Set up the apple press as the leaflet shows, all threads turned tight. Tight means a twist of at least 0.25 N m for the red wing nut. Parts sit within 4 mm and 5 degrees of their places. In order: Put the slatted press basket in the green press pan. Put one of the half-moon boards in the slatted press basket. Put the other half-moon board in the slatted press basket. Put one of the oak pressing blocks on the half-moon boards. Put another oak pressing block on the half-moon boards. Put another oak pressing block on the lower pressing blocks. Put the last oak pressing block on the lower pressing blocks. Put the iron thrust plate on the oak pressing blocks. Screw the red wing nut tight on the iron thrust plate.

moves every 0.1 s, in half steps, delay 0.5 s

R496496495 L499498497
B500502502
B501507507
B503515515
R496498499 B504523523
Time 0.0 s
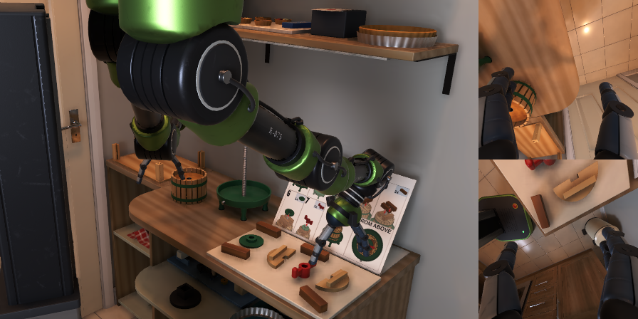C520 R563659516500600500593500537126t500425646i512574647m488574647e529575457 L431660634500600500407500463126t500575645i512426647m488426647e442600554

B505530530
B505536536
B506542542
L497498498 B507547548
B507551552
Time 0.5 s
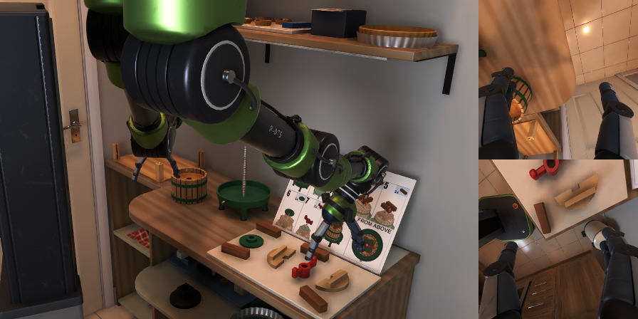C520 R560659523500600500592500540126t500425646i512574647m488574647e528575462 L425659637500600500408500460126t500575645i512426647m488426647e439600557

B507554555
B507556557
B508558559
B508559559
B508558559
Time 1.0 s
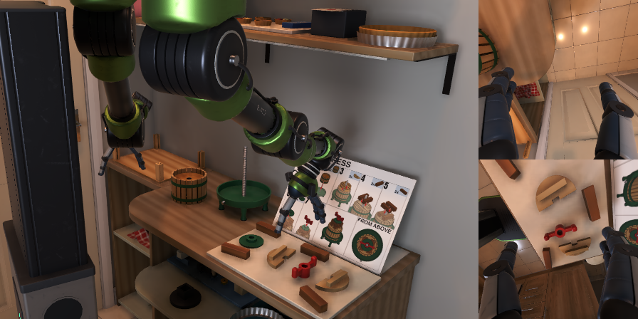C520 R539659562500600500585500553126t500425646i512574647m488574647e518575494 L389660654500600500415500447126t500575645i512426647m488426647e417600575

B507556557
B507553554
B507549550
B506545546
B506540541
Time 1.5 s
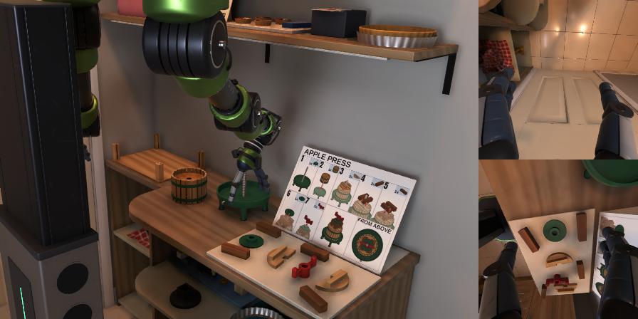C520 R502659609500600500571500570126t500425646i512574647m488574647e496575538 L335660667500600500429500430126t500575645i512426647m488426647e380600596

B505533534
B504526527
B503520520
B503513513
hold
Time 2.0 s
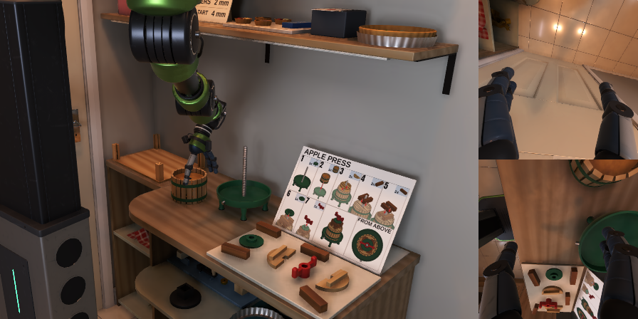C520 R461660643500600500557500582126t500425646i512574647m488574647e468575573 L286660669500600500443500418126t500575645i512426647m488426647e343601607

hold
hold
hold
hold
hold
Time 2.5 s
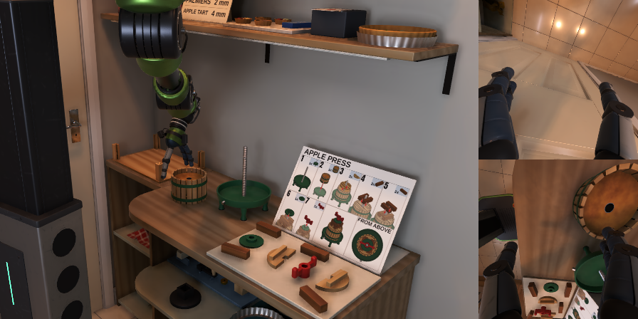C520 R441659655500600500550500587126t500425646i512574647m488574647e452575588 L265660667500600500450500413126t500575645i512426647m488426647e324601610

hold
hold
hold
hold
R503502495506494502500t500508500i500492500m500492500 L510502499504498501500t500491500i500509500m500509500
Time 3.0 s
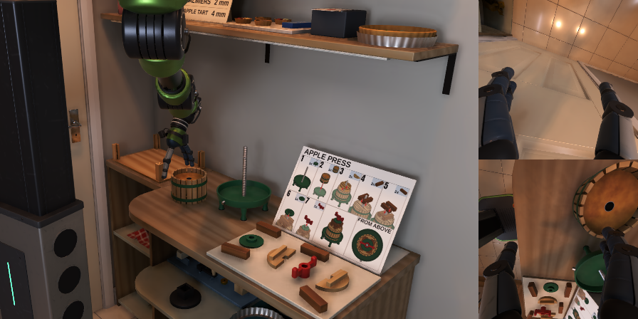C520 R442659655500600500550500586126t500425646i512574647m488574647e452575588 L266659666500600500450500414126t500575645i512426647m488426647e324600610

R506510499512486503500t500512500i500488500m500488500 L523508506508494498500t500488500i500512500m500512500
R514524500523470506500t500511500i500489500m500489500 L546520514518488495500t500489500i500511500m500511500
R529536496532458507500t500510499i500490499m500490499 L570528521526482493500t500489499i500511499m500511499
R561548474540446508500t500511500i500489500m500489500 L599536525536472490500t500489500i500511500m500511500
R591554448543442507500t500511500i500489500m500489500 L622538526541462486500t500489500i500511500m500511500
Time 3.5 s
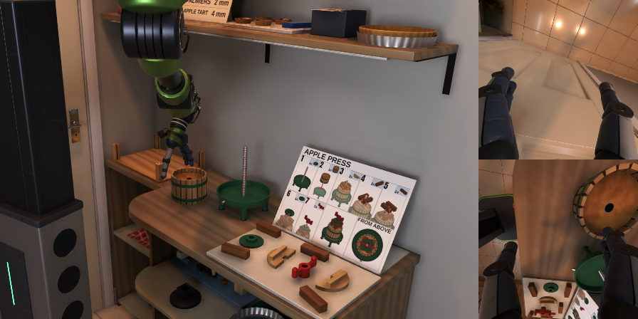C520 R442659655500600500550500587126t500425646i512573647m488573647e452575588 L266660667500600500450500414126t500575645i512426647m488426647e324600610

R613550417538446504500t500512500i500488500m500488500 L640536521541454482500t500488500i500512500m500512500
R622544397531454501500t500511500i500489500m500489500 L648532517539450478500t500488500i500512500m500512500
R621534384523462498500t500511500i500489500m500489500 L651528512535446473500t500489500i500512500m500512500
R618526377519470496500t500511500i500488500m500488500 L650522509528444468500t500488500i500512500m500512500
R612518373513474494500t500511500i500488500m500488500 L651516505522442464500t500488500i500512500m500512500
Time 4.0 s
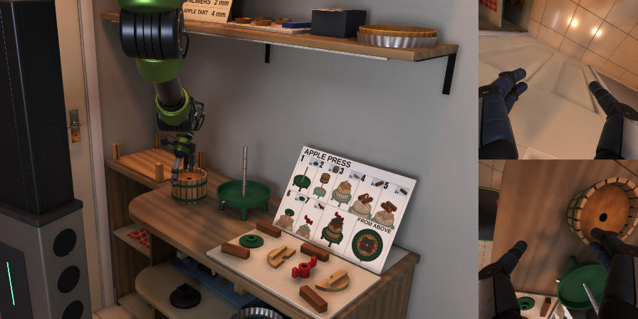C520 R448667655493598519525483595095t500443646i512555647m488555647e454588578 L279666672503598517462517409094t500556646i512445647m488445647e330605605

R608514368512478493500t500512500i500488500m500488500 L653508502515442460500t500488500i500511500m500511500
R603508364507478493500t500512500i500488500m500488500 L655504498507444457500t500494499i500505499m500505499
R599504359506478492500t500502500i500499500m500499500 L655498498501446455500t500497500i500503500m500503500
R597498358502478489500t500507498i500494499m500494499 L655496498495450453500t500494498i500504499m500504499
R596494357499476487500t500504500i500496500m500496500 L654492500489452452500t500487497i500510498m500510498
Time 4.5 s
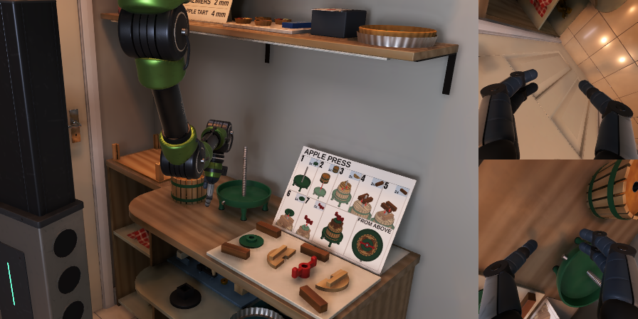C520 R474675632483592536496463593062t500460646i512539647m488539647e461610548 L311672676507590544503544410060t500539646i512462647m488462647e343614590

R595490359496474485500t500507499i500495499m500495499 L652490503482454452500t500497500i500502500m500502500
R595490359494472484500t500513496i500489497m500489497 L653488506477458451500t500504501i500499501m500499501
R599490364491472482500t500502500i500498500m500498500 L651488508474460453500t500507502
R604492367486470481500t500507498i500493499m500493499 L653486509471462454500
R612494373483470479500t500495503i500503502m500503502 L652484510465462455500
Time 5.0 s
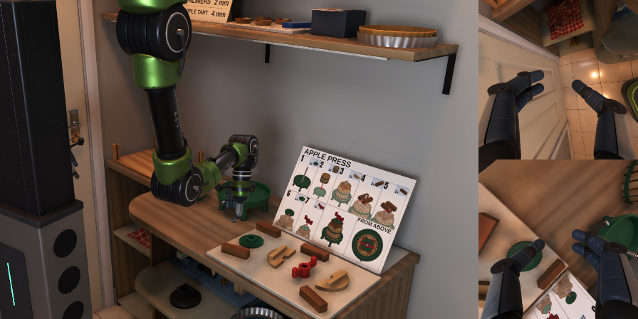C520 R496676602482591537478459589039t500472645i512528647m488528647e460618524 L345672676514585551552537423040t500528645i512471646m488471646e352618579

R619496380480470479500t500496502 L654484512461462454500i500499500m500499500
R625502386480472479500 L653484513455462455500
R628506391479474481500i500502500m500502500 L651484515452462456500
R632512396481478482500t500499500 L649482518449460458500
R632516401482480483500 L645482518445460460500
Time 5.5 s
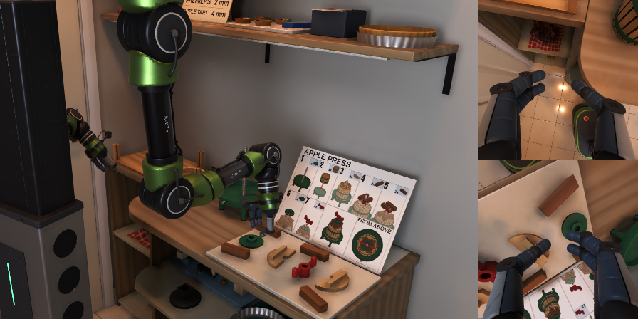C520 R518674572486595529455468583022t500481644i512520646m488520646e455619512 L378670677528587541581502441040t500529645i512472647m488472647e355618578

R621518413486486486500 L631484516446462466500
R602518427489490488500 L613488515451466472500
R574514446494494491500 L580490513463474480500
R551510464497496493500 L552492508476482486500
R525504481 L526496505488490492500
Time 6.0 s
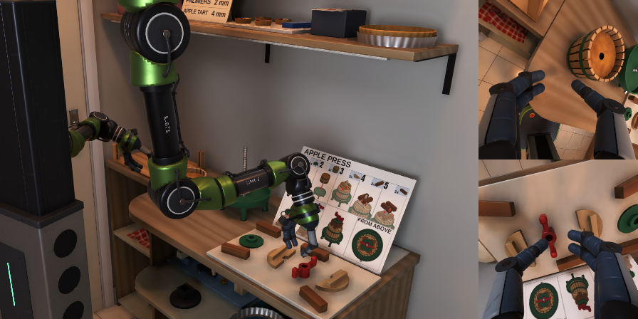C520 R545676548494599513436487576030t500476646i512523647m488523647e459619512 L411667680546586521587459474040t500529645i512472647m488472647e359617586

hold
hold
hold
hold
hold
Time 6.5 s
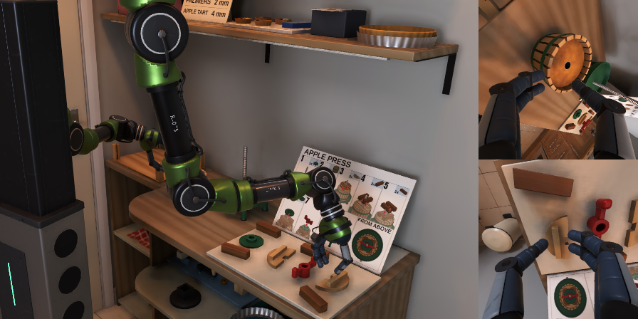C520 R563679534500600506431495572030t500476646i512523647m488523647e469618514 L432665682558581506581442507041t500529645i512472647m488472647e364614594

L497498498
hold
hold
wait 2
L496520499
L496542499
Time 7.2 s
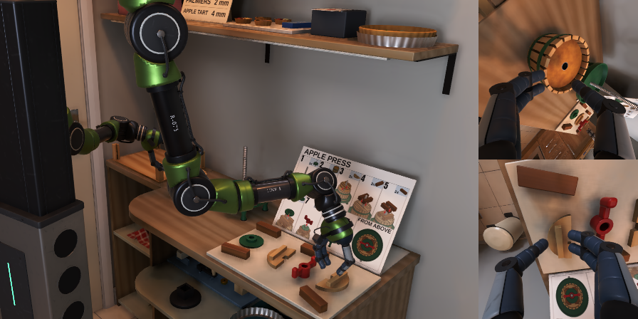C520 R564679534501600506431496572030t500476646i512523647m488523647e469618514 L433665682558581506581441508041t500529645i512472647m488472647e364614595

L496558499498498499500
L498560499t500496500i500504500m500504500
L498550499t500495500i500505500m500505500
L498536499t500495500i500505500m500505500
L497522498t500495500i500505500m500505500
L498512499t500495500i500505500m500505500
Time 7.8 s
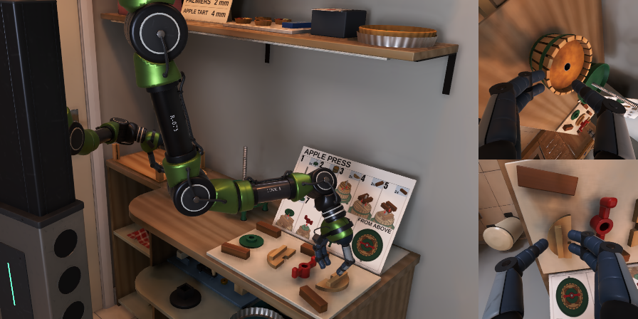C520 R564679534501600506431496572030t500476646i512523647m488523647e469618514 L432668682558581506581441508041t500529645i512472647m488472647e365613595

L498506499t500495500i500505500m500505500
Lt500495500i500505500m500505500
Lt500495500i500505500m500505500
L498500499t500495500i500505500m500505500
Lt500495500i500505500m500505500
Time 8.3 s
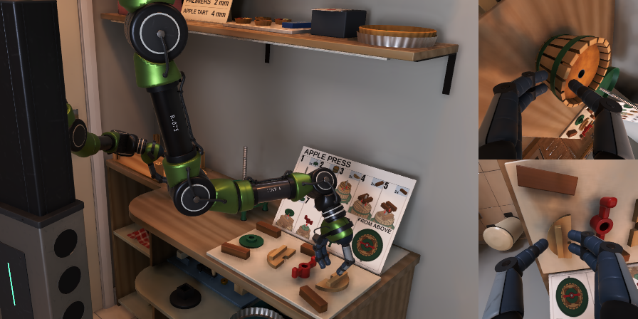C520 R564679534501600506431496572030t500476646i512523647m488523647e469618514 L432678682559581506580441509030t500524645i512477647m488477647e365612599

Lt500501500i500505500m500505500
Li500505500m500505500
Li500505500m500505500
Li500505500m500505500
Lt500496499i500502499m500502499
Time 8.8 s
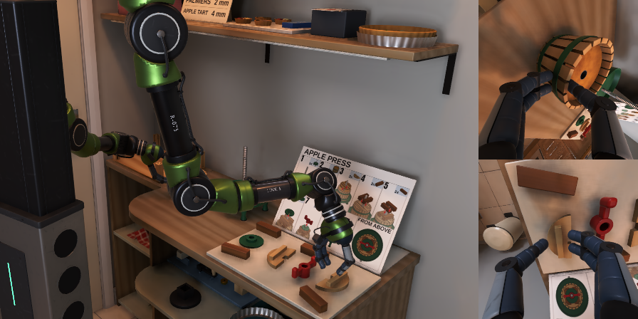C520 R564679534501600506431496572030t500476646i512523647m488523647e469618514 L432679682559581506580441509016t500517646i512484647m488484647e365612599

Lt500487495i500508496m500508496
Lt500479491i500513493m500513493
Lt500478489i500517492m500516492
hold
L498494499m500517492
R498498499 L497476498501500498500
L497454498
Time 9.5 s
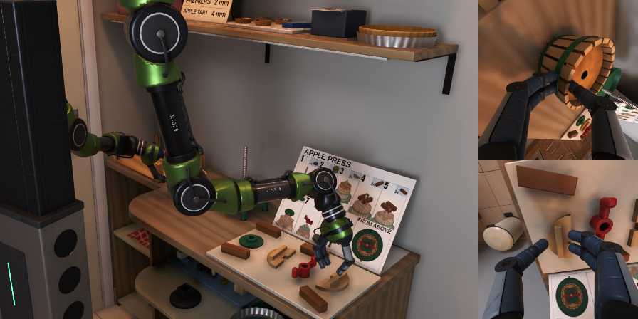C520 R563679534501600506431496572030t500476646i512523647m488523647e469618514 L432679682559581506580441509010t500517646i512490647m488490647e365612599

L505420496
L517392492501502496500
L525370488501504496500
L533366483502508494500
L537370484502508494500
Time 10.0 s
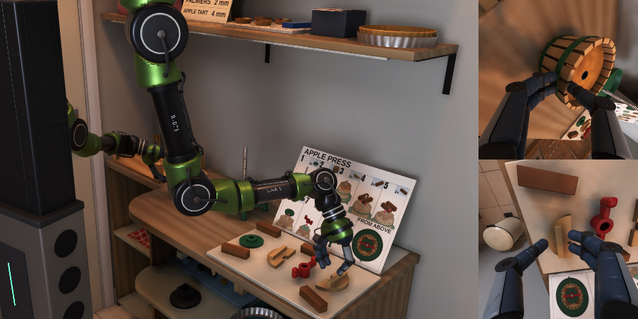C520 R564679534501600506431496572030t500476646i512523647m488523647e469618514 L432679682557582506581442509008t500515645i512490646m488490646e366612599

L541374486502510494500
L543376486500508493500
L546376485500510493500
L548378482499510494500
L551380481501510496500
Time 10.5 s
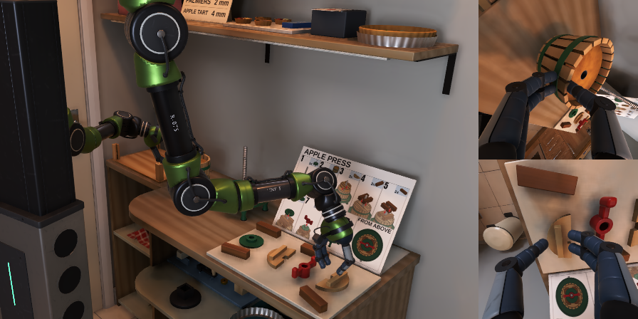C520 R564679534501600506431496572030t500476646i512523647m488523647e469618514 L436659681556583505582444508009t500515645i512490647m488490646e365614594

L555382479501510496500
L558386479502510494500
L567394475500512493500
L577404472500514493500
L590428466499514494500
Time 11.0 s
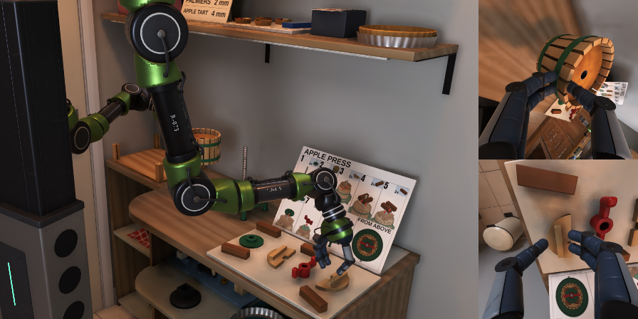C520 R564679534501600506431496572030t500476646i512523647m488523647e469618514 L446633678557582501582443502008t500515645i512490647m488490646e369612597

L599456460501514496500
L600494459501510496500
L593522459
L574534465500504493500
L551532474
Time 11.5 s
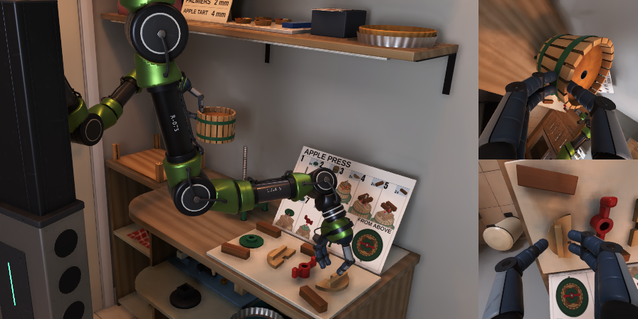C520 R564679534501600506431496572030t500476646i512523647m488523647e469618514 L460611673557582496582443495008t500515645i512490647m488490646e377608604

L526518483
L507506493
Lt500480491i500518491
hold
hold
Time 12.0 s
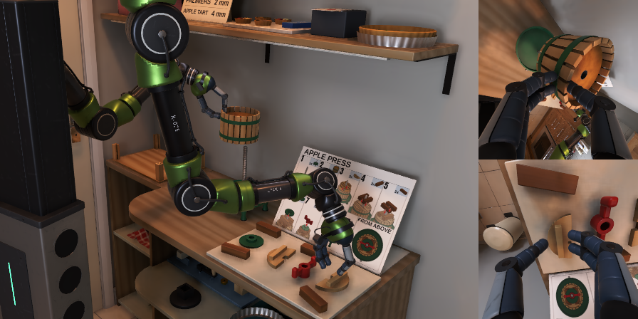C520 R564679534501600506431496572030t500476646i512523647m488523647e469618514 L482610665556583492582444489008t500515645i512490647m488490646e387604605

L494492498500500493500
hold
L494492498498498492500
L493494500496498488500
L493498500497498486500
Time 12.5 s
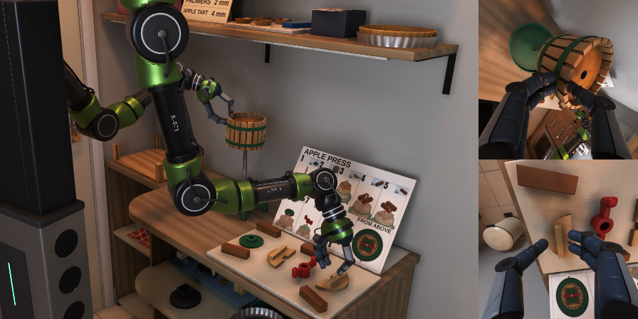C520 R564679534501600506431496572030t500476646i512523647m488523647e469618514 L486614663556582492581443489009t500516645i512489647m488490646e388604604

L493504500
L494510498
L494514498
L497522498499500494500
L497532498
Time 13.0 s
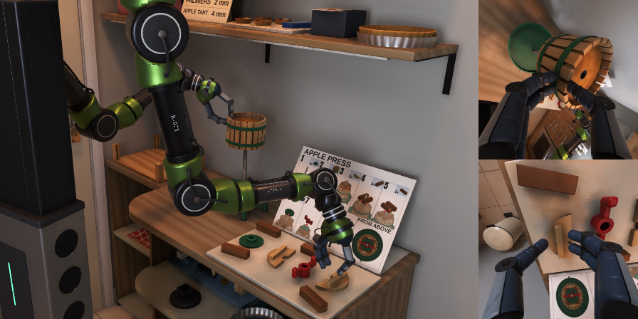C520 R564679534501600506431496572030t500476646i512523647m488523647e469618514 L486614663558581492580441490009t500516645i512489647m488490646e388604604

L497546498
L495562497
L495580497
L497596498
L497606498
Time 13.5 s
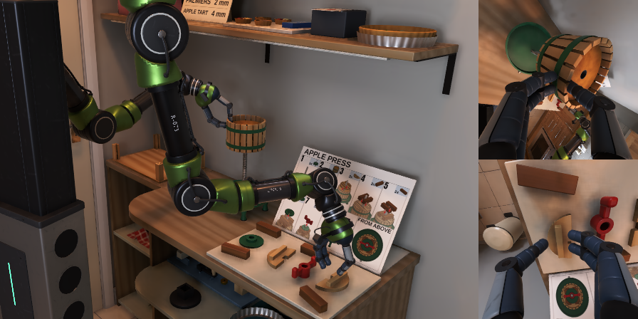C520 R564679534501600506431496572030t500476646i512523647m488523647e469618514 L485618663560579492579439490009t500516645i512489647m488490646e386606603

L497610498
L497606498
L497594498
L497576498t500479489i500517492m500517492
L497558498
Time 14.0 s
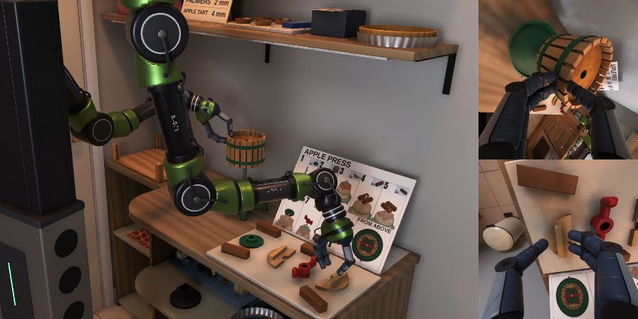C520 R564679534501600506431496572030t500476646i512523647m488523647e469618514 L486634663560579491579439490009t500516645i512489646m488490646e385607601

L495540497
L497524498
L495512497
L495504497
L497504498500500500500t500488495i500510496m500510496
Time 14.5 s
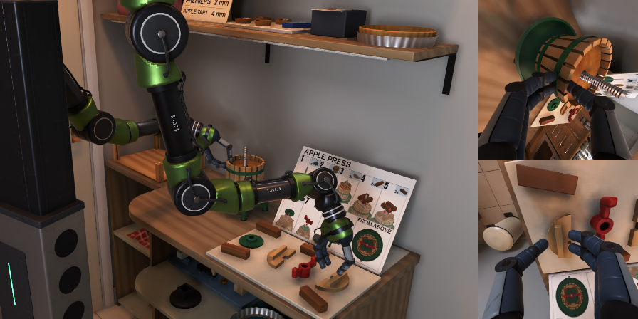C520 R564679534501600506431496572030t500476646i512523647m488523647e469618514 L486657663561579491579439490009t500515645i512489646m488489646e386606602

Lt500499500i500501500m500501500
L497498498t500501500i500498500m500498500
Lt500503500i500497500m500497500
Lt500504500i500496500m500496500
Lt500507500i500491500m500491500
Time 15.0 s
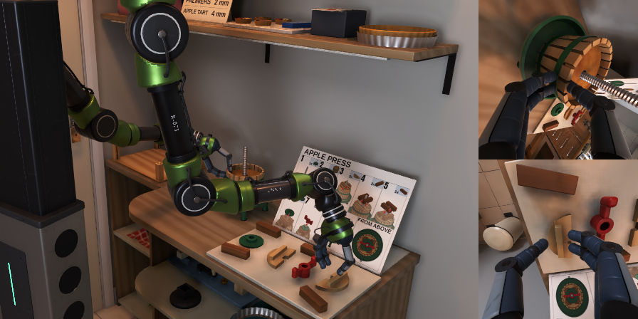C520 R564679534501600506431496572030t500476646i512523647m488523647e469618514 L486665663560579492579439490009t500515645i512489646m488489646e388604604

Lt500512500i500486500m500486500
Lt500509500
hold
Li500496500m500496500
L497498498
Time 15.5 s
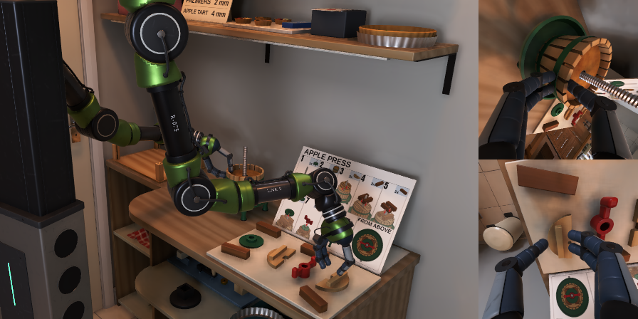C520 R564679534501600506431496572030t500476646i512523647m488523647e469618514 L486664663560579492579439490014t500518646i512487646m488487646e388604604

hold
hold
L497478498
L492458497
L478432500
L459416504
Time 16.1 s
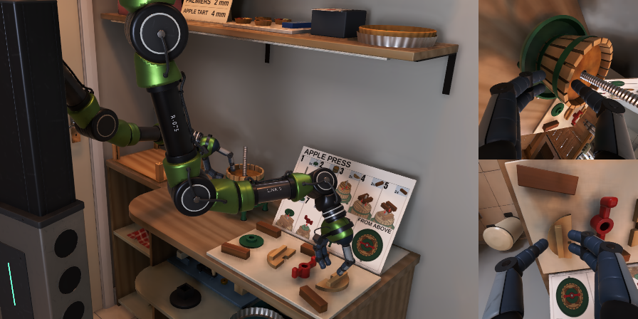C520 R564679534501600506431496572030t500476646i512523647m488523647e469618514 L486665663560579491579439490039t500529646i512472646m488472647e388604604

L430410508
L407410510
L394412511
L391414511
L400420510
L410430509
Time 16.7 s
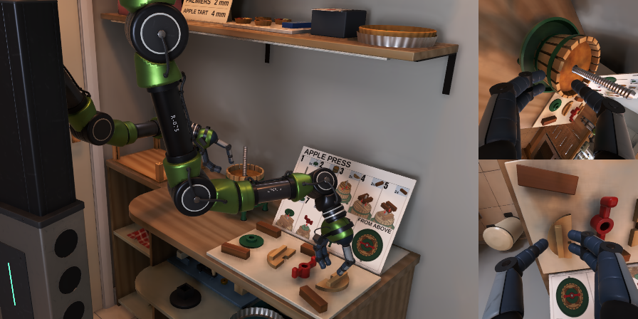C520 R564679534501600506431496572030t500476646i512523647m488523647e469618514 L483655663560579492579439490040t500529646i512472646m488472647e384607601

L430446508
L449460504
L470478502
hold
hold
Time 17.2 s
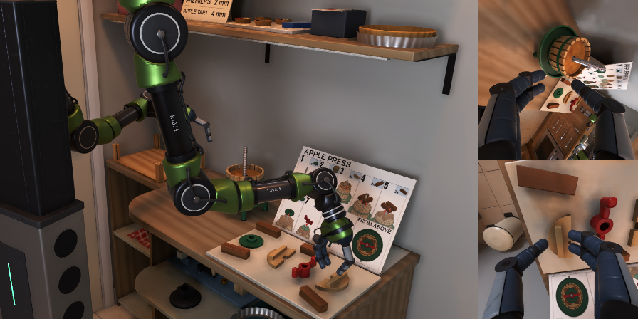C520 R564679534501600506431496572030t500476646i512523647m488523647e469618514 L462636666560579492579439491040t500529646i512472646m488472647e374612596

hold
hold
L498498499
hold
L500498500
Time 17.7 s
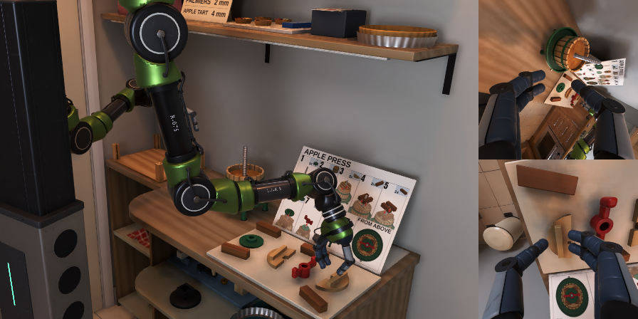C520 R564679534501600506431496572030t500476646i512523647m488523647e469618514 L452629667560579491579439491040t500529646i512472646m488472647e370613596

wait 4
R499516502
R499534504499498497500
R499548504
R498548503t500505500i500496500m500496500
R497538501i500495500m500495500
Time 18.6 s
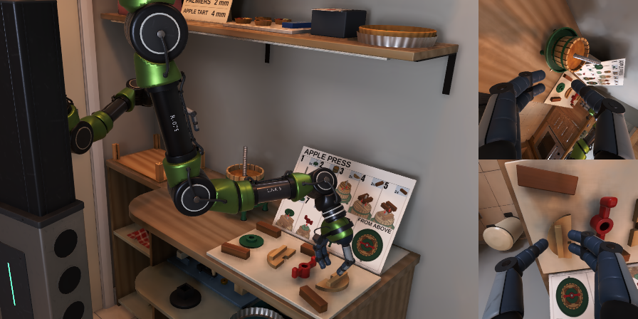C520 R564679534501600506431496572030t500476646i512523647m488523647e469618514 L452628667560579491579439490040t500529646i512472646m488472647e371613596

R498526499t500506500
R498514499t500506500i500495500m500495500
R498510499t500506500i500495500m500495500
R498506499t500506500i500495500m500495500
Rt500506500i500495500m500495500
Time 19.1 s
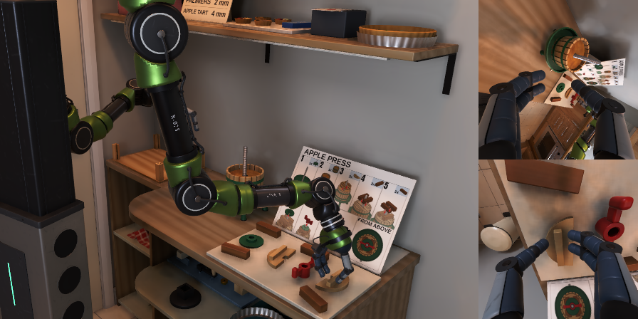C520 R564687534502600506430497571027t500478646i512522647m488522647e470617515 L452628667560579491579439490040t500529646i512472646m488472647e371613596

Rt500501500i500495500m500495500
R498500499t500504498i500497499m500498499
Rt500509496i500494497m500494497
Rt500514494i500491496m500491496
Rt500513494
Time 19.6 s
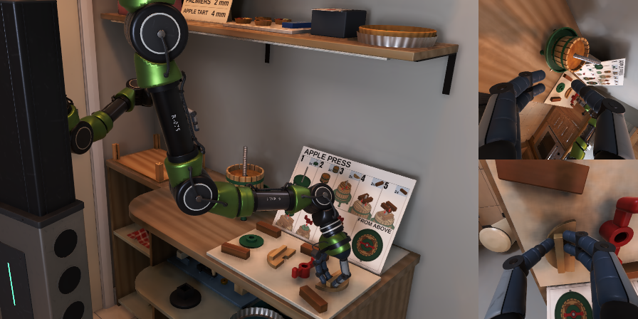C520 R564691534502600506430497571012t500486646i512515647m488515647e471617515 L452628667560579491579439490040t500529646i512472646m488472647e371613596

Rt500513494i500490496m500490496
hold
hold
R497498498
hold
hold
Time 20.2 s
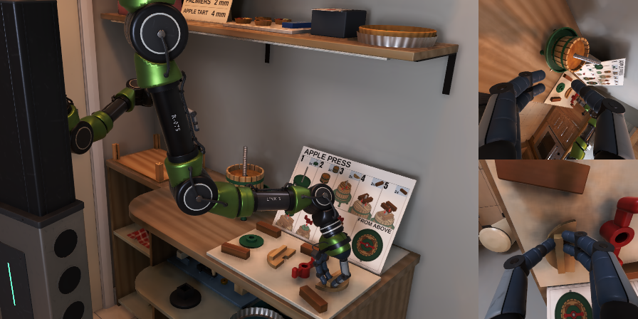C520 R564691534502600506430497571009t500488645i512514646m488514646e471617515 L452628667560579491579439490040t500529646i512472646m488472647e371613596

hold
R497474501
R495450504
R488416518500494500500
R478394536500486500500
R467384564500474500500
R458386585500464500500
R454396604500456500500
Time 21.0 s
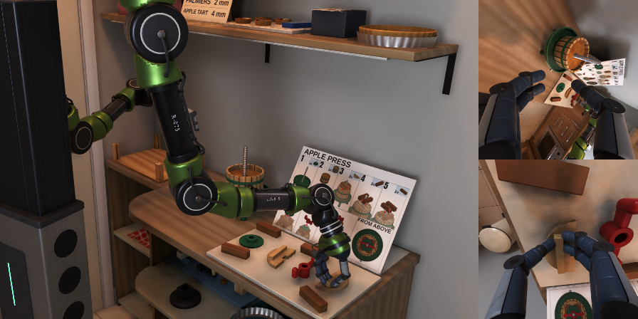C520 R563690534502600506430497571009t500488645i512514646m488514646e470617515 L452628667560579491579439490040t500529646i512472646m488472647e371613596

R452406615502450501500
R455416624502450501500
R456422630501452503500
R459430636502454501500
R461438640502454501500
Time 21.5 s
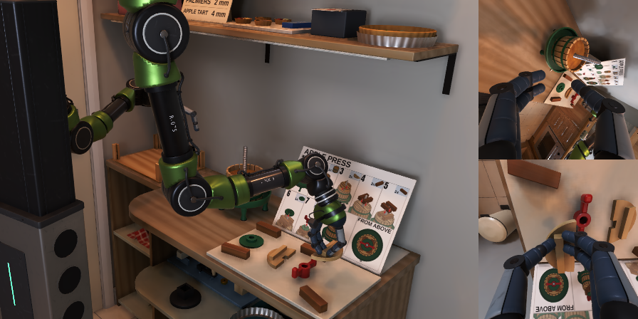C520 R559669544502600506422497562009t500488645i512514646m488514646e466618515 L452628667560579491579439490040t500529646i512472646m488472647e371613596

R465446642502456501500
R466450644500456500500
R470456646500456500500
R470462649502456501500
R472468650502456501500
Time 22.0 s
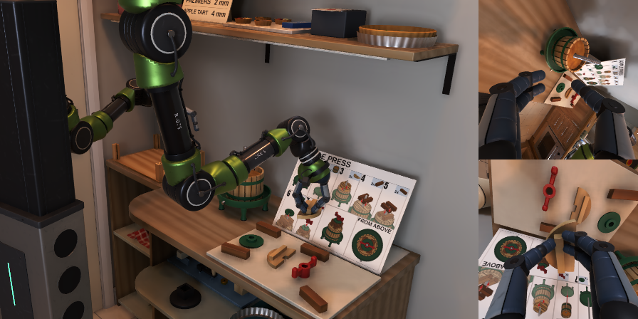C520 R550651571499600506405497530009t500488645i512514646m488514646e468617521 L452628667560579491579439490040t500529646i512472646m488472647e371613596

R474474651502456501500
R472480652503454499500
R472488652503452499500
R470498653503450499500
R467508649503448499500
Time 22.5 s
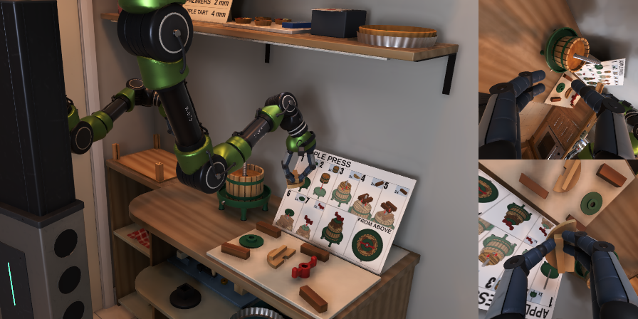C520 R543641603497600504400497497009t500488645i512514646m488514646e475612536 L452628667560579491579439490040t500529646i512472646m488472647e370613596

R456522644503444499500
R444536631503442499500
R424552599502452501500
R414560560502464501500
R420556523503480499500
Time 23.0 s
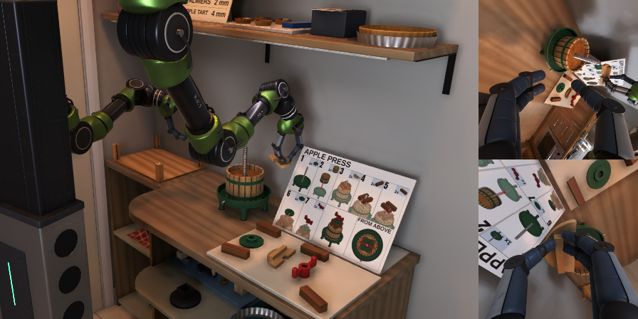C520 R537638637495600503407496463009t500488645i512514646m488514646e480601556 L452629667560579491579439491040t500529646i512472646m488472647e370613596

R438542502503490499500
R464522493t500511495
hold
R496502495502500501500
R499500497
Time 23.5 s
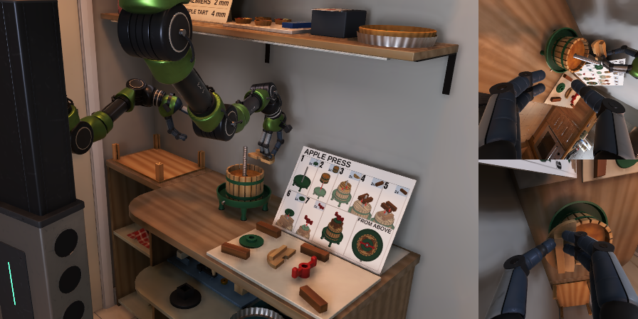C520 R524646663494600500428496431009t500488645i512514646m488514646e480590570 L452629668560579491579439491040t500529646i512472646m488472647e370613596

hold
hold
hold
hold
R501496496
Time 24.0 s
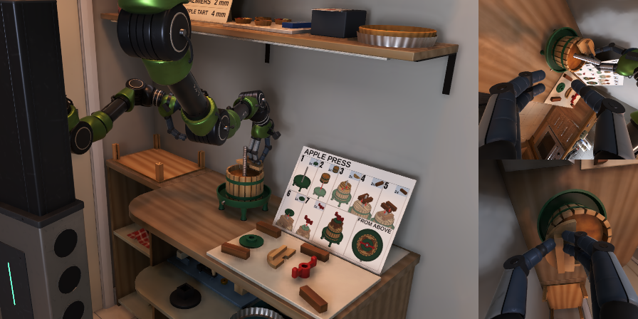C520 R516652663494600501431497428009t500488645i512514646m488514646e476593569 L452628667560579491579439491040t500529646i512472646m488472647e370613596

L499498497
hold
hold
R494502491499498502500
R490508483499498504500
R490512483499498504500
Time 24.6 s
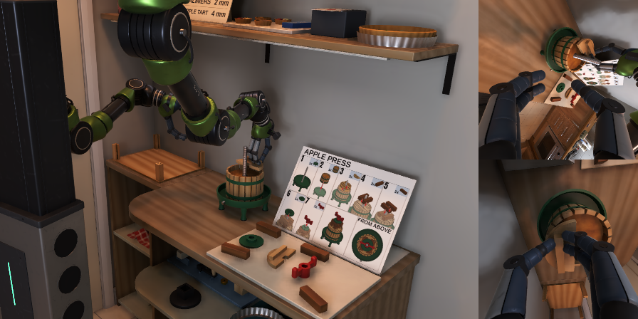C520 R516652663494600502431497428009t500488645i512514646m488514646e476594568 L452628667560579491579439491040t500529646i512472646m488472647e370613596

R492516487
R497520493
R499526497
R501526498
R501522498
R499516497
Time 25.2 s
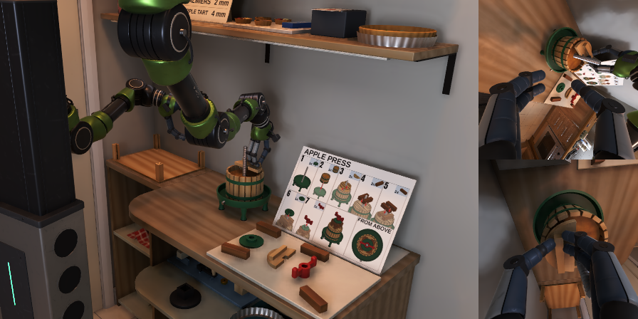C520 R515653661492600501432495427009t500488645i512514646m488514646e475595567 L452628667560579491579439491040t500529646i512472646m488472647e370613596

R499508497
hold
R499500497t500508497i500492497m500492497
Rt500503499i500497499m500497499
R498498496t500499500i500501500m500501500
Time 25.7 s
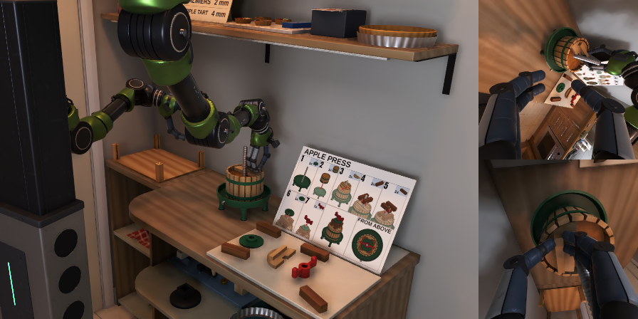C520 R515659661492600501432495427009t500488645i512514646m488514646e475595567 L452628667560579491579439491040t500529646i512472646m488472647e370613596

Rt500498500i500502500m500502500
Rt500497500i500502500m500502500
Rt500498500
hold
hold
R499478497m500499500
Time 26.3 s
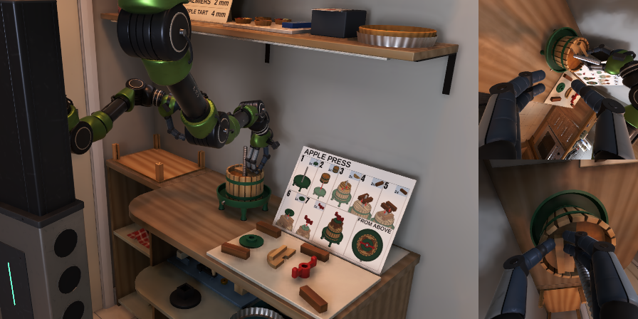C520 R515659661492600501432495427010t500487645i512515647m488515646e475595567 L452628667560579491579439491040t500529646i512472646m488472647e370613596

R501460491t500498501
R507444468i500499500
R513446434500502500500t500494500i500503500m500504500
R519460397500514500500t500492500i500506500m500507500
R519482371500530500500
R520506359499554497500
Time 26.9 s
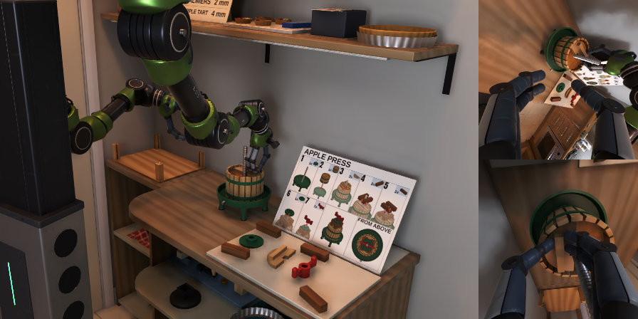C520 R514658661492600501432495427014t500485645i512517647m488516646e475595567 L452628667560579491579439491040t500529646i512472646m488472647e370613596

R518522358501574496500t500498500
R519534361501586496500m500501500
R519542361499588494500
R519550361499586494500
R518556362499582494500
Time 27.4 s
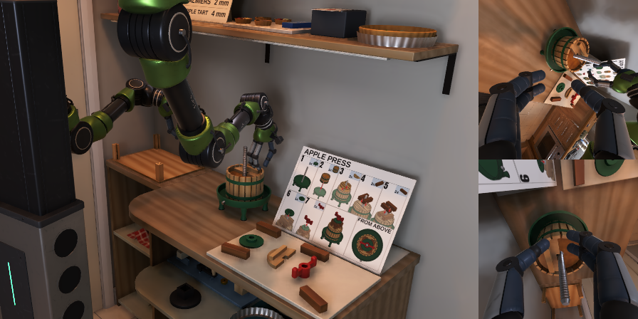C520 R518650643492600503424496435027t500477645i512522647m488522646e473604555 L452628667560579491579439490040t500529646i512472646m488472647e370613596

R518558362499578494500
R516560364496574495500
R516562364496572495500
R516562369495570497500
R516558376495558497500
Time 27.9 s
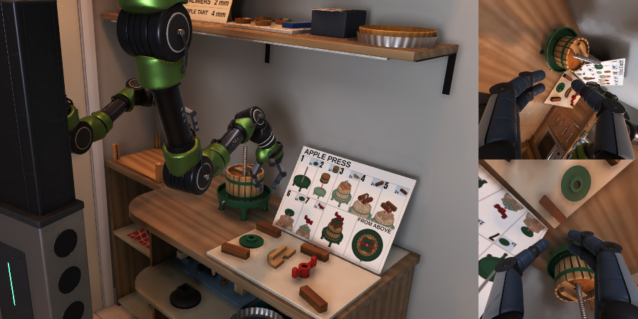C520 R522658613498600506400499490029t500476645i512523647m488523647e466615534 L452628667560579491579439491040t500529646i512472646m488472647e370613596

R514552389497544498500
R509542412497526498500
R505530436498514499500
R503516463
hold
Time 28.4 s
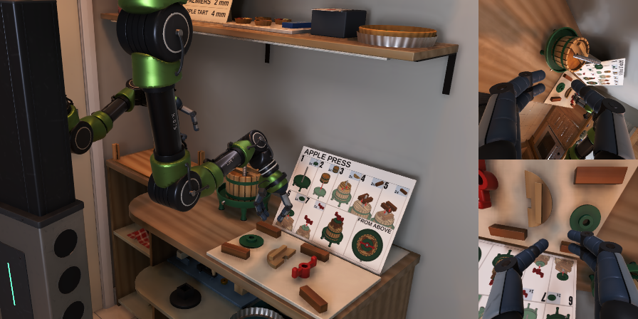C520 R526671584504600504410502544029t500476645i512523647m488523647e459618519 L452628667560579491579439490040t500529646i512472646m488472647e370613596

hold
hold
hold
hold
hold
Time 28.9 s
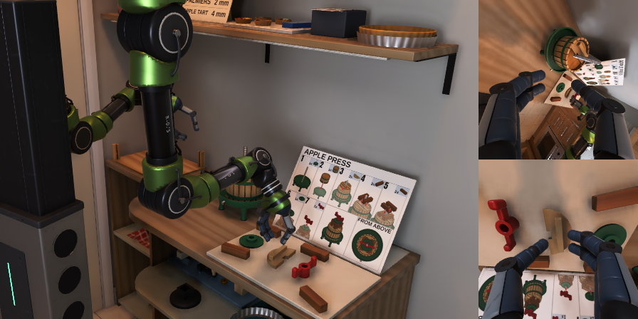C520 R527679569506600502419503558029t500476645i512523647m488523647e455619512 L452628667560579491579439490040t500529646i512472646m488472647e370613596

R500500500
hold
hold
R498498499
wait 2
R497518498
R495536497500502500500
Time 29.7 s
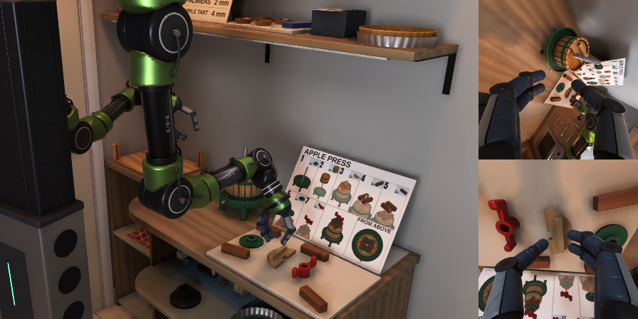C520 R528679569506600502419504558029t500476645i512523647m488523647e455619512 L452628667560579491579439491040t500529646i512472646m488472647e371613596

R495550497
R497548498t500504500i500496500m500496500
R498538499t500505500i500495500m500495500
R500528500i500495500
R498518499t500505500i500495500m500495500
R498512499t500505500i500495500m500495500
Rt500505500i500495500m500495500
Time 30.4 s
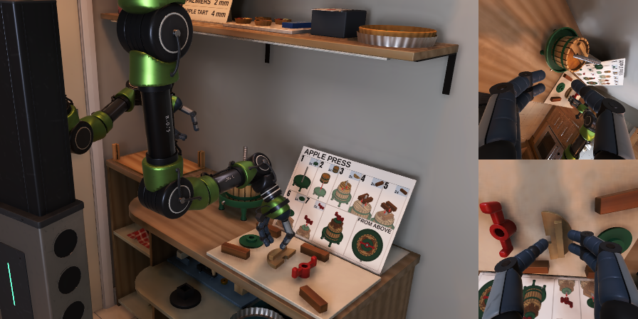C520 R527684569506600502419504559029t500476645i512523647m488523647e455619512 L452628667560579491579439490040t500529646i512472646m488472647e371613596

R499502497t500505500i500495500m500495500
Rt500505500i500495500m500495500
Rt500501500i500499500m500499500
Rt500505497i500495498m500496498
Rt500510495i500492496m500492496
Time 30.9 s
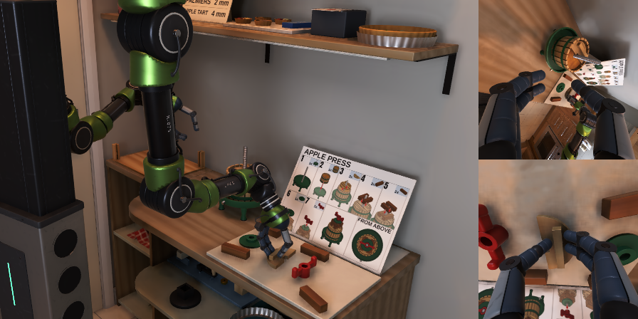C520 R527690569506600502419504559016t500483645i512516647m488516647e455619512 L452628667560579491579439491040t500529646i512472646m488472647e371613596

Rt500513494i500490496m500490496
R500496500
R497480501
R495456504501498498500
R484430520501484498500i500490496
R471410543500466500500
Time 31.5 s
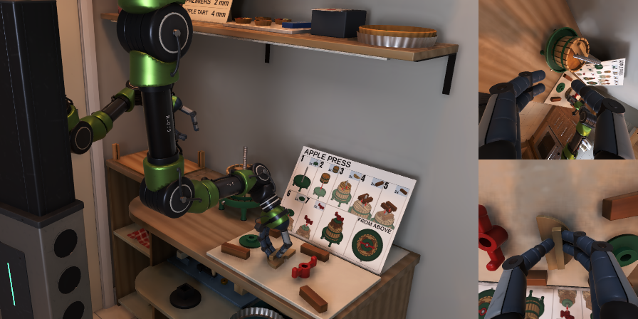C520 R527691569506600502419504559010t500486645i512513647m488513646e455619512 L452628667560579491579439491040t500529646i512472646m488472647e370613596

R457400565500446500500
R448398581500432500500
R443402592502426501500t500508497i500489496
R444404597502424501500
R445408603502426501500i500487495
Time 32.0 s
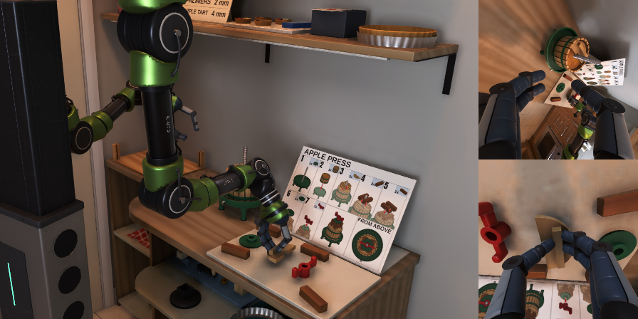C520 R526685570506600502418504557009t500487645i512513647m488513646e455619511 L452628667560579491579439491040t500529646i512472646m488472647e371613596

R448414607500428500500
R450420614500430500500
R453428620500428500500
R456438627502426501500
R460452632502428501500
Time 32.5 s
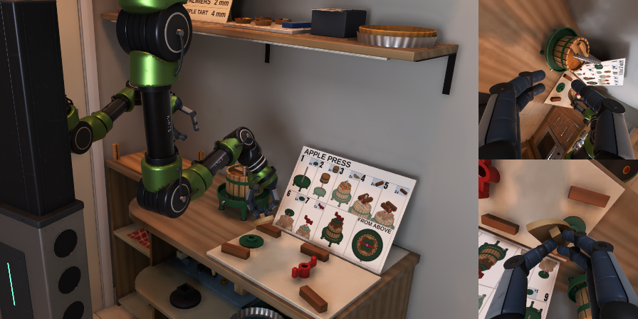C520 R516664588504600505401504512002t500490644i512513647m488504643e454619512 L452628667560579491579439491040t500529646i512472646m488472647e371613596

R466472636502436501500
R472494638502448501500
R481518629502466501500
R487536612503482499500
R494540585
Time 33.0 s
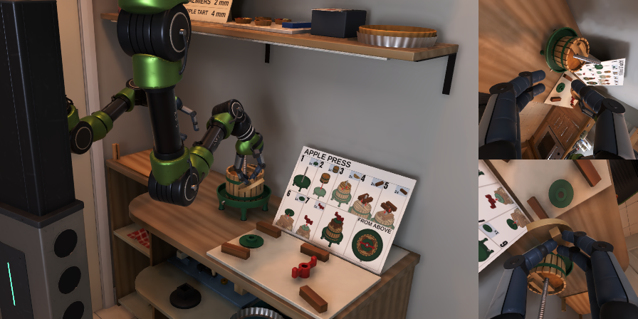C520 R505647613502600505409504459002t500490644i512513647m488504643e459618526 L452628667560579491579439491040t500529646i512472646m488472647e371613596

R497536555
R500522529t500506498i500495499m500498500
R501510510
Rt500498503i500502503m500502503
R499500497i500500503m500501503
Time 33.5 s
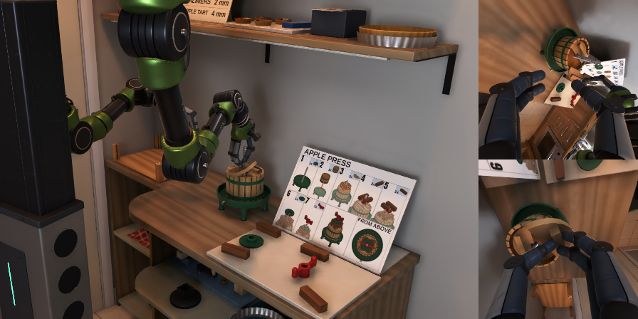C520 R500646642499600505429503430002t500490644i512513647m488504643e463611546 L452628667560579491579439491040t500529646i512472646m488472647e370613596

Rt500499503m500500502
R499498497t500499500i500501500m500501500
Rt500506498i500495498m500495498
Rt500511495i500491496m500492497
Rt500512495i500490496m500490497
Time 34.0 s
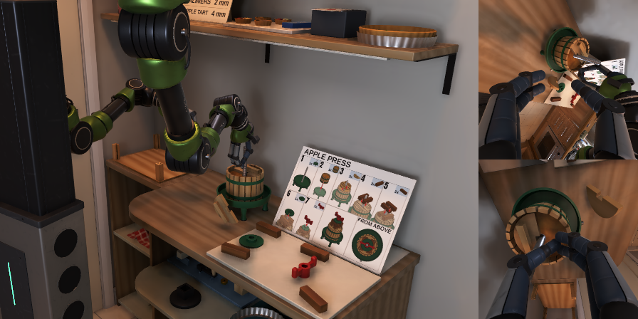C520 R499651650500600506430504429000t500495643i512504645m488505644e464608551 L452628667560579491579439491040t500529646i512472646m488472647e370613596

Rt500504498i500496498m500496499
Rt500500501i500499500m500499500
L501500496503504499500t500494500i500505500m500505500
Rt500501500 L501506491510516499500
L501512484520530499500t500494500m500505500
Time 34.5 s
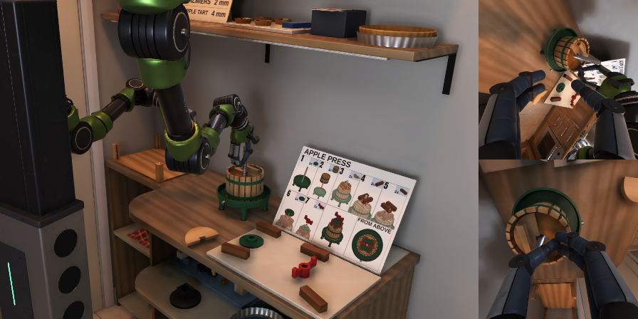C520 R499651650500600506429504429000t500495644i512503646m488504645e464608551 L452628667560579491579439491040t500529646i512472646m488472647e370613596

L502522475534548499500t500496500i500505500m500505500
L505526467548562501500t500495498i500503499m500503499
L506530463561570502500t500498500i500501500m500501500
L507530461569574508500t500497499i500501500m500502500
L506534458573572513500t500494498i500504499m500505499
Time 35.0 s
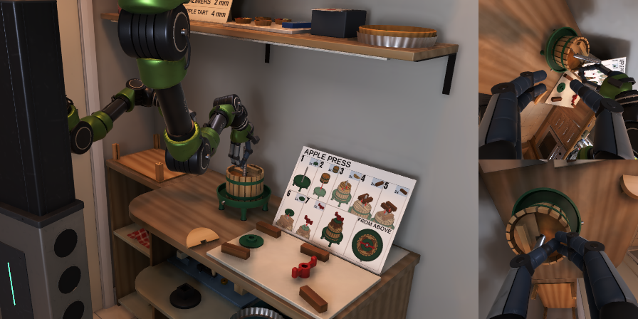C520 R499651650500600507429504429000t500495645i512504646m488504646e464608551 L452629667560579491578439487033t500525646i512475646m488475647e371612596

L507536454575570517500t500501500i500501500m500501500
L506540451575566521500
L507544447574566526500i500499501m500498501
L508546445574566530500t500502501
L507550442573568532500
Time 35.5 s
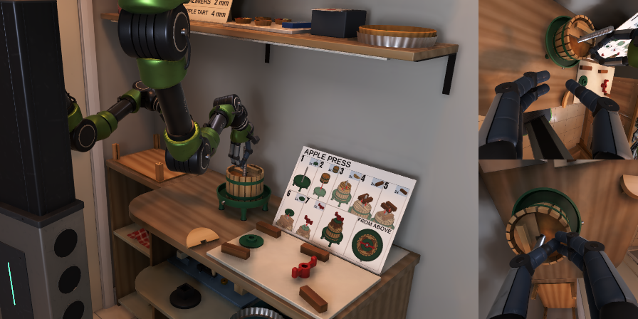C520 R499651650500600506429504429000t500495645i512504646m488504646e464608551 L453635661556583495562455436024t500520645i512479646m488479646e373611598

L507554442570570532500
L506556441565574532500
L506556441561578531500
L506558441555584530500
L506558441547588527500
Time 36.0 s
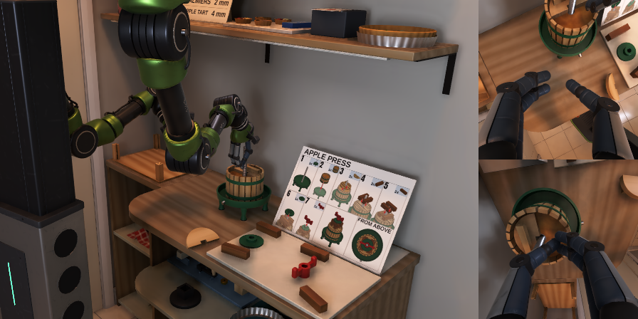C520 R499651650500600506429504429000t500495645i512504646m488504646e464608551 L454644651545587519521510403023t500521645i512480646m488480647e376614590

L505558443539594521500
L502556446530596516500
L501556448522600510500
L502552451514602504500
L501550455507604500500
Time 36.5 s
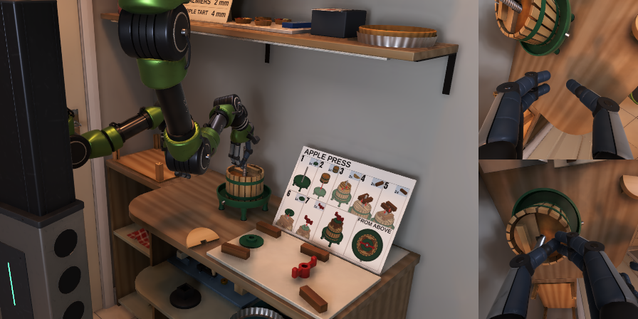C520 R500651650500600507429504429000t500495645i512504646m488504646e464608551 L456657639542583537462553424024t500521646i512480647m488480647e373617578

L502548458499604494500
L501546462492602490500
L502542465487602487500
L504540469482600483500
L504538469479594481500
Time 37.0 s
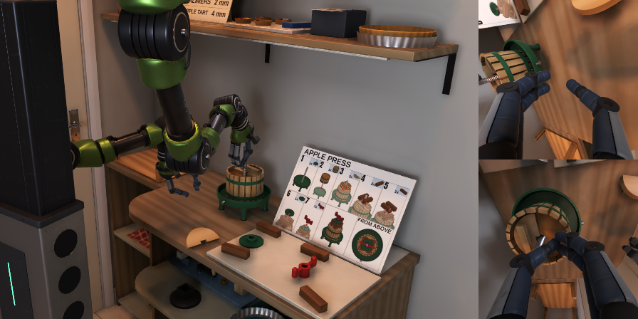C520 R500651650500600507429504429000t500495645i512504646m488504646e464608551 L457669628555581520421558483024t500521646i512480647m488480647e368618572

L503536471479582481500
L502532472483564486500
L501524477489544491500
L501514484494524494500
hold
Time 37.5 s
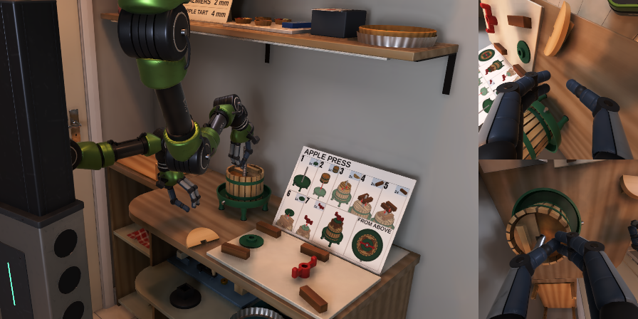C520 R499651650500600507429504429000t500495645i512504646m488504646e464608551 L458679619558576470434565538024t500521646i512480647m488480647e370618575

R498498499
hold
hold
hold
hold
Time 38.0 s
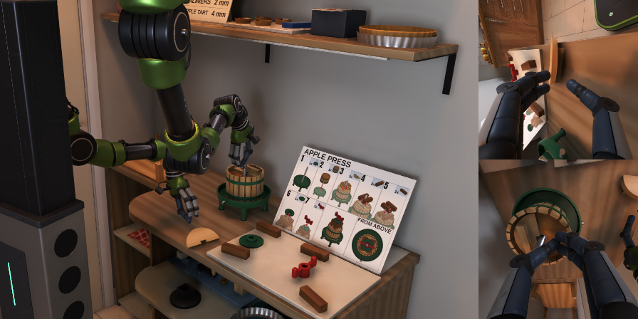C520 R500651650500600507429504429000t500495645i512504646m488504646e464608551 L458686613543565438463576553024t500521646i512480647m488480647e378615582

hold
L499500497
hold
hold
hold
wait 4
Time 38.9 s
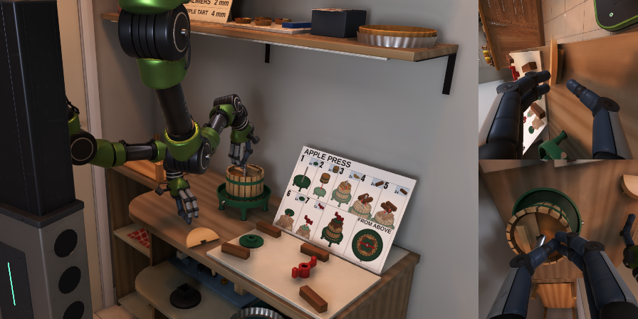C520 R500651650500600507429504429000t500495645i512504646m488504646e464608551 L459686612543565437464576554024t500521646i512480647m488480647e378615582

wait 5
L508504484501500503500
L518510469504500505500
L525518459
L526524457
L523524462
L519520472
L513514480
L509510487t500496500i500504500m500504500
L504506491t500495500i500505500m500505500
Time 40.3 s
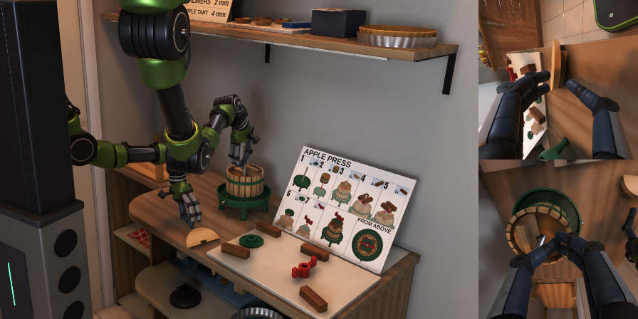C520 R500651650500600506429504429000t500495645i512504646m488504646e464608551 L462688608542567438462575555024t500521646i512480647m488480647e379615581

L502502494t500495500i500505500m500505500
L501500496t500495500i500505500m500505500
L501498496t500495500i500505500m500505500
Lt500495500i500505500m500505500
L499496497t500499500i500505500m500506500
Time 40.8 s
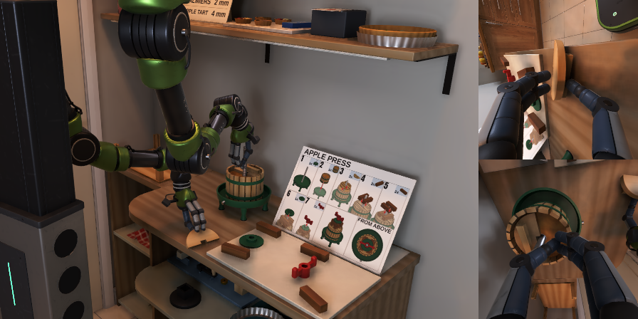C520 R500651650500600507429504429000t500495645i512504646m488504646e464608551 L465692603542567438462574555021t500520646i512481647m488481647e381615581

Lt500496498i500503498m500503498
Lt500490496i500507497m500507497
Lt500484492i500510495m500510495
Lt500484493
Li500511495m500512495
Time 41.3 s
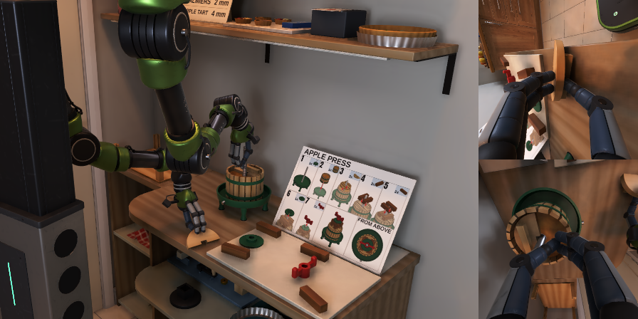C520 R500651650500600507429504429000t500495645i512504646m488504646e464608551 L466692602542567438462574555009t500514646i512487647m488487647e381615580

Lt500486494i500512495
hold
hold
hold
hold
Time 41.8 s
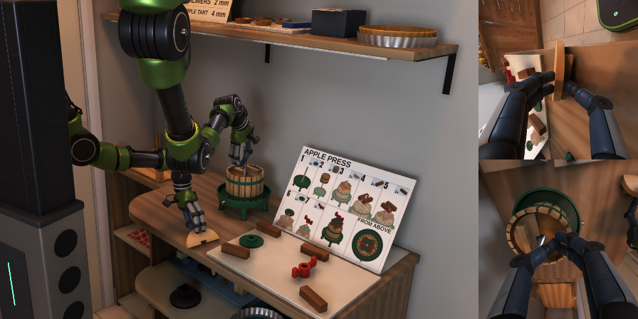C520 R500651650500600507429504429000t500495645i512504646m488504646e464608551 L466692602542567438462575555007t500512645i512488646m488488647e381615580

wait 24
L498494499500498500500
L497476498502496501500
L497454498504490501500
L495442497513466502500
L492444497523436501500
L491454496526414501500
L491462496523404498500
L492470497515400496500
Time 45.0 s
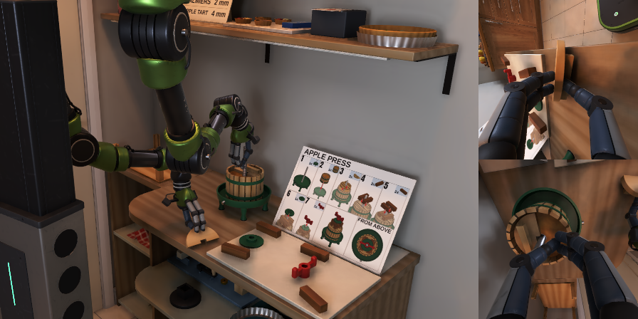C520 R500651650500600506429504429000t500495645i512504646m488504646e464608551 L466690602542567439461574554007t500512645i512488646m488488647e380615580

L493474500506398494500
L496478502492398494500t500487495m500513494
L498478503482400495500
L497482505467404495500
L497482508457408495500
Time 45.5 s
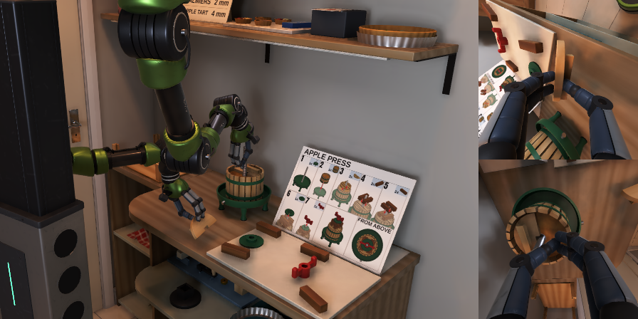C520 R499651650500600507429504429000t500495645i512504646m488504646e464608551 L465680602564574479435566538007t500512645i512488646m488488647e366619569

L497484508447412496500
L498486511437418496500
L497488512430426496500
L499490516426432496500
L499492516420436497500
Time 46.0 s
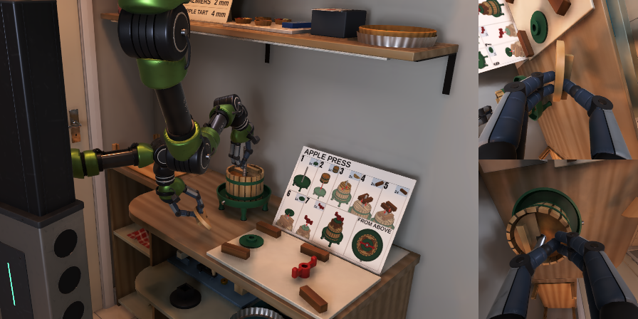C520 R500651650500600507429504429000t500495645i512504646m488504646e464608551 L464675604565573521431568478007t500512645i512488646m488488646e359619565

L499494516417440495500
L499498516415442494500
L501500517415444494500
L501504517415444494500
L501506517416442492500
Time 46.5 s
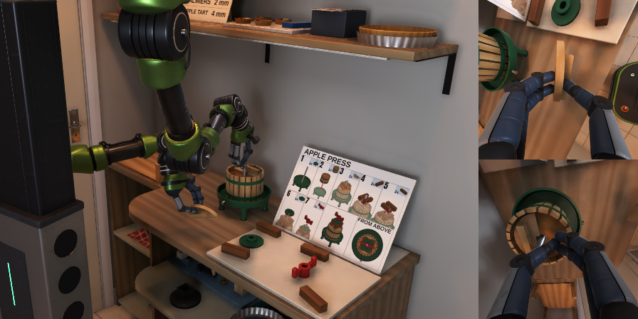C520 R500651650500600507429504429000t500495645i512504646m488504646e464608551 L464673607554583518464542417007t500512645i512488646m488488646e364619568

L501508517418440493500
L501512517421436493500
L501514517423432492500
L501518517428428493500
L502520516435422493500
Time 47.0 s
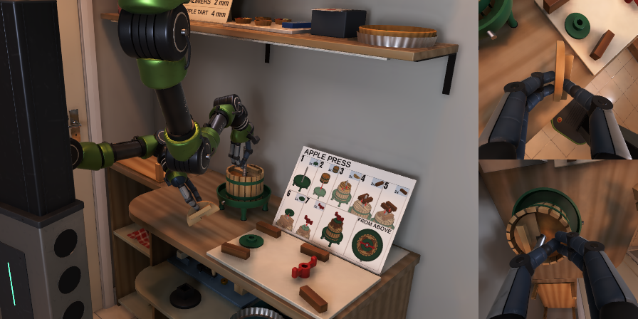C520 R500651650500600507429504429000t500495645i512504646m488504646e464608551 L464674610555583487506481402007t500512645i512488646m488488646e369618575

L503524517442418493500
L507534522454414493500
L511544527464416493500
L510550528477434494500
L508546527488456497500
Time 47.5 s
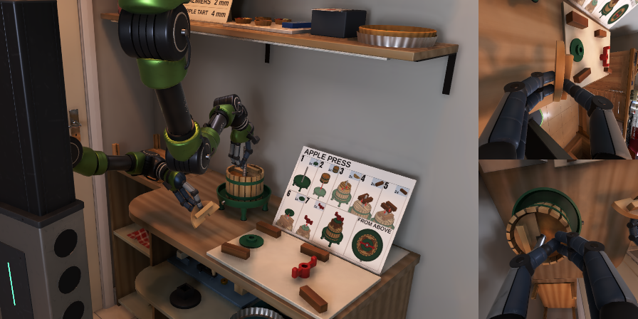C520 R499651650500600507429504429000t500495645i512504646m488504646e464608551 L465676614570567474544431442007t500512645i512488646m488488646e368618577

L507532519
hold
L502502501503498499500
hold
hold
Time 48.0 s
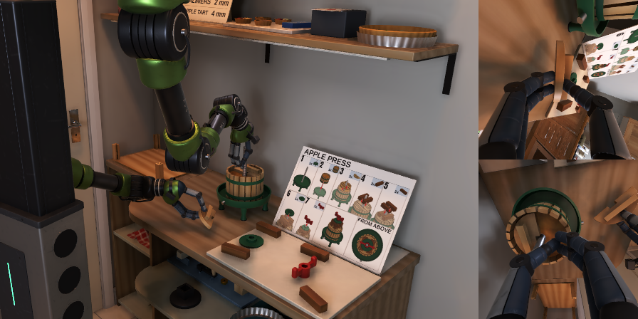C520 R499651650500600507429504429000t500495645i512504646m488504646e464608551 L467685620581558498558419497007t500512645i512488646m488488646e361619569

hold
hold
hold
hold
hold
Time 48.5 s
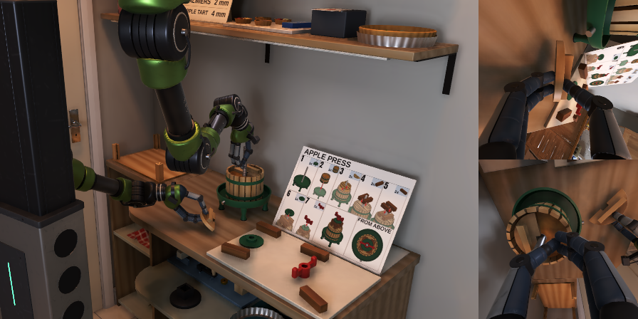C520 R500651650500600507429504429000t500495645i512504646m488504646e464608551 L468688622581558503558418501007t500512645i512488646m488488646e363619570

hold
hold
hold
hold
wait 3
R499498497
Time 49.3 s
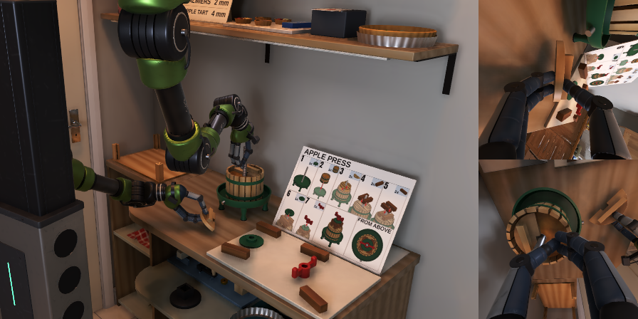C520 R499651650500600507429504429000t500495645i512504646m488504646e464608551 L468688622581558503558418501007t500512645i512488646m488488646e363619570

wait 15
L502506497501500506500
L507514497502500508500
L507518497502500508500
L503516499
L498512499
L498506499t500491496i500510496m500510496
Lt500497499i500503499m500503499
Lt500501500i500499500m500499500
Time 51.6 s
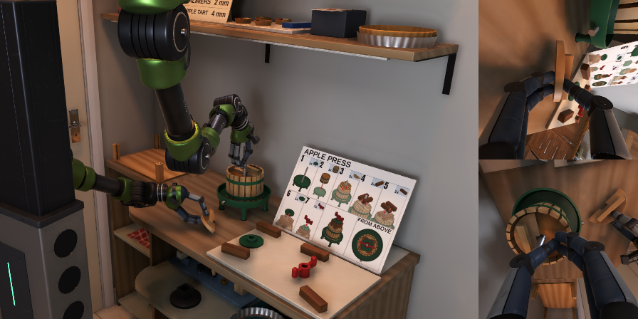C520 R500651650500600507429504429000t500495645i512504646m488504646e464608551 L468689622580560504560420500007t500512645i512488646m488488646e363619570

Lt500502500i500498500m500498500
Lt500503500i500497500m500497500
Lt500504500i500496500m500496500
Lt500507500i500493500m500493500
hold
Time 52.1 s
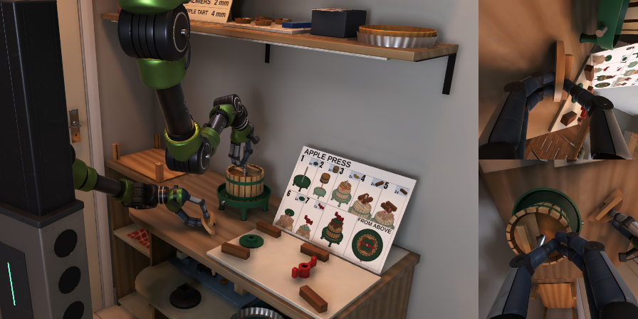C520 R500651650500600507429504429000t500495645i512504646m488504646e464608551 L469692622579561504561421500008t500513645i512488647m488488647e365619572

hold
hold
hold
L495498497
L489494498
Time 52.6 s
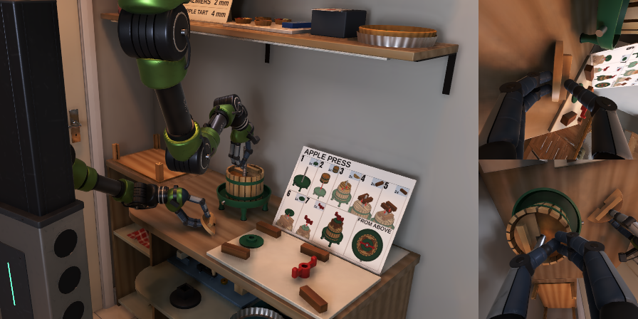C520 R500651650500600507429504429000t500495645i512504646m488504646e464608551 L469692622579561504561421500020t500519645i512482647m488482647e365619572

L481490497
L472484498
L462478496
L457470500t500504500i500496500m500496500
L464462510501502503500t500507500i500494500m500493500
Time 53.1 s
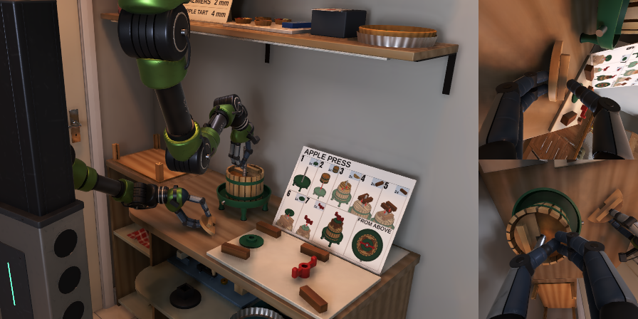C520 R500651650500600507429504429000t500495645i512504646m488504646e464608551 L468692622579561504561421500026t500522645i512479647m488479647e365619572

L477450528501504506500m500494500
L487428549501508510500
L488408569498510513500
L486390582498510518500
L483380590498510521500
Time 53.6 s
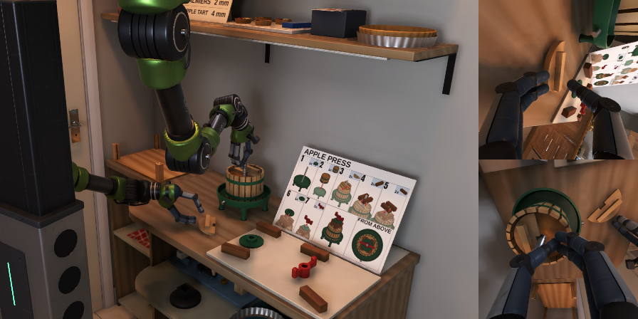C520 R500651650500600507429504429000t500495645i512504646m488504646e464608551 L461687622579561504561421500029t500524645i512477647m488478647e359619567

L482376591498510521500
L481374593499510519500
L482374591498510518500
L484376593499510516500
L484382588498508513500
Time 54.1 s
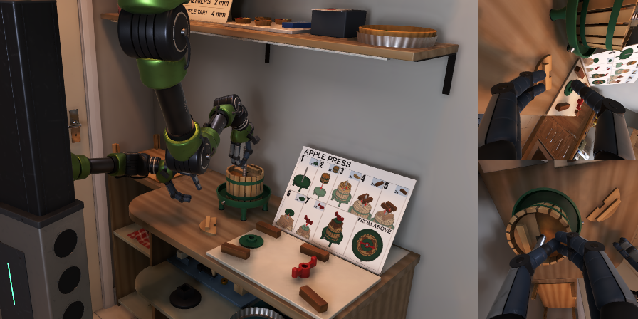C520 R500651650500600506429504429000t500495645i512504646m488504646e464608551 L458670635573568498568427496039t500529645i512473647m488473647e359619567

L485392579
L486414560499502504500
L490436544
L494464523
hold
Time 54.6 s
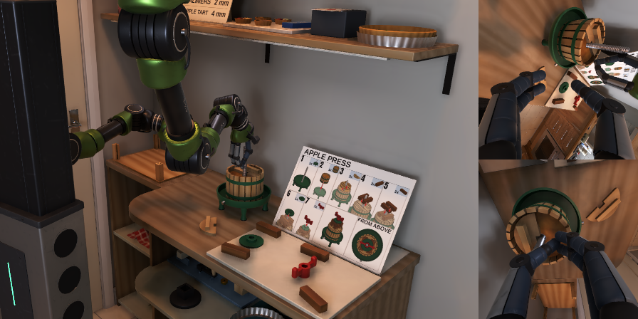C520 R500651650500600507429504429000t500495645i512504646m488504646e464608551 L454643655563577493577437491039t500529645i512473647m488473647e366617581

hold
hold
hold
hold
hold
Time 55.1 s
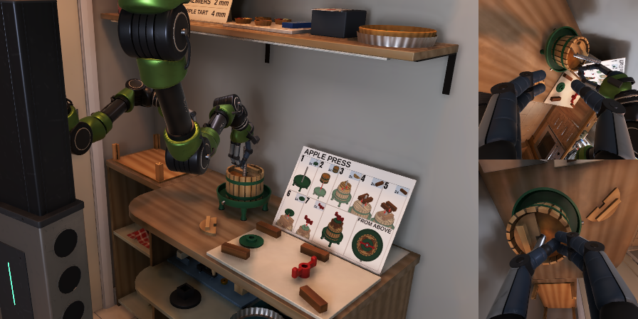C520 R499651650500600506429504429000t500495645i512504646m488504646e464608551 L452628667561579491579439491039t500529645i512473647m488473647e370613595

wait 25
R493492478
R485488454500502500500t500498500i500502500m500502500
R469490421500518500500t500490501i500511501m500511501
R454502397499536502500t500485500i500511499m500516500
R439530389498558503500t500483500i500517500m500517500
R429560394498572503500t500489500
R425590414498576503500 L498498499
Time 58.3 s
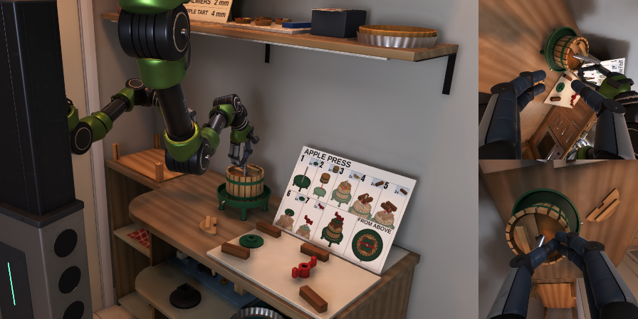C520 R499651648500600506429504429000t500495645i512504646m488504646e464608550 L452628667561579491579439491039t500529645i512473647m488473647e370613595

R428610432498572503500
R434616451499562502500
R442612464499550502500
R454590472499532502500
R467564478499518502500
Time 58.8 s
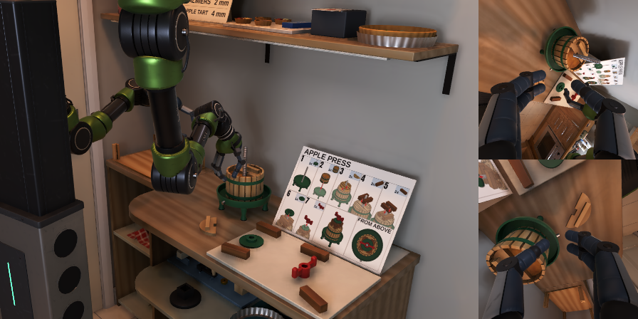C520 R487656628500600506409503458027t500477645i512520647m488521646e457615535 L452628667561579492579439491039t500529645i512473647m488473647e370613595

R481534485
hold
hold
hold
R497518501
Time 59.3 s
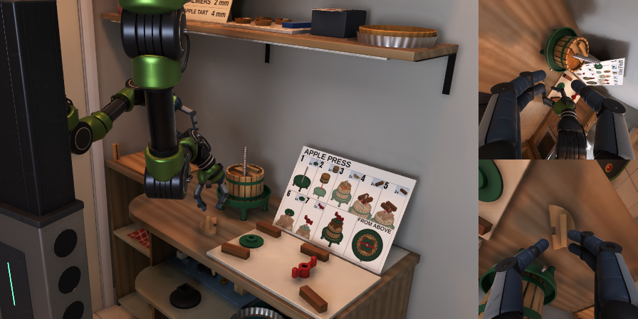C520 R475679619501600505400501495029t500476645i512523647m488523646e453617529 L452628667561579491579439491039t500529645i512473647m488473647e370613596

R497536501
R497550501
R498548499503500499500t500504500i500496500m500496500
R499540497t500505500i500495500m500495500
R499528497t500505500i500495500
R501518498t500505500i500495500m500495500
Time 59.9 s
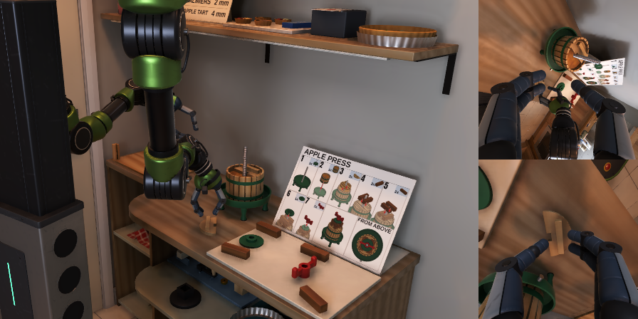C520 R473683618501600505400501497029t500476645i512523647m488523646e452617528 L452628667561579491579439491039t500529645i512473647m488473647e370613596

R501510498t500505500i500495500m500495500
R501506498t500505500i500495500m500495500
R499504497t500505500i500495500m500495500
Rt500503500i500495500m500495500
Rt500503499i500498499m500498499
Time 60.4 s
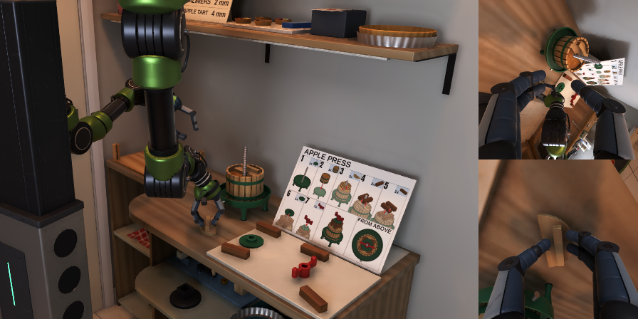C520 R473692618501600506400501497021t500481645i512519647m488519646e452617530 L452628667561579491579439491039t500529645i512473647m488473647e370613596

Rt500508497i500495498m500495498
Rt500513494i500492496m500492496
Ri500491496m500491496
R499498497t500513494i500490496m500490496
R499480497i500490497
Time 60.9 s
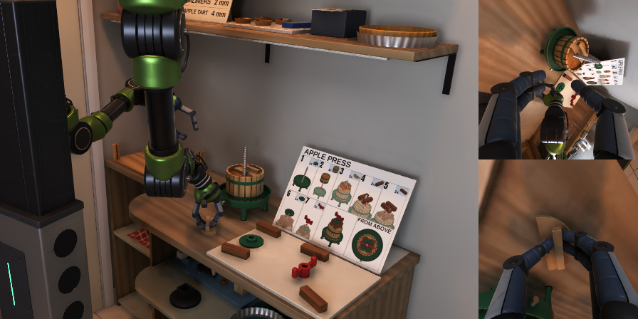C520 R473694618501600506400501497011t500485646i512514647m488514647e452617530 L452628667561579491579439491039t500529645i512473647m488473647e370613596

R498454499
R498418499
R498390496500498500500
R504370498500488500500
R513360506499474502500
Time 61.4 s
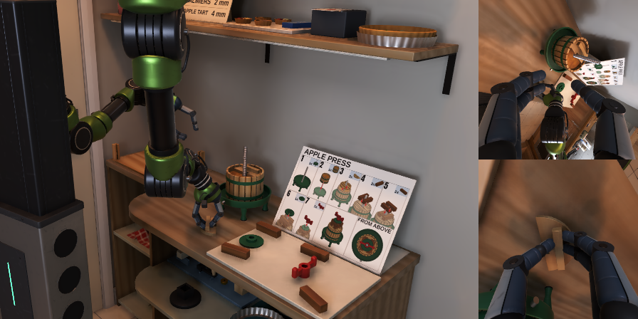C520 R473694618501600506400501497009t500487645i512513646m488513646e452617530 L452628667561579491579439491039t500529645i512473647m488473647e370613596

R528358519499456502500
R545364533500444500500
R564380552500438500500
R579400570501436498500
R589432586500434500500
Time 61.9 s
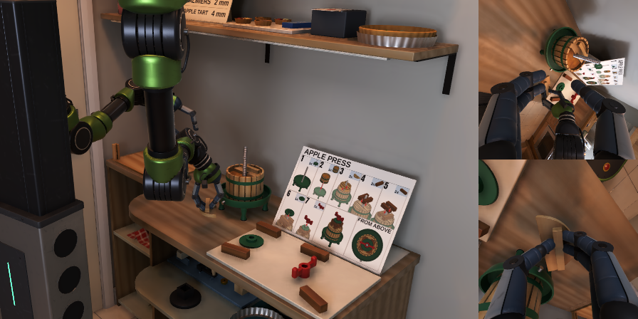C520 R473674618501600506400501494009t500487645i512513647m488513646e452618527 L452628667561579491578439491039t500529645i512473647m488473647e370613596

R591464597501438498500
R579500601501450498500
R562528594501466498500
R540540573
R523538549503492499500
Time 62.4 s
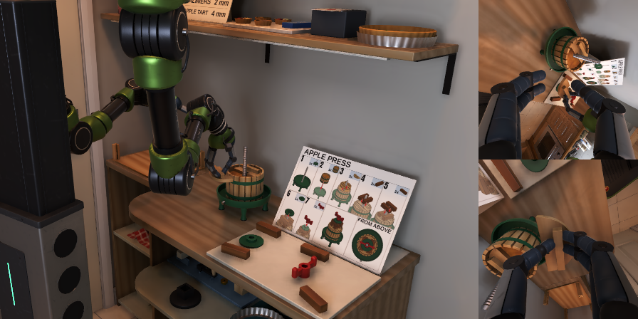C520 R484648628497600505412500453009t500487645i512513647m488513646e456616533 L452628667561579491579439491039t500529645i512473647m488473647e370613596

R508526524
hold
hold
hold
hold
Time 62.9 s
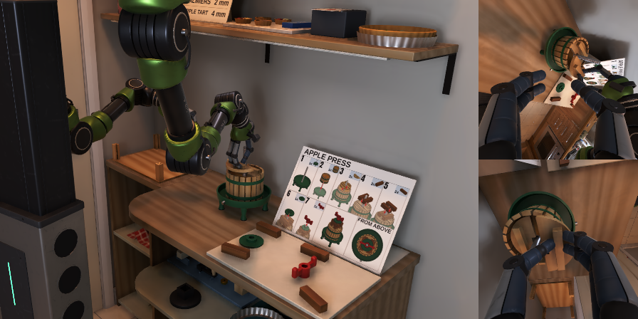C520 R499650648496600504429500429009t500487645i512513647m488513646e464608550 L452628667561579492579439491039t500529645i512473647m488473647e370613595

hold
hold
R505502503496502502500
R511504509494502506500
R512506511494502506500
R508512506
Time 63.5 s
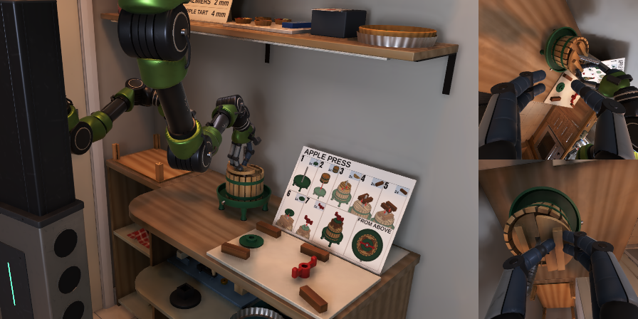C520 R500652650496600505430501429009t500487645i512513647m488513646e465607553 L452628667561579491579439491039t500529645i512473647m488473647e370613595

R503520499
R498526496
R497526493
R498522496
R499516497
hold
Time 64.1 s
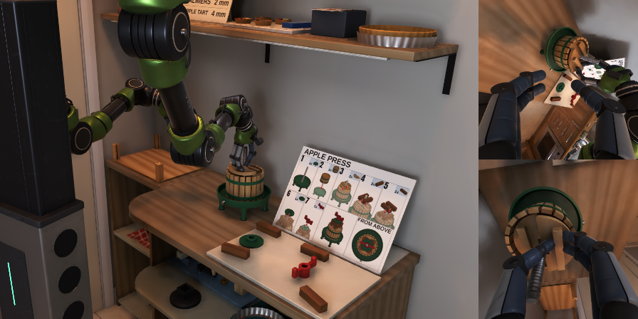C520 R501654652494600501429497430009t500487645i512513647m488513646e467605556 L452628667561579491579439491039t500529645i512473647m488473647e370613595

R499504497
R499504497t500509497i500492497m500492497
R499502497t500503499i500497499m500497499
R499500497t500499500i500501500m500501500
Rt500498500i500503500m500502500
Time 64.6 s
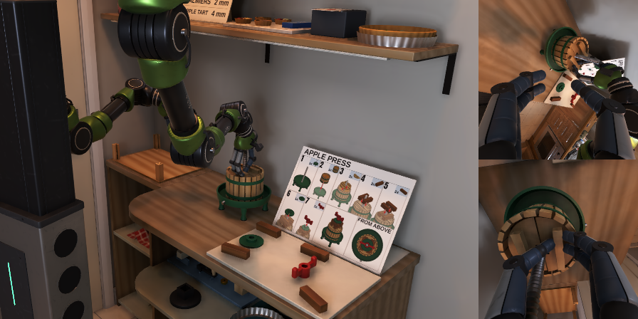C520 R501659652494600501429497430009t500487645i512513646m488513646e467605556 L452628667561579492579439491039t500529645i512473647m488473647e370613595

Rt500498500m500502500
Rm500502500
Rm500501500
Rt500499500i500503501
R501496496i500504501
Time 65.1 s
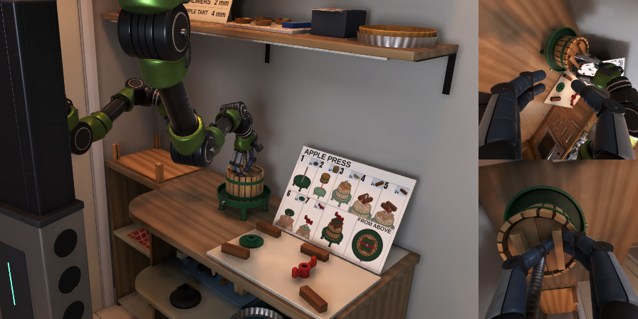C520 R501660652494600501429497430011t500485645i512513646m488514647e467605556 L452628667561579491579439491039t500529645i512473647m488473647e370613595

R501480496
R501460491i500505501
R502440468
R505434436500504500500t500496500i500505500m500504500
R503454398498522499500t500487500i500512500m500513500
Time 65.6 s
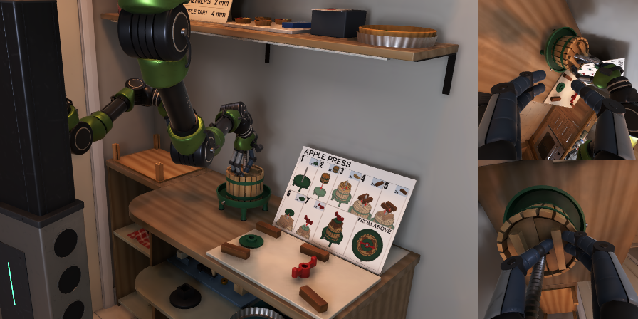C520 R501660652494600502429497430013t500484645i512513646m488516646e467605556 L452628667561579491579439491039t500529645i512473647m488473647e370613595

R500480375498546499500t500479500i500519500m500521500
R498510364497570498500t500474500i500525500m500525500
R495532360498584496500t500472500i500527500m500528500
R493550363496586495500t500473500i500527500m500528500
R492562365495584497500t500481500
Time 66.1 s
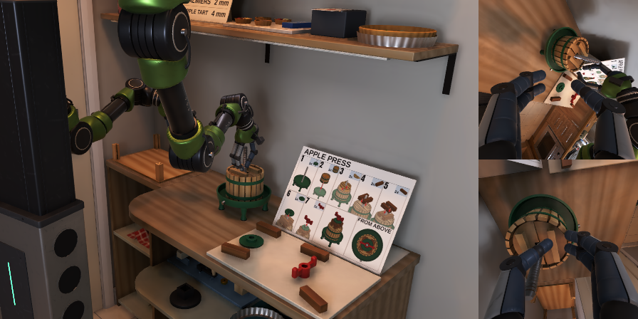C520 R502650646494600502428497431019t500482645i512519647m488518646e466607552 L452628667561579491578439491039t500529645i512473647m488473647e370613595

R491570369495580497500i500511499
R490576371495576497500
R491578374495572497500
R489580377494570498500
R490576385496560499500
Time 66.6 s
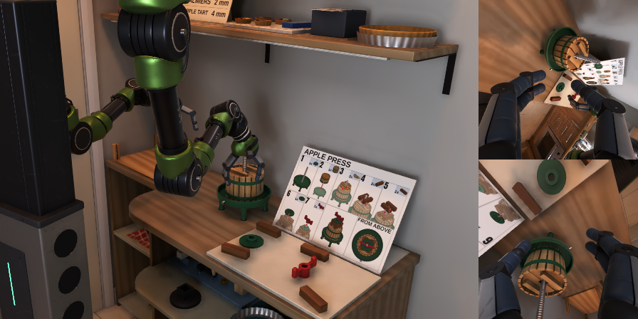C520 R501654617497600503403498476094t500444646i512555647m488555647e460616533 L452628667561579491579439491039t500529645i512473647m488473647e370613595

R489570398496548499500
R491556420498530499500
R493540442
R496522466500506500500
hold
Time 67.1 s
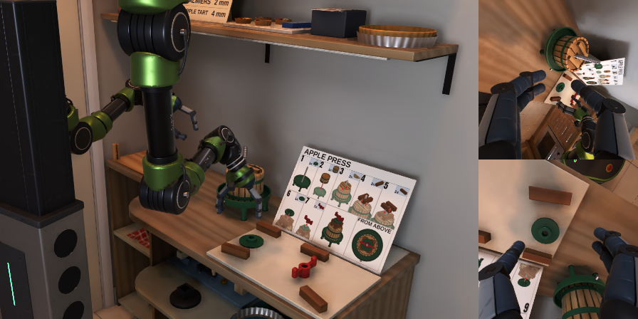C520 R499671590500600501405499532107t500438646i512562646m488561647e454619515 L452628667561579491579439491039t500529645i512473647m488473647e370613596

hold
hold
R497518501
R496536499
R496550499
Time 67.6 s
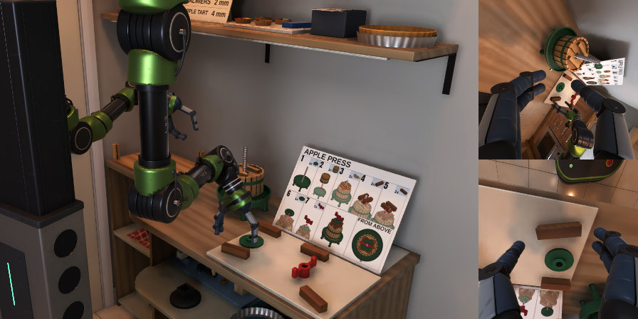C520 R498681576500600500412500548107t500438646i512562646m488561647e450619504 L452628667561579492579439491039t500529645i512473647m488473647e370613596

R498550499t500504500i500495500m500497500
R498540499m500496500
R500528500t500504500i500494500m500496500
R500518500t500504500i500494500m500496500
R498510499t500505500i500494500m500496500
R499506497i500494500m500496500
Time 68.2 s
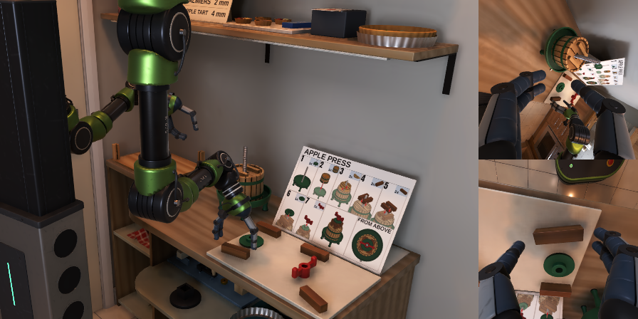C520 R497686576500600500412500548107t500437646i512562646m488561647e450619504 L452628667561579492579439491039t500529645i512473647m488473647e370613596

R499504497t500505500i500494500m500496500
Rt500505500i500494500m500496500
Rt500499500i500499500m500495500
Rt500499500m500495500
Rm500495500
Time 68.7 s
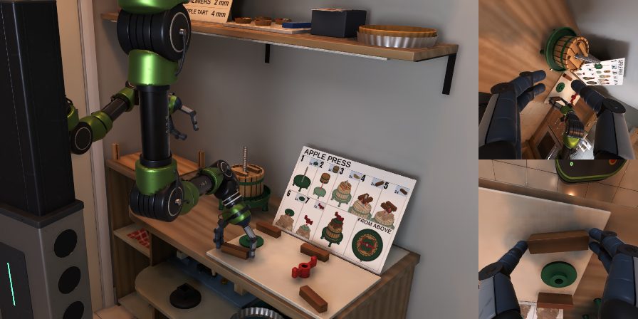C520 R497693576500600500412500548094t500443646i512553646m488556647e451619506 L452628667561579492579439491039t500529645i512473647m488473647e370613596

Rt500505500i500496500m500499500
Rt500511500i500492500m500496500
Rt500516500i500489500m500492500
Rt500516500i500488500m500490500
Rt500516500i500486500m500488500
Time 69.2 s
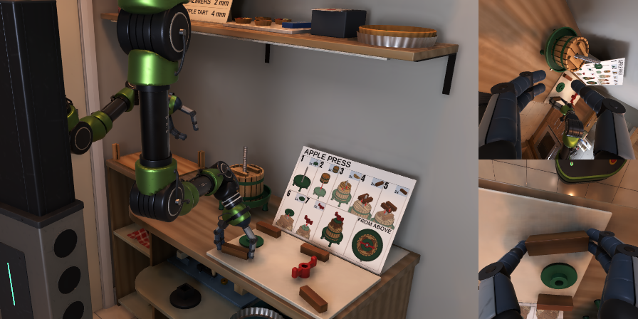C520 R497693576500600500412500548088t500445645i512551646m488550647e451619506 L452628667561579491579439491039t500529645i512473647m488473647e370613596

hold
R498496499
R498480499
R497460505500498500500
R490434525500492500500
R483418551500480500500
R473406580500462500500
R465402599500442500500
R460402613500432500500
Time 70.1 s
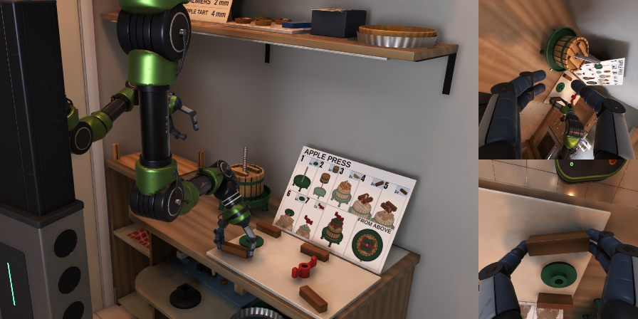C520 R497692576500600500412500548085t500448645i512550646m488550647e451619505 L452628667561579491579439491039t500529645i512473647m488473647e370613596

R458406616500430500500
R458412621500434500500
R456416622500436500500
R459422626502438501500
R459426629502438501500
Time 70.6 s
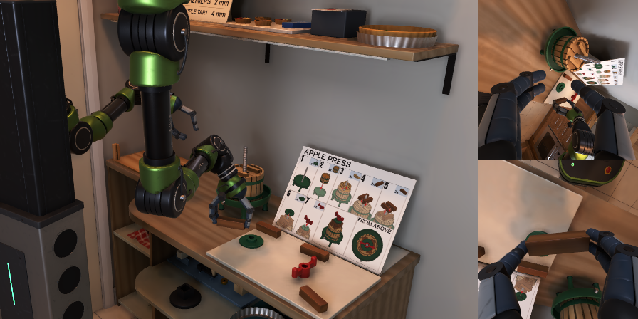C520 R492674590500600500403500525085t500448645i512550646m488550647e453619510 L452628667561579492579439491039t500529645i512473647m488473647e370613596

R464430632502438501500
R468434637502436501500
R477444641502438501500
R491454643502440501500
R515474640502454501500
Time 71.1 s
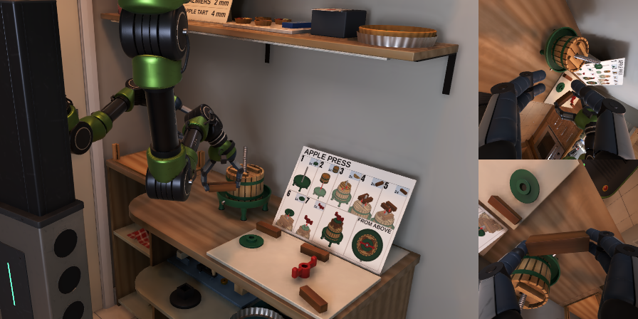C520 R483655618500600499403500476085t500448645i512550646m488550647e455617528 L452628667561579492579439491039t500529645i512473647m488473647e370613596

R543496630502470501500
R573522599
R592540564
R588544530
R571538509
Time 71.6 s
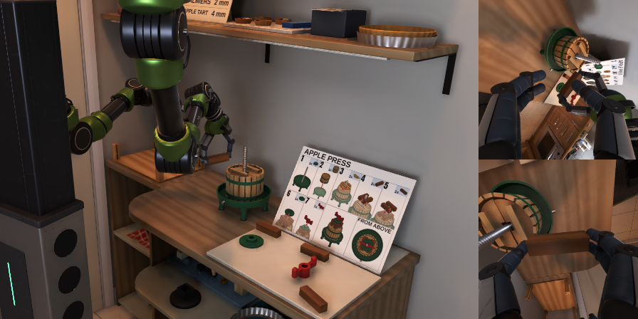C520 R478643648500600499424499435085t500448645i512550646m488550647e456609551 L452628667561579492579439491039t500529645i512473647m488473647e370613595

R543524497503500499500
R521510495
hold
hold
hold
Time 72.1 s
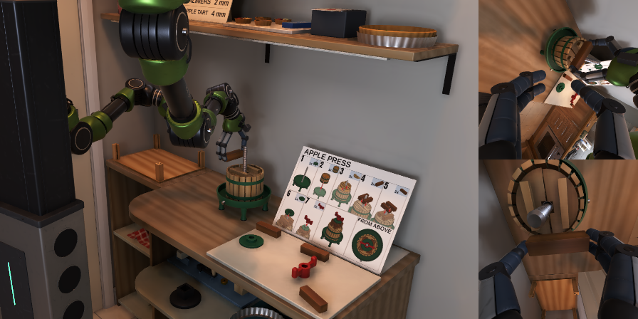C520 R493649667500600499431499428085t500448645i512550646m488550647e464596569 L452628667561579491579439491039t500529645i512473647m488473647e370613595

hold
hold
R501498496
R502498494
hold
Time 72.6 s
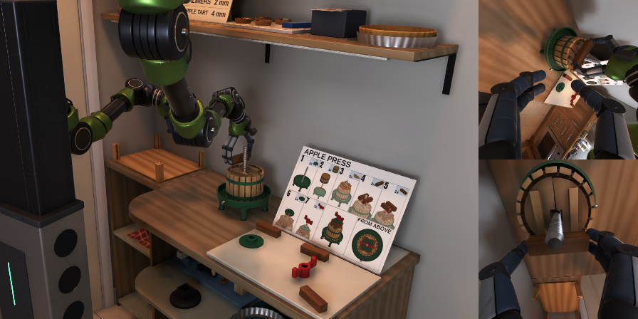C520 R497651666500600500431500428085t500448645i512550646m488550647e466596569 L452628667561579491579439491039t500529645i512473647m488473647e370613595

hold
hold
R504504493500502500500
R508510488
R508516488
R506518492502502501500
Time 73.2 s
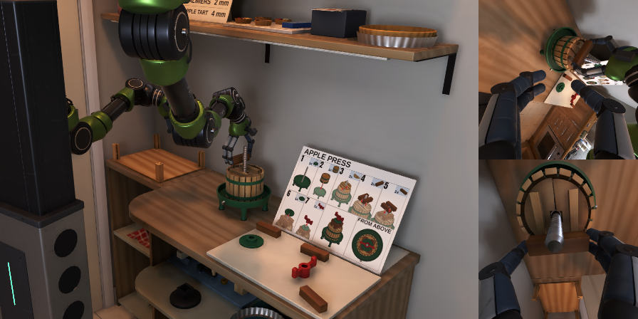C520 R498651666500600500431500428085t500448645i512550646m488550647e466596569 L452628667561579491579439491039t500529645i512473647m488473647e370613595

R503516495
R501512496
R499506497
R499504497t500512500i500490500m500491500
R499500497t500504500i500497500m500497500
R499498497t500499500i500501500m500501500
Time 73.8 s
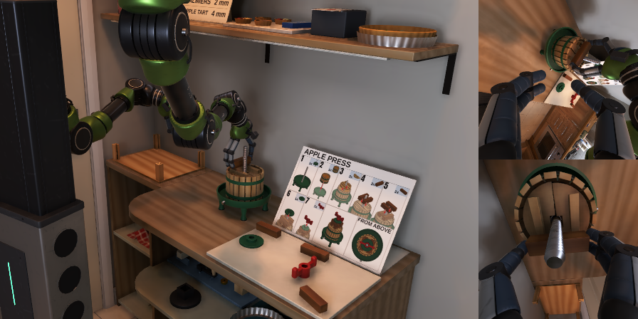C520 R499654665500600500430500429085t500448645i512550646m488550647e466597568 L452628667561579491579439491039t500529645i512473647m488473647e370613595

Rt500498500i500502500m500502500
Rt500497500i500503500m500503500
Rt500496500i500504500m500504500
Rt500494500i500507500m500506500
Rt500496500
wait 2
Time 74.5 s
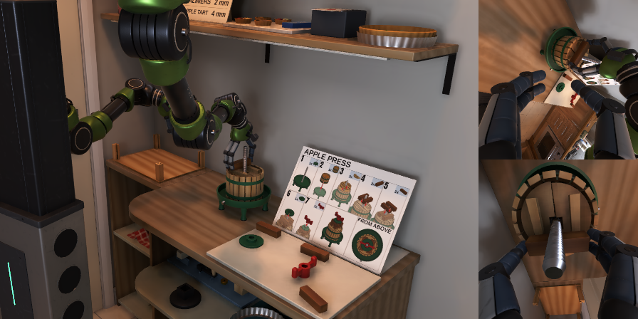C520 R499655665500600500430500429089t500446645i512552646m488552647e466597568 L452628667561579491579439491039t500529645i512473647m488473647e370613595

R499478497
R503458492
R518442473
R539446449500502500500t500497500i500503500m500504500
R563466417500512500500
R577488395500524500500
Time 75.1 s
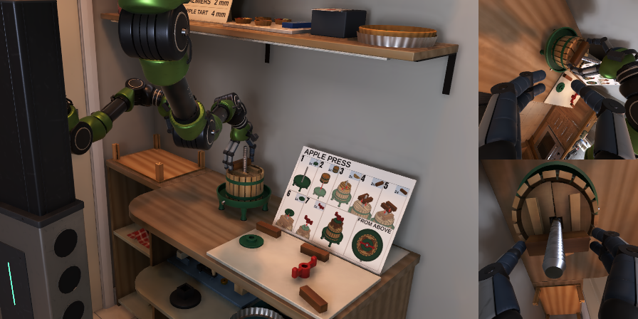C520 R499655665500600500430500429100t500441645i512558646m488558647e466597568 L452628667561579491579439491039t500529645i512473647m488473647e370613595

R582512382498548499500
R583526380498570499500
R580538380498582499500
R579544382500582500500
R579548382500578500500
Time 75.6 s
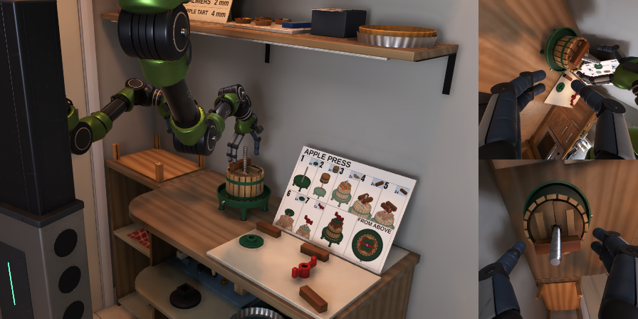C520 R504646658500600501428500430105t500439645i512560646m488560647e468601562 L452628667561579491578439491039t500529645i512473647m488473647e370613595

R578552384498574499500
R576554383498570499500
R575558384498566499500
R574560383498566499500
R572560385498564499500
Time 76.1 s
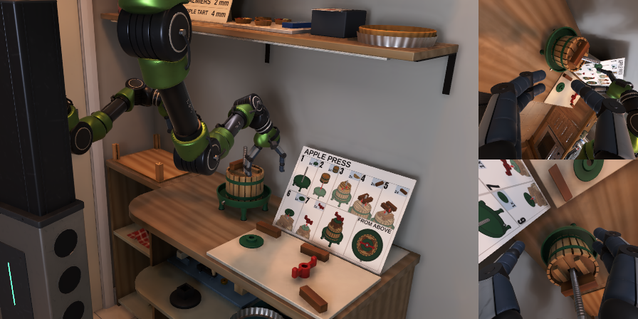C520 R522652633500600501404500471106t500438645i512561646m488561647e470608549 L452628667561579491579439491039t500529645i512473647m488473647e370613595

R572560385498562499500
R571562386498558499500
R569558394498548499500
R562550404498534499500
R547538426500520500500
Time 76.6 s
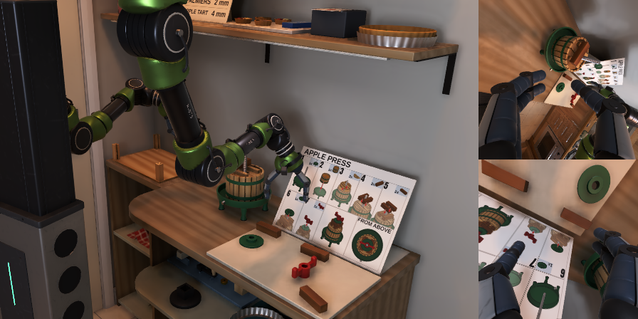C520 R539664608500600501403500523106t500438645i512561646m488561647e473611539 L452628667561579492579439491039t500529645i512473647m488473647e370613595

R532528445501510498500
R517514468
R506506484
hold
hold
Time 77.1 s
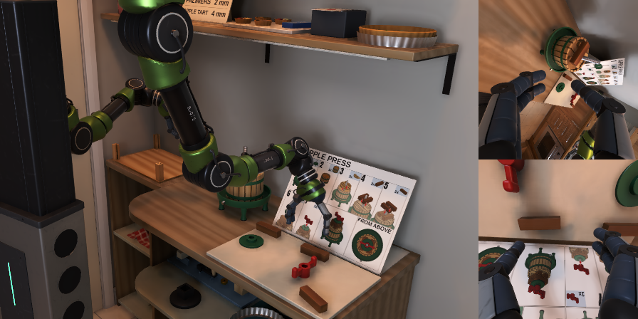C520 R554677584500600500420500560106t500438645i512561646m488561647e479612534 L452628667561579492579439491039t500529645i512473647m488473647e370613595

hold
hold
hold
R497498501
hold
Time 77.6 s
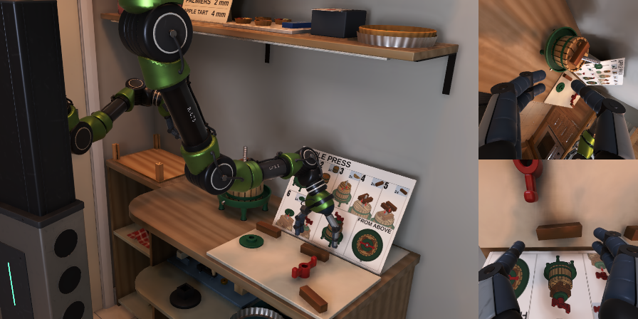C520 R559681577500600500423500563106t500438645i512561646m488561647e480612532 L452628667561579492579439491039t500529645i512473647m488473647e370613595

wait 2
R497516501
R497536501499500502500
R497550501
R498550499t500505500i500494500m500496500
R497540498t500506500m500495500
R498528496t500506500i500494500m500495500
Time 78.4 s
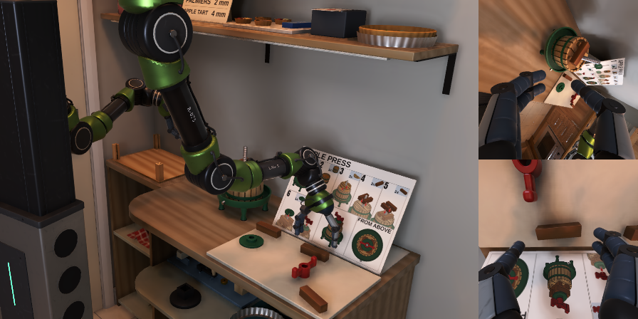C520 R559681577501600500423500563106t500438645i512561646m488561647e480612532 L452628667561579492579439491039t500529645i512473647m488473647e370613595

R499516497t500506500i500494500m500495500
R499510497t500506500i500494500m500495500
R498506499t500506500i500494500m500495500
Rt500506500i500494500m500495500
Rt500501501i500499501m500495500
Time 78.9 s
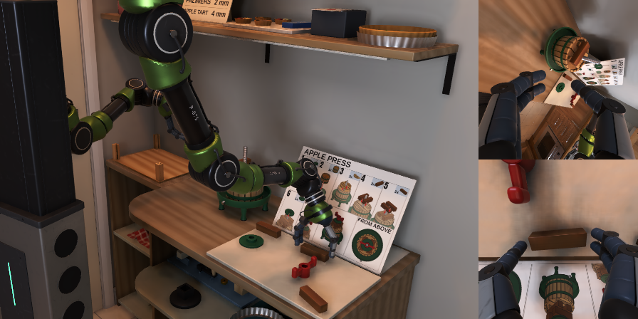C520 R558691577500600500423500563098t500442645i512556646m488558647e482611534 L452628667561579492579439491039t500529645i512473647m488473647e370613595

Rt500502501i500498501m500499500
Rt500508501i500494501m500496501
Rt500514500i500489501m500492501
Rt500517499i500487500m500489500
R498496499
R497480501i500487500m500489500
R494456506500498500500
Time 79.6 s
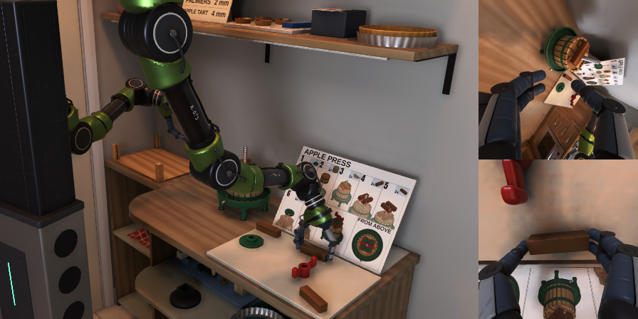C520 R558693577500600500423500563087t500447646i512551647m488552646e482610534 L452628667561579492579439491039t500529645i512473647m488473647e370613595

R481430525500484500500
R465412551500468500500
R448408578500448500500
R438408593500434500500
R431412603500428500500
R430416605500430500500
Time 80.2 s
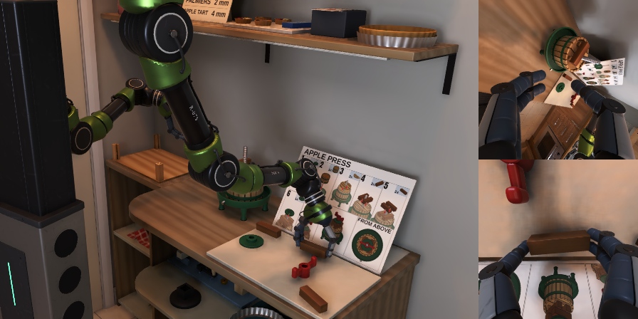C520 R558689578500600500422500563085t500450645i512551647m488552647e482611534 L452628667561579492579439491039t500529645i512473647m488473647e370613595

R429418609500432500500
R429420609502432501500
R426422610502432501500
R426428610502432501500
R424432613502430501500
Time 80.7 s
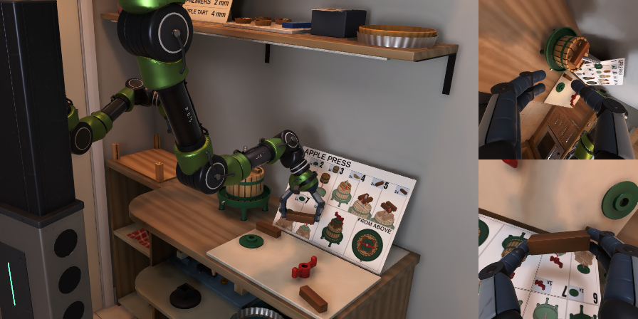C520 R546670596500600499403500525085t500450645i512551647m488552647e474613534 L452628667561579491579439491039t500529645i512473647m488473647e370613595

R423438615500428500500
R421452618500428500500
R421468621502430501500
R426492614502446501500
R434512602502464501500
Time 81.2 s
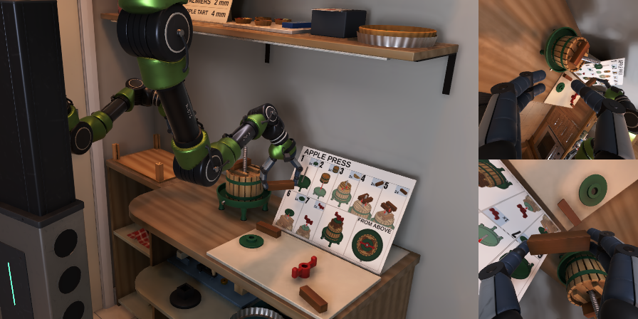C520 R531653620500600499403500474085t500450645i512551647m488552647e471611541 L452628667561579492579439491039t500529645i512473647m488473647e370613596

R446526577
R463528552
R481520525
R492508509
hold
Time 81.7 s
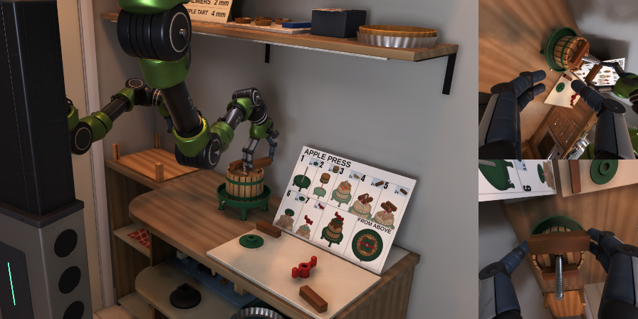C520 R515646646501600499427500432085t500450645i512551647m488552647e470606554 L452628667561579492579439491039t500529645i512473647m488473647e370613595

R499498497
hold
hold
hold
hold
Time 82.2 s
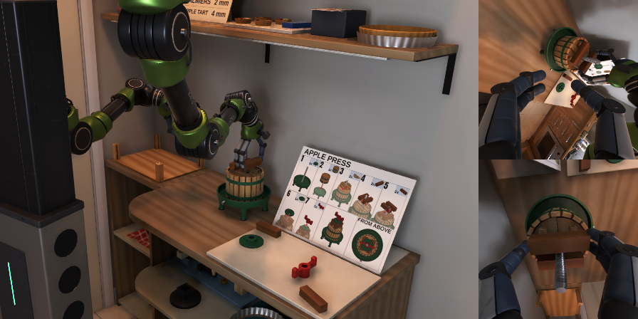C520 R508651656500600499430500428085t500450645i512551647m488552647e469601561 L452628667561579491579439491039t500529645i512473647m488473647e370613595

R502498497
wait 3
R496504502498498499500
R494510506497498498500
R491516506
R493518503
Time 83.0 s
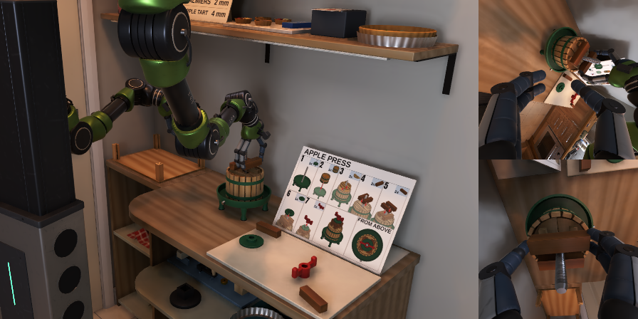C520 R509651656500600499430500428085t500450645i512551647m488552647e469601561 L452628667561579491579439491039t500529645i512473647m488473647e370613595

R497516501
R499512497
hold
R499502497t500511500i500490500m500491500
Rt500504500i500497500m500497500
R499498497t500499500i500501500m500501500
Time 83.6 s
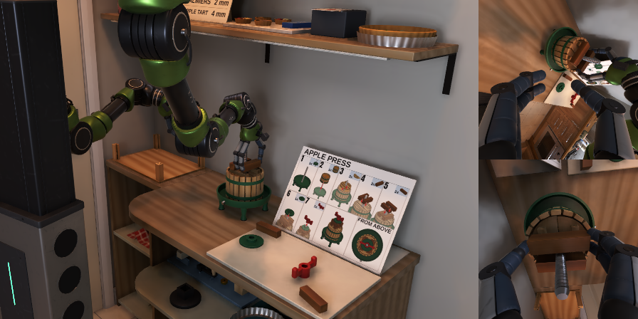C520 R508653657501600498431499428085t500450645i512551647m488552647e469600562 L452628667561579491579439491039t500529645i512473647m488473647e370613595

Rt500498500i500502500m500502500
Rt500497500i500503500m500503500
Rt500496500i500504500m500504500
Rt500492500i500506500m500506500
Rt500494500i500504500m500504500
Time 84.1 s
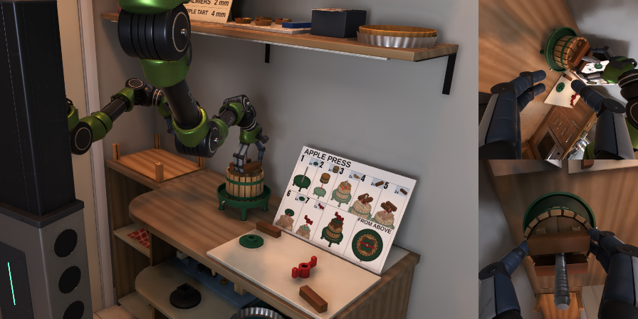C520 R508655657501600498431499428085t500449645i512552647m488552646e469600562 L452628667561579492579439491039t500529645i512473647m488473647e370613595

Rm500502500
R499488497
R499470497
R504450486
R516436462
R530448431t500509500i500493500m500492500
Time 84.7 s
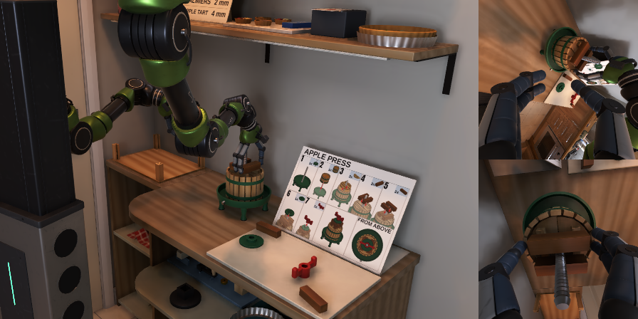C520 R508655657501600498431499428101t500441645i512558647m488558647e469600562 L452628667561579491579439491039t500529645i512473647m488473647e370613595

R539480399503498499500t500513500i500488500m500488500
R540524383507498497500t500513500i500488500m500488500
R536566382510496492500t500513500i500488500m500488500
R527596391513496492500t500513500i500488500m500488500
R522614402513496492500t500513500i500488500m500488500
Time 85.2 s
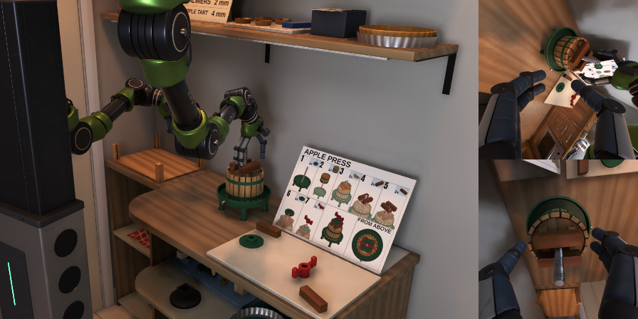C520 R509647654502600498431500428101t500440645i512558647m488558647e469601561 L452628667561579491578439491039t500529645i512473647m488473647e370613595

R517620413512498493500t500512500i500488500m500488500
R515616423509498494500t500505500i500494500m500495500
R509600436506498494500t500504500i500495500m500495500
R509576451t500501500i500499500m500499500
R505550467t500505499i500496499m500496499
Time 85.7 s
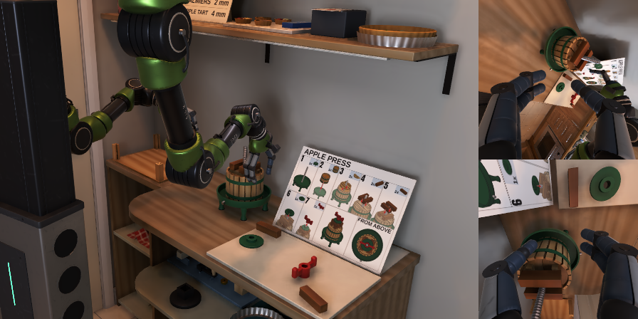C520 R517656630505600505433507426063t500460645i512541647m488540647e466613540 L452628667561579491579439491039t500529645i512473647m488473647e370613595

R502526482t500501500i500499500m500499500
Rt500506499i500495499m500495499
Rt500501500i500499500m500499500
Rt500499500
Rt500497501
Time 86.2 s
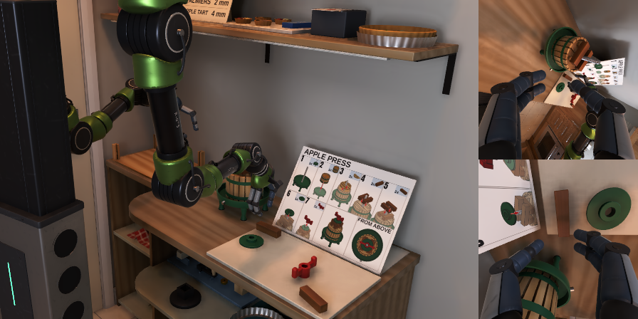C520 R520678616509599510434513426046t500469645i512532647m488532647e461618523 L452628667561579491579439491039t500529645i512473647m488473647e370613596

R499508497
R498524499501500498500
R498542499
R498550499
R500546500t500505500i500496501m500496501
R500534500
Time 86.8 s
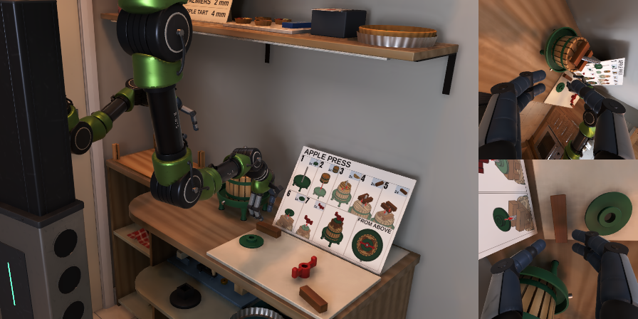C520 R520681615509599510434513426041t500471645i512529646m488529646e460618522 L452628667561579491579439491039t500529645i512473647m488473647e370613596

R500522500t500505500i500495500m500496500
R499514497t500505500i500494500m500494500
R499508497t500505500i500494500m500494500
R499506497t500505500i500495500
R499504497t500505500i500494500m500494500
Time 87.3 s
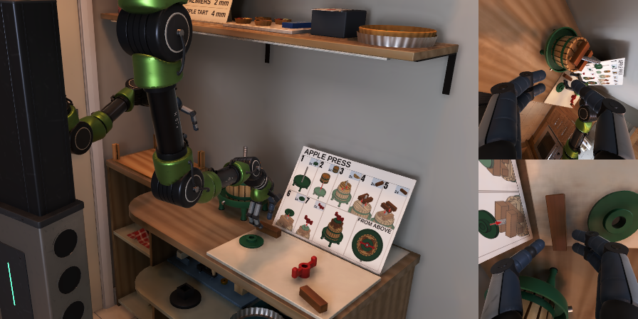C520 R520689615509599510434514426041t500471646i512529646m488529646e461618523 L452628667561579492579439491039t500529645i512473647m488473647e370613596

Rt500505500i500494500m500494500
Rt500501500i500499500m500499500
Rt500506498i500496498m500496498
Rt500511496i500492497m500493497
Rt500514494i500490496m500490496
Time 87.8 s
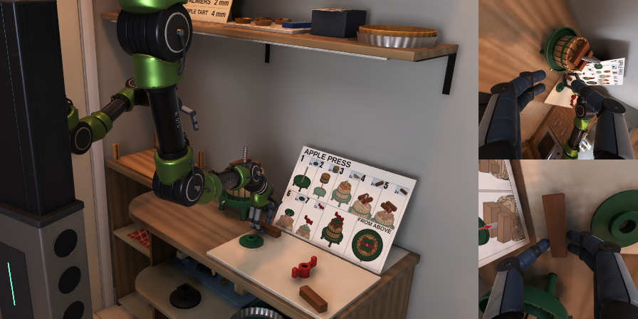C520 R520692615509599510434514426025t500479646i512521647m488521647e461618524 L452628667561579492579439491039t500529645i512473647m488473647e370613596

R498490499
R497474498i500489496m500489496
R491450503
R479428510i500488496
R462408520502502501500
R447390532
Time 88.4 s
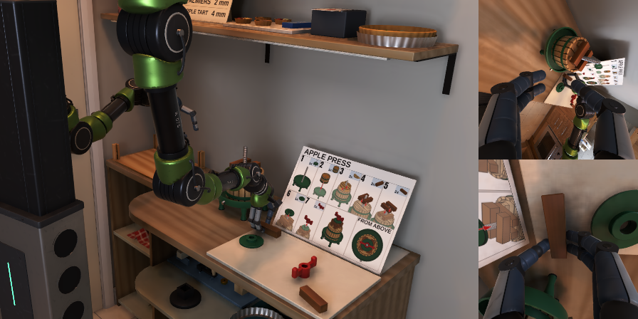C520 R520693615509599510434514426020t500482645i512519647m488519647e461618524 L452628667561579491579439491039t500529645i512473647m488473647e370613596

R434382540500502500500
R427378547
R424380552500502500500
R422382559500504500500
R424386567
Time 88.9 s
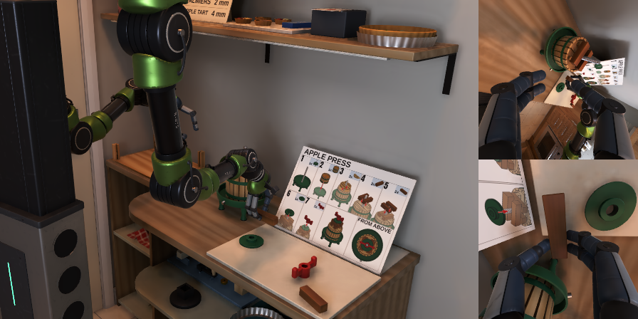C520 R516680618509599511434514426020t500482645i512519647m488519647e459618522 L452628667561579492579439491039t500529645i512473647m488473647e370613596

R425392575
R433408585499502502500
R448434595
R473466598499502502500
R501500592
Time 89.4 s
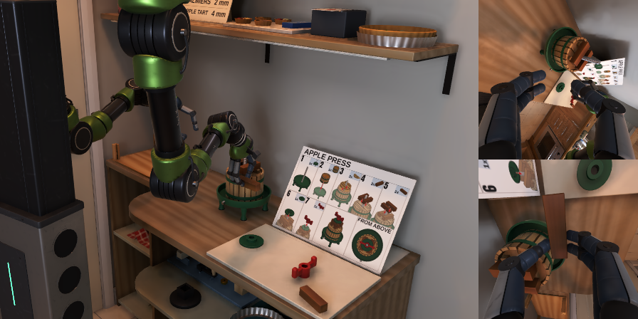C520 R500654629510599511432515428020t500482645i512519647m488519647e458617527 L452628667561579491579439491039t500529645i512473647m488473647e370613596

R521520577
R528528555
R524522533 L501498496
R514512514
hold
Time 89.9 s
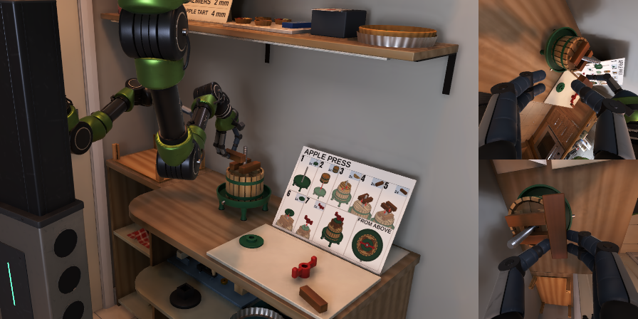C520 R489639649510599510431514429020t500482645i512519647m488519647e458611547 L452628667561579492579439491039t500529645i512473647m488473647e370613596

R501500498
hold
hold
hold
R505506503495500504500
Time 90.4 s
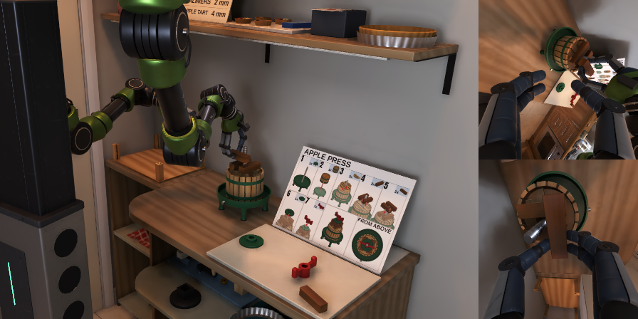C520 R494644659509599510431513429020t500482645i512519647m488519647e461605557 L452628667561579492579439491039t500529645i512473647m488473647e370613595

R510512507488500507500t500511497
R510516507
R506520502
R503516499
R501512498
R499506497
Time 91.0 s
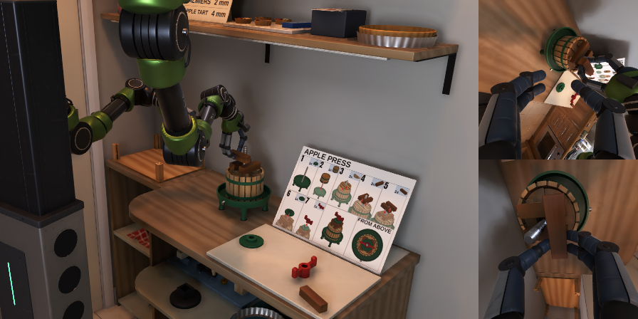C520 R494644659509599509431513429020t500482645i512519647m488519647e461605557 L452628667561579491579439491039t500529645i512473647m488473647e370613595

R499504497t500509497i500491497m500492498
R499500497t500503499i500497499m500497499
R499498497t500499500i500501500m500501500
Rt500498500i500502500m500502500
Rt500497500i500503500m500503500
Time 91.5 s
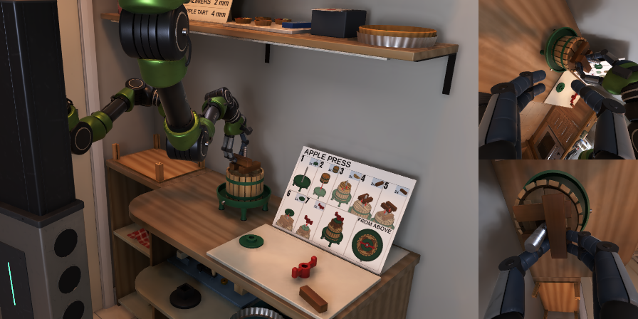C520 R495648660507600505431508428020t500482645i512519647m488519646e462603560 L452628667561579491579439491039t500529645i512473647m488473647e370613595

Rt500497500i500503500m500503500
hold
Rt500498500
R499494497t500498500
R499476497
R499450497
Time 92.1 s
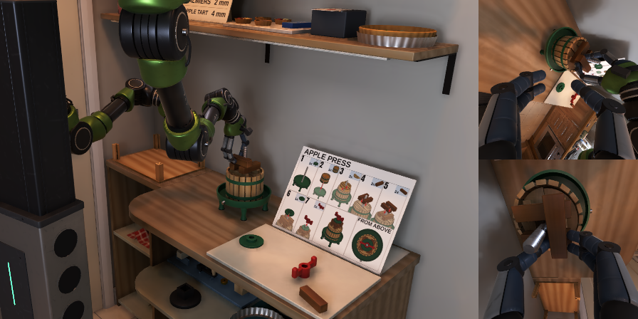C520 R495649660507600505431508428027t500478645i512522647m488522647e462603560 L452628667561579491579439491039t500529645i512473647m488473647e370613595

R494416494
R487396484
R488400453
R495424417t500496500i500504500m500504500
R513462381499508502500t500488500i500512500m500512500
R529488360501520503500t500480500i500520500m500520500
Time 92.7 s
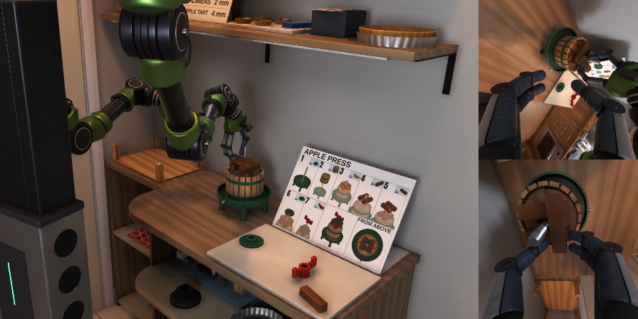C520 R495644660507600505431508428031t500476645i512523647m488523647e462603561 L452628667561579491579439491039t500529645i512473647m488473647e370613595

R542512348503542507500t500475500i500526500m500526500
R549524348506562509500t500473500i500528500m500528500
R554532348506576509500t500480499
R557536350506580509500t500488499i500512499m500512499
R558542353507576507500
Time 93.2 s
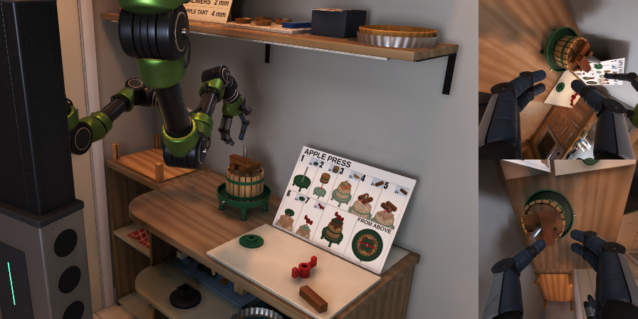C520 R495627646507600505429508430044t500469646i512530647m488530647e462606555 L452628667561579491578439491039t500529645i512473647m488473647e370613595

R559544354508572506500
R561548355508570503500
R563550357508568503500
R561552358509564501500
R560554360507562500500
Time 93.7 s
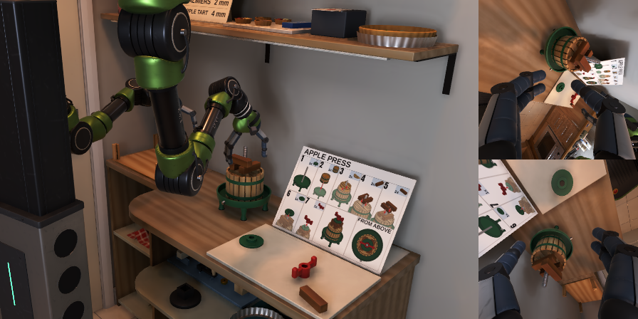C520 R505633614503600508405506470105t500438645i512560647m488560647e460616533 L452628667561579491578439491039t500529645i512473647m488473647e370613595

R561556363508560498500
R561558363507558497500
R561562365507558497500
R560564367507558497500
R561568370508558496500
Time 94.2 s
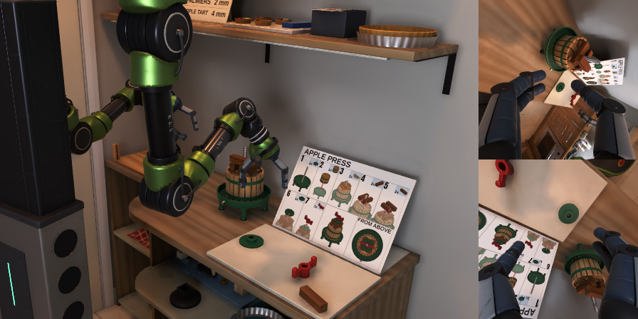C520 R518643583505599514402503521107t500437645i512561647m488562647e455619513 L452628667561579491579439491039t500529645i512473647m488473647e370613596

R561572370506556494500
R561576373506550494500
R559580376503544495500
R556580384502534497500
R550578396501526496500
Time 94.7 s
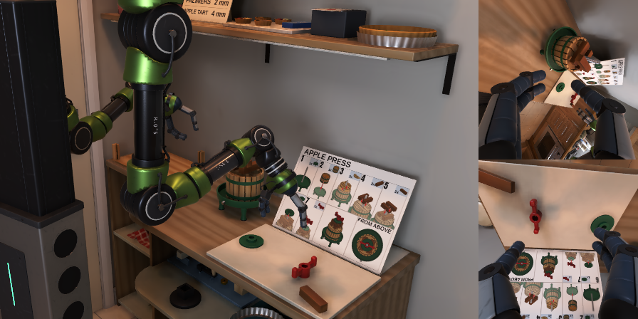C520 R532656554513598516421501561107t500437645i512562647m488562647e446619503 L452628667561579491579439491039t500529645i512473647m488473647e370613596

R540564419
R529550442499508497500
R517528468
hold
hold
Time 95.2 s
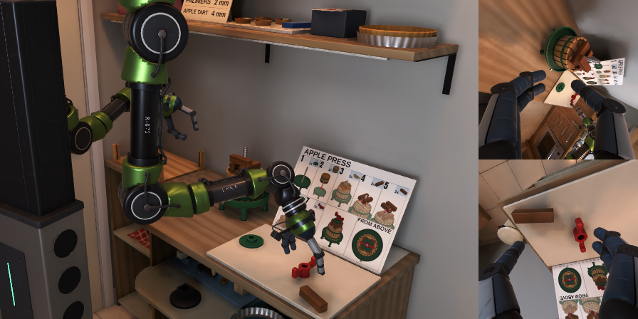C520 R545673528520597514445499584107t500437645i512562647m488562647e442619504 L452628667561579492579439491039t500529645i512473647m488473647e370613596

hold
hold
hold
R496518499
R494536498
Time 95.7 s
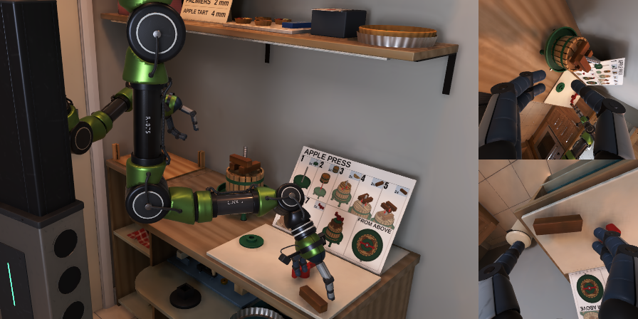C520 R550681518522597513450500586107t500437645i512562647m488562647e445619507 L452628667561579492579439491039t500529645i512473647m488473647e370613596

R494548498
R497548498t500505500i500496500m500496500
R498538499t500506500i500495500m500495500
R498528499t500506500m500495500
R498518499t500506500i500495500m500495500
R498512499t500506500i500495500m500495500
Rt500506500i500495500m500495500
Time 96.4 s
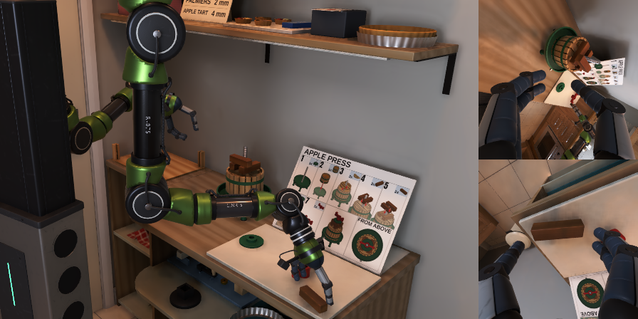C520 R549686518522597513450500586107t500437645i512562647m488562647e445619507 L452628667561579492579439491039t500529645i512473647m488473647e370613596

R498504499t500506500i500495500m500495500
Rt500501500i500495500m500495500
Rt500504500i500498500m500497500
Rt500509501i500494501m500494501
Rt500515500i500491501m500490501
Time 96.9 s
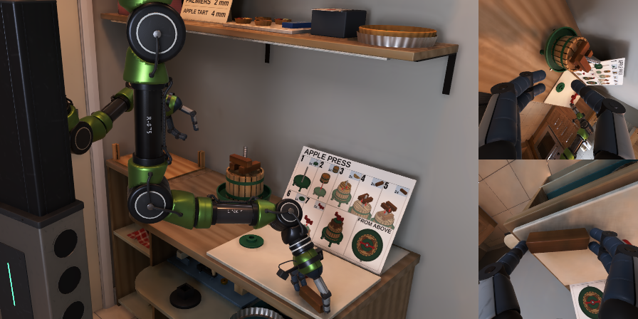C520 R549693518522597513450500586092t500446645i512555647m488555646e446619507 L452628667561579492579439491039t500529645i512473647m488473647e370613596

Rt500516500i500489501m500489501
R498496499t500516499i500488500m500488500
R498478499
R497454501t500515500
R497420512m500487500
R494394527500498500500
R488386557500496500500
R484392585500494500500
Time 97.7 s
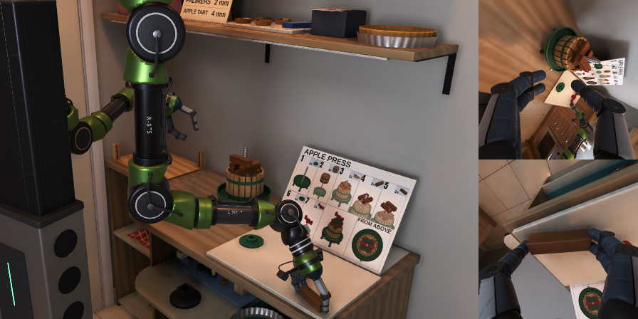C520 R549693518522597513450500586085t500450645i512552647m488552647e446619507 L452628667561579492579439491039t500529645i512473647m488473647e370613596

R481408610500492500500
R482424628500492500500
R481440639502490501500
R482450645502490501500
R484458646502492501500
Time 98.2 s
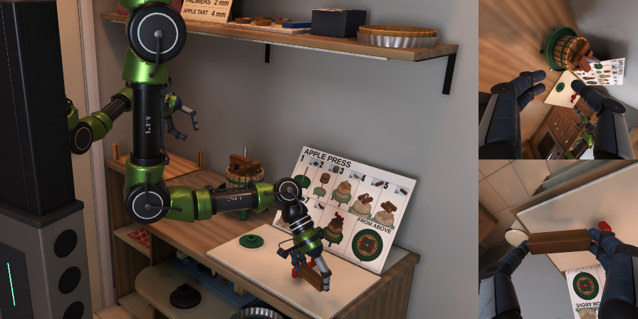C520 R548677523522597513449500586085t500450645i512552647m488552647e444619506 L452628667561579492579439491039t500529645i512473647m488473647e370613596

R484462646502492501500
R485464649502492501500
R485466649502492501500
R485466649500492500500
R486466647500492500500
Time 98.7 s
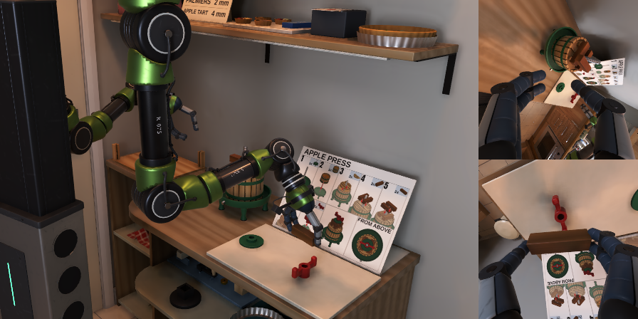C520 R545660550522597514444501583085t500450645i512552647m488552646e452619508 L452628667561579492579439491039t500529645i512473647m488473647e370613596

R486466647502492501500
R486466647502494501500
R484464646502494501500
R481464646500492500500
R481464646502492501500
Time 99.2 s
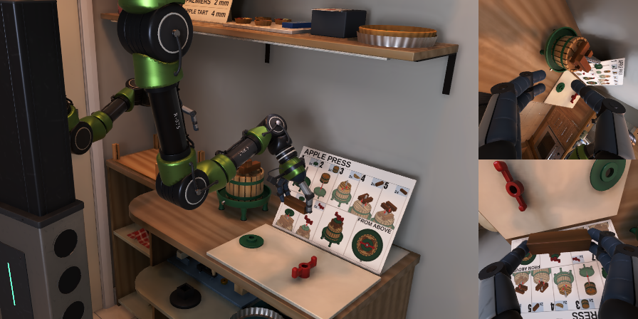C520 R542653582521597515439501579085t500450645i512552647m488552647e465617523 L452628667561579492579439491039t500529645i512473647m488473647e370613596

R479466647502492501500
R475466645503492499500
R471466644501492498500
R463468641501492498500
R451472638502492501500
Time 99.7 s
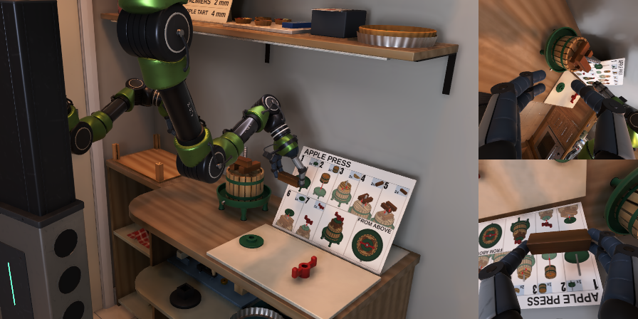C520 R539646615520597516435501576085t500450645i512552647m488552647e474609546 L452628667561579492579439491039t500529645i512473647m488473647e370613595

R431484625502492501500
R413498605502492501500
R399518565
R396532526
R413538497
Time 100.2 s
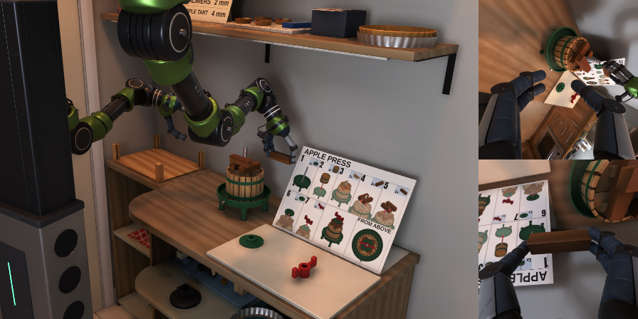C520 R534639647519597517431501572085t500450645i512552647m488552647e478591570 L452628667561579492579439491039t500529645i512473647m488473647e370613595

R438532485
R467518485
R485508490
hold
hold
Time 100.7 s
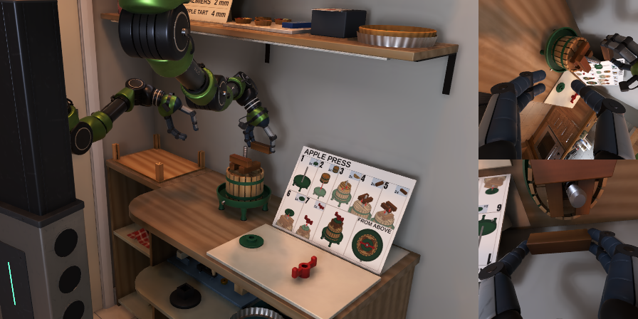C520 R516641668518597518428501569085t500450645i512552647m488552646e472574586 L452628667561579491579439491039t500529645i512473647m488473647e370613595

hold
hold
hold
R500496493
hold
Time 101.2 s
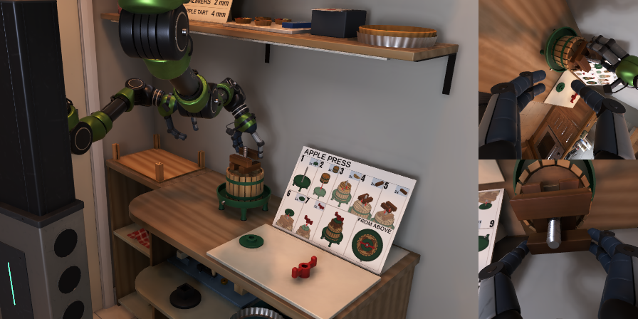C520 R507645666518597518428500569085t500450645i512552647m488552647e467579584 L452628667561579491579439491039t500529645i512473647m488473647e370613595

hold
hold
R504496493501500498500
R507496490504500498500
R503500488
R497508486
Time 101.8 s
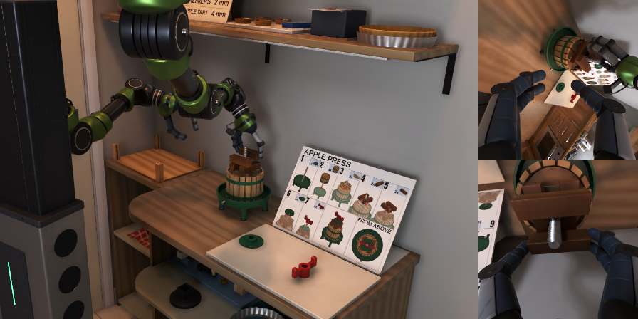C520 R507645666518597518428500569085t500450645i512552647m488552646e467580583 L452628667561579491579439491039t500529645i512473647m488473647e370613595

R493514488501502498500
R495520489
R497516493
R498512496
R499506497
Rt500511500i500491500m500491500
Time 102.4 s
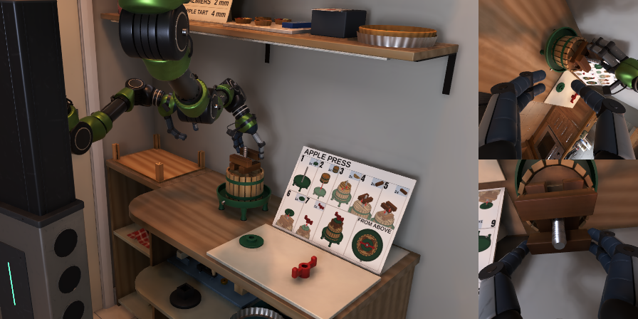C520 R508645665519596520428500569085t500450645i512552647m488552646e467583581 L452628667561579491579439491039t500529645i512473647m488473647e370613595

Rt500504500i500497500m500497500
R501498496t500499500i500501500m500501500
Rt500498500i500502500m500502500
Rt500497500i500503500m500503500
Rt500496500i500504500m500504500
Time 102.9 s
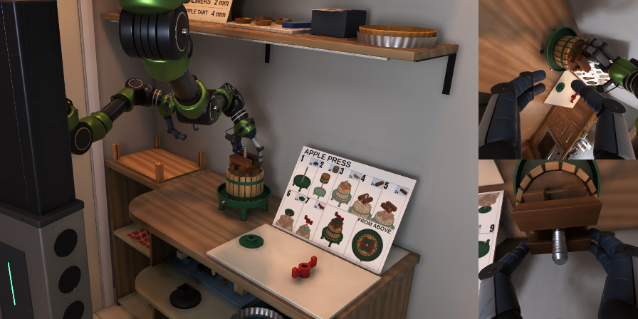C520 R507649664519596520428500570085t500450645i512552647m488552646e467583581 L452628667561579491579439491039t500529645i512473647m488473647e370613595

Rt500492500i500506500m500506500
Ri500503500m500503500
Rt500496500
R499486497
R498466496
R491438489502496501500
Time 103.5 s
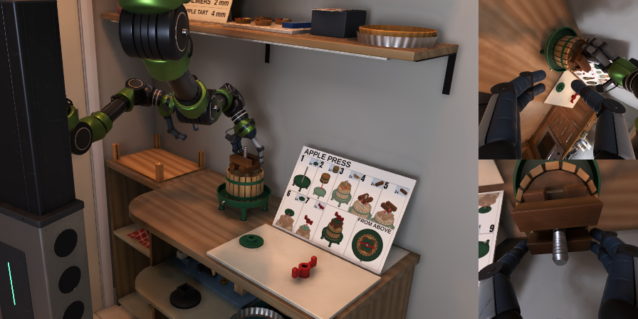C520 R507649664519596520428500570093t500446645i512556647m488556646e467583581 L452628667561579491579439491039t500529645i512473647m488473647e370613595

R477414473502492501500
R463416444502488504500
R453446406501482506500
R457490377497478508500
R473536364492478509500
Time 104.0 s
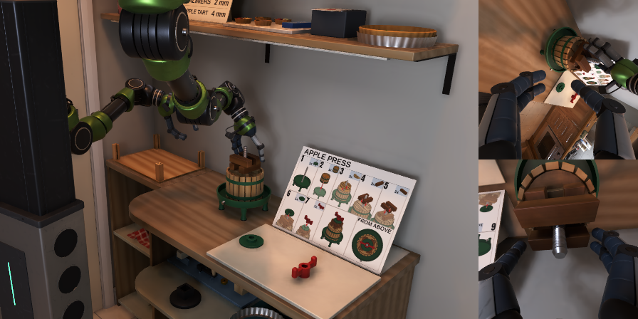C520 R507646664519596520428500569101t500440645i512558647m488558646e467583581 L452628667561579491579439491039t500529645i512473647m488473647e370613595

R493568363487480508500t500509500i500492500m500492500
R510590370483484508500t500513500i500488500m500488500
R520600376480486508500t500513500i500488500m500488500
R528606384477488509500t500513500i500488500m500488500
R534608385479488510500t500513500i500488500m500488500
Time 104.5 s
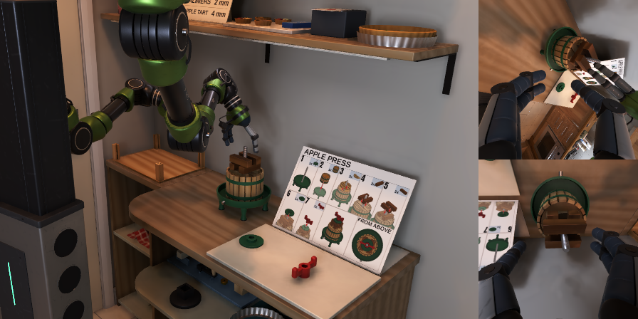C520 R499635648513597522420497561101t500440645i512558647m488558646e463599566 L451628667561579491578439491039t500529645i512473647m488473647e370613595

R535608386480490508500t500511500i500488500m500488500
R535606391484492506500t500503500i500497500m500497500
R533600397488494504500t500502500i500498500m500498500
R530586409493496503500t500502500i500498500m500498500
R522566428t500508499i500494499m500494499
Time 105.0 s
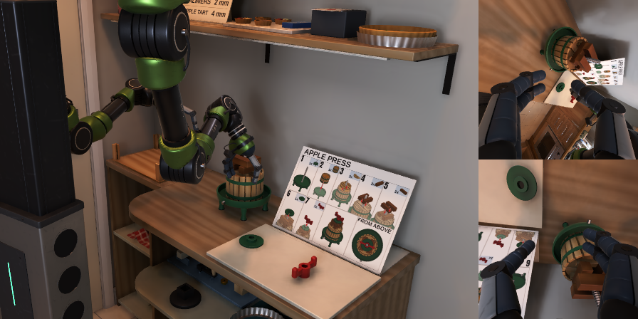C520 R502655621505599510414499551070t500456645i512544647m488544646e461612544 L452628667561579491579439491039t500529645i512473647m488473647e370613595

R515544452t500501500i500499500m500499500
R507522476t500506500i500495500m500496500
Rt500498501i500500501m500500501
hold
Ri500501500
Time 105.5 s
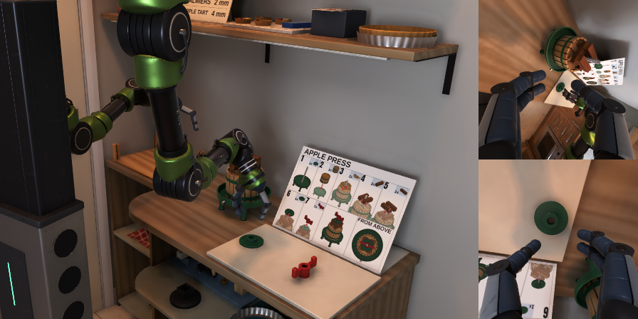C520 R509676599500600501411500546055t500464645i512536647m488536646e460617528 L452628667561579491579439491039t500529645i512473647m488473647e370613595

Rt500498500
hold
hold
R497500501
hold
hold
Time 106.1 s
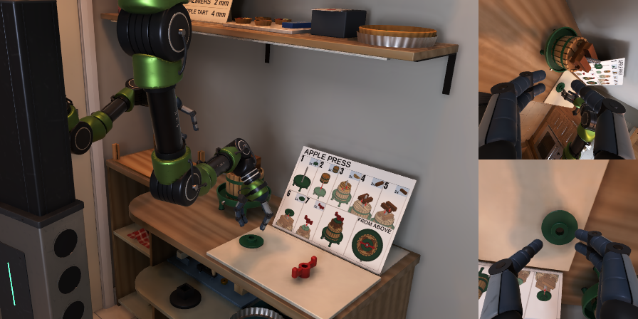C520 R511681595500600500411500546050t500466646i512533647m488534647e459618524 L452628667561579492579439491039t500529645i512473647m488473647e370613596

hold
R499516497
R499536497499502502500
R499548497
R499548497t500504500i500496500m500495500
R499540497t500505500i500495500
R498528499t500505500i500495500m500494500
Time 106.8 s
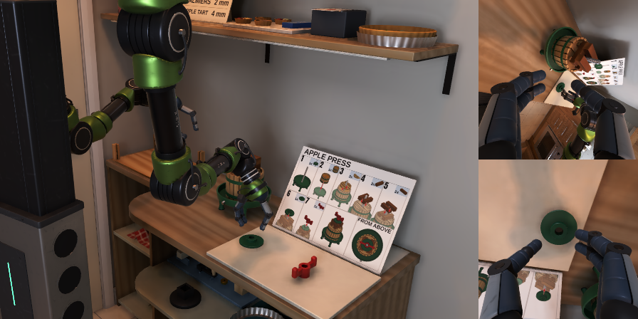C520 R510681595500600500411500546051t500465646i512533647m488534647e459618524 L452628667561579491579439491039t500529645i512473647m488473647e370613596

R498516499t500505500i500495500m500494500
R498510499t500505500i500495500m500494500
R499506497t500506500i500495500m500494500
R499504497t500505500i500495500m500494500
Rt500505500i500495500m500499500
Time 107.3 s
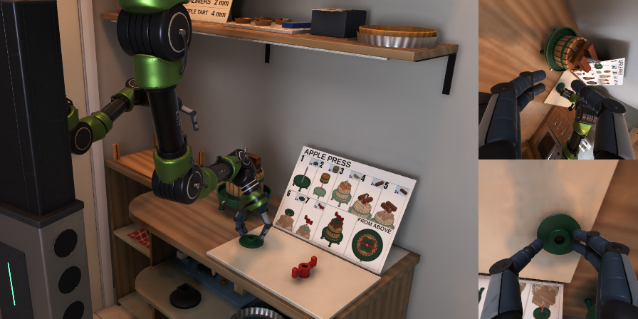C520 R510690595499600500412499547044t500469646i512530647m488530647e460617526 L452628667561579492579439491039t500529645i512473647m488473647e370613596

Rt500505500i500495500
Rt500501500i500495500
Rt500505498i500496499m500494498
Rt500513495i500490496m500487496
R498498499t500520492i500485494m500482494
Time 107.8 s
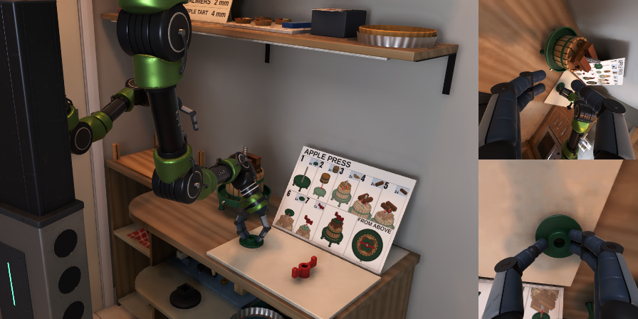C520 R510692595499600500412500547030t500476646i512523647m488523647e460617526 L452628667561579492579439491039t500529645i512473647m488473647e370613595

R500478500t500521491i500484494m500482494
R498452506
R496414524501498498500t500520492
R491386542498494499500
R489368563500492500500
R488362576500490500500
R488364583500490500500
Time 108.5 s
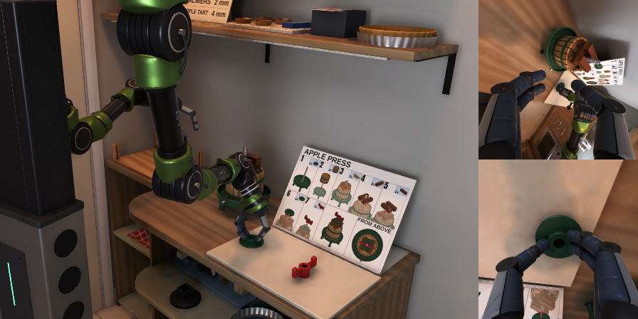C520 R510692595499600500412499547025t500479645i512521646m488522646e460617526 L452628667561579491579439491039t500529645i512473647m488473647e370613596

R484364588500490500500
R485368591500490500500
R484370595500490500500
R485376601500490500500
R484380607500488500500
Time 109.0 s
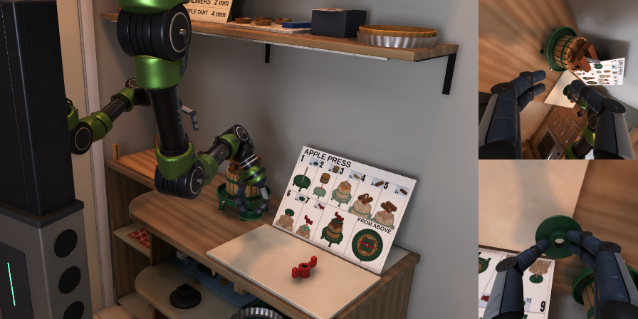C520 R509669605500600500410500544025t500479644i512521646m488522646e461616532 L452628667561579492579439491039t500529645i512473647m488473647e370613595

R484394617500490500500
R485414627500492500500
R488454629502494501500
R491492621
R496522592
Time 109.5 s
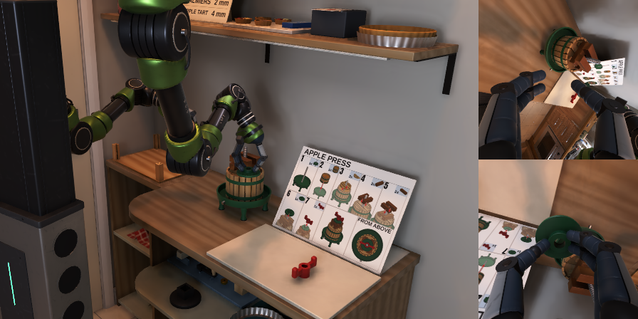C520 R506641625500600500407500537025t500479644i512521646m488522646e465608552 L452628667561579492579439491039t500529645i512473647m488473647e370613595

R500532560
R500526529
hold
hold
hold
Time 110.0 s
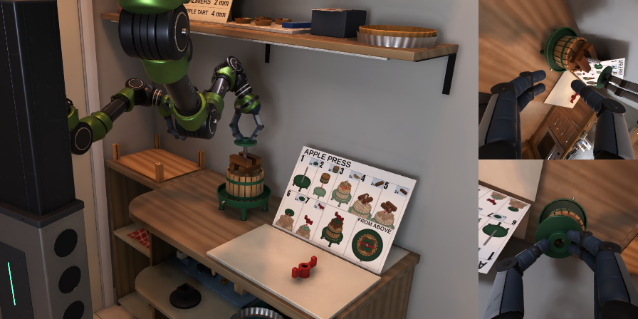C520 R503627653500600499405500531025t500479644i512521646m488522646e467589576 L452628667561579492579439491039t500529645i512473647m488473647e370613595

hold
hold
hold
R502496497
hold
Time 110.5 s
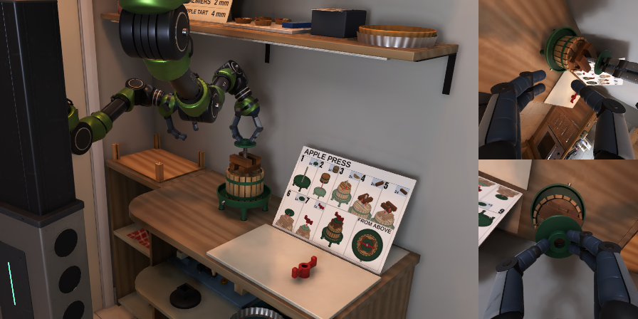C520 R503631661500600500405500531025t500479644i512521646m488522646e468582582 L452628667561579491579439491039t500529645i512473647m488473647e370613595

hold
R501498496
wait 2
R500498493
R501498491501502503500
R501502491
R502508494
R501514496t500519493i500484494m500482494
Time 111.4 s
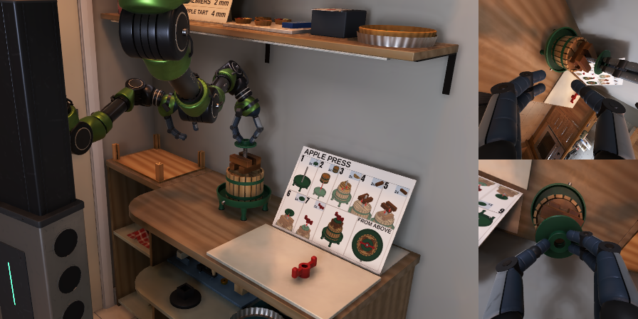C520 R504632661500600500405500531025t500479644i512521646m488522646e468582582 L452628667561579491579439491039t500529645i512473647m488473647e370613595

R499520497
R499530497
R498538496
R499534494
R499526497
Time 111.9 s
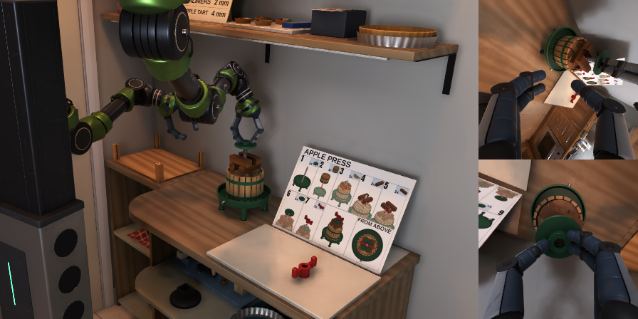C520 R504633660499600500405499532025t500479644i512521646m488522646e469582581 L452628667561579491579439491039t500529645i512473647m488473647e370613595

R501516496
R499508497t500514495i500488496m500486496
Rt500505499i500496499m500495499
Rt500499500i500501500m500501500
Rt500498500i500502500m500502500
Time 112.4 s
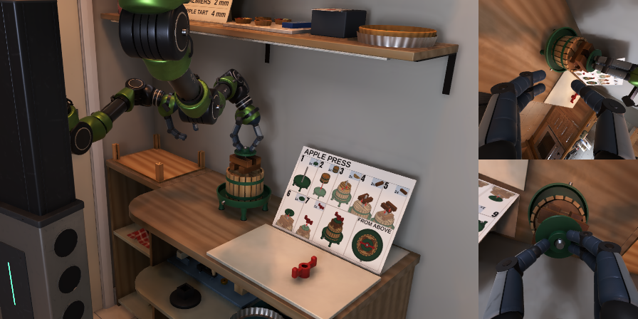C520 R504640660499600500405499532025t500479645i512521646m488522646e468583581 L452628667561579491579439491039t500529645i512473647m488473647e370613595

Rt500497500i500503500m500503500
Rt500496500i500504500m500504500
Rt500492500i500507500m500508500
R501498496t500491501m500508500
Rt500491501m500507500
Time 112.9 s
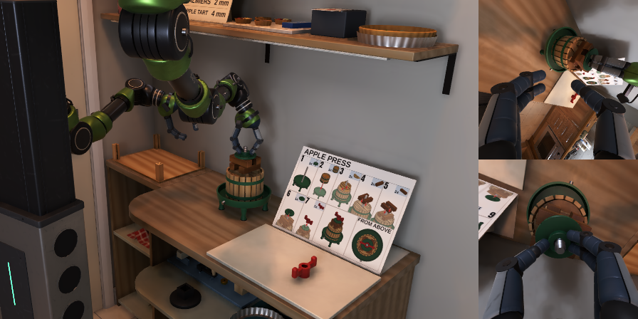C520 R504642661499600500405499532027t500478645i512521646m488523647e468582581 L452628667561579492579439491039t500529645i512473647m488473647e370613595

Rt500493501i500502500m500503500
R501490496m500499500
R501470496
R498446492t500501500
R494422484t500503500
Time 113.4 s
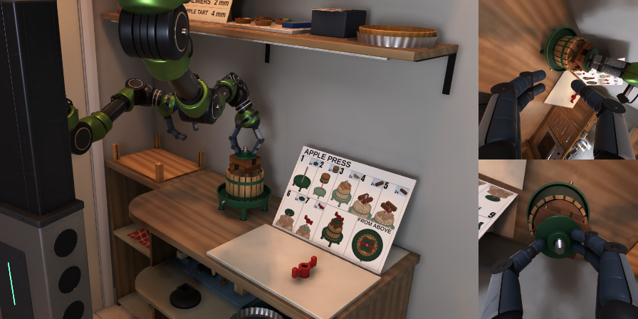C520 R504642661499600500405499532043t500470645i512529646m488531647e468582581 L452628667561579491579439491039t500529645i512473647m488473647e370613595

R491422463t500504500
R495442429
R505476395t500499500i500503500m500502500
R521510372t500499500
R535534365500504500500i500502500
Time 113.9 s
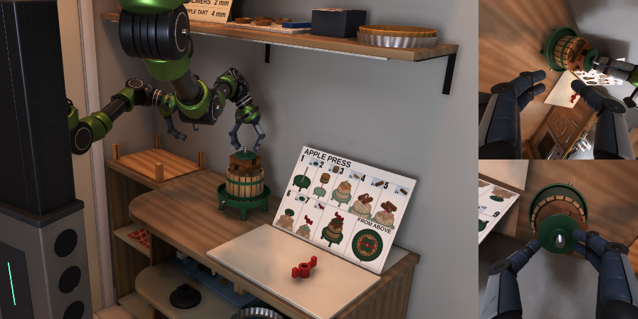C520 R504636660499600500405499532048t500465646i512530646m488531647e468583581 L452628667561579491579439491039t500529645i512473647m488473647e370613595

R544550363500510500500
R550556368498516499500
R554560370497522501500
R554562373497524501500
R556564374498524499500
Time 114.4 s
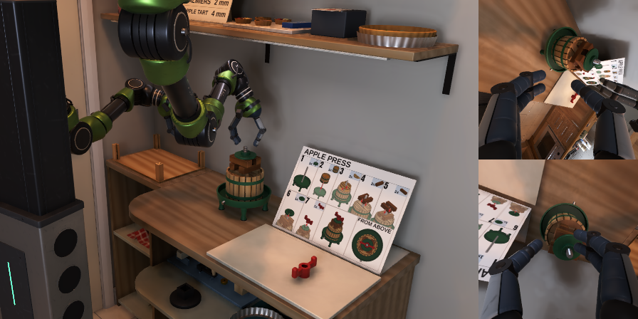C520 R504629642499600501405499532048t500467646i512532646m488532647e467595569 L451628667561579491578439491039t500529645i512473647m488473647e370613595

R556566376498522499500
R558566378498522499500
R560568379498520499500
R560568379499520497500
R560568381501520498500
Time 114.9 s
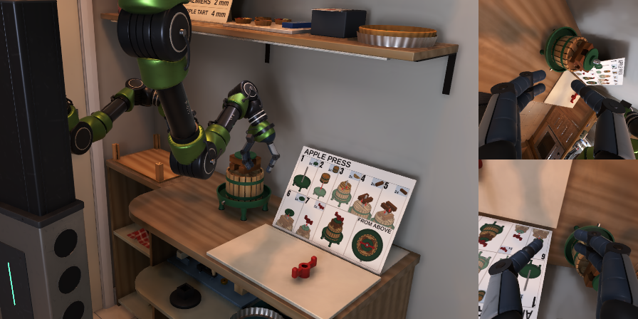C520 R516642614498600500410498544048t500467646i512532646m488533647e468610547 L452628667561579491578439491039t500529645i512473647m488473647e370613595

R560568381501520498500
R560570381498518499500
R560570379498516499500
R556566384498514499500
R552562390499512497500
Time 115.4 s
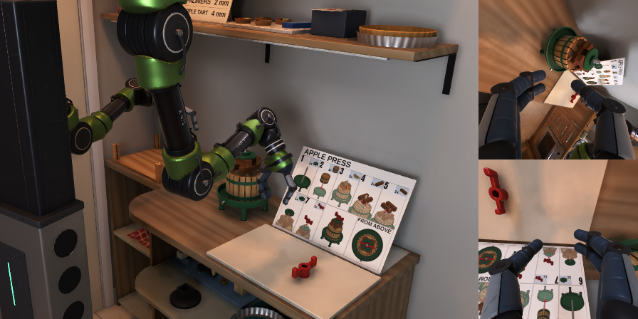C520 R529657588499600500418499558048t500467646i512532646m488533647e466616529 L452628667561579491579439491039t500529645i512473647m488473647e370613595

R545554407499508497500
R535542427
R522526452
R510512475
hold
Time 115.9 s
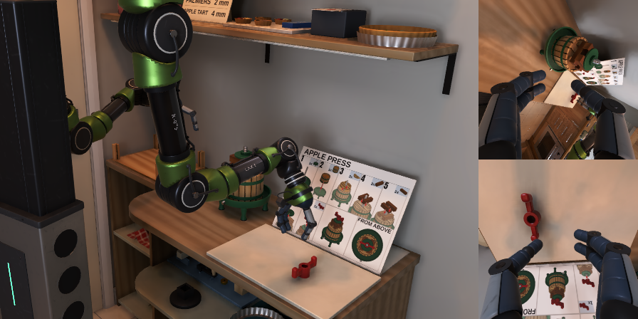C520 R542672562499600500427499568048t500467646i512532646m488533647e463618518 L452628667561579491579439491039t500529645i512473647m488473647e370613596

hold
R498498499
hold
hold
hold
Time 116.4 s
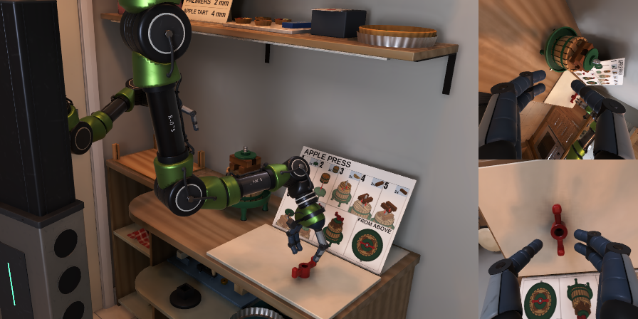C520 R548679550500600500428500570048t500467646i512532646m488533647e463619515 L452628667561579492579439491039t500529645i512473647m488473647e370613596

hold
R497498501
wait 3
R497518498
R497536498
R497548498500502500500
R498548499t500505500i500496500m500496500
R498538499i500495500m500495500
R498528499t500506500
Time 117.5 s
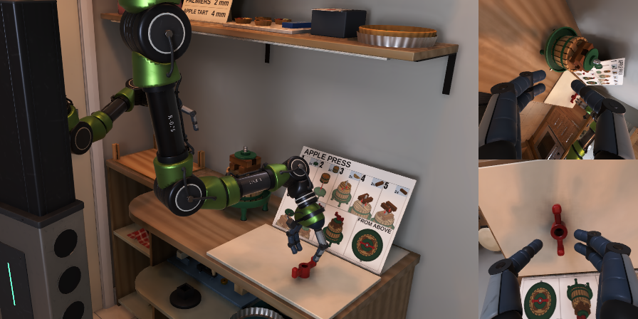C520 R548679550500600500428500570048t500467646i512532646m488533647e463619515 L452628667561579492579439491039t500529645i512473647m488473647e370613596

R498516499t500506500i500495500m500495500
R498510499t500506500i500495500m500495500
R498506499t500506500m500495500
Rt500506500i500496500m500495500
Rt500503500i500496500m500495500
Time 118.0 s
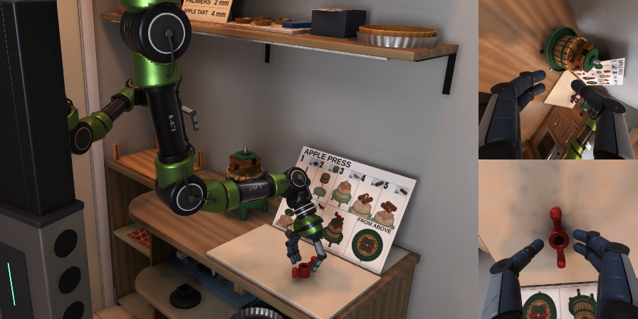C520 R547688550500600500429500570043t500470646i512530646m488530647e463618516 L452628667561579492579439491039t500529645i512473647m488473647e370613596

R498500499t500500499i500496500m500495500
Rt500502499i500501500m500499500
Rt500510497i500495499m500494498
Rt500519493i500490496m500489496
R499496497t500523490i500484494m500484494
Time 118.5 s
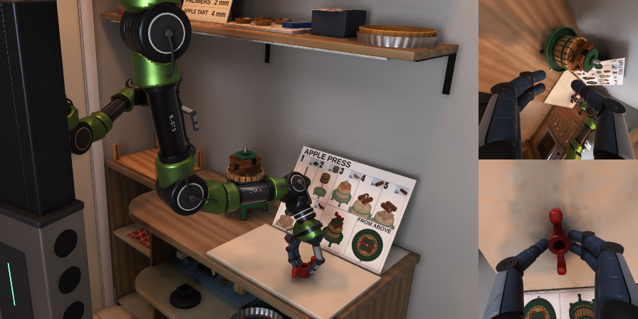C520 R547691550500600500429500570028t500478646i512524646m488523647e464618516 L452628667561579492579439491039t500529645i512473647m488473647e370613596

R498482499
R498464503500498500500t500520492m500483494
R491442518500492500500
R483428537500482500500t500517494i500486496m500485495
R470420562500468500500t500518493i500485495m500484494
R460418584500454500500t500520492i500484495m500483494
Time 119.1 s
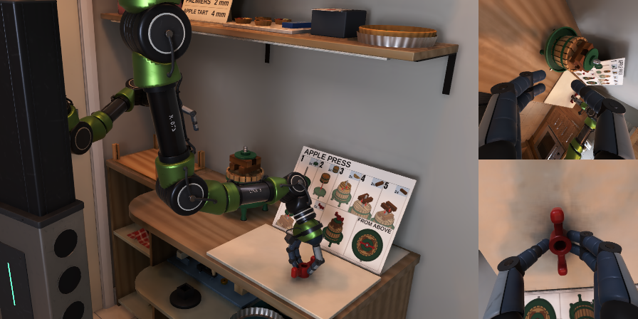C520 R547691550500600500429500570023t500481645i512521646m488522647e464618516 L452628667561579492579439491039t500529645i512473647m488473647e370613596

R453416603500444500500
R448416614500440500500
R448416621502440501500
R446416623502442501500
R448416624502444501500
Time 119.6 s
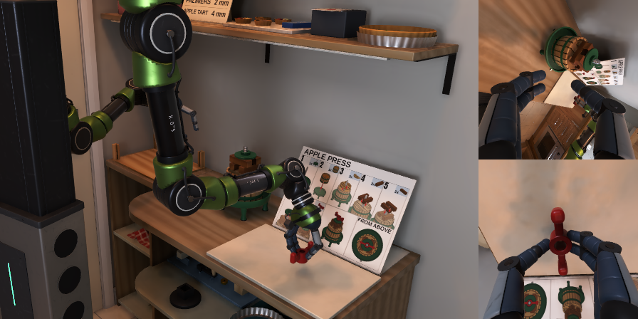C520 R545680555500600500423500563023t500481645i512521646m488522647e462619515 L452628667561579492579439491039t500529645i512473647m488473647e370613596

R448418624502446501500
R448418624502446501500
R448418624502446501500
R448418624502446501500
R448420624500446500500
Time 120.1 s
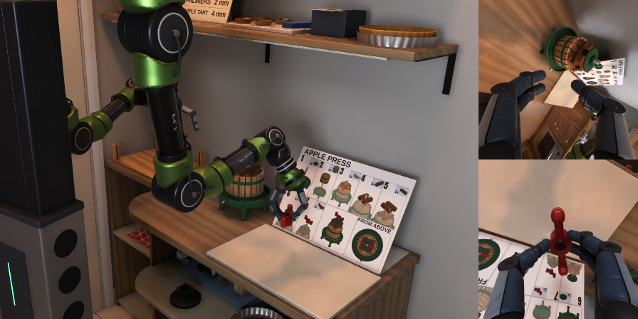C520 R535662580500600500403500525023t500481645i512521646m488522647e462618519 L452628667561579492579439491039t500529645i512473647m488473647e370613596

R447420626502444501500
R449422627502442501500
R447426629502442501500
R449434630502444501500
R449450627502454501500
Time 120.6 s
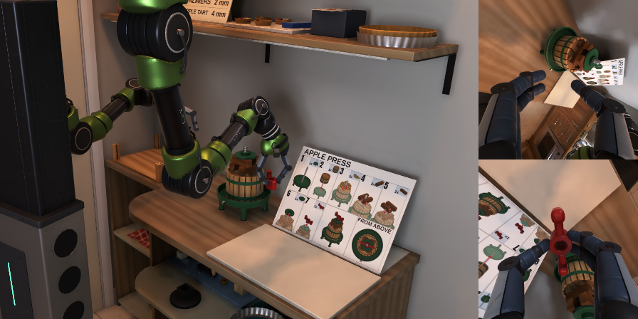C520 R524645607500600500401500485023t500481645i512521646m488522647e466615533 L452628667561579492579439491039t500529645i512473647m488473647e370613595

R451468619502468501500
R457490604503482499500
R465508585
R474518560t500519493i500484494
R483520539
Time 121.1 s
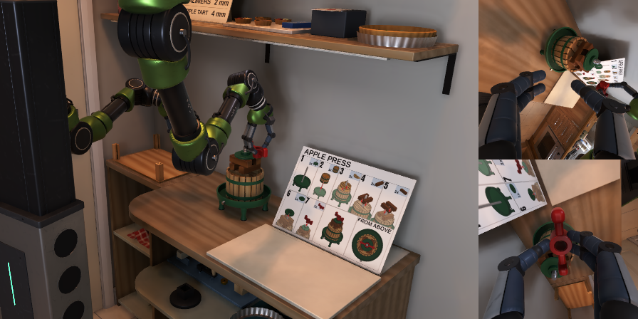C520 R513629636500600499417499445023t500481645i512521646m488522647e469607552 L452628667561579492579439491039t500529645i512473647m488473647e370613595

R489512519
hold
R501498498
hold
hold
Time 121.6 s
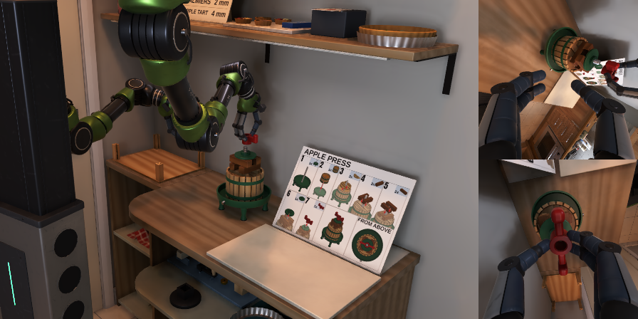C520 R504627658500600500426500433023t500481645i512521646m488522647e469597567 L452628667561579491579439491039t500529645i512473647m488473647e370613595

hold
hold
hold
R501496496
hold
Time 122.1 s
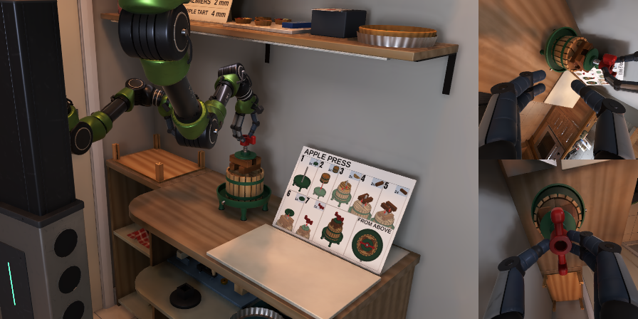C520 R503629661500600500426500433023t500481645i512521646m488522646e468596568 L452628667561579491579439491039t500529645i512473647m488473647e370613595

hold
R502500497497502501500
R506504499496502502500
R504506501
R503508499
R499508497499500502500
R498506496
R498502496500502500500
R501500496500506500500m500482493
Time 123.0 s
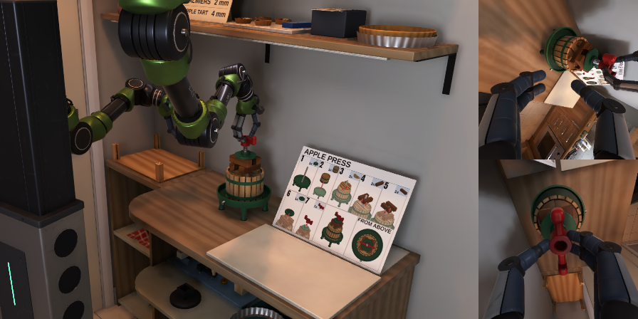C520 R504630661499600499425499434023t500481645i512521646m488522646e469596568 L452628667561579491579439491039t500529645i512473647m488473647e370613595

R501500496500516500500
R501500496500528500500
R501500496500542500500
R502500494500556500500
R502498494500566500500
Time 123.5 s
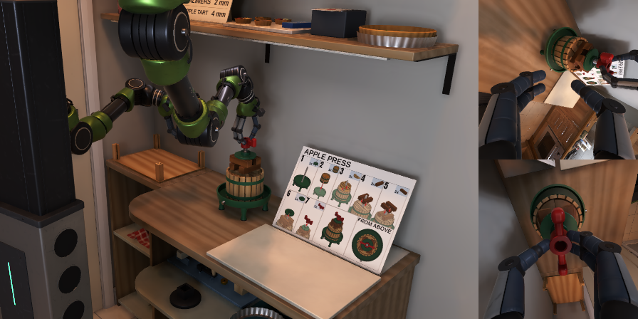C520 R504632661499600498425498434023t500481645i512521646m488522646e469595569 L452628667561579491579439491039t500529645i512473647m488473647e370613595

R502496494498570499500
R502496494498568499500
R502494494498560499500
R501492496500546500500
R501492496500532500500
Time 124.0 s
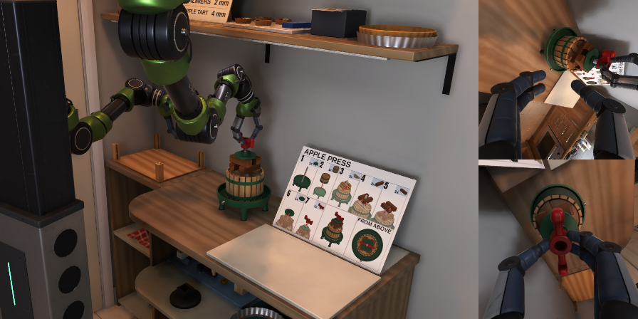C520 R504632661498600499410498457023t500481645i512521646m488522646e468594571 L452628667561579491579439491039t500529645i512473647m488473647e370613595

R501492496500518500500
hold
hold
hold
R498496496t500514495i500488496m500486495
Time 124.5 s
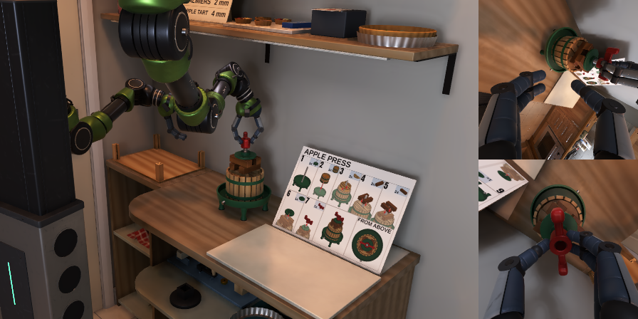C520 R504632661498600499400498500023t500481645i512521646m488522646e468588577 L452628667561579491579439491039t500529645i512473647m488473647e370613595

R496498495t500505499i500496499m500495499
R493498493t500499500i500501500m500501500
R489498491
R482500483t500499500i500502500m500502500
R473500475t500502499i500501500m500500499
R461500464t500497499i500505500m500505500
R450500457t500498499i500505500
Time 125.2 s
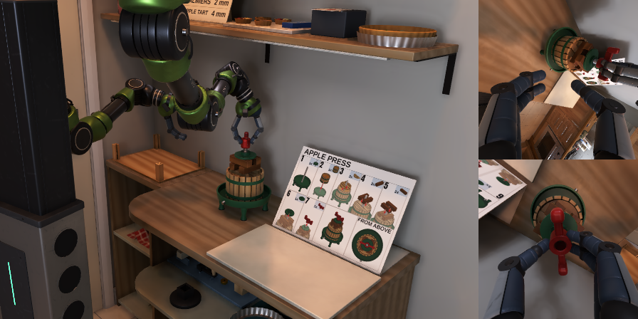C520 R504632661498600499400498506024t500480645i512521646m488522646e468587578 L452628667561579491579439491039t500529645i512473647m488473647e370613595

R437500458t500490498i500513500m500513500
R427500465t500480498i500520500m500519500
R415502494t500475500i500526500m500525500
R412502527t500480500i500519500m500518500
R433502568t500487500
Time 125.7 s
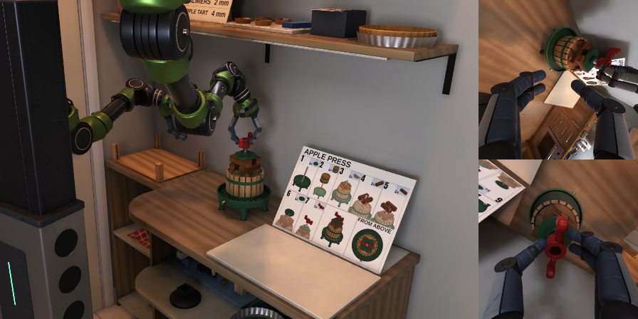C520 R501632658498600500400498506033t500473646i512523646m488524646e466590575 L452628667561579491579439491039t500529645i512473647m488473647e370613595

R468502594t500493500
R523500595t500497500
R568500575t500500501m500501500
R599500525t500501500
R605500476t500502500
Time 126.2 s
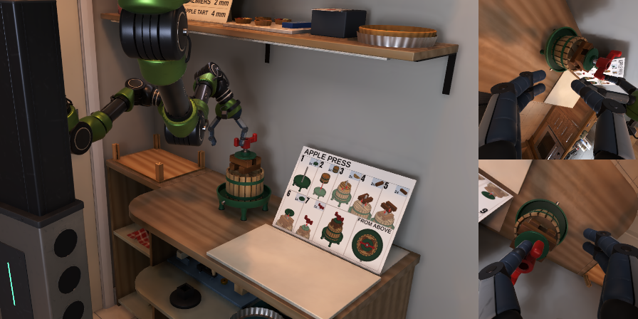C520 R485632654498600500400498506085t500447645i512549647m488549647e459595571 L452628667561579492579439491039t500529645i512473647m488473647e370613595

R579500425t500502500
R539500396
R482500394t500501500
R436500412t500502500
R404500460
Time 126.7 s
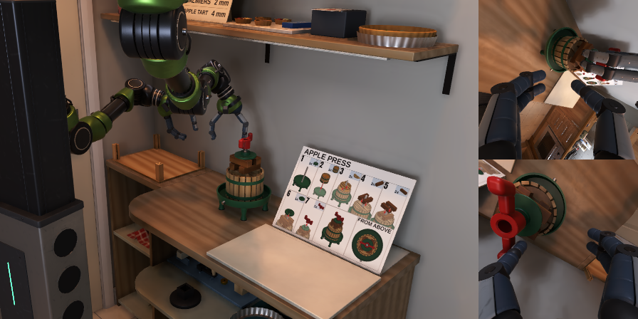C520 R489632671498600499400498506093t500442646i512552646m488552647e462577586 L451628667561579491578439491039t500529645i512473647m488473647e370613595

R393502508
R417502560t500502500
R455500593t500503500
R511500599
R554500584
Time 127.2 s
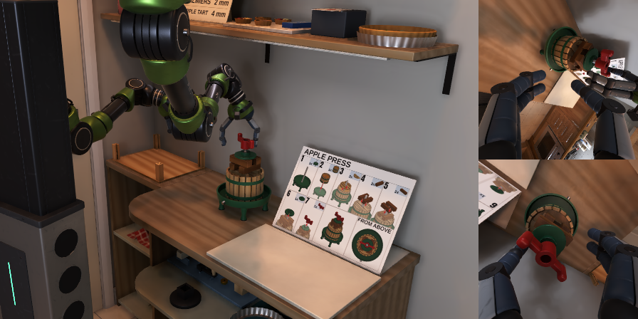C520 R495633654498600500400498506091t500444645i512552646m488553647e463594571 L452628667561579492579439491039t500529645i512473647m488473647e370613595

R591498540
R603498494
R588500441
R555500404t500499500
R500500392t500498500
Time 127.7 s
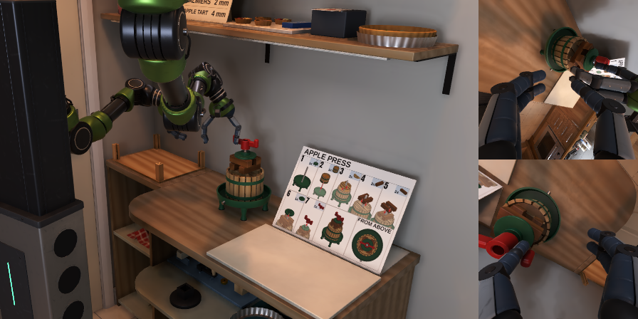C520 R481633665498600499400498506090t500446645i512552646m488553647e458585580 L452628667561579491579439491039t500529645i512473647m488473647e370613595

R450500402
R411500443t500498500
R395502492
R408502547
R440502585
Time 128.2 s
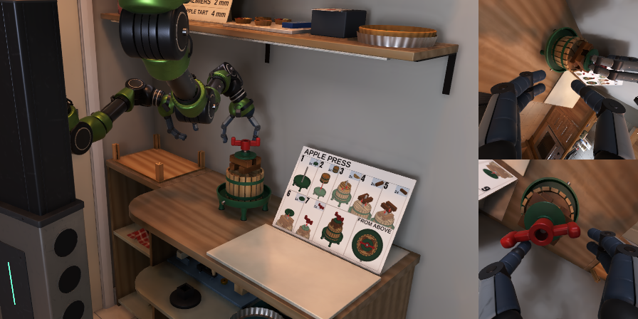C520 R499634664498600499400498506087t500448645i512552646m488553647e466585580 L452628667561579491579439491039t500529645i512473647m488473647e370613595

R494500599
R541500593t500502501
R584498554t500502501
R603498509
R594500453
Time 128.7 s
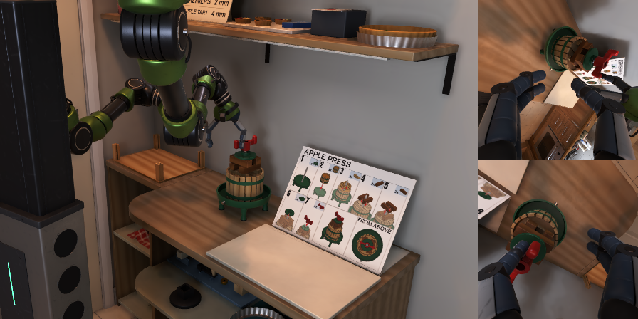C520 R483634654498600500400498506091t500444645i512552646m488553647e458595571 L452628667561579492579439491039t500529645i512473647m488473647e370613595

R567500415
R514500394t500499499
R465500397t500498499
R421500430
R399500475
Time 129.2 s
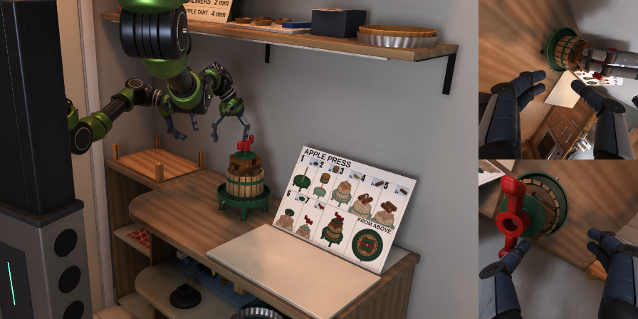C520 R491635671498600499400498506088t500447646i512552646m488553647e463577586 L451628667561579491578439491039t500529645i512473647m488473647e370613595

R402500531
R427502574
R478502598t500502500
R525502599t500503500
R572498568t500503500
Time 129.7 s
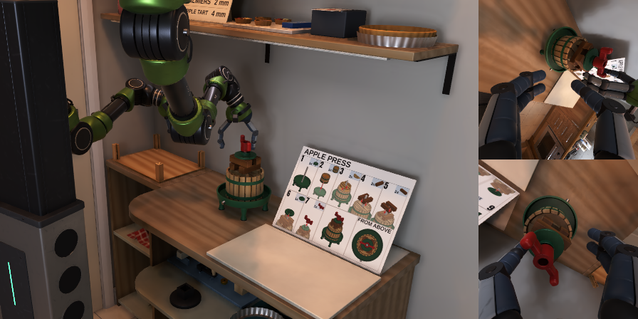C520 R494635653498600500400498506090t500445645i512552646m488553647e463596570 L452628667561579491579439491039t500529645i512473647m488473647e370613595

R598498527
R590500484
R568500456
R540498447
R523498451t500499501
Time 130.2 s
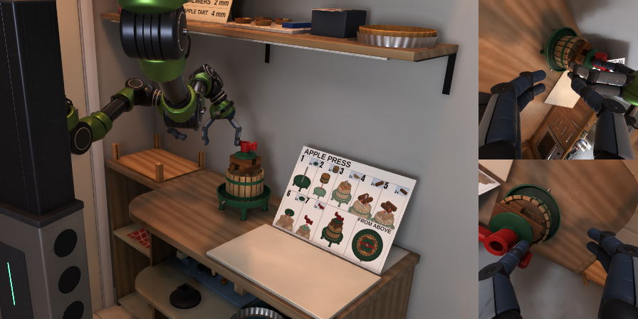C520 R482636667498600499400498506090t500445645i512552646m488553647e458584582 L452628667561579491578439491039t500529645i512473647m488473647e370613595

R513498463t500498501
R506500473
R504500483
hold
hold
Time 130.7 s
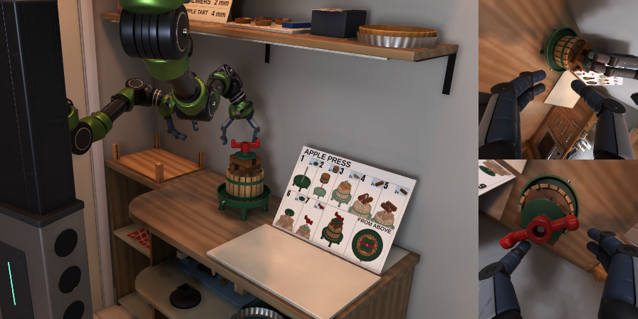C520 R498636666498600499400498506088t500447645i512552646m488553647e466582582 L452628667561579491579439491039t500529645i512473647m488473647e370613595

Rt500500499
hold
hold
R498498492
R498498489
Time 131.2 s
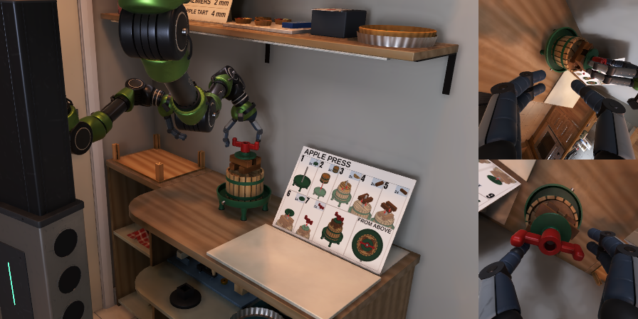C520 R500636661498600499400498505090t500445646i512552646m488553647e466587577 L452628667561579491579439491039t500529645i512473647m488473647e370613595

R497498486
R497498483
R495498482
R495498482t500501500
R495498482
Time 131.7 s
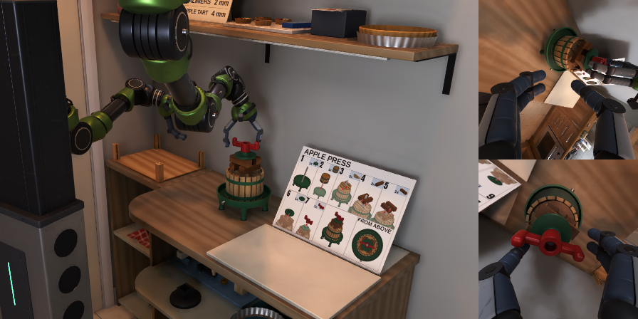C520 R500636661498600499400498506090t500445645i512552646m488553647e466588577 L452628667561579491579439491039t500529645i512473647m488473647e370613595

R494498484
R494498484t500501501
R491500484
R491500484
R491498484
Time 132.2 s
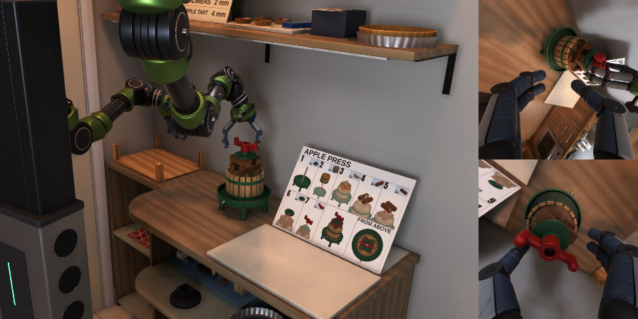C520 R499636658498600499400498506090t500445645i512552646m488553647e466590575 L452628667561579491579439491039t500529645i512473647m488473647e370613595

R490498486
R490500486
R487500487t500502500
R486500486
R485498487t500503500
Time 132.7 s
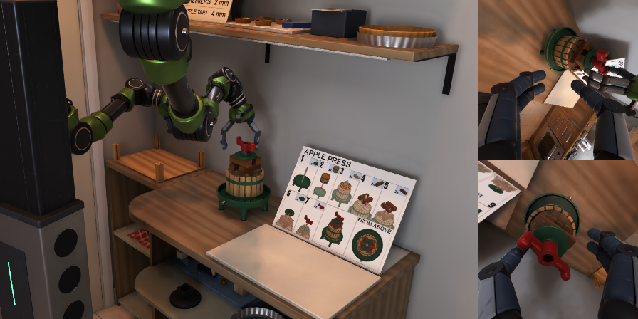C520 R498636655498600499400498505090t500445646i512552646m488553647e465593572 L452628667561579491579439491039t500529645i512473647m488473647e370613595

R485498487t500504500
R485498487t500505500
R502498497t500507500
hold
Rt500509501
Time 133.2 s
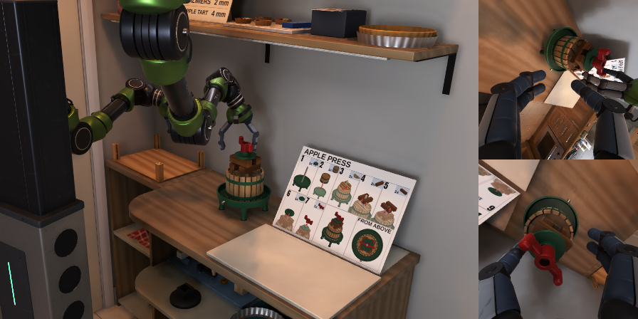C520 R496636653498600499400498505092t500444646i512552646m488553647e464595570 L452628667561579491579439491039t500529645i512473647m488473647e370613595

hold
Rt500506501
hold
R495498497
R492498494
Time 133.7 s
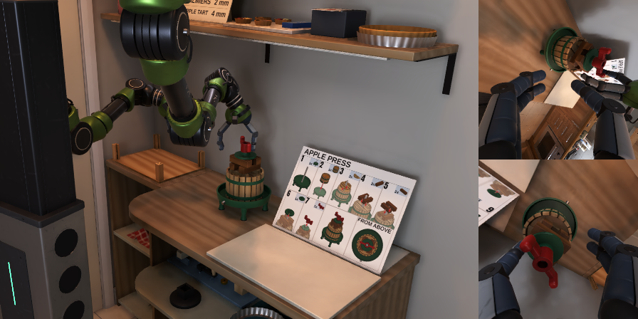C520 R496636653498600499400498505091t500444645i512552646m488553647e463595570 L452628667561579491579439491039t500529645i512473647m488473647e370613595

R487498494
hold
hold
R492498494
Rt500508501
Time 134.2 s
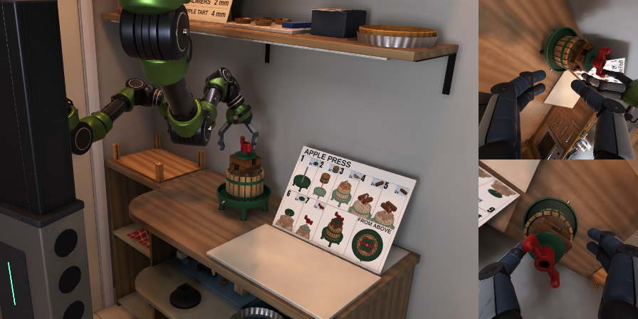C520 R496636653498600499400498505089t500446645i512552646m488553647e464595570 L452628667561579491579439491039t500529645i512473647m488473647e370613595

hold
R492498494500502500500t500509501
hold
R495498497t500510501
R502498501
R505488503t500511501
R503470502
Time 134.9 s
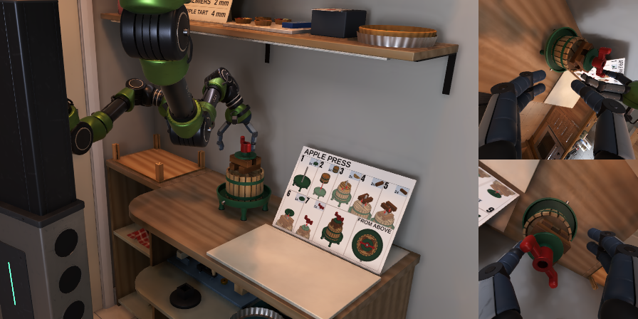C520 R495636653498600499400498505092t500444645i512552646m488553647e463596570 L452628667561579491579439491039t500529645i512473647m488473647e370613595

R502446494506502499500
R504422476515502496500
R501414448526500491500t500505500
R494424409534500489500t500502500
R487448383534500489500t500495499
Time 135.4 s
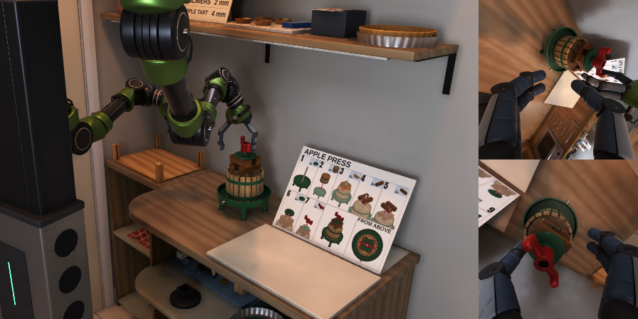C520 R496636653498600499400498506089t500446646i512552646m488553647e463595570 L452628667561579492579439491039t500529645i512473647m488473647e370613595

R480472376528500490500t500493499
R479490392519500493500
R482500418
R488502446
hold
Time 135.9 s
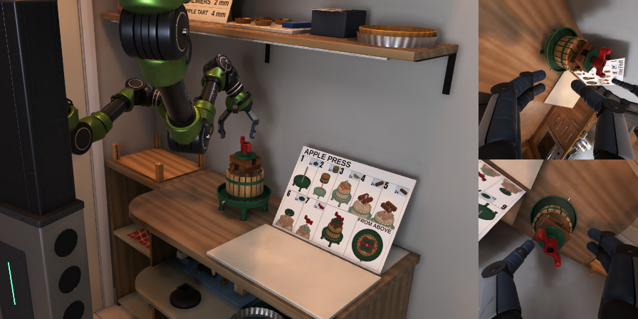C520 R496622647502599512400501506082t500453646i512552646m488553647e462601563 L451628667561579491578439491039t500529645i512473647m488473647e370613595

R496500488
hold
hold
hold
hold
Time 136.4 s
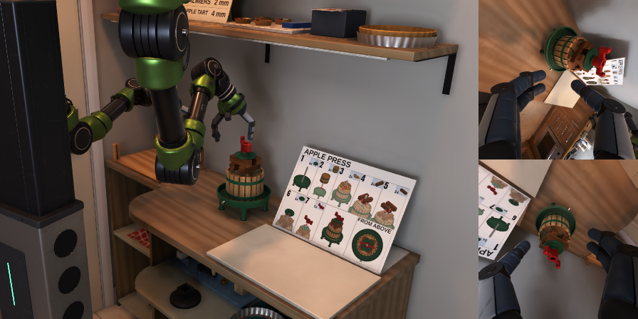C520 R493618626507596526400505506089t500447645i512552646m488553647e458613542 L452628667561579491579439491039t500529645i512473647m488473647e370613596

hold
hold
hold
hold
hold
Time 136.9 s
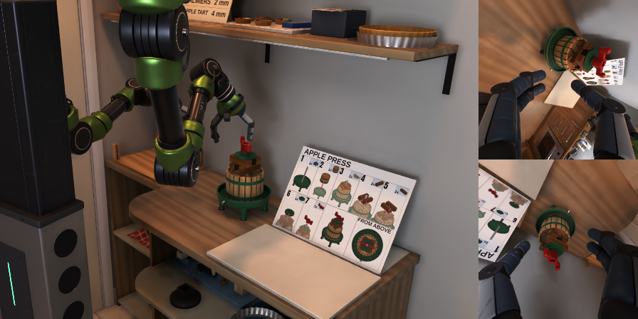C520 R492619625507597525400505507089t500447645i512552646m488553647e458613541 L452628667561579491579439491039t500529645i512473647m488473647e370613595

hold
hold
hold
hold
hold
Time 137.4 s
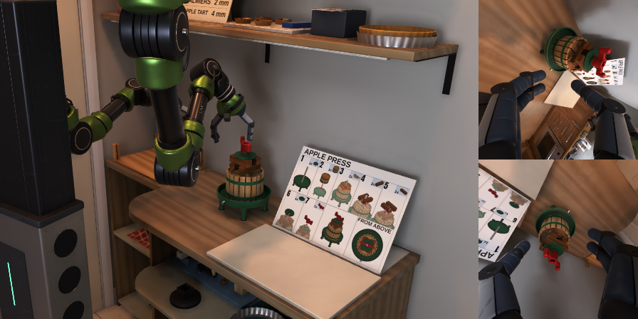C520 R492619625507597525400505506089t500447645i512552646m488553647e458613541 L452628667561579491579439491039t500529645i512473647m488473647e370613595

done
